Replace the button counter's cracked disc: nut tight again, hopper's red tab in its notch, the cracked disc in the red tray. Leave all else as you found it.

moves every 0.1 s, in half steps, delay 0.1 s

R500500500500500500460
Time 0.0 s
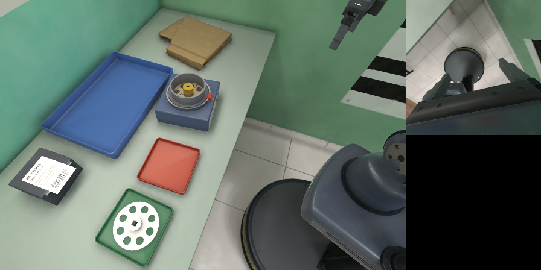C557 R602595396501600500568499573110e611507317

R486500496500500500460
R467502491500498500460
R441502484500496500460
R418504477500496500460
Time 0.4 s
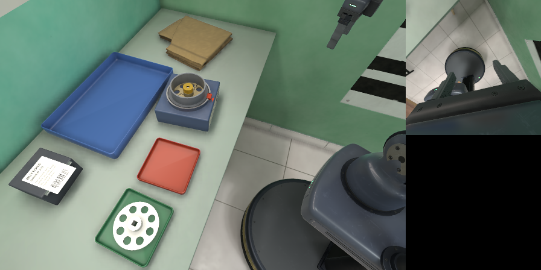C557 R594595395501600500567499574077e610507316

R404504475500496500460
R395506473499496502460
R395506473499496502463
R395506473499494502500
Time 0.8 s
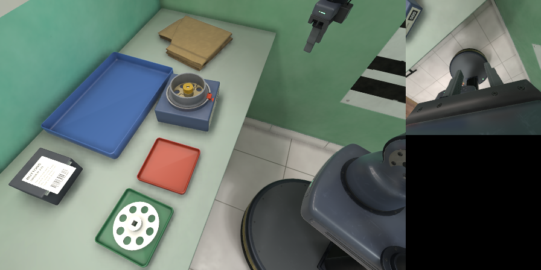C557 R575596389501600500565499576045e607507316

R397504474499494502500
R395504473499496502500
R395506473500496500500
R395506473500494500500
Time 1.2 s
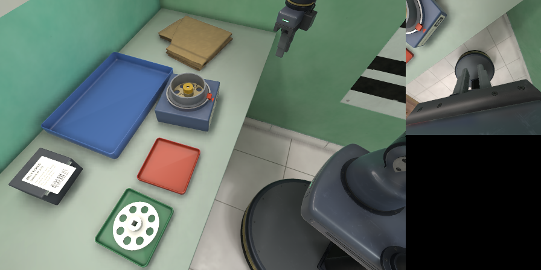C557 R549598383501600500562499578022e598509320

R395504473499494502500
R397504474499496502500
R397504474499496502500
R395506473499494502500
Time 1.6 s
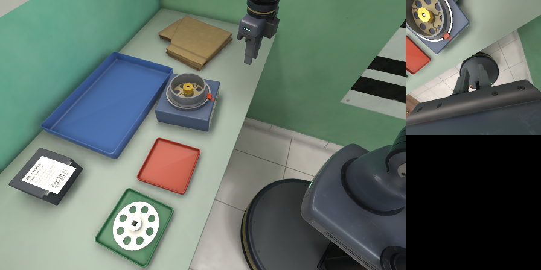C557 R526599377501600500559499581022e587513324

R397508474
R397508474501496503500
R397510474501494503500
R397512474499494502500
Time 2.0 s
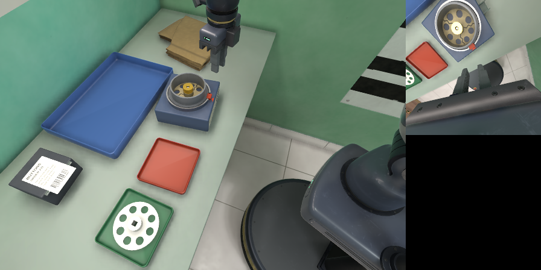C557 R506600371500600500556500583022e576518326

R401516476499496502500
R405520476499496502500
R426524479500496500500
R453526487500496500500
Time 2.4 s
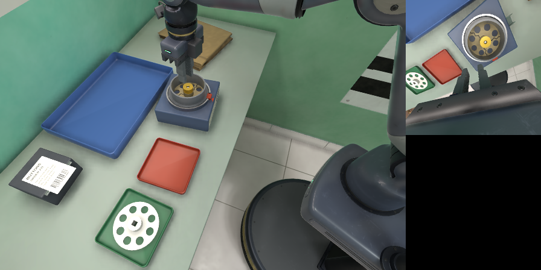C557 R485605366500600500554500584022e561528328

R478518494
hold
hold
hold
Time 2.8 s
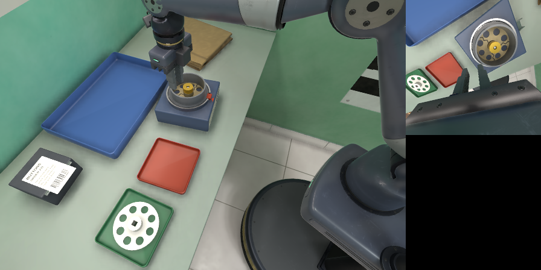C557 R480608364500600500552500585022e555532328

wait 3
R504496500
hold
R504498500
hold
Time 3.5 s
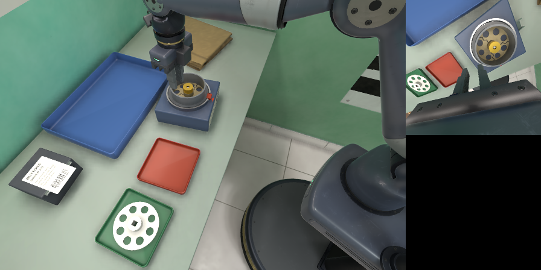C557 R480608364500600500552500585022e555532328

hold
R502516505
R499536511
R498556519
R497564521
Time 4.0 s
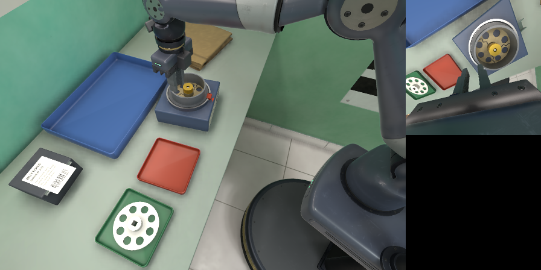C557 R480613366500600500552500585022e554533329

R500562515
R501550507501500503500
R501538503
R502526501
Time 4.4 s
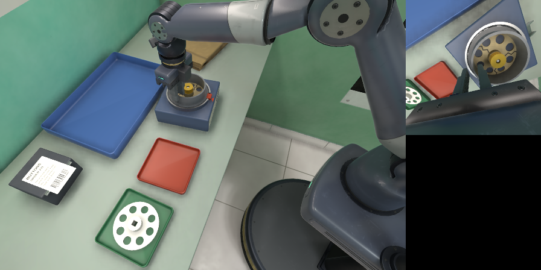C557 R479627369500600500552500585022e550539333

R503514499
R503502499
hold
R503496499500500500496
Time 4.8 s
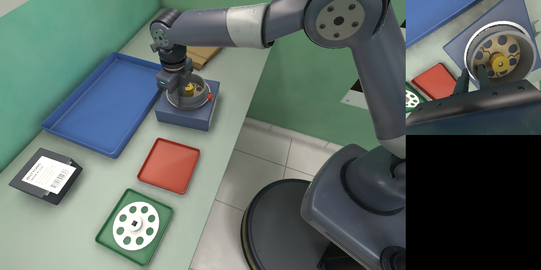C557 R479629369500600500552500585022e550539333

hold
R502498501500500500496
hold
R503498499500500500496
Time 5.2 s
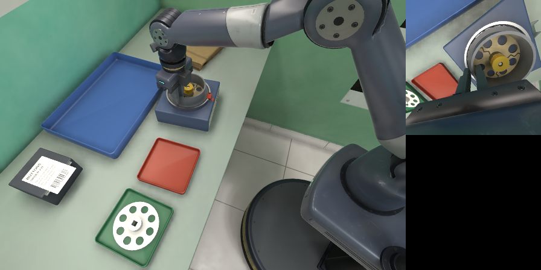C557 R479629369500600500552500585014e550539333

R503498499
R503498499500500500497
hold
R502498501500500500497
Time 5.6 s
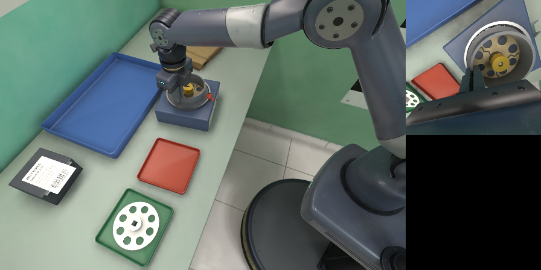C557 R479629369500600500552500585005e550539333

hold
hold
R503498499499500502506
hold
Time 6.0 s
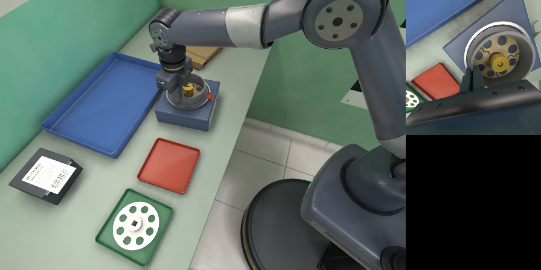C557 R479629369500600500552500585004e550539333

hold
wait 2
R503484499
R505468503
R517448517
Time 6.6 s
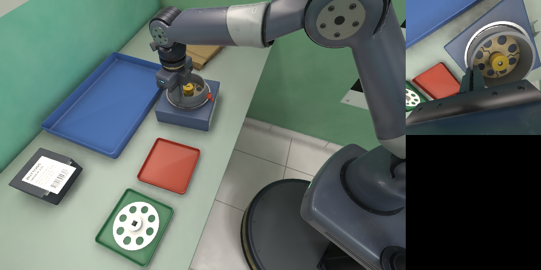C557 R479626369499600500552501585004e551538333

R532440530
R551450552
R566468571
R574486578
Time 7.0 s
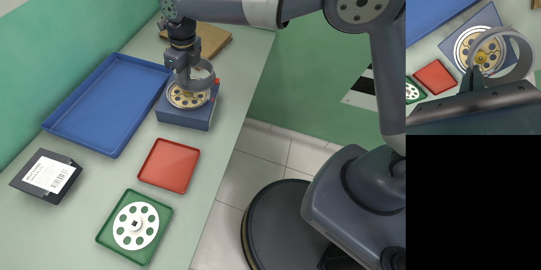C557 R489616380499600499552501585004e558533336

R576494579
R574498578
R576498579
R576500579
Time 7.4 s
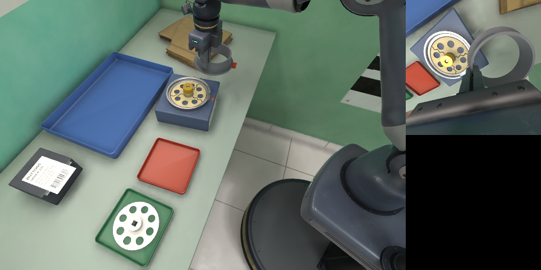C557 R503616395499600499552501585004e564532341

R574504578
R569518574
R567538569
R557562557
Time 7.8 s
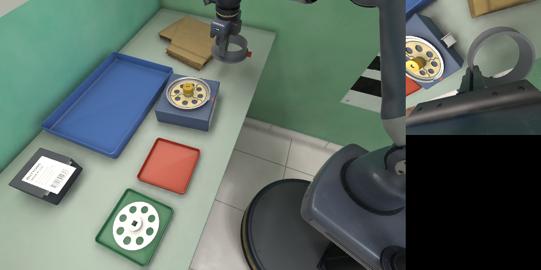C557 R518619412499600499552501585004e570533350

R543578544
R527590528
R516590514
R507572503
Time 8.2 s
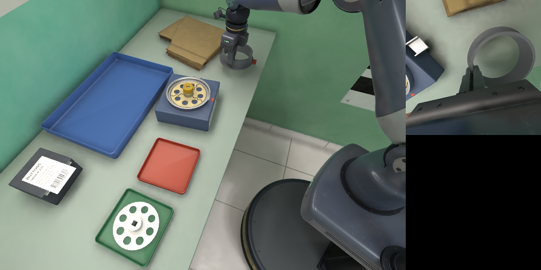C557 R526639421500600499552501585004e570542360

R503548499
R501522498
hold
hold
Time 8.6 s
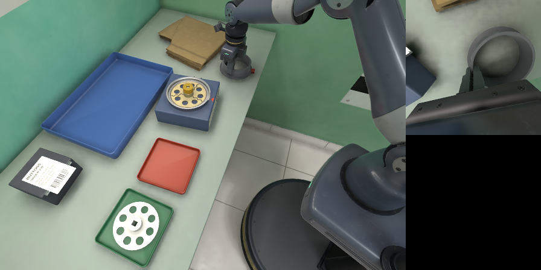C557 R527646421500600499552501585004e569545362

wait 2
R500498500
R498498499
hold
R501498498
hold
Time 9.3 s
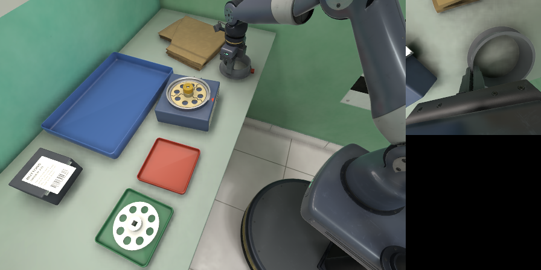C557 R526646421500600499552501585004e569545362

hold
R501500498
R501504498
R503506499
R503506499
R503506499
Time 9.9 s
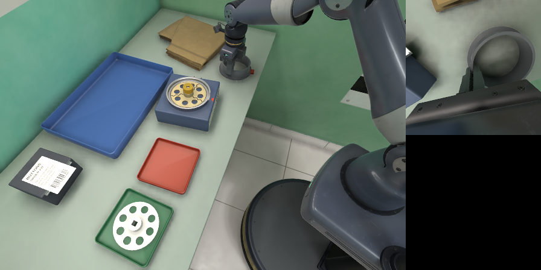C557 R526647421500600499552501585004e569545362

R501508498
R501496498
hold
hold
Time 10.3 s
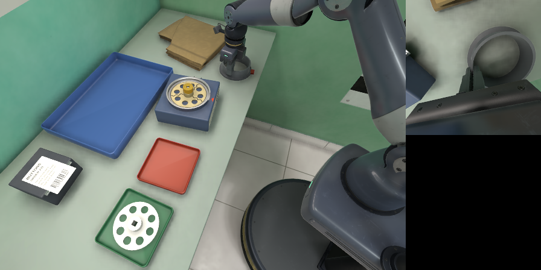C557 R526648421500600500552500585004e569545362

hold
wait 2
R500498500500500500518
hold
hold
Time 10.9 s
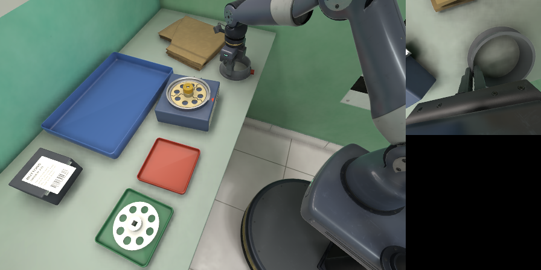C557 R526648421500600500552500585016e569546362

R503500499
R503492499
R503472499
R499446497502506501524
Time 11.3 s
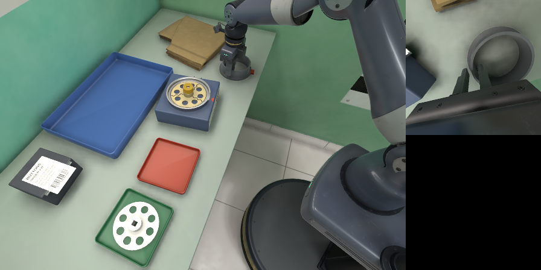C557 R526647421500600499552500585022e569545362

R494422493502518501500
R486412482500528500500
R470416469498534499500
R454430452498538499500
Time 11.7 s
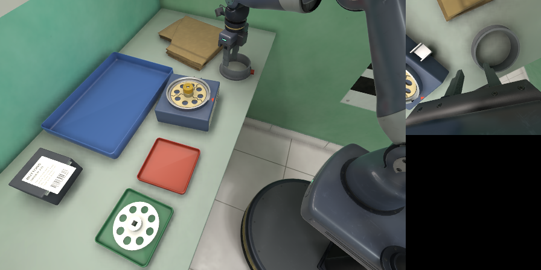C557 R524630419500600500565500576046e571539357

R442450440500538500500
R436466433500538500500
R434482429500538500500
R431492430500538500500
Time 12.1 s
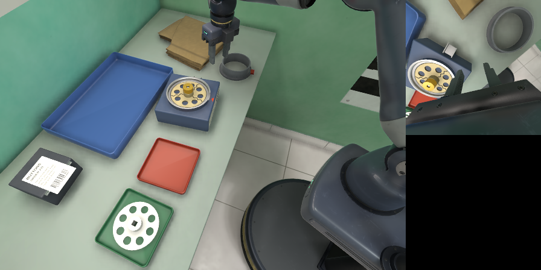C557 R509620403500600500586500551046e566534347

R429496429500538500500
R430500428500538500500
R434504429500536500500
R441504437500532500500
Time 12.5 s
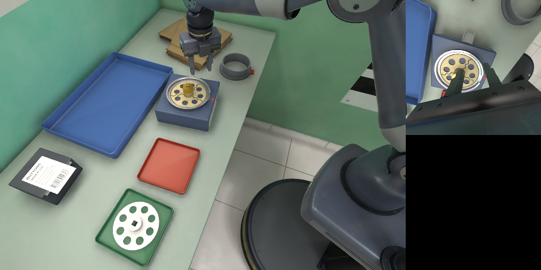C557 R495620390500600501596499529046e560535342

R456506453499526502500
R472508469499518502500
R489504486
hold
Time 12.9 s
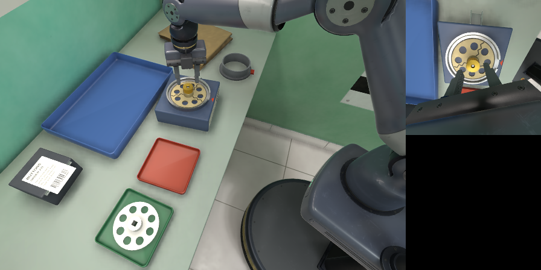C557 R486622381500600501599500512046e555537337

R502498501
hold
R502504501500504500494
R504518502500514500500
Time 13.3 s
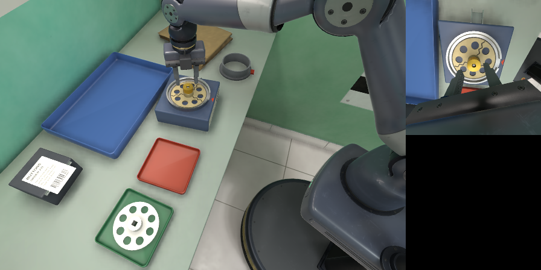C557 R486622381500600501599500512045e554537337

R504530500500520500500
R503530499
R502522501
hold
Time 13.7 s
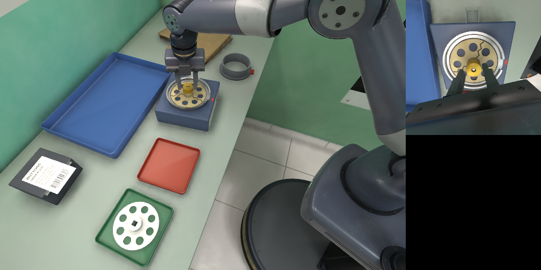C557 R486629381500600500600500502040e553539338

R503500499
R503498499499500502486
hold
hold
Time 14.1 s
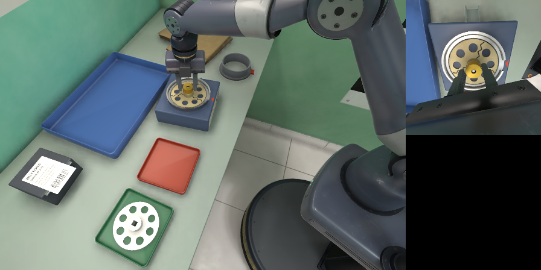C557 R486629381500600500600500502034e553539338

hold
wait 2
R500500500500496500490
R500502500500490500500
R500502500500472500500
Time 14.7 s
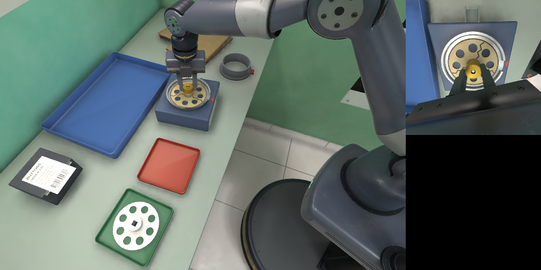C557 R486629381500600500600500505032e553539339

R500502500500452500500
R500502500500424500500
R500502500500402500500
R500502500500392500500
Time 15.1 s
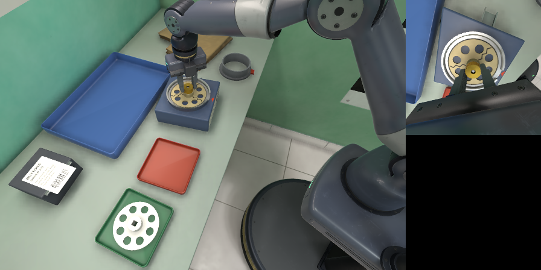C557 R487629381500600500584500554032e553539339

R498500499499390502500
R498500499499390502500
R498500499499390502500
R498500499499388502500
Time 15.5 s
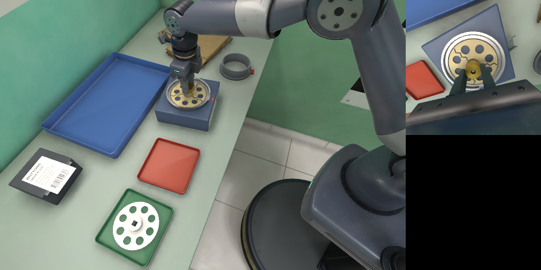C557 R487629381501600500528500596032e553540338

R498498499499390502500
R499498497499390502500
R499498497498390504500
R497498496496390503500
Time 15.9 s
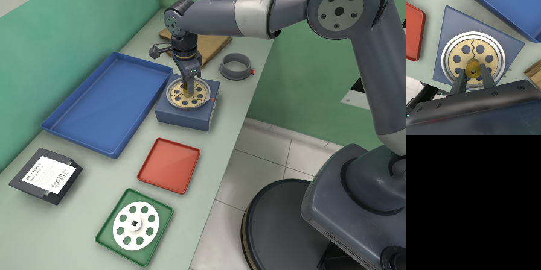C557 R487629381501600501449500586032e553539338

R499496497497390501500
R499496497497390501500
R500496496497390501500
R500494496497388501500
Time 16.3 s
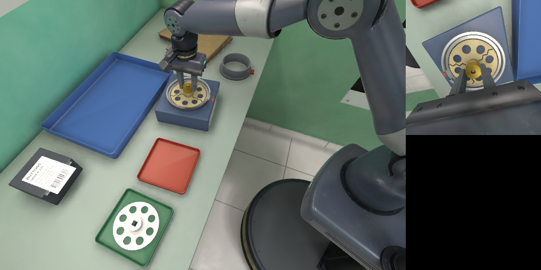C557 R486629381500600500403500522032e553539338

R500494496499390502500
R500494496499390502500
R500494496499398502500
R500494496497434501500
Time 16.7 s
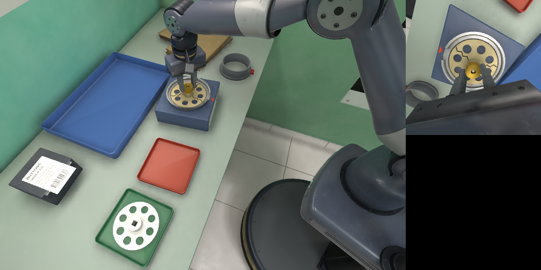C557 R486629381500600501422501438032e553539338

hold
hold
R502494496499498502500
hold
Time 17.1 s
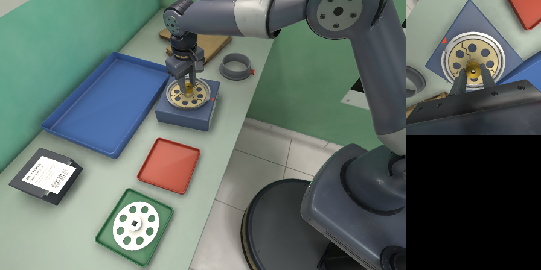C557 R486629381500600500429501430032e553539338

hold
R503498499500500500500
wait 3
R503498499500500500510
R503498499500500500507
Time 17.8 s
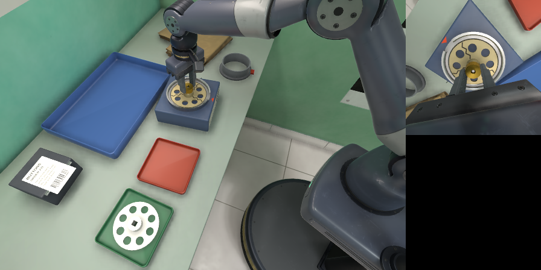C557 R486629381500600500429501430033e553539338

R503498499500502500500
R501496498499538502500
R501494498499582502500
R501496498500604500500
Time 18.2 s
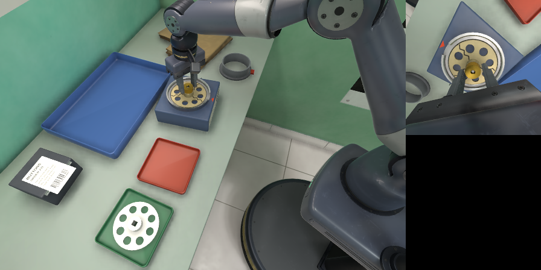C557 R486628381500600500412500453039e553539338

R503498499499610497500
R503498499498610499500
R502498501500612500500
R503498499500610500500
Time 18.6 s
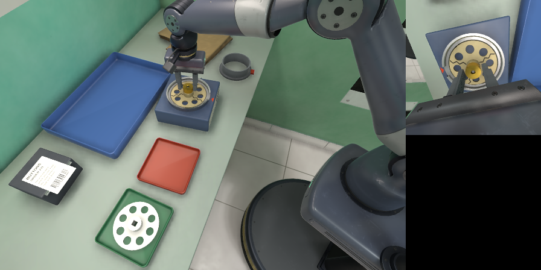C557 R486628381500600499403500524039e553539338

R503500499501612498500
R503498499501612498500
R500498500500612500500
R502498501500610500500
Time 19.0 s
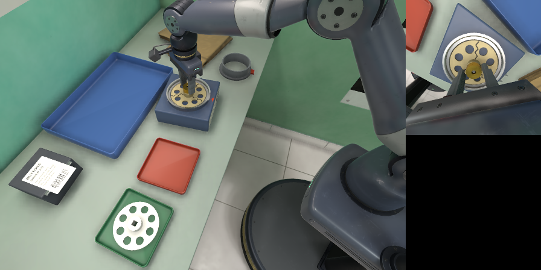C557 R486628381500600500462500593039e553539338

R504498500500610500500
R503498499500610500500
R503498499500612500500
R503500499500612500500
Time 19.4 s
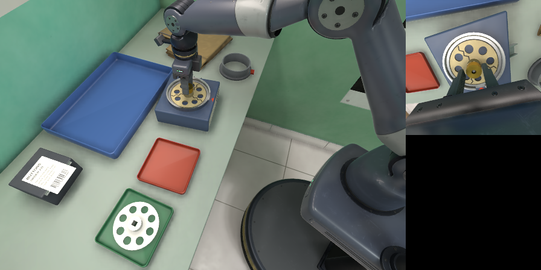C557 R486628381500600500543500590039e553539338

R503498499500610500500
R502498501500610500500
R502498501500612500500
R503498499498612499500
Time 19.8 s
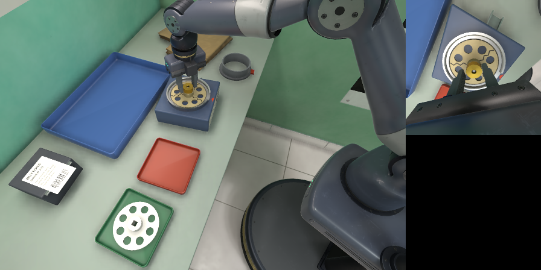C557 R486629381500600500592500539039e553539338

R503498499500612500500
R503500499500610500500
R503498499500612500500
R503498499500610500500
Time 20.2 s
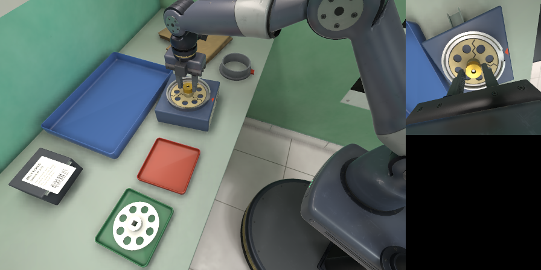C557 R486629381500600500586500449039e553539338

R502498501500612500500
R502498501500612500500
R503498499500610500500
R503498499500610500500
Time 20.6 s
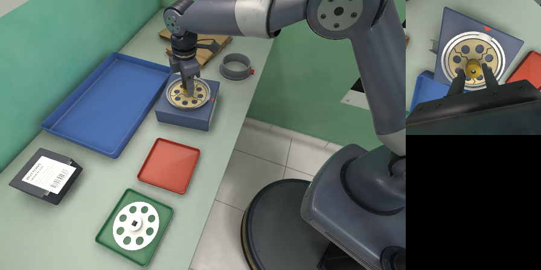C557 R486629381500600500519500402039e553539338

R503498499500608500500
R503498499500572500500
R503498499500528500500
R501498498500506500500
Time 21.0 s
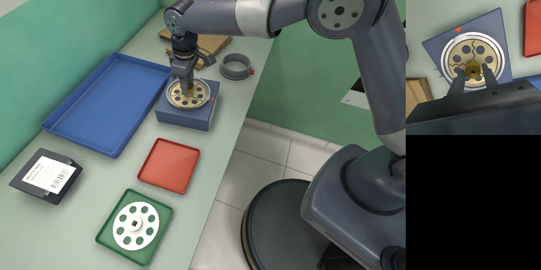C557 R486629381500600500467500406039e553539338

R502498501500500500490
R502498501
hold
R502498496500500500500
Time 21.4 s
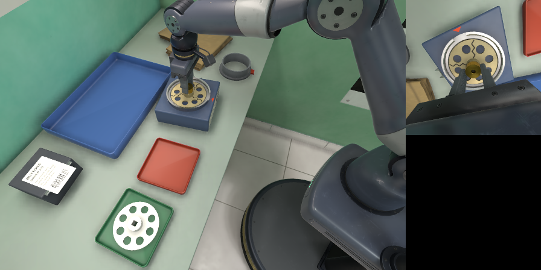C557 R486629381500600500466500406032e553539339

R502498496500498500500
R501498498500462500495
R501498498500418500500
R501498498500394500500
R503498499500390500500
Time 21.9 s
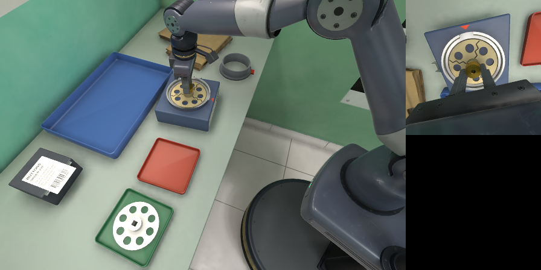C557 R486629381500600500495500400032e553539338

R503498499499388502500
R503498499499388502500
R501498498500390500500
R500498500500390500500
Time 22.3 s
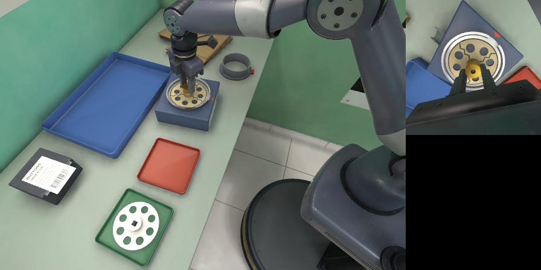C557 R486629381500600500578500437032e553539338

R500498500499388502500
R500498500499388502500
R500498500499388502500
R500496500499390502500
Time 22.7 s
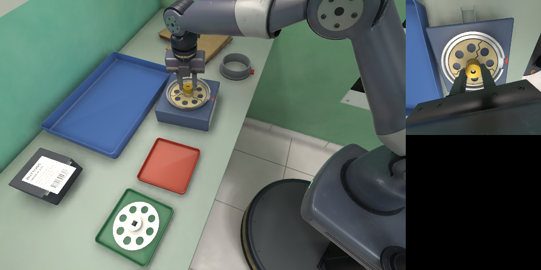C557 R486629381501600500600499505032e553539338

R500496500499390502500
R498496499499390502500
R498496499499388502500
R498496499498390504500
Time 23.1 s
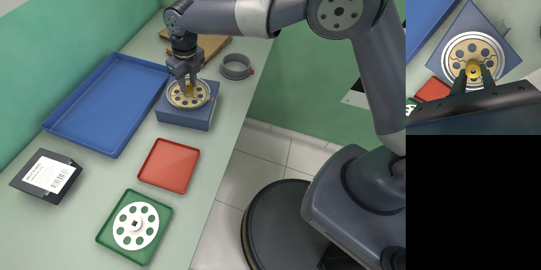C557 R487629381501600500563499577032e553539338

R498496499498388504500
R498496499498390504500
R498496499499388502500
R498496499499388502500
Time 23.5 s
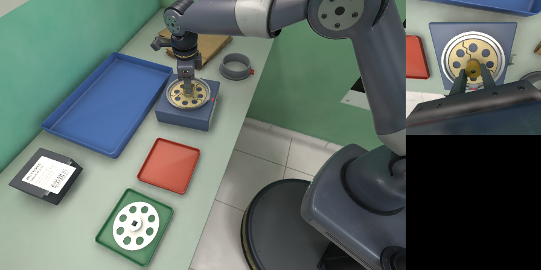C557 R487628381501600501476500597032e553539338

R497496496499388502500
R497496496497388501500
R497496496497388501500
R499496497497390501500
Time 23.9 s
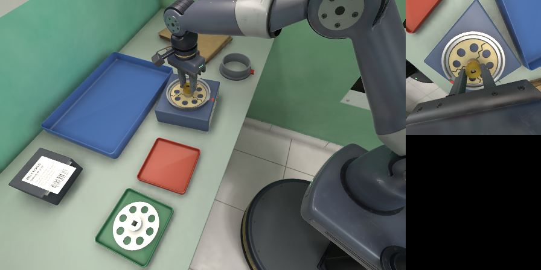C557 R486628381501600500412500547032e553539338

R499496497499390502500
R500496496499390502500
R500494496499388502500
R500494496499392502500
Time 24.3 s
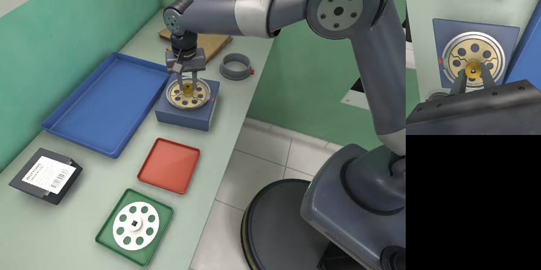C557 R486628381501600500403501476032e553539338

R500494496499426502500
R502494496497470501500
hold
hold
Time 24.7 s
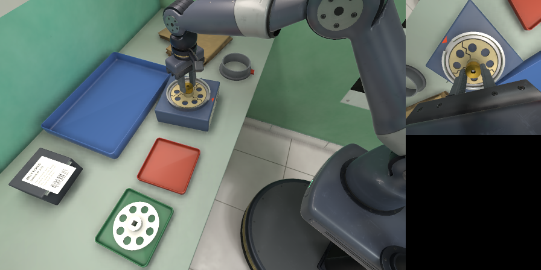C557 R486628381501600501429501429032e553539338

R503498499500500500500
hold
hold
hold
R503498499500500500500
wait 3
R503498499500500500510
R503498499500500500506
hold
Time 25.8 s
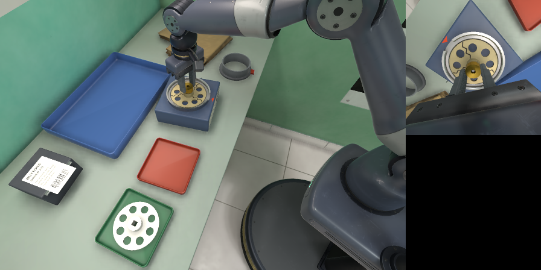C557 R486628381501600501430501429038e553539338

R502498501
R502498501500506500500
R501498498499544502500
R502496496499586502500
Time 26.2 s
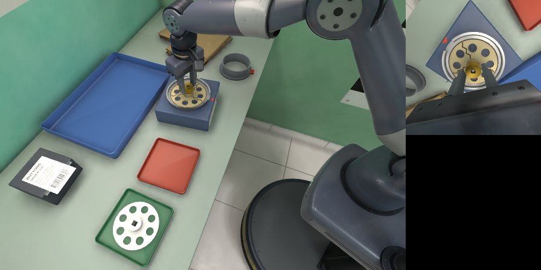C557 R486628381501600500429501430038e553540338

R501494498500606500500
R502498501500610500500
R503500499500612500500
R503498499500612500500
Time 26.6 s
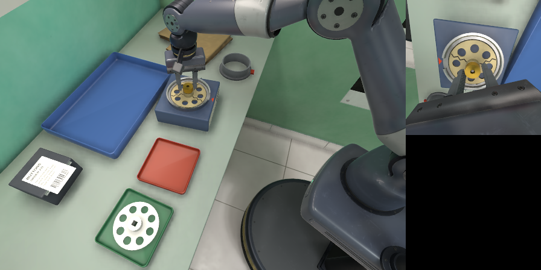C557 R486628381500600500400500505038e553539338

R503498499500612500500
R502498501500610500500
R503498499500610500500
R503498499498610499500
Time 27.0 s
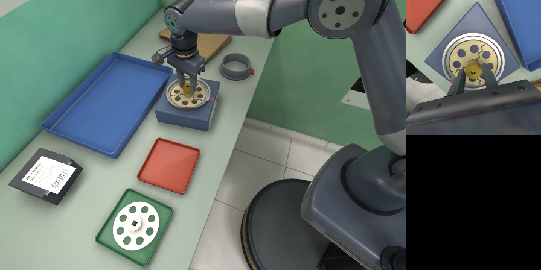C557 R486628381500600500429500571038e553539338

R503498499498610499500
R502500501501610498500
R503500499501612498500
R503498499500612500500
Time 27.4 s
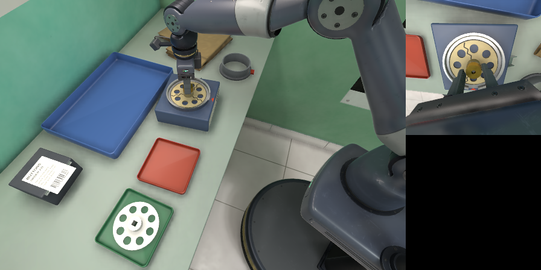C557 R486628381500600500515500599038e553539338

R503496499500610500500
R502498501500610500500
R502500501500610500500
R503498499500610500500
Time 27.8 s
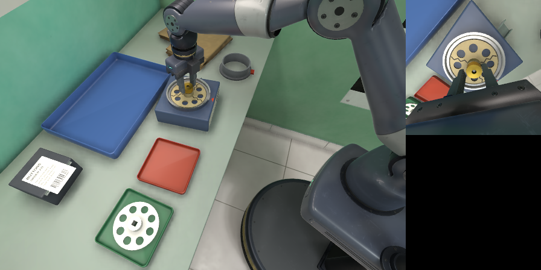C557 R486628381500600500583500556038e553539338

R503498499500612500500
R503498499500612500500
R503498499500610500500
R503498499500610500500
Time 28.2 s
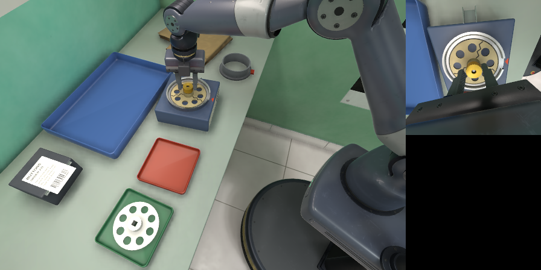C557 R486628381500600500599500486038e553539338

R502498501500610500500
R502500501500610500500
R503498499500612500500
R503498499500612500500
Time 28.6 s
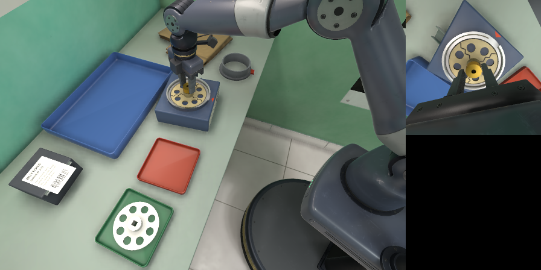C557 R486628381500600500556500417038e553539339

R503498499500610500500
R503500499501606498500
R503498499501568498500
R502498501500526500500
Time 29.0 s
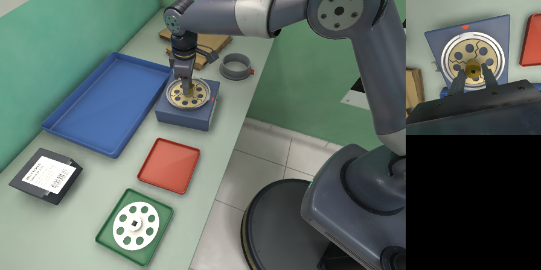C557 R486629381500600500477500403038e553539338

R502498501
R503498499500500500491
hold
hold
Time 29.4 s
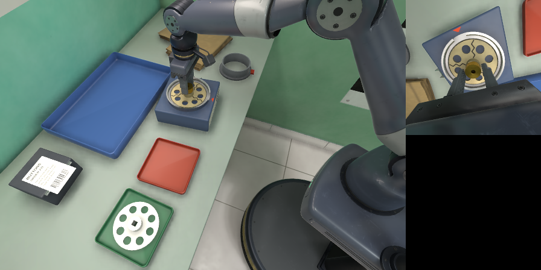C557 R486629381500600500466500406037e553540338

hold
R501498498499494502500
R501498498499458502496
R501496498499414502500
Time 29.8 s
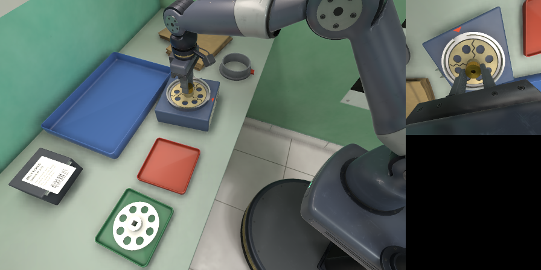C557 R486629381500600500472500404032e553539338

R501496498500394500500
R503496499500390500500
R503496499499390502500
R502496501499390502500
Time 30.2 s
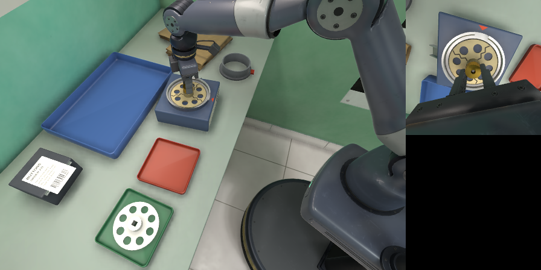C557 R486629381501600500538500408032e553539338

R502496501499390502500
R500496500500390500500
R500496500500390500500
R500496500499388502500
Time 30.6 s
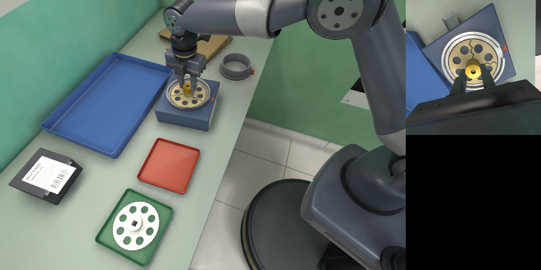C557 R486629381501600500597500476032e553539338

R500496500499388502500
R500496500499390502500
R500496500501390503500
R500496500501390503500
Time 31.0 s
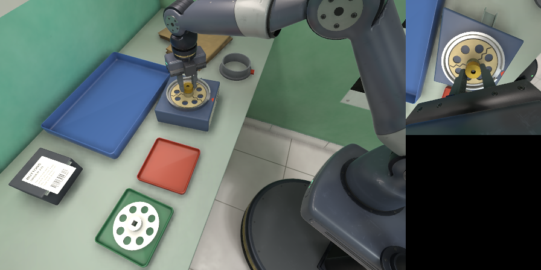C557 R486628381501600500588499547032e553539338

R500496500499388502500
R498496499499388502500
R498494499499388502500
R498494499499388502500
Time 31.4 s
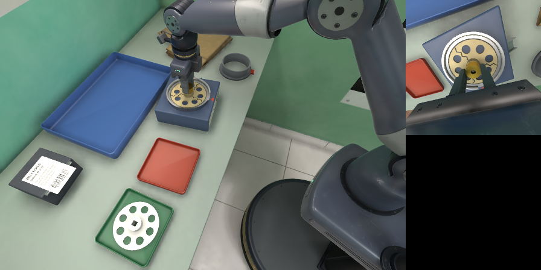C557 R487628381501600500525500597032e553539338

R498494499499390502500
R498494499499390502500
R498494499498390504500
R498494499498390504500
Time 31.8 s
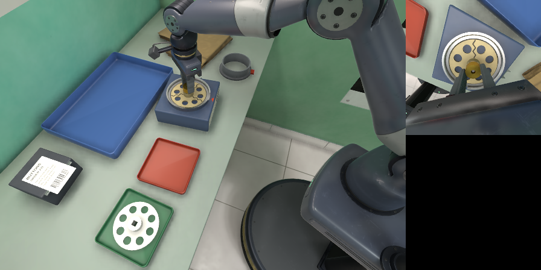C557 R486628381501600500436501577032e553539339

R499494497501390503500
R499494497501388503500
R499494497499388502500
R499494497499388502500
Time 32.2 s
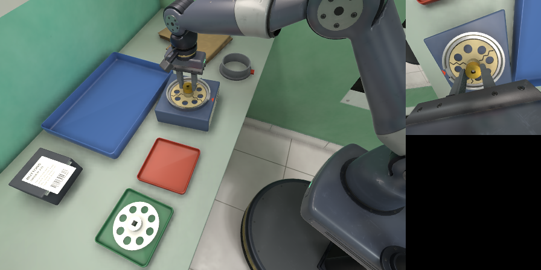C557 R486628381501600500400501505032e553539339

R499494497499390502500
R501494498498394504500
R501494498498430504500
R501494498499474502500
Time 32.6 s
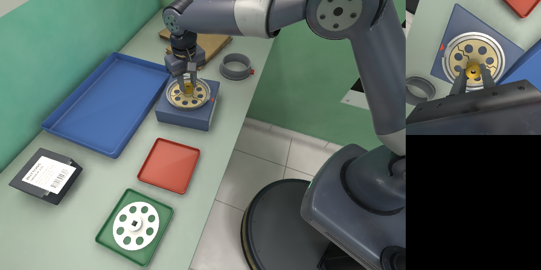C557 R486628381501600500421501438032e553539338

hold
hold
R501494498500500500510
R501494498500500500507
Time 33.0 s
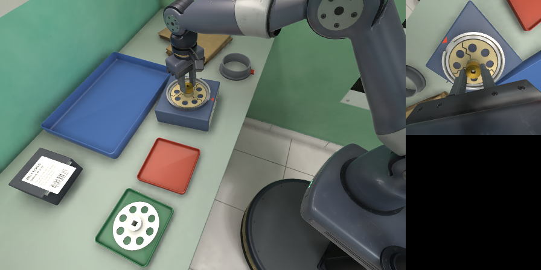C557 R486628381500600500429500430032e553539338

hold
hold
R502500501500522500500
R503500499500564500500
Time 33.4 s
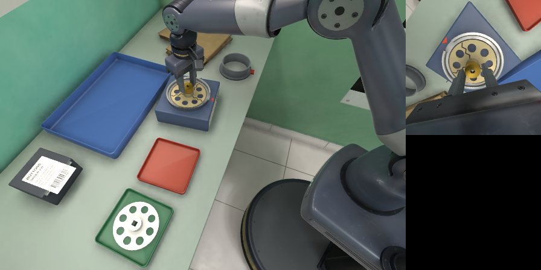C557 R486628381500600500429500429039e553539338

R503500499500598500500
R503498499500610500500
R502498501500610500500
R502498501500610500500
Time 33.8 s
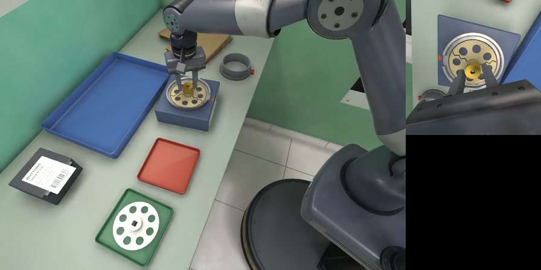C557 R486628381500600500401500485039e553539338

R503498499500612500500
R503498499500612500500
R503498499500610500500
R503500499501612498500
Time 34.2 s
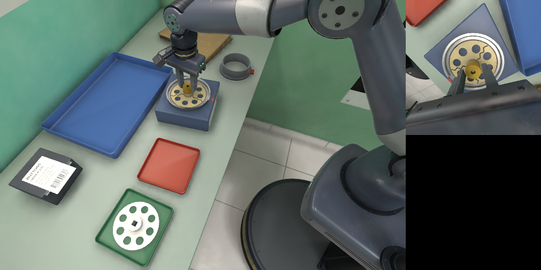C557 R486628381500600500429500571039e553539338

R503500499501610498500
R502498501500610500500
R502498501500612500500
R503498499500612500500
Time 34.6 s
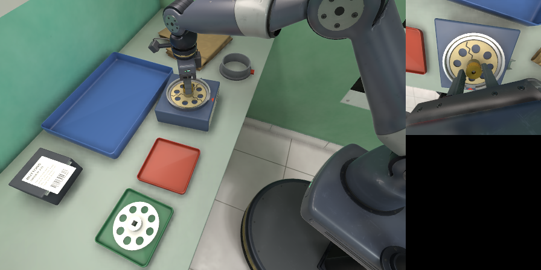C557 R486628381500600500505500600039e553539338

R503498499500610500500
R503498499500610500500
R503498499500610500500
R503498499500610500500
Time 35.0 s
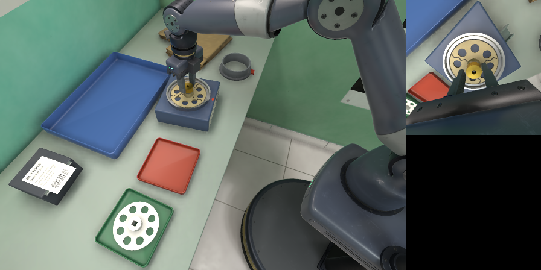C557 R486628381500600500577500564039e553539338

R502498501500612500500
R502498501500612500500
R503498499500612500500
R503498499500610500500
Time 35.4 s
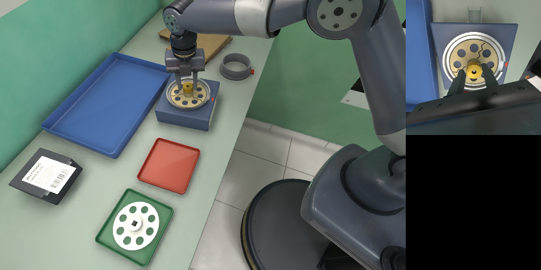C557 R486628381500600500599500486039e553539338

R503498499500612500500
R502498501500612500500
R503498499500610500500
R503498499500612500500
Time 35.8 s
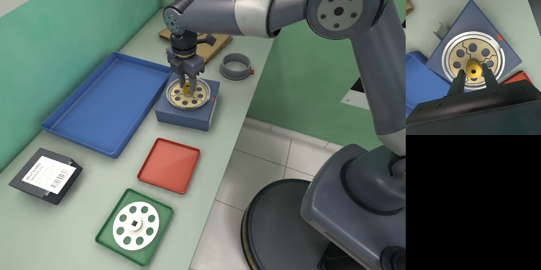C557 R486628381500600500564500423039e553539338

R503498499501610498500
R503498499501610498500
R503500499500590500500
R503498499500548500500
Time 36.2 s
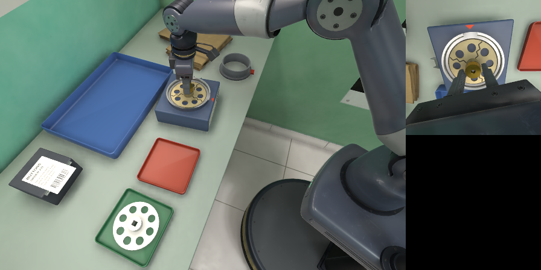C557 R486628381501600500478500403039e553539338

R502498501
hold
R503498499500498500490
hold
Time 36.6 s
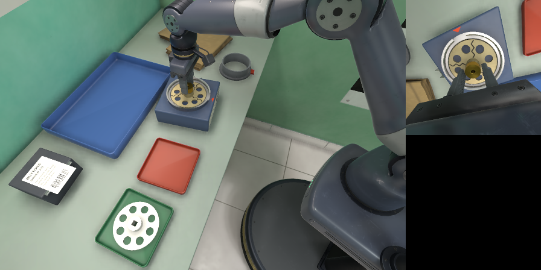C557 R486628381501600500466500406038e553540339

hold
hold
R503498499499480502500
R503498499499436502496
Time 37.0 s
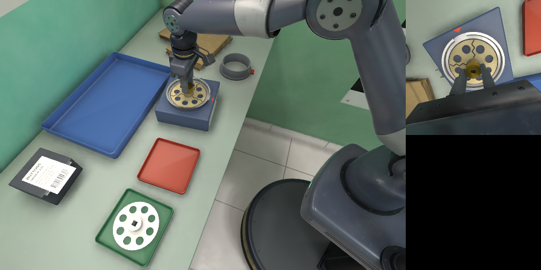C557 R486628381501600500468500405032e553539339

R503496499499402502500
R503496499499392502500
R503496499499390502500
R503496499499390502500
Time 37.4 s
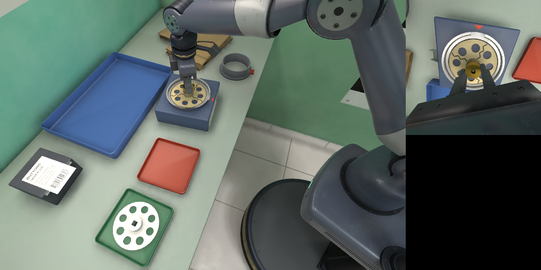C557 R486628381500600500528500404032e553539338

R502496501499388502500
R502496501499388502500
R502496501499388502500
R500496500500390500500
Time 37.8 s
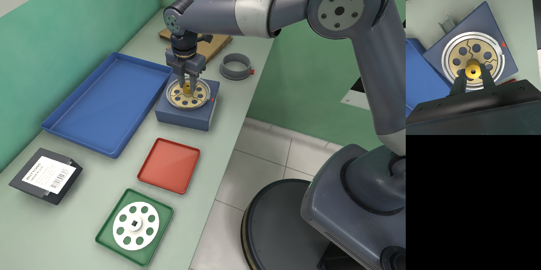C557 R486628381500600500594500466032e553539338

R500496500500390500500
R500496500499390502500
R500496500499390502500
R500496500499390502500
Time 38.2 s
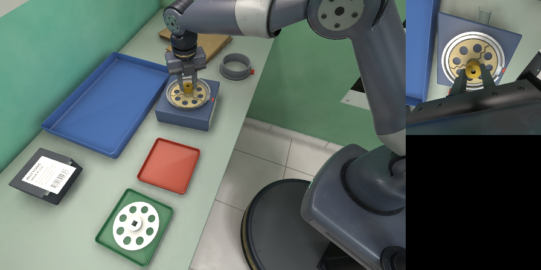C557 R486628381501600500593499537032e553539338

R500496500501390503500
R500496500499388502500
R498494499499388502500
R498494499498388504500
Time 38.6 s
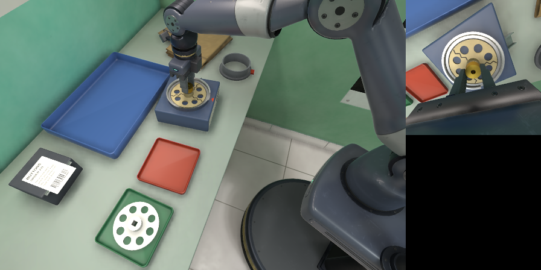C557 R487628381501600500535499594032e553539338

R498494499498388504500
R498494499498388504500
R498494499499388502500
R498494499499390502500
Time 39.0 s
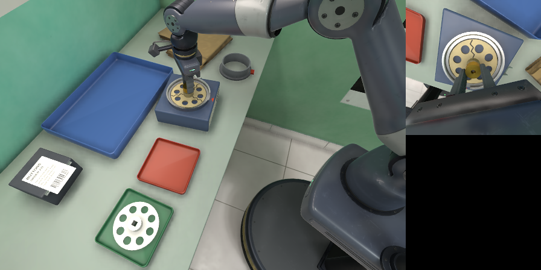C557 R487628381501600500454500589032e553539338

R499494497499390502500
R499494497499388502500
R499494497497390501500
R499494497497390501500
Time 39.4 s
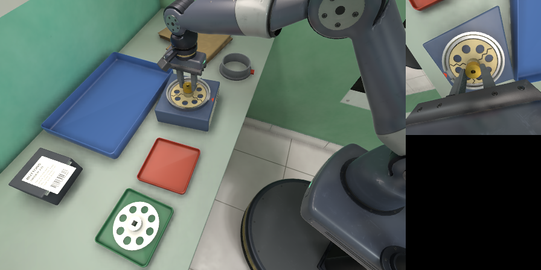C557 R486628381500600501401500516032e553539338

R499494497499388502500
R501494498499388502500
R501494498499410502500
R501494498499454502500
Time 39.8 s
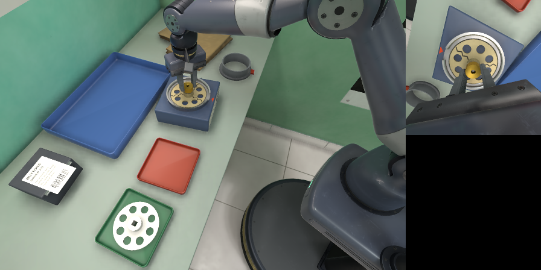C557 R486628381501600500421501438032e553539338

R501494498499488502500
hold
hold
R501494498499500502510
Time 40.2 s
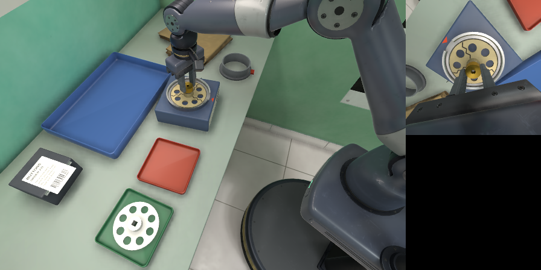C557 R486628381501600500429501430032e553539338

R501494498499500502507
hold
hold
R503500499500518500500
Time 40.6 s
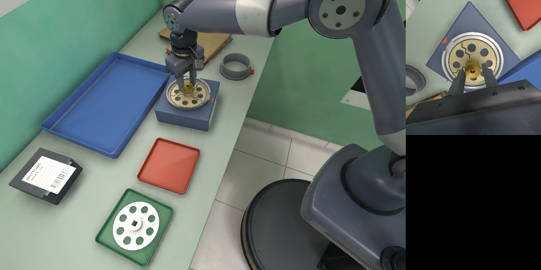C557 R486627381500600500429500429039e553539338

R503500499500556500500
R503500499500586500500
R502500501498596499500
R502498501498596499500
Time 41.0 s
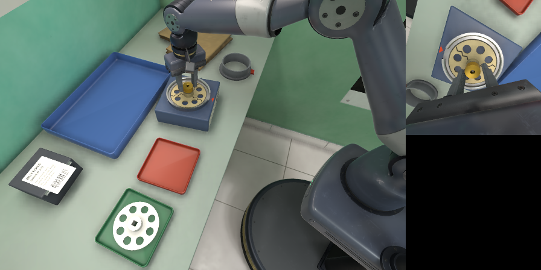C557 R486628381500600500409500460039e553539338

R504498500500594500500
R503498499501596498500
R503498499501598498500
R502500501500596500500
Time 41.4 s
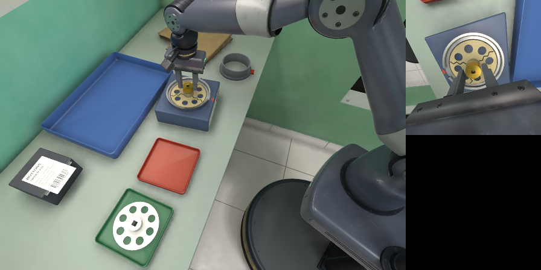C557 R486628381500600500408500539039e553539338

R503498499500598500500
R503498499500596500500
R503500499500594500500
R502498501500578500500
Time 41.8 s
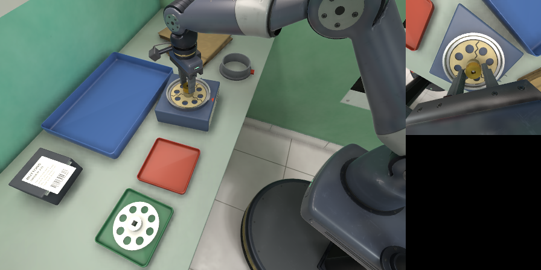C557 R486628381500600500457500590039e553539338

R502498501500542500500
hold
hold
R503498499500500500490
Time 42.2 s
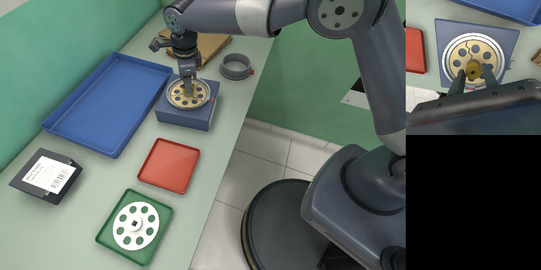C557 R486628381500600500483500599039e553539338

hold
hold
hold
R502498501500480500496
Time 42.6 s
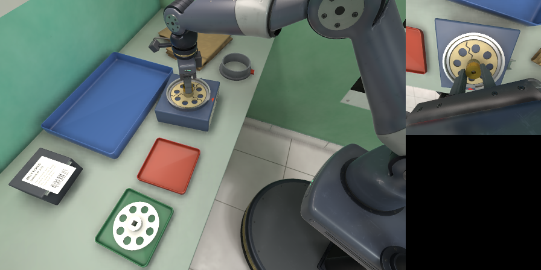C557 R486628381500600500483500599032e553539338

R502498501500442500500
R502498501500414500500
R502496501499404502500
R502496501499402502500
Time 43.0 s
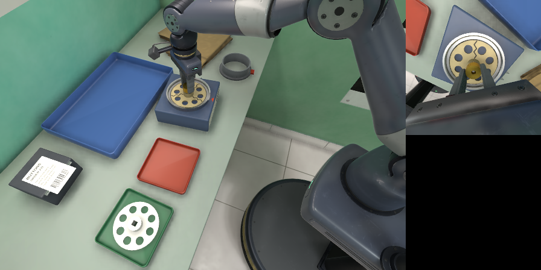C557 R486628381500600500434500575032e553539338

R502496501499404502500
R502496501502402501500
R502496501502402501500
R502496501501402503500
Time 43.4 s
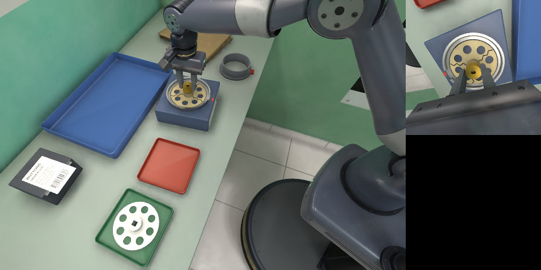C557 R486628381500600500402500521032e553539338

R502496501499404502500
R502496501499406502500
R500496500502404501500
R500496500501422503500
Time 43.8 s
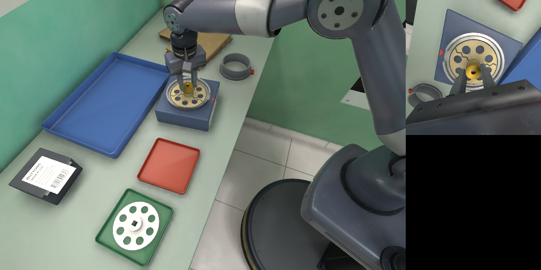C557 R486628381501600500417500444032e553539338

R500496500501458503500
hold
hold
R502482501500502500500
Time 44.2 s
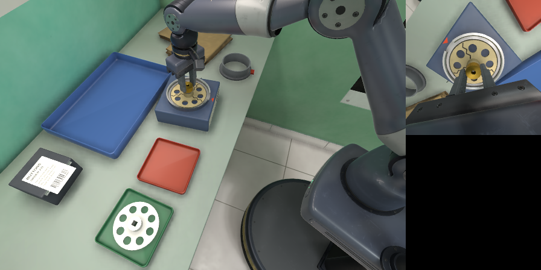C557 R486628381500600500429500429032e553539338

R509470504500506500500
R536468517500518500500
R566476529500528500500
R585484535500534500500
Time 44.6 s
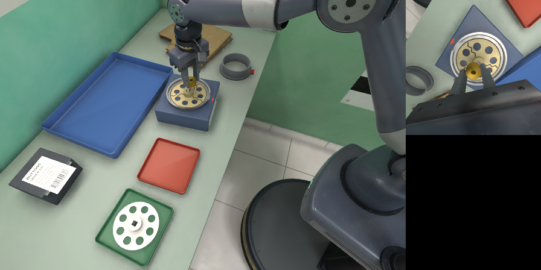C557 R494622385500600500421500438032e559534339

R592492539500538500500
R596498540500540500500
R594504539500538500500
R589520537500538500500
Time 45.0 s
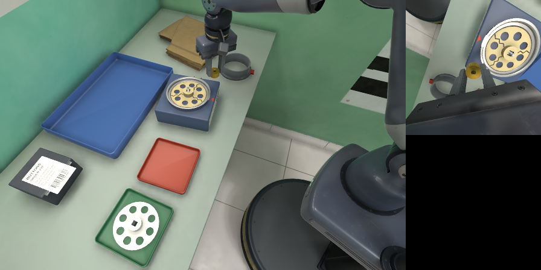C557 R511622392500600499408500460032e567529340

R583540534501538498500
R568562529501538498500
R552578522500538500500
R532582513500534500500
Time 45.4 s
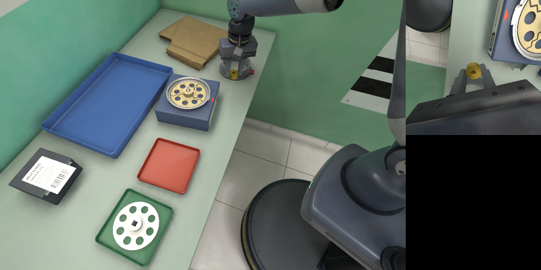C557 R528635400500600499400500492032e574529347

R517576506501530498500
R508562502501524498500
R503546499502518501500
R501530498502510501500
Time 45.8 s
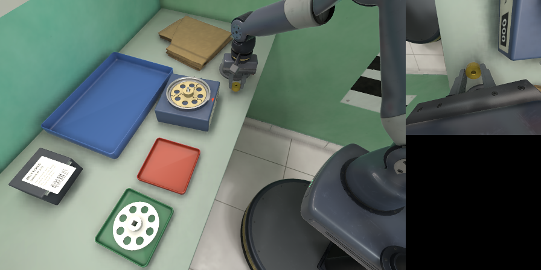C557 R530649401500600500401500510032e571534352

R501518498
hold
hold
R501502498499500502514
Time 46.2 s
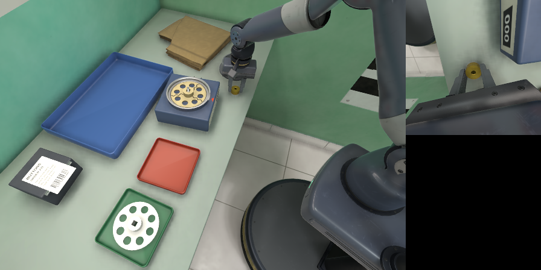C557 R530652401500600500401500512032e570536353

hold
R502500501500500500500
hold
R501494498
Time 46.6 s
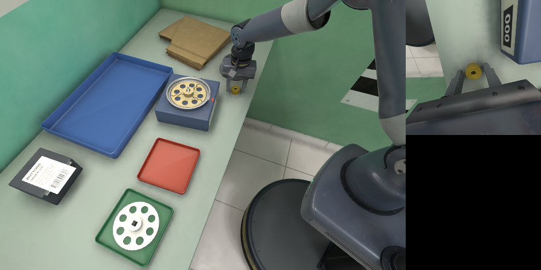C557 R530652401500600500401500512046e570536353

R501476498
R501454498500502500500
R495428497500516500500
R485408493500528500500
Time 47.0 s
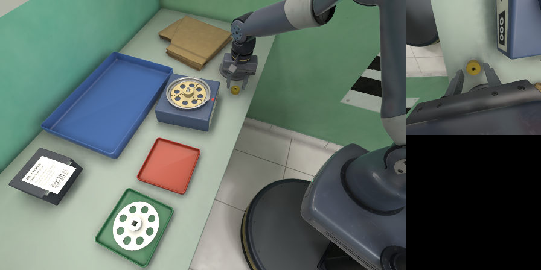C557 R530643401500600500401500517046e572532350

R467404485500534500500
R448414474500536500500
R426436465500538500500
R413460459500538500500
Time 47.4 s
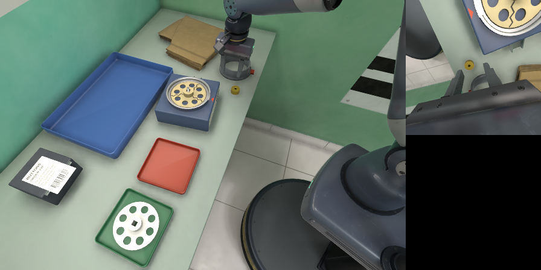C557 R519625396500600500410500543046e572527342

R405480458498536499500
R403492457498536499500
R405502458500536500500
R411504459501534503500
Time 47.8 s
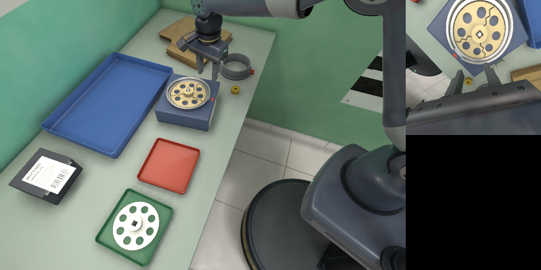C557 R500622387501600500423501563046e564531340

R431508468499526502500
R456510480499518502500
R480506491500510500500
hold
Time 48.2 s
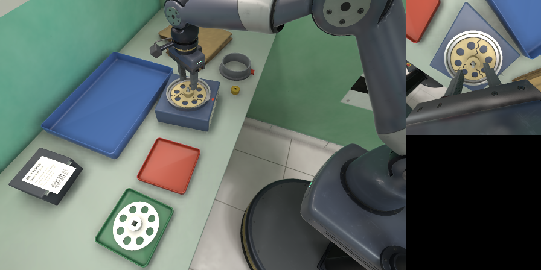C557 R486625381500600500435500576046e555538338

hold
hold
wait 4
R504512500499500502496
R504526500
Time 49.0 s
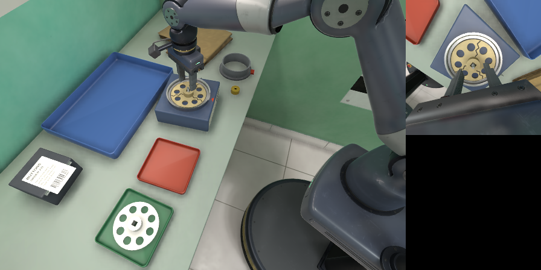C557 R486625381500600500435500576046e554538338

R504532502
R502530501
R503526499
R503518499
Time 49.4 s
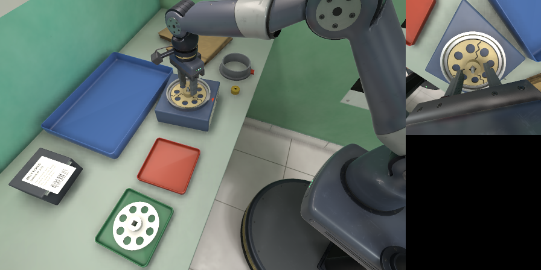C557 R487632381500600499435500576043e553540339

R503510499
hold
hold
R502498501500500500489
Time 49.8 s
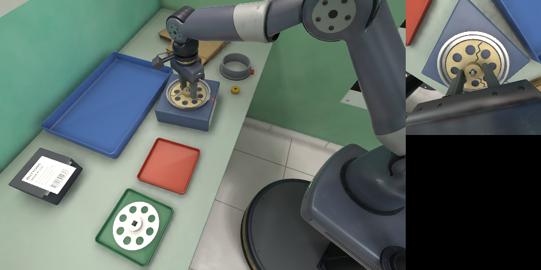C557 R487634381500600500435500576042e552541339

hold
R503498499
hold
R503498499500500500496
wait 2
R503484499
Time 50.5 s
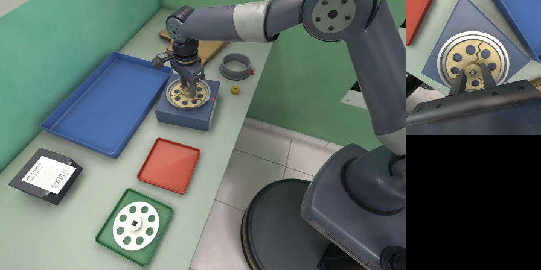C557 R487634381500600500435500576034e552541340

R503468499
R501450498
R500442491502504501500
R493450457500516500500
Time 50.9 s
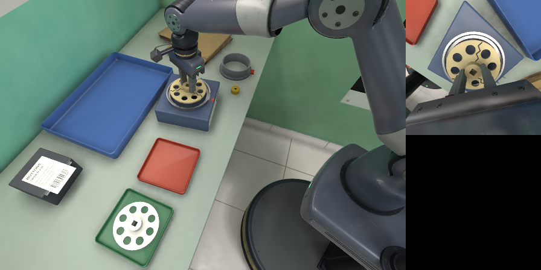C557 R486625381500600500436500577034e554538338

R485466418500526500500
R481482399500530500500
R482492397500530500500
R480498396498532499500
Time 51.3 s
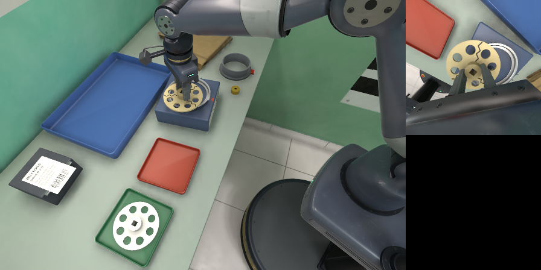C557 R483620361500600500454499589034e555532327

R480502396498532499500
R481508394500532500500
R483518399500530500500
R484538406500532500500
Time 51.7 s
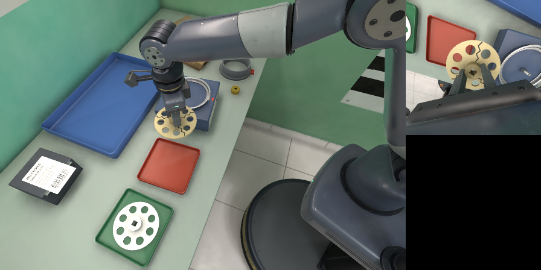C557 R479622341500600501474499596034e554530319

R487556419500532500500
R491574439499530502500
R494580462499528502500
R498568481498522499500
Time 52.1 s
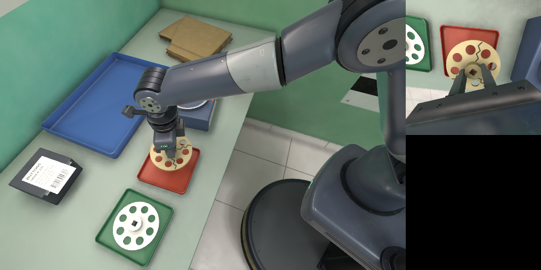C557 R476636325500600501497499600034e549533312

R500548491500514500500
R503524499499508502500
hold
hold
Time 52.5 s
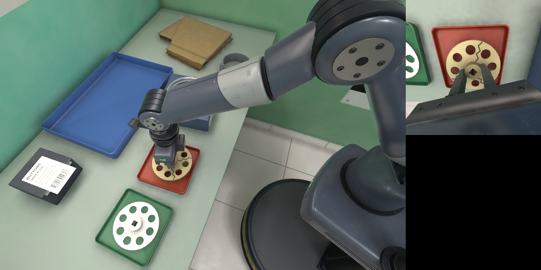C557 R475645323500600500506500600034e544538312

hold
R496508500
R491516500
R494520499
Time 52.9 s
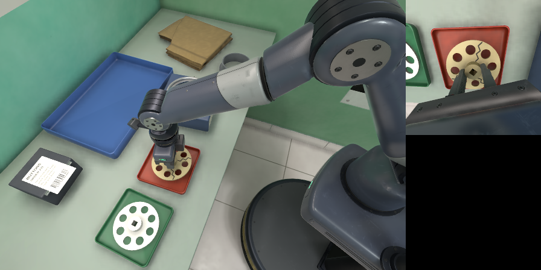C557 R474647323500600500506500600034e543540312

R500518500
R502514501
R502510501
hold
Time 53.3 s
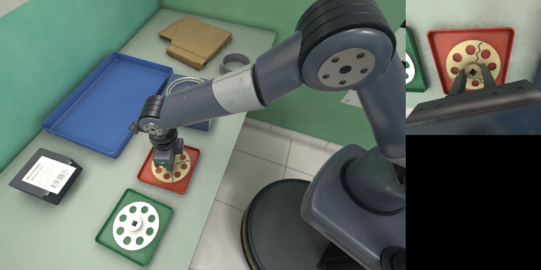C557 R474650323500600500506500600034e542541312

R503502499
hold
hold
R502498501
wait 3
R503498499500500500514
hold
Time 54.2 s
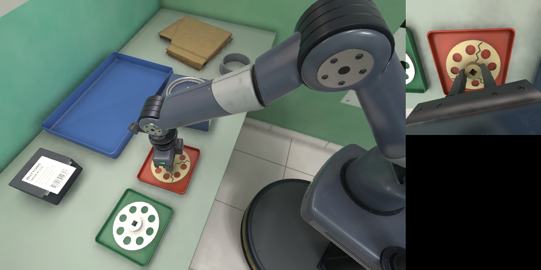C557 R473650323500600500506500600035e541542312

hold
R502498501
hold
R502486501
R504468497
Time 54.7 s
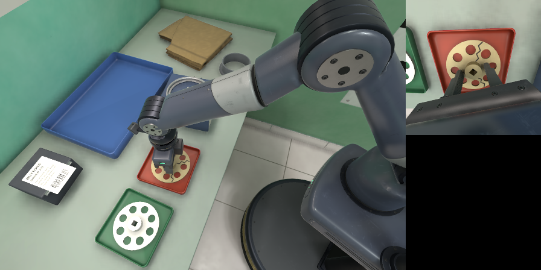C557 R473650323500600500506500600048e542541312

R492460474
R477460445
R466470422
R462482412
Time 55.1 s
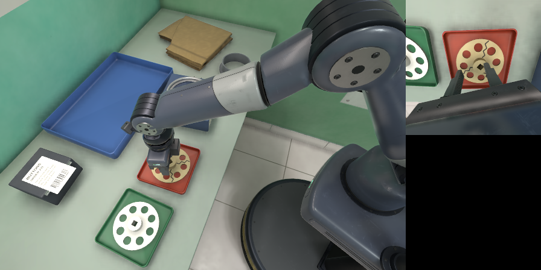C557 R470642315500600500506500600048e542540306

R458494405
R457498407500500500500
R458500410
R461502413
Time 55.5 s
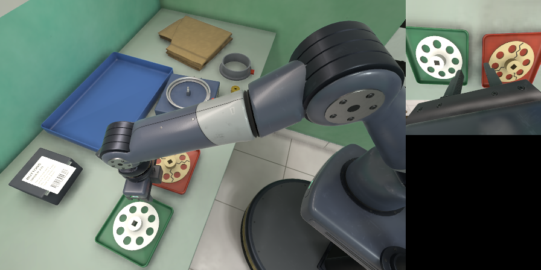C557 R462641297500600500506500600048e538545299

R469508428
R481512451
R491508476
hold
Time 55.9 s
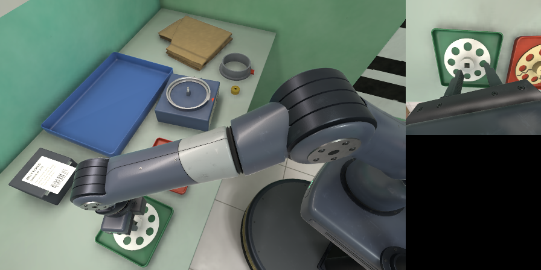C557 R455643282500600501506499600048e534553291

R500498500
hold
R502500501500500500495
R499510497
R495522491
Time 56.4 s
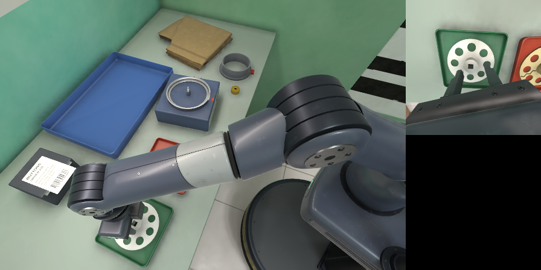C557 R454644281500600500506500600048e533554290

R497528492
R501528498
R502518501
hold
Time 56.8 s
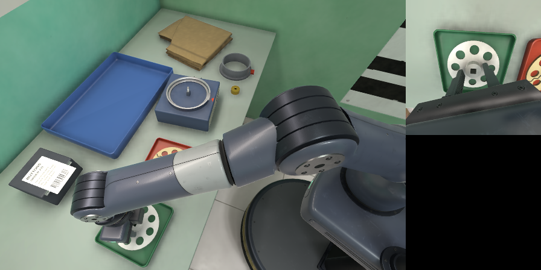C557 R453650279500600500506500600043e531559289

hold
R503498499500500500488
hold
R502498501
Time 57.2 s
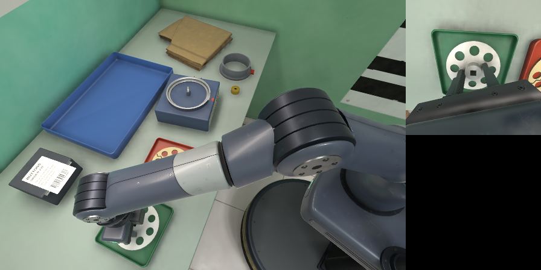C557 R453650279500600500506500600034e531559289

hold
hold
R502498501500500500496
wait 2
R503476499
R504450502
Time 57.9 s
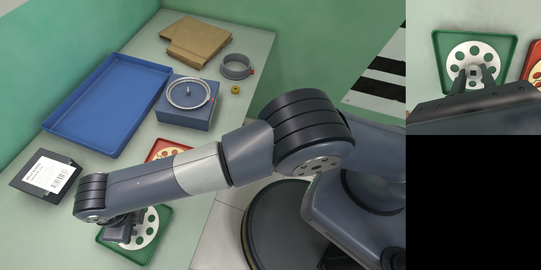C557 R453649279500600500506500600034e531558290

R505422509499498502500
R509408519499496502500
R515404538500496500500
R521416558501496498500
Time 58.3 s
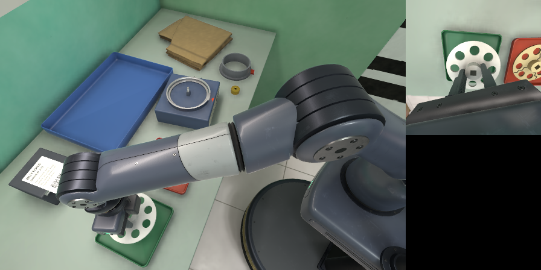C557 R455631284499600500504500600034e536548292

R528436577500496500500
R532454592500496500500
R536472598500496500500
R537486601500496500500
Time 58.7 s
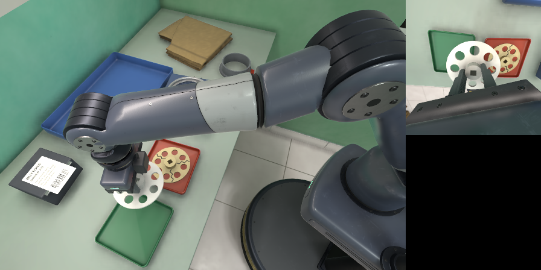C557 R461621303500600500501500600034e543539302

R536494603500496500500
R536496603500496500500
R536498603502496501500
R538498604502496501500
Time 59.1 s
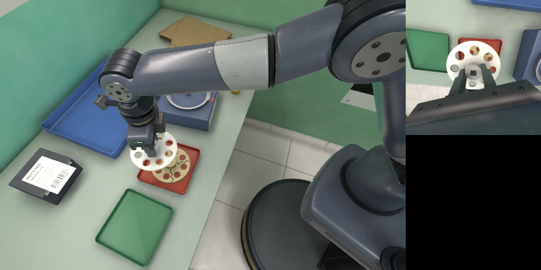C557 R468620325499600500498500600034e548534312

R538498604501496498500
R536496603500496500500
R536498603500496500500
R538498604502496501500
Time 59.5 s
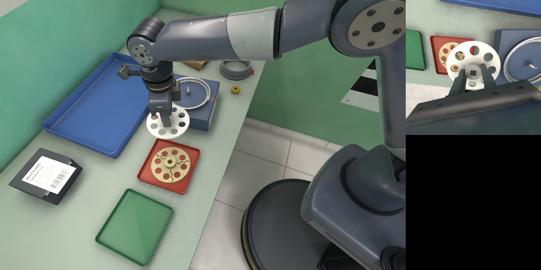C557 R476620348500600499495501600034e551533322

R538498604502496501500
R537498601500496500500
R536500598500496500500
R532504592
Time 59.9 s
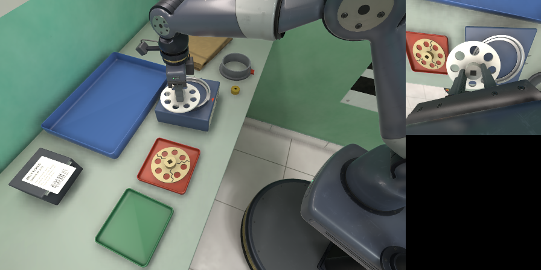C557 R483620370500600500492500600034e554535332

R525510569502498501500
R517514543
R508510517500498500500
R504502506
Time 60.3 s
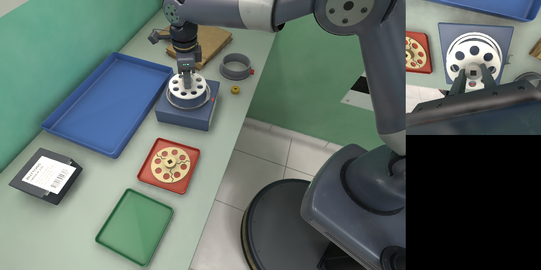C557 R486623381500600500490500600034e555537338

hold
hold
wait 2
R502498496
hold
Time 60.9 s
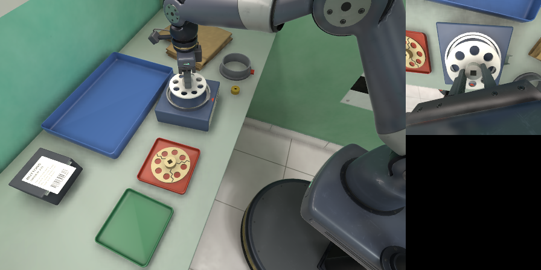C557 R486623381500600500490500599034e555538338

R501498498
hold
hold
hold
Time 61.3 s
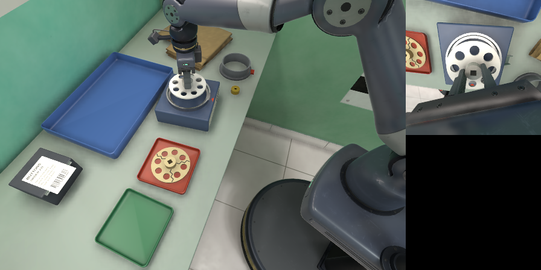C557 R486623381500600500490500599034e554538338

R503514499
R502530501
R502532501
R503524499
R503518499
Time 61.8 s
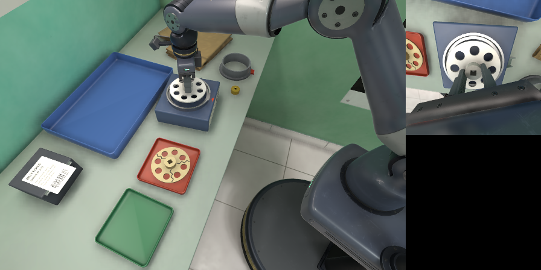C557 R486629381500600500490500599034e553540339

R502518501
R502518501
R503516499
R501508498
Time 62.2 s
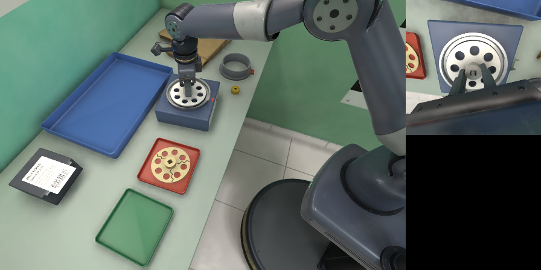C557 R486633381500600500490500599034e552541339

hold
hold
R502500501500500500512
hold
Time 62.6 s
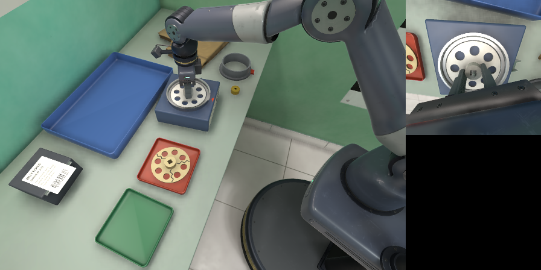C557 R486634381500600500490500599035e552541339

hold
hold
R503494499
R503476499
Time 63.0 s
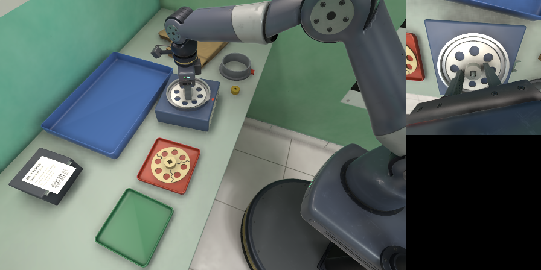C557 R486634381500600500490500599046e552541339

R508456502500498500500
R533450513500486500500
R565456526500474500500
R589470537499468502500
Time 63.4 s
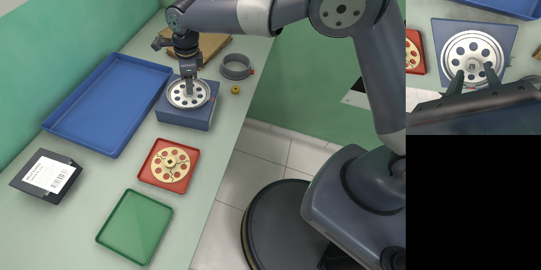C557 R491626383500600500483500599046e558535339

R600484542499464502500
R603498544500462500500
R601508543500462500500
R595528542502464501500
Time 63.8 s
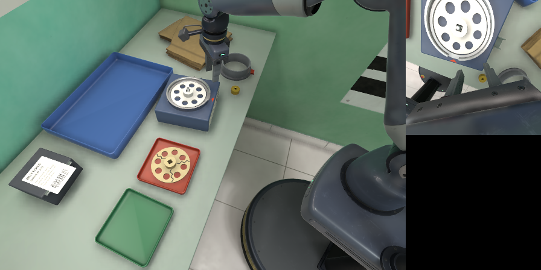C557 R512624393500600500457500590046e570528342

R588548539503464499500
R569568528501464498500
R545582517500466500500
R523572508500474500500
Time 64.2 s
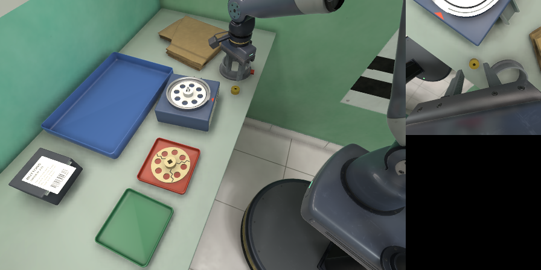C557 R527633400500600500437500577046e574528346

R510552502500482500500
R504526500
hold
hold
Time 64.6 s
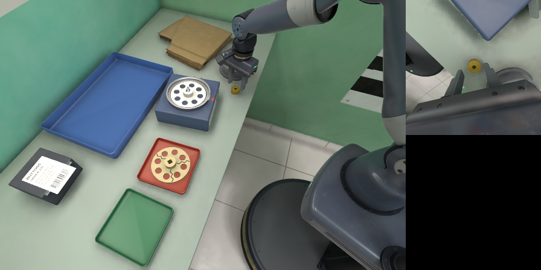C557 R530645401500600499426500567046e572532351

R502514501500488500494
R501530503500478500500
R501532503502484501500
R502524501
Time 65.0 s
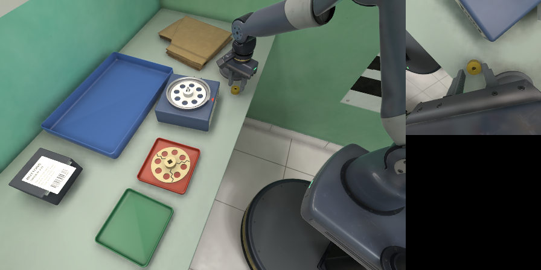C557 R530650401500600499420500560040e571535352

hold
R501502498
hold
R501500498500500500489
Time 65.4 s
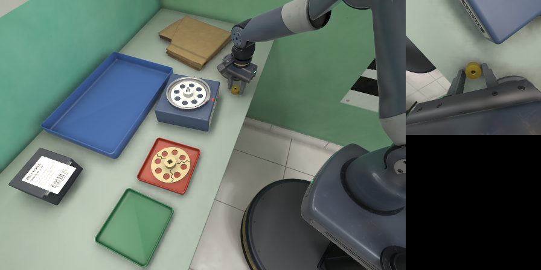C557 R530652401499600500419499559040e570536353

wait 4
R503498499500500500496
hold
hold
hold
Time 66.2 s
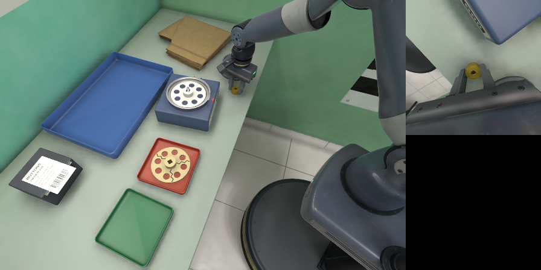C557 R531652401500600500419500559032e570536353

R500476500500496500500
R498452499500490500500
R495428497500478500500
R490416493500468500500
R479412488500462500500
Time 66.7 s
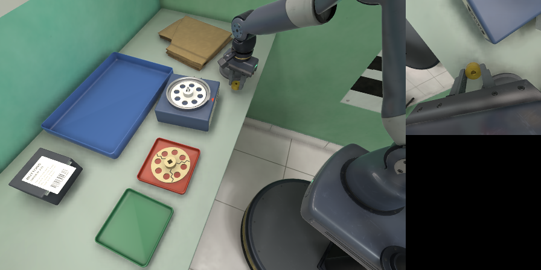C557 R530644401500600500415500552032e572532350

R466418482500460500500
R449432476500462500500
R437446470500462500500
R427466466500462500500
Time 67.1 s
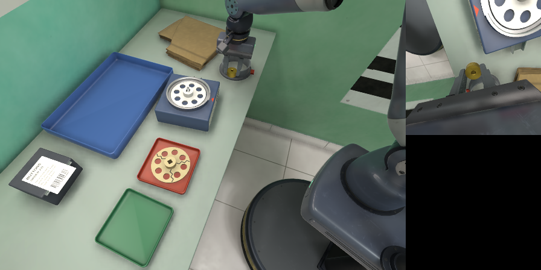C557 R520625397500600500402500522032e572527342

R422480464499462502500
R418490462499462502500
R418496464499462502500
R418502462500462500500
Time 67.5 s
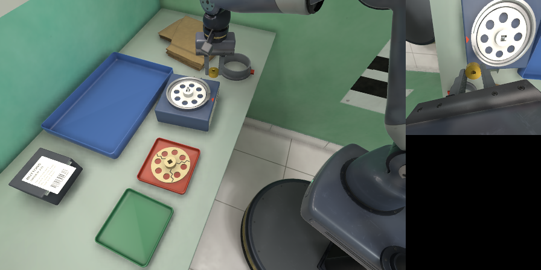C557 R503621389500600500400500493032e563531339

R422504464500462500500
R440510472499470502500
R460516481499478502500
R482510492
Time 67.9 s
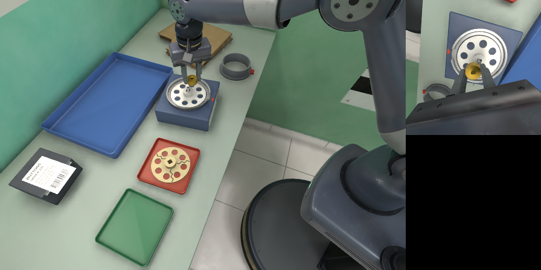C557 R488623382500600500405500468032e555538338

R497502496502496501500
hold
hold
R502496501
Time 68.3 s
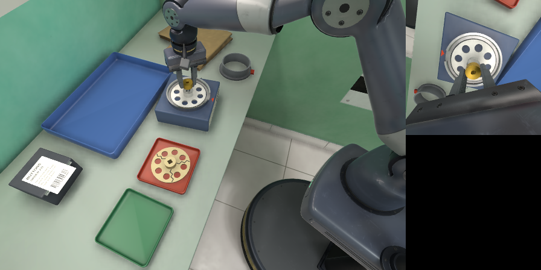C557 R486624381500600500406500465032e554538338

hold
R502496501
R501496503
hold
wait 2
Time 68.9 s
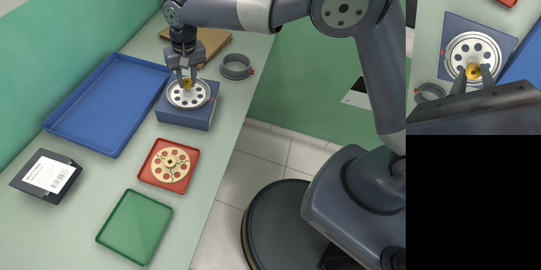C557 R486624381500600500406500465032e554538338

R503500499
R503504499
R503506499
R502508501
R502508501
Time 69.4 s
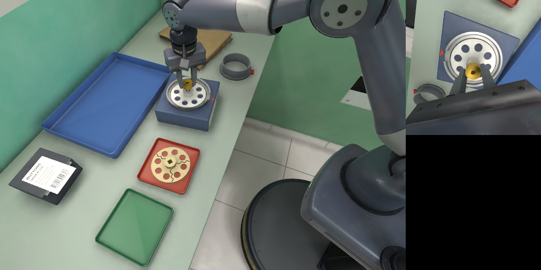C557 R486625381500600500406500465032e554538338

R504508502
R503508499
R502510501
R502506501
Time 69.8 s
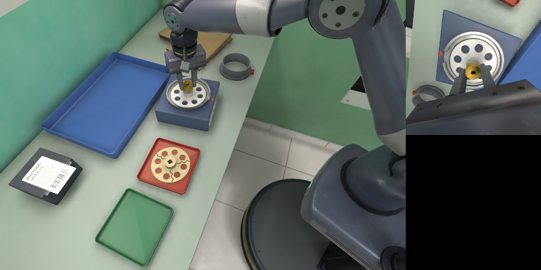C557 R486628381500600500406500465032e553539338

R502500501
hold
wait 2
R502500501
R502502501
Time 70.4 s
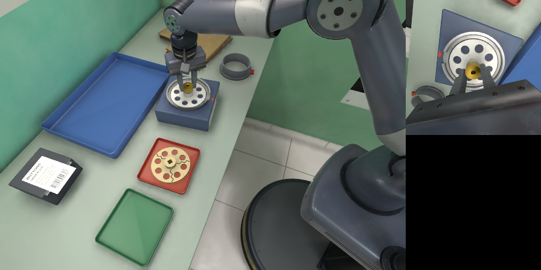C557 R486628381500600500406500465032e553539339

R502498501500500500500
hold
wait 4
R502498501500546500500
R501498503500592500500
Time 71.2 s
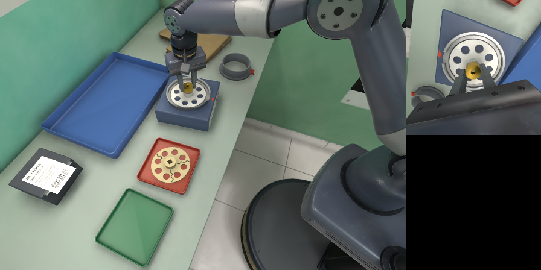C557 R486629381500600500405500469032e553539339

R501498503500610500500
R501498503500612500500
R501498503500612500500
R499498502501614498500
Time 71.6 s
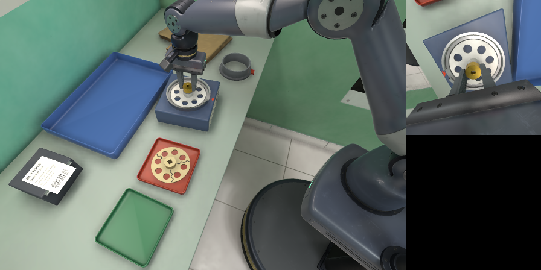C557 R486629381500600500412500547032e553539339

R499498502501612498500
R499498502500612500500
R499498502500612500500
R499498502500612500500
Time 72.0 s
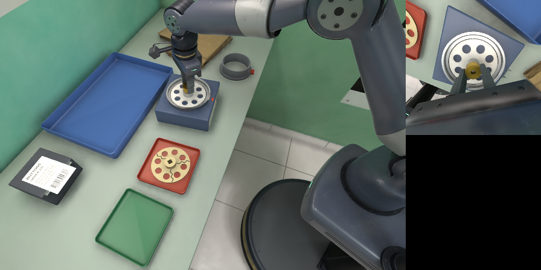C557 R487629381500600500476500597032e553540339

R499498502502612501500
R498498504502612501500
R500498504502612501500
R500498504502614501500
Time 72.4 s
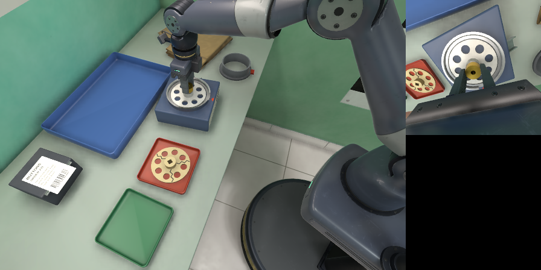C557 R487629381501600500546500589032e553540339

R500498504500612500500
R500498504500612500500
R500498504503612499500
R500498504503612499500
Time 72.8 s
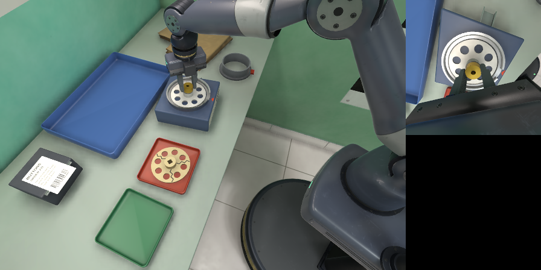C557 R486629381500600499597500525032e553540339

R500498504501612498500
R500498504501612498500
R500498504501612498500
R501498503501612498500
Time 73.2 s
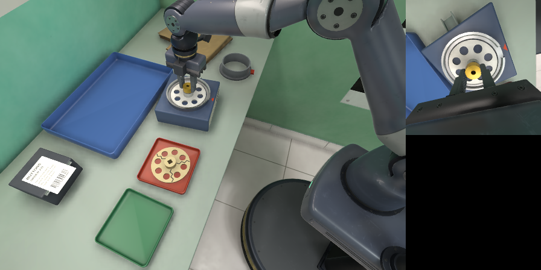C557 R486629381500600500577500437032e553540339

R501498503501612498500
R501498503500614500500
R503498504500612500500
R503498504500604500500
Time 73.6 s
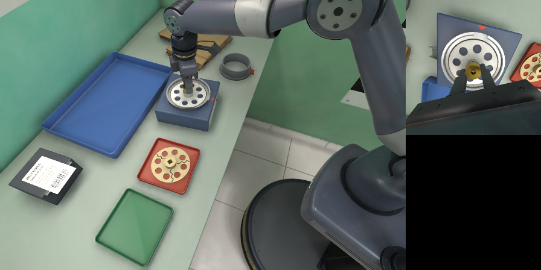C557 R486629381500600500505500400032e553539339

R501498503500566500500
hold
hold
hold
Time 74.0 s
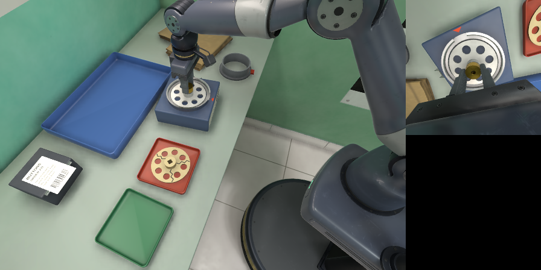C557 R486629381500600500466500406032e553539339

R502498501
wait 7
R503498499500500500510
R503498499500500500507
hold
hold
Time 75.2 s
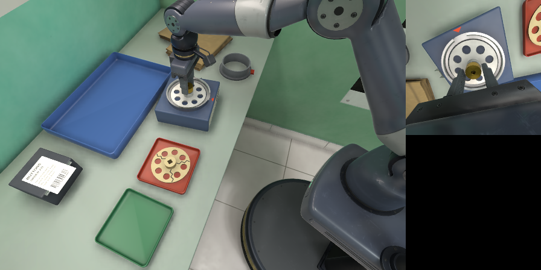C557 R486629381500600500466500406039e553539339

R502498501500490500500
R502500501500450500500
R502500501500410500500
R502498501500392500500
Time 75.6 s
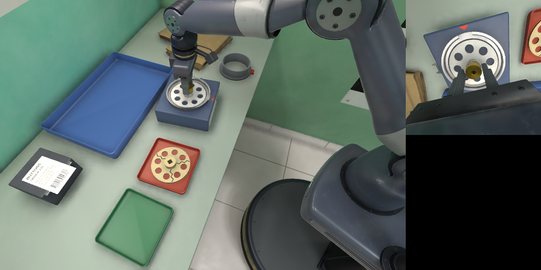C557 R486629381500600500491500400039e553540339

R502496501499390502500
R503498499499388502500
R503498499501388503500
R503498499501388503500
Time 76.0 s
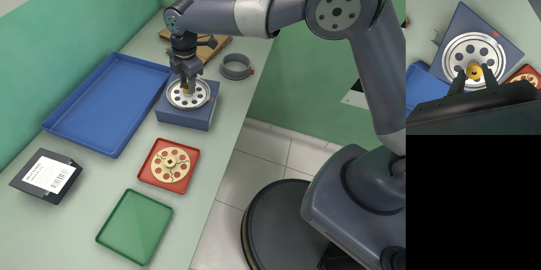C557 R486629381500600500575500434039e553540339

R503498499500390500500
R503498499500390500500
R503498499500388500500
R502498501500388500500
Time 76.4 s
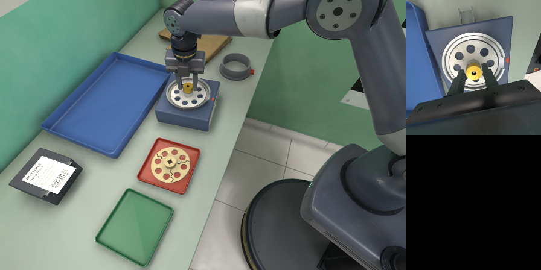C557 R486629381500600500599500511039e553539339

R502498501500390500500
R503498499499388502500
R503498499499390502500
R503498499500390500500
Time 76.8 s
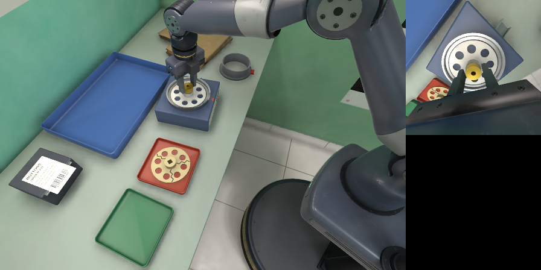C557 R486629381500600500559500581039e553539339

R503498499500390500500
R503498499499390502500
R502498501499390502500
R502498501502388501500
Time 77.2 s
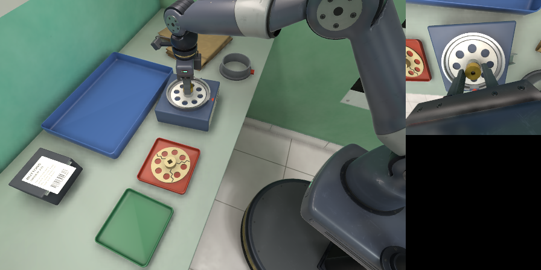C557 R486629381500600500490500600039e553540339

R503498499502388501500
R503498499500388500500
R503498499500390500500
R503498499499388502500
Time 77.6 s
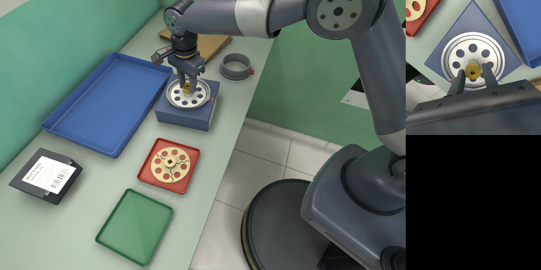C557 R486629381500600500419500559039e553540339

R503496499499388502500
R502498501500390500500
R502500501500390500500
R503498499499390502500
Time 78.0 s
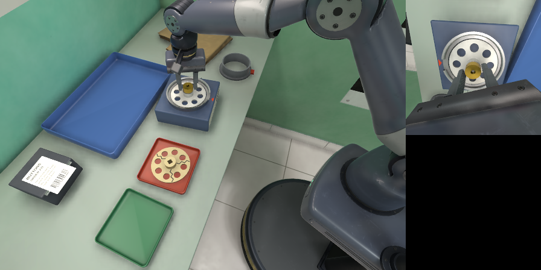C557 R486629381501600500402501480039e553540339

R503498499499400502500
R503498499501440503500
R502498501502478501500
hold
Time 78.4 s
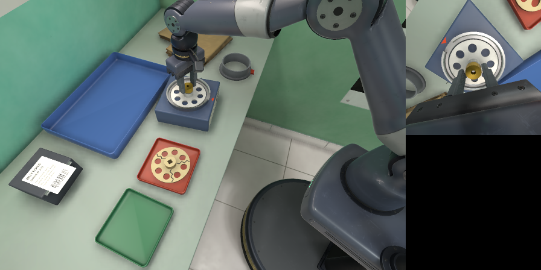C557 R486629381500600500429500429039e553539339

R501498498500500500490
hold
R503498499
hold
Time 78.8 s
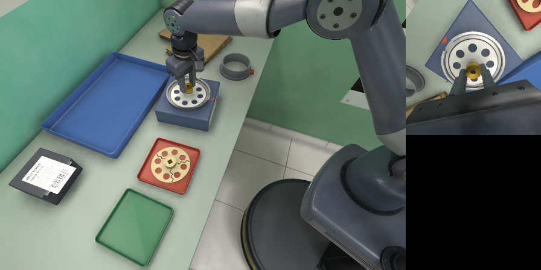C557 R486629381500600500429500429032e553539339

R503498499500512500500
R503498499500552500496
R503498499500590500500
R503498499500608500500
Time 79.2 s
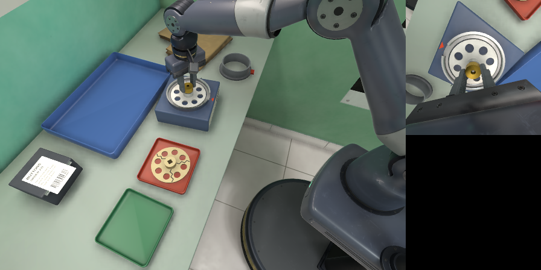C557 R486629381500600500413500450032e553539339

R503498499500610500500
R503498499500612500500
R500498500498610499500
R500498500498610499500
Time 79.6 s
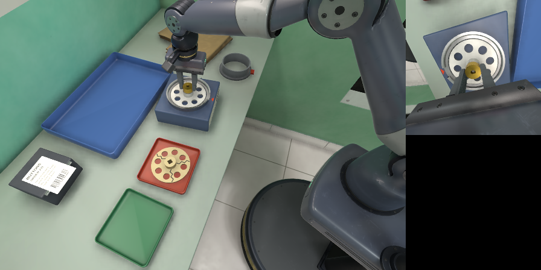C557 R486629381500600500408500540032e553539339

R500498500500612500500
R500498500501610498500
R500498500501610498500
R500498500500610500500
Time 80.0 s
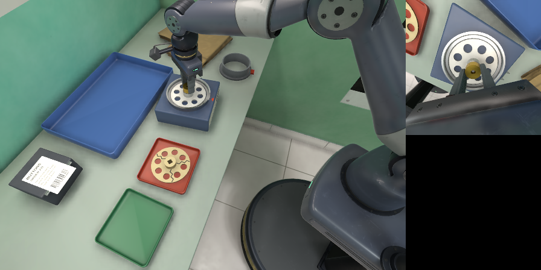C557 R487629381501600500468500595032e553539339

R499498502500612500500
R499498502500612500500
R499498502500610500500
R499498502502610501500
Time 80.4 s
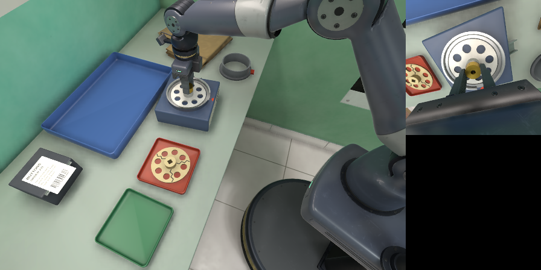C557 R487629381501600500549500587032e553539339

R498498504502610501500
R498498504500612500500
R500498504500612500500
R500498504503610499500
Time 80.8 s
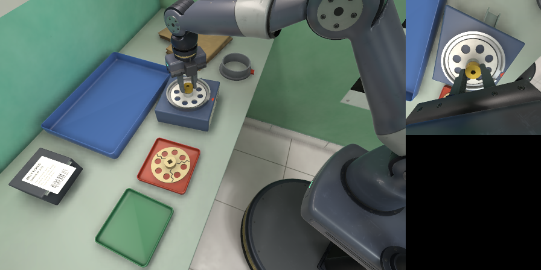C557 R486629381500600499595500532032e553540339

R500498504503610499500
R500498504503612499500
R502498505501610498500
R503498504501610498500
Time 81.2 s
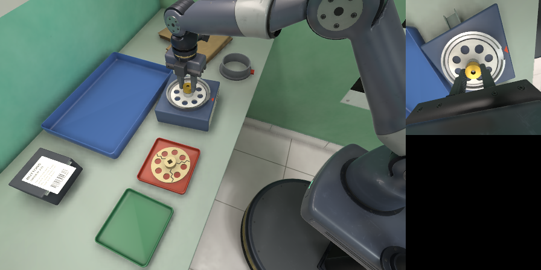C557 R486629381500600499587500452032e553539339

R503498504501610498500
R503498504501612498500
R503498504501610498500
R504498502499610497500
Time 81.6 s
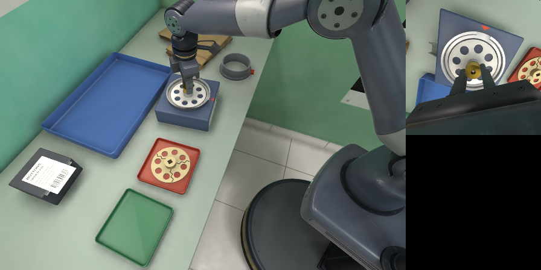C557 R486629381499600500523500403032e553539339

R504498502499600497500
R504498502499562497500
hold
hold
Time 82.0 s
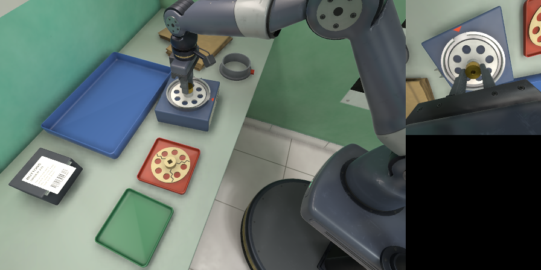C557 R486629381500600500466500406032e553540339

R504498502500500500510
R504498502500500500507
hold
R503498499500470500500
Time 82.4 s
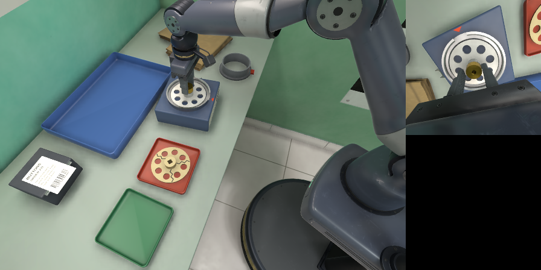C557 R486629381500600500466500406039e553540339

R503498499500426500500
R501498498499398502500
R501498498499390502500
R503498499500388500500
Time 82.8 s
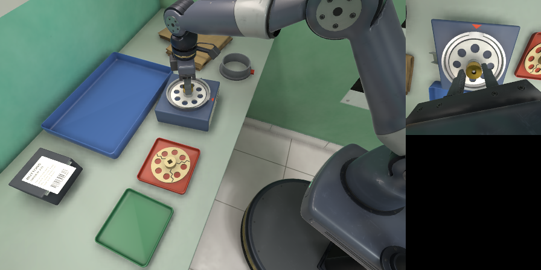C557 R486629381500600500531500405039e553540339

R503498499500388500500
R502498501499388502500
R502498501499390502500
R503498499500390500500
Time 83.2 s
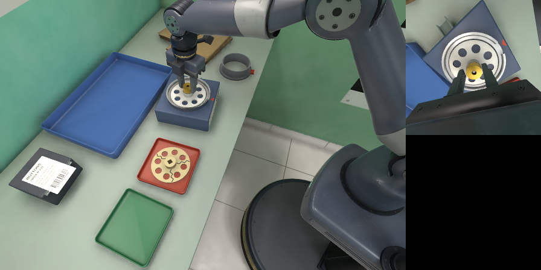C557 R486629381500600500592500460039e553540339

R503498499500388500500
R503498499499388502500
R503498499499388502500
R503498499501390503500
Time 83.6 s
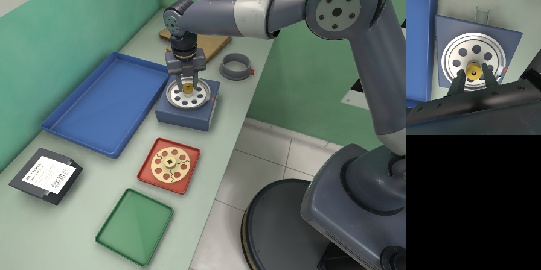C557 R486629381500600500591500541039e553540339

R502498501502390501500
R502498501500388500500
R503498499500390500500
R503498499500390500500
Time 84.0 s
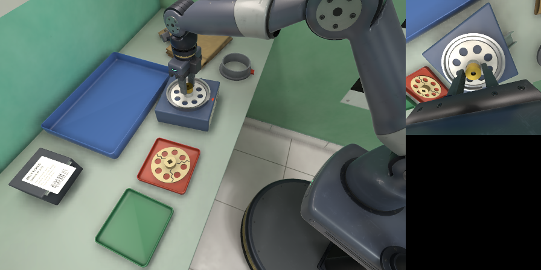C557 R486629381500600500531500595039e553540339

R503498499500390500500
R503498499499390502500
R503498499499388502500
R503498499500390500500
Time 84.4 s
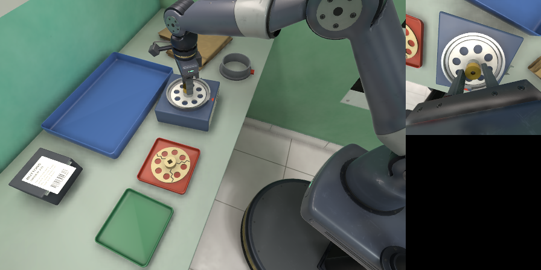C557 R486629381500600500460500591039e553540339

R502498501500388500500
R502498501499388502500
R503498499501390503500
R503498499501390503500
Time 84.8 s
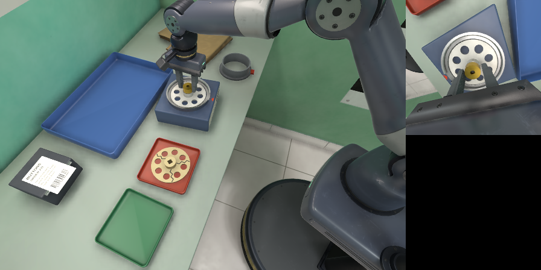C557 R486629381500600500402500522039e553540339

R503498499500388500500
R502500501500390500500
R503498499499390502500
R503496499499418502500
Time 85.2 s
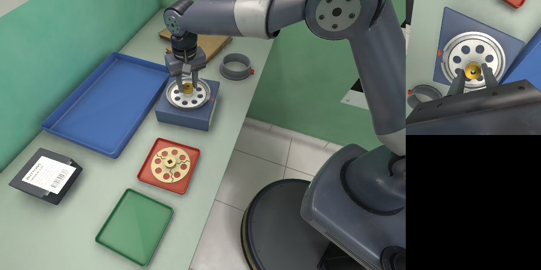C557 R486629381500600499419500442039e553540339

R502498501502464501500
hold
R503498499500500500490
hold
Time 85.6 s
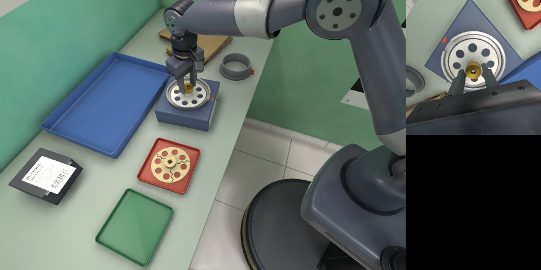C557 R486629381500600500429500430037e553540339

hold
hold
hold
R503498499500528500496
R503498499500574500500
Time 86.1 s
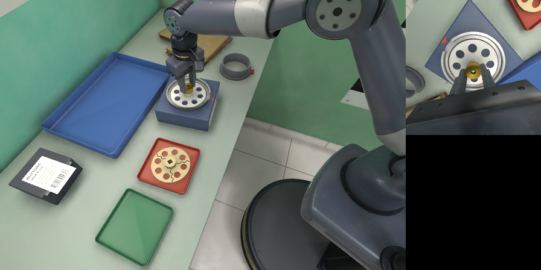C557 R486629381500600500423500436032e553540339

R503498499500602500500
R503498499500610500500
R503498499500610500500
R503498499501610498500
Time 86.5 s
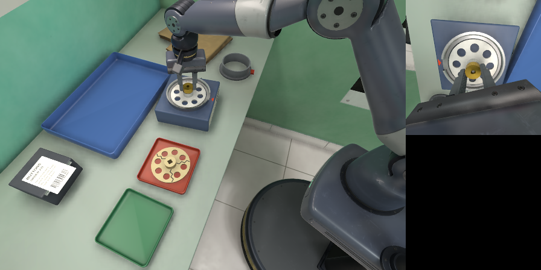C557 R486629381500600500400500510032e553539339

R500498500501610498500
R500498500498612499500
R500498500500612500500
R500498500500610500500
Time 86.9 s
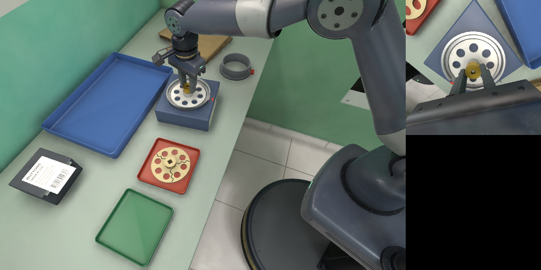C557 R487629381500600500432500574032e553539339

R500498500500610500500
R500498500500610500500
R499498502500610500500
R499498502500610500500
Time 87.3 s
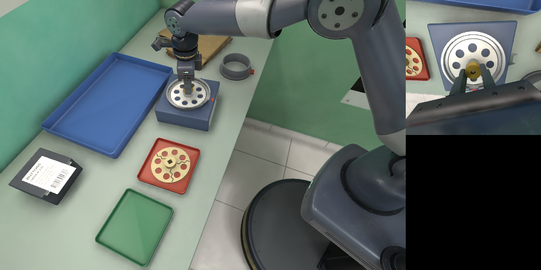C557 R487629381500600500519500598032e553539338

R499498502500612500500
R499498502500612500500
R499498502500612500500
R498498504502612501500
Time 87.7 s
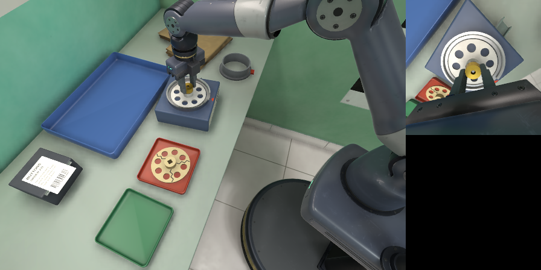C557 R487629381501600500580500560032e553540339

R500498504502610501500
R501498503502610501500
R501498503502612501500
R501498503501612498500
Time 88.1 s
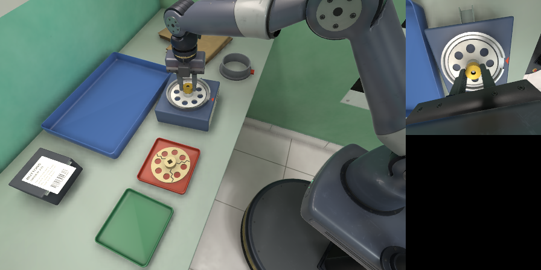C557 R486629381500600500596500471032e553540339

R501498503501612498500
R501498503501612498500
R501498503501610498500
R501498503501610498500
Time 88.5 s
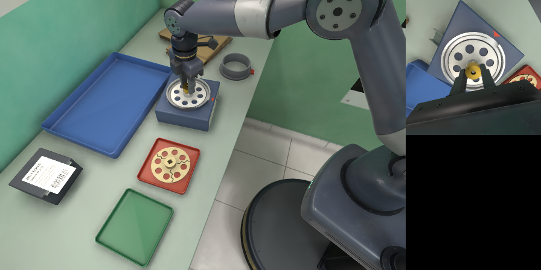C557 R486629381500600500543500410032e553540339

R502498501501612498500
R502498501501610498500
R502498501500580500500
R502498501500536500500
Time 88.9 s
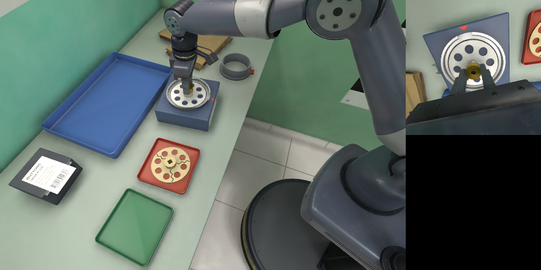C557 R486629381500600500475500403032e553540339

hold
hold
R502498501500500500510
R502498501500500500507
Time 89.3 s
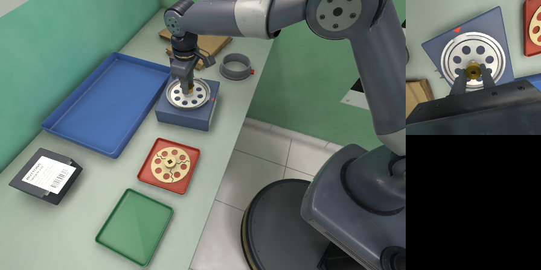C557 R486629381500600500466500406037e553540339

hold
hold
R503498499500488500500
R503498499500448500500
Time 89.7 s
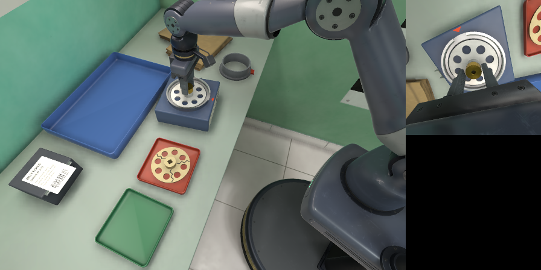C557 R486629381500600500467500406039e553540339

R502498501499410502500
R502498501499392502500
R503498499501390503500
R503498499502390501500
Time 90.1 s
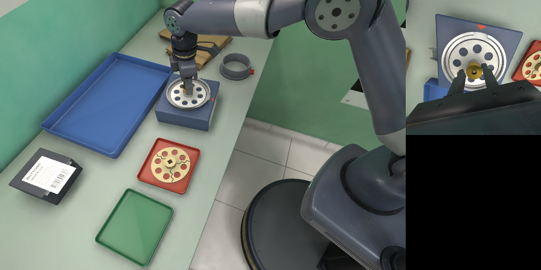C557 R486630381500600500542500409039e553540339

R503498499500390500500
R503498499500388500500
R503498499499388502500
R503498499499388502500
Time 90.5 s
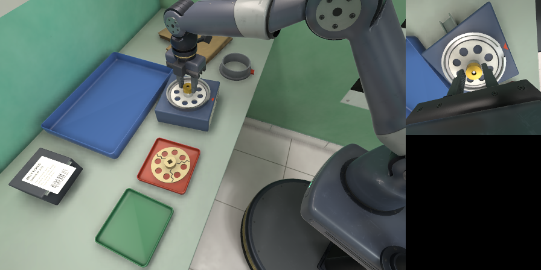C557 R486629381500600500595500470039e553540339

R502498501500390500500
R502498501500390500500
R503498499500390500500
R503498499499390502500
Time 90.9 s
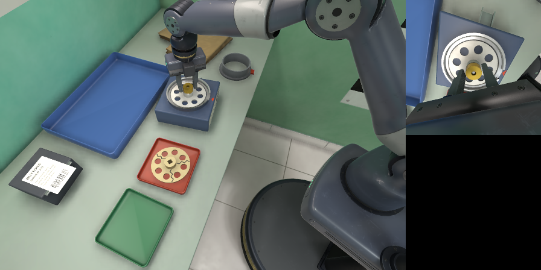C557 R486629381500600500586500550039e553540339

R503498499499390502500
R502498501500388500500
R503498499502388501500
R503498499499390502500
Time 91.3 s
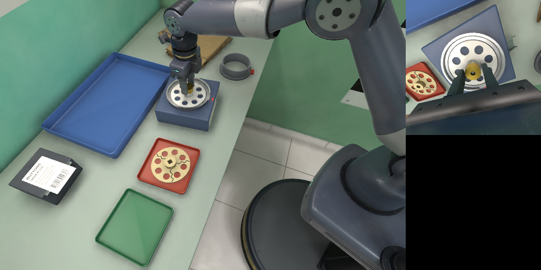C557 R486629381500600500521500598039e553540339

R503498499499388502500
R502500501500390500500
R503498499502390501500
R503498499501390503500
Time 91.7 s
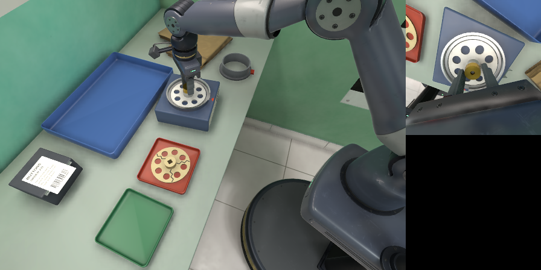C557 R486630381500600500441500581039e553540339

R503498499499390502500
R502498501500390500500
R503498499500388500500
R503498499500388500500
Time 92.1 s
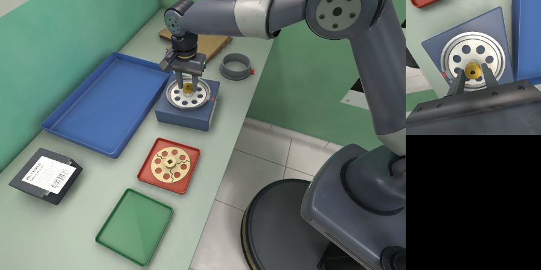C557 R486629381500600500401500511039e553540339

R503498499501388503500
R502498501501390503500
R503498499500400500500
R503498499500442500500
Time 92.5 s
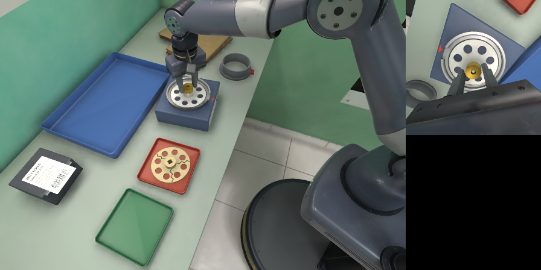C557 R486629381500600500423500436039e553540339

R503498499500480500500
hold
R500498500500500500488
hold
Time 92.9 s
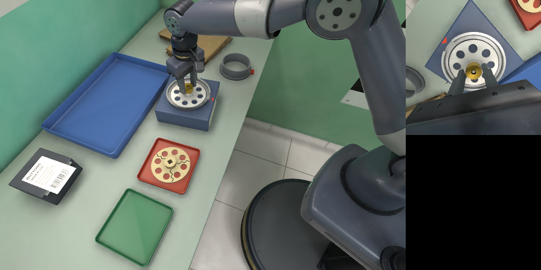C557 R486629381500600500429500429038e553540339

R503498499
hold
hold
R503498499500500500492
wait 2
R503500499500546500500
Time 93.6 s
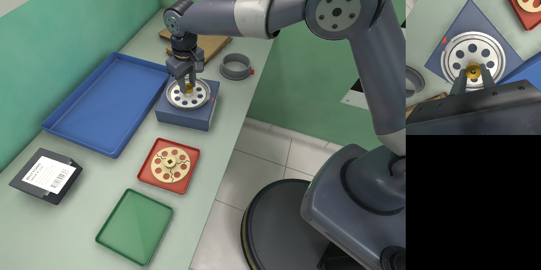C557 R486629381500600500429500429032e553540339

R503502499500590500500
R503502499500606500500
R503504499500606500500
R503504499500606500500
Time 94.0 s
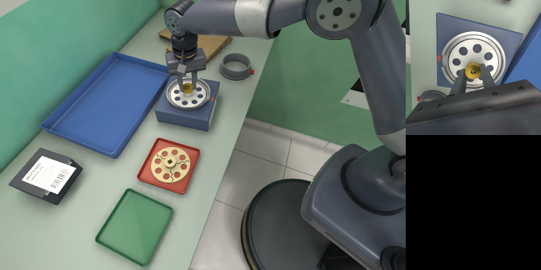C557 R486629381500600500400500494032e553540339

R503504499500608500500
R501504498501606498500
R501504498501606498500
R500504500498606499500
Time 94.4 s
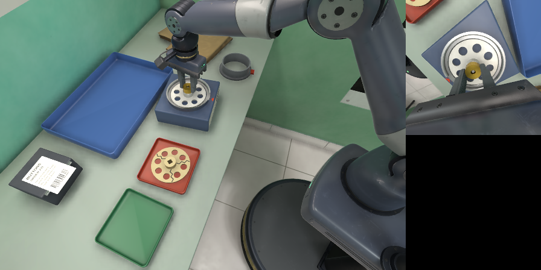C557 R487629381500600501427499568032e553539339

R500504500498606499500
R500504500498608499500
R500504500498608499500
R500504500499608497500
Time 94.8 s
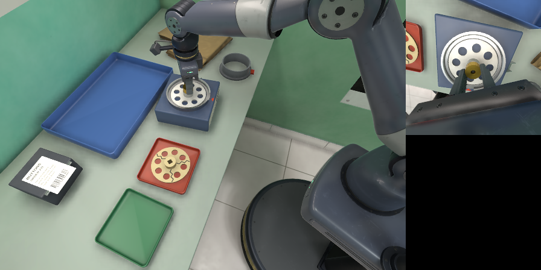C557 R487630381500600500498500600032e553539339

R499504502498608499500
R499504502500608500500
R499504502500606500500
R499504502500606500500
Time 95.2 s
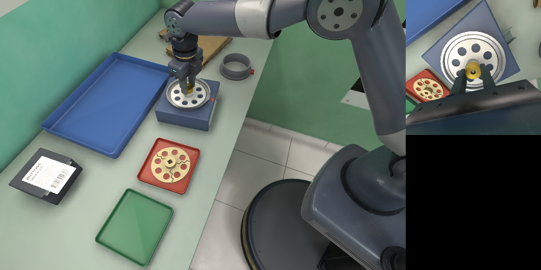C557 R487630381500600500570500571032e553540339

R499504502500608500500
R500504504500608500500
R500504504500608500500
R500504504501606498500
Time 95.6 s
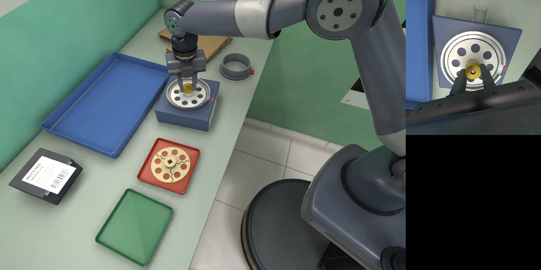C557 R486630381500600500600500499032e553540339

R501504503501602498500
R503504504501578498500
R503504504501552498500
R503504504501540498500
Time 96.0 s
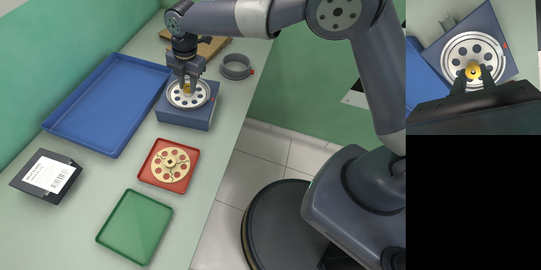C557 R486630381500600499584500446032e553540339

R503504504501538498500
R503504504501538498500
R503504504501538498500
R503504504501538498500
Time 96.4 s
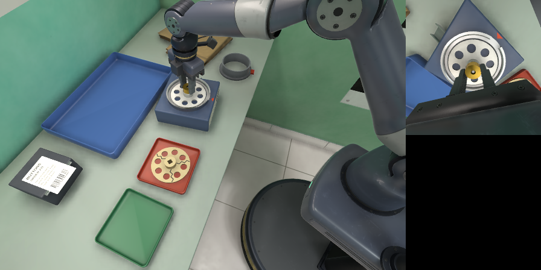C557 R486630381499600500562500422032e553540339

R503504504501538498500
R504504502501538498500
R504504502501536498500
R504504502501536498500
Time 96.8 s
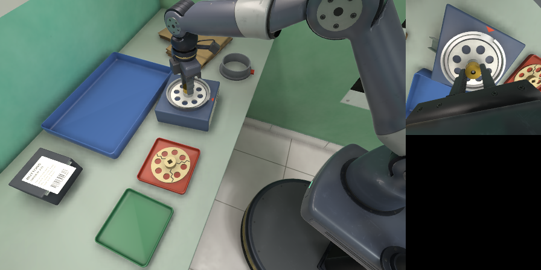C557 R486630381499600500538500408032e553540339

R504504502499538497500
R504504502498538499500
R504502502500538500500
R504502502500538500500
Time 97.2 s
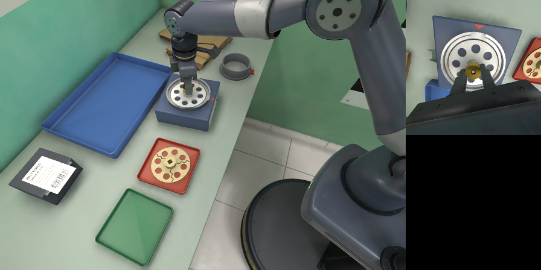C557 R486630381500600500512500401031e553540339

R502498501500500500500
hold
hold
hold
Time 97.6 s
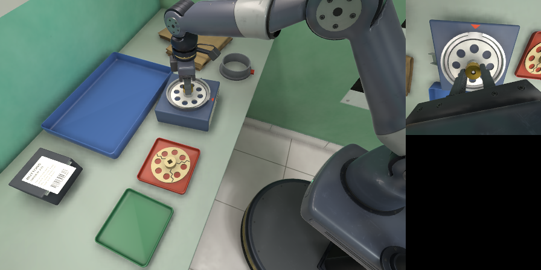C557 R486630381500600500510500401031e553540339

R502498501500496500504
R502498501500496500513
hold
hold
R503486499
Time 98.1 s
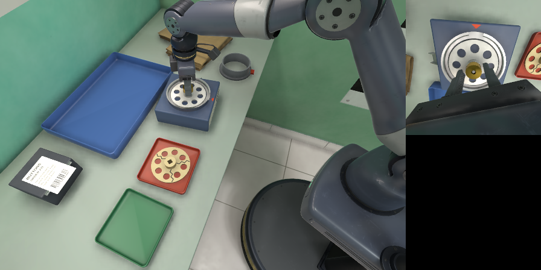C557 R486630381500600500511500401044e553540339

R503470499500494500500
R508464506499484502500
R517474515499472502478
R525484523500464500500
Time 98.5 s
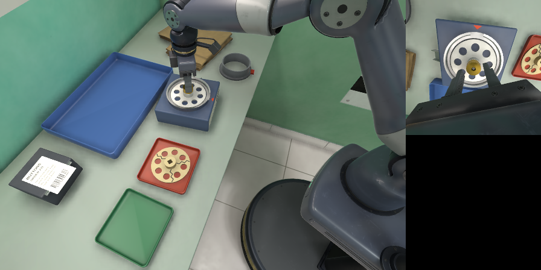C557 R487624382500600499520500402044e555538339

R527488523500462500500
R528492524500462500500
R528494524502462501500
R528496524502462501500
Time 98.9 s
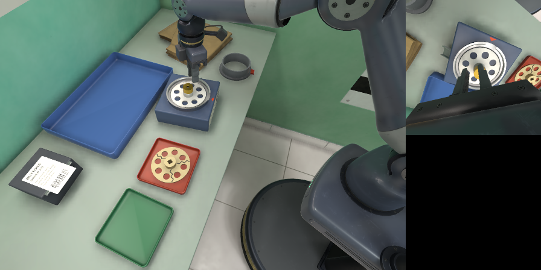C557 R492622387500600500547500412022e558536341

R527496523500462500500
R526496525500462500500
R528496526500462500500
R528496524500462500500
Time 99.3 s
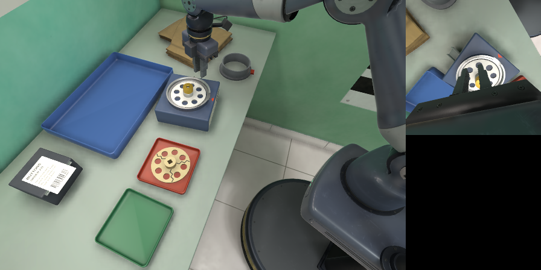C557 R498622393500600500570500429022e561535343

R528496524500462500500
R527498523499462502500
R527498523499462502500
R528498524500462500500
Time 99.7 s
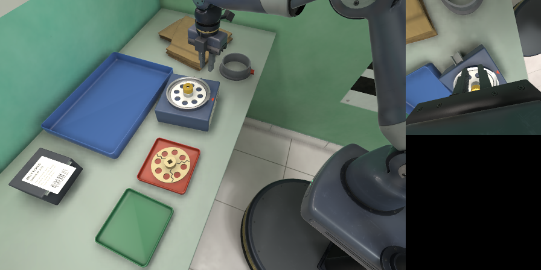C557 R503622399500600499588500452022e564535346

R528498524500462500500
R528500526502462501500
R526502525502462501500
R527502523500462500500
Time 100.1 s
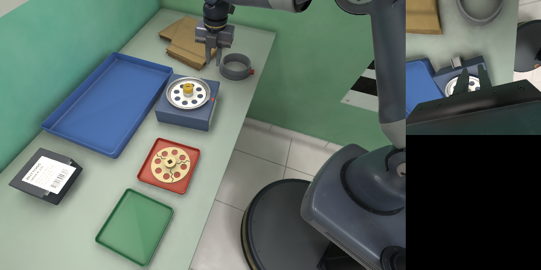C557 R509622404500600500598500479022e566535348

R528502524500462500500
R528502524500462500500
R527504523500462500500
R525508523500460500500
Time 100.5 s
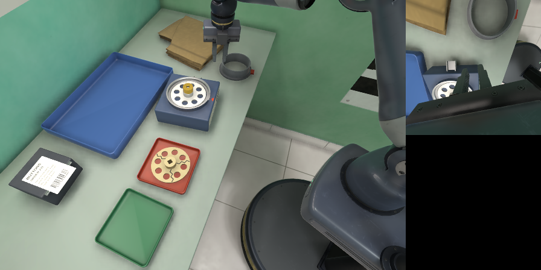C557 R514622409500600499600500504022e568535350

R527510523502462501500
R527510523502462501500
R526512521500462500500
R524516520500462500500
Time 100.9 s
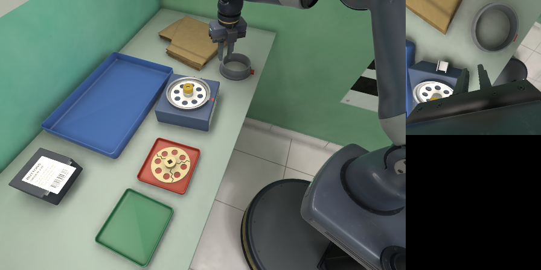C557 R519625414500600500594500533022e570536353

R520520518500462500500
R518524517500462500500
R517526515500462500500
R515528511502462501500
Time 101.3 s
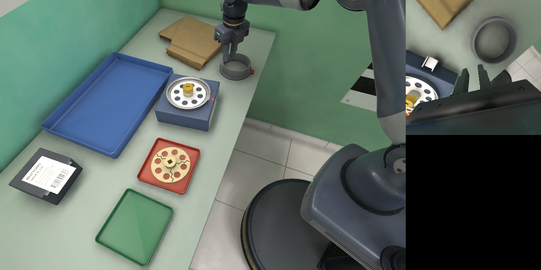C557 R523629419500600499581500559022e571538356

R512532508502462501500
R508532506500462500500
R505530503500464500500
R503522499500474500500
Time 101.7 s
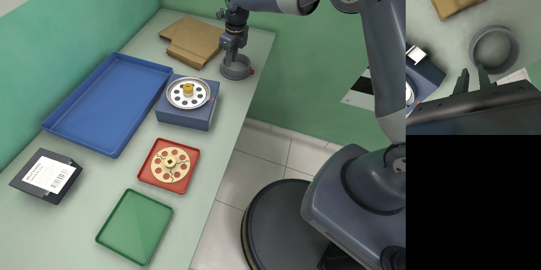C557 R526637421500600500558500582022e570542360

hold
hold
hold
hold
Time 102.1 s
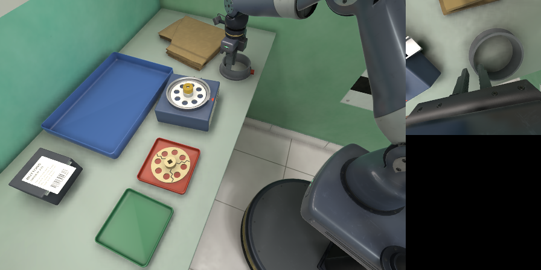C557 R526639421501600500551500586022e570542360

hold
R501500498
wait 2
R503500499
R503512499
R503524499
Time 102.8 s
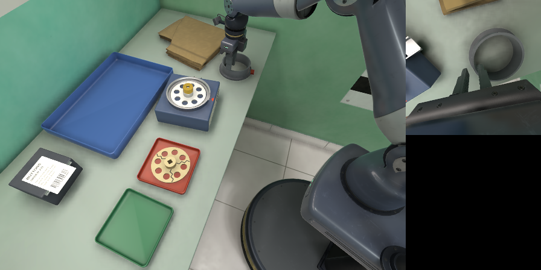C557 R526641421501600500551500586022e570543360

R501532498501502503500
R501532498
R503526499500500500500
R503518499
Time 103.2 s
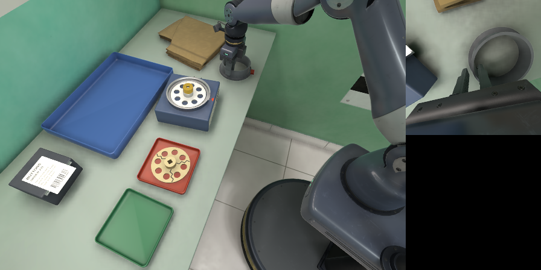C557 R526648421500600500552500586022e569545362

R501510498
R501502498
hold
R502498501500500500496
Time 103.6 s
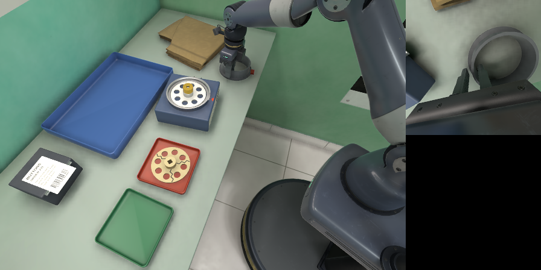C557 R526649421500600500552500586022e568546362

hold
R501498498500500500496
hold
R501498498500500500496
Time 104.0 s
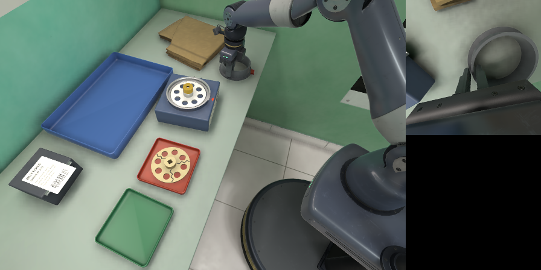C557 R526649421500600500552500586015e568546362

hold
R502498501500500500497
hold
R501498498502500501497
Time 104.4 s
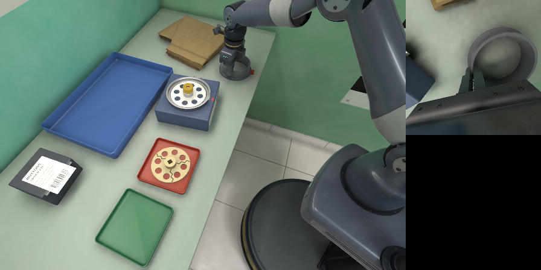C557 R526649421500600500552500586005e568546362

hold
hold
R502500501
hold
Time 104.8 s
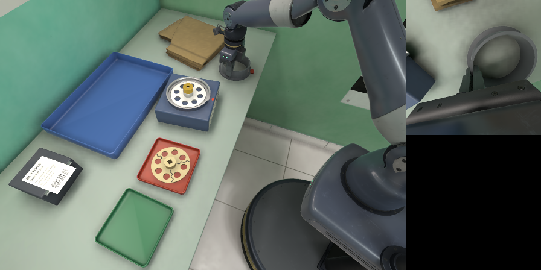C557 R526649421500600500552500586004e568546362

R503500499499500502506
hold
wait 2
R501480498
R501458498
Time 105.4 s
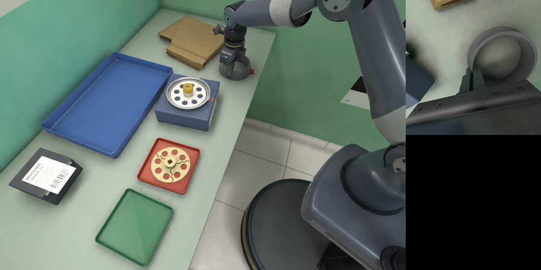C557 R526648421500600500552500586004e569545362

R499430497
R494412493
R484404482
R474408470
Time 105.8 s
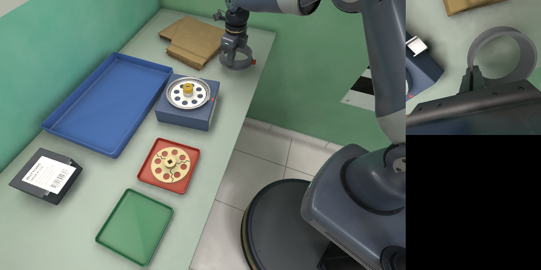C557 R524631419499600500552500586004e571538356

R461422455
R450438441
R441460433
R435478426500498500500
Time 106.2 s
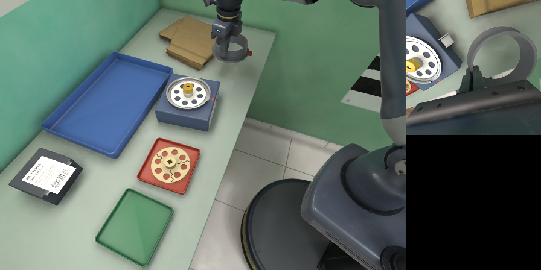C557 R513617407500600500552500586004e569533348

R433490425
R433496425
R433498425500500500500
R433498425
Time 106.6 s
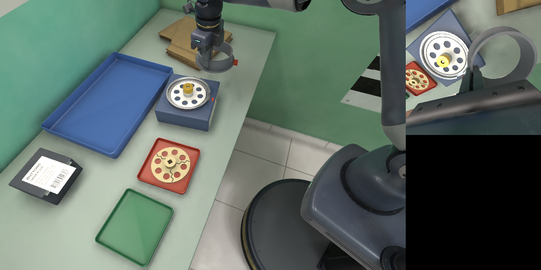C557 R499616391500600500551500586004e562532340

R433500425
R433502425
R438512429
R448524441
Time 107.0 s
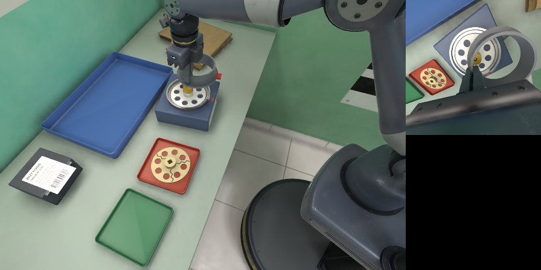C557 R485617376500600500551500586004e557534335

R468534461
R487532481
R498520495
hold
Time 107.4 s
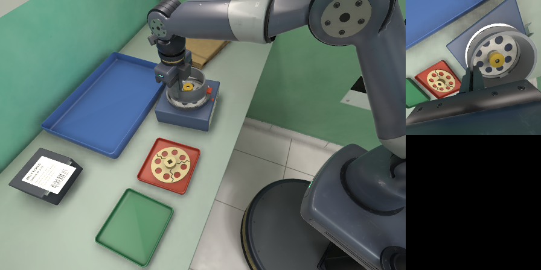C557 R479624369500600500551500586004e551538332

hold
hold
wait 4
R504506500
R504516500
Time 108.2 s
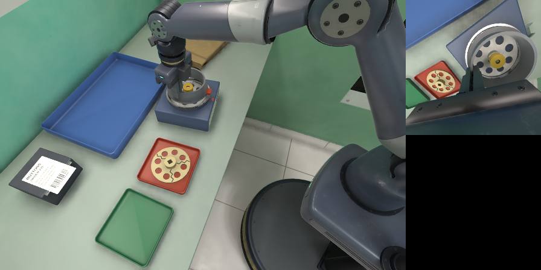C557 R479624369500600500551500586004e551538332

R504518500500502500500
R504514500
R503510499
R503510499
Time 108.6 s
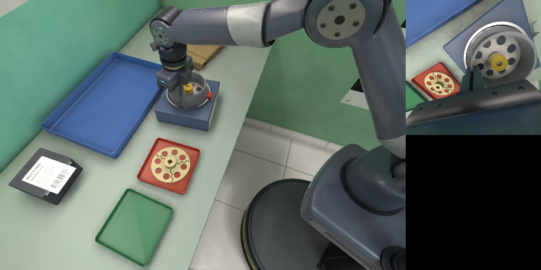C557 R479629369500600500552500586004e550539333

hold
R502500501
hold
hold
hold
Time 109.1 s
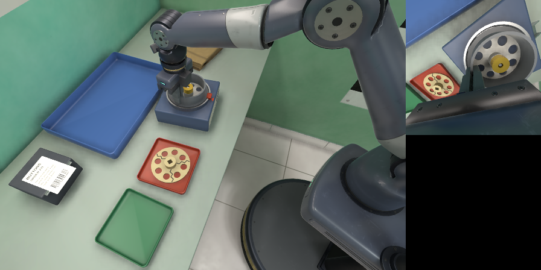C557 R479630369500600500552500586004e550540333

R503502499
R503504499
R503496499
hold
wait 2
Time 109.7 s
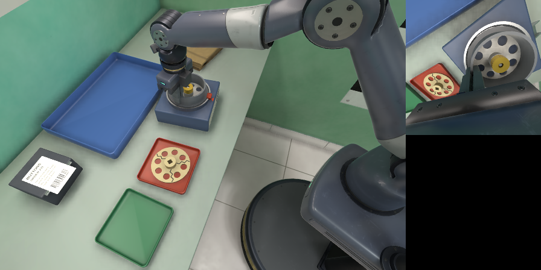C557 R479630369500600500552500586004e550540333

hold
hold
R503498499500500500520
hold
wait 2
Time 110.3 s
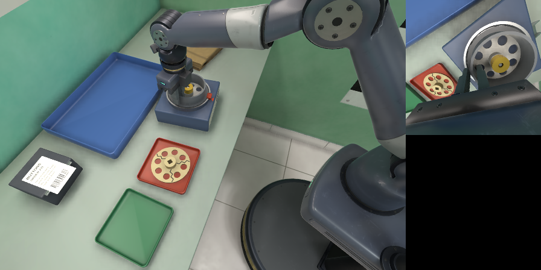C557 R479630369500600500552500586024e550540333

hold
R504484502
R504466500500500500536
R506442496
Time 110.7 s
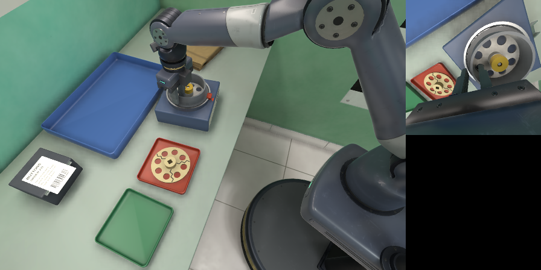C557 R479628369500600500552500586024e550539333

R511424494
R525418489
R539424483
R540440481
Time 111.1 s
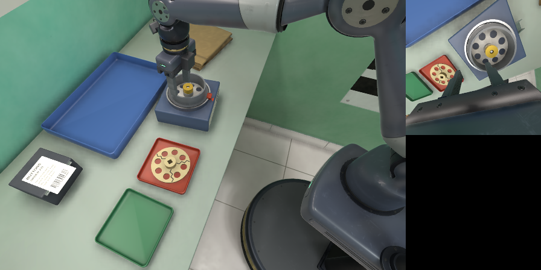C557 R483612367500600500552500586058e555533330

R532458484
R519480491
R508492497
hold
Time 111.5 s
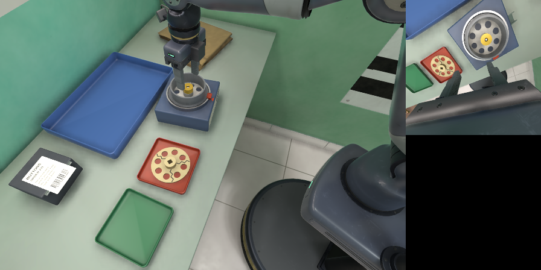C557 R488605365500600500552500586060e562526327

hold
hold
hold
hold
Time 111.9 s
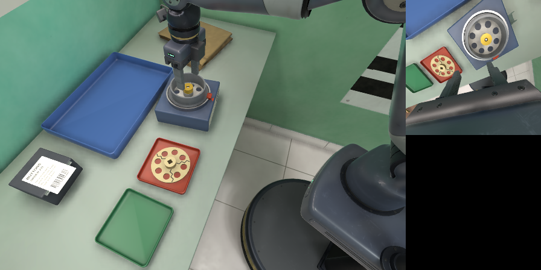C557 R488605365500600500552500586060e562526327

hold
hold
hold
hold
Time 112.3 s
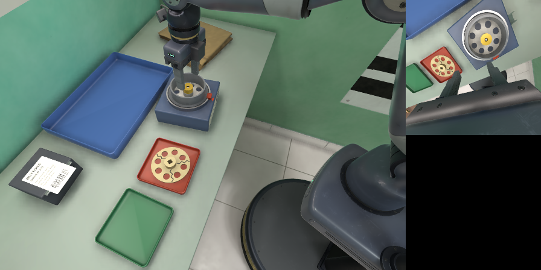C557 R488605365500600500552500586060e562526327

done
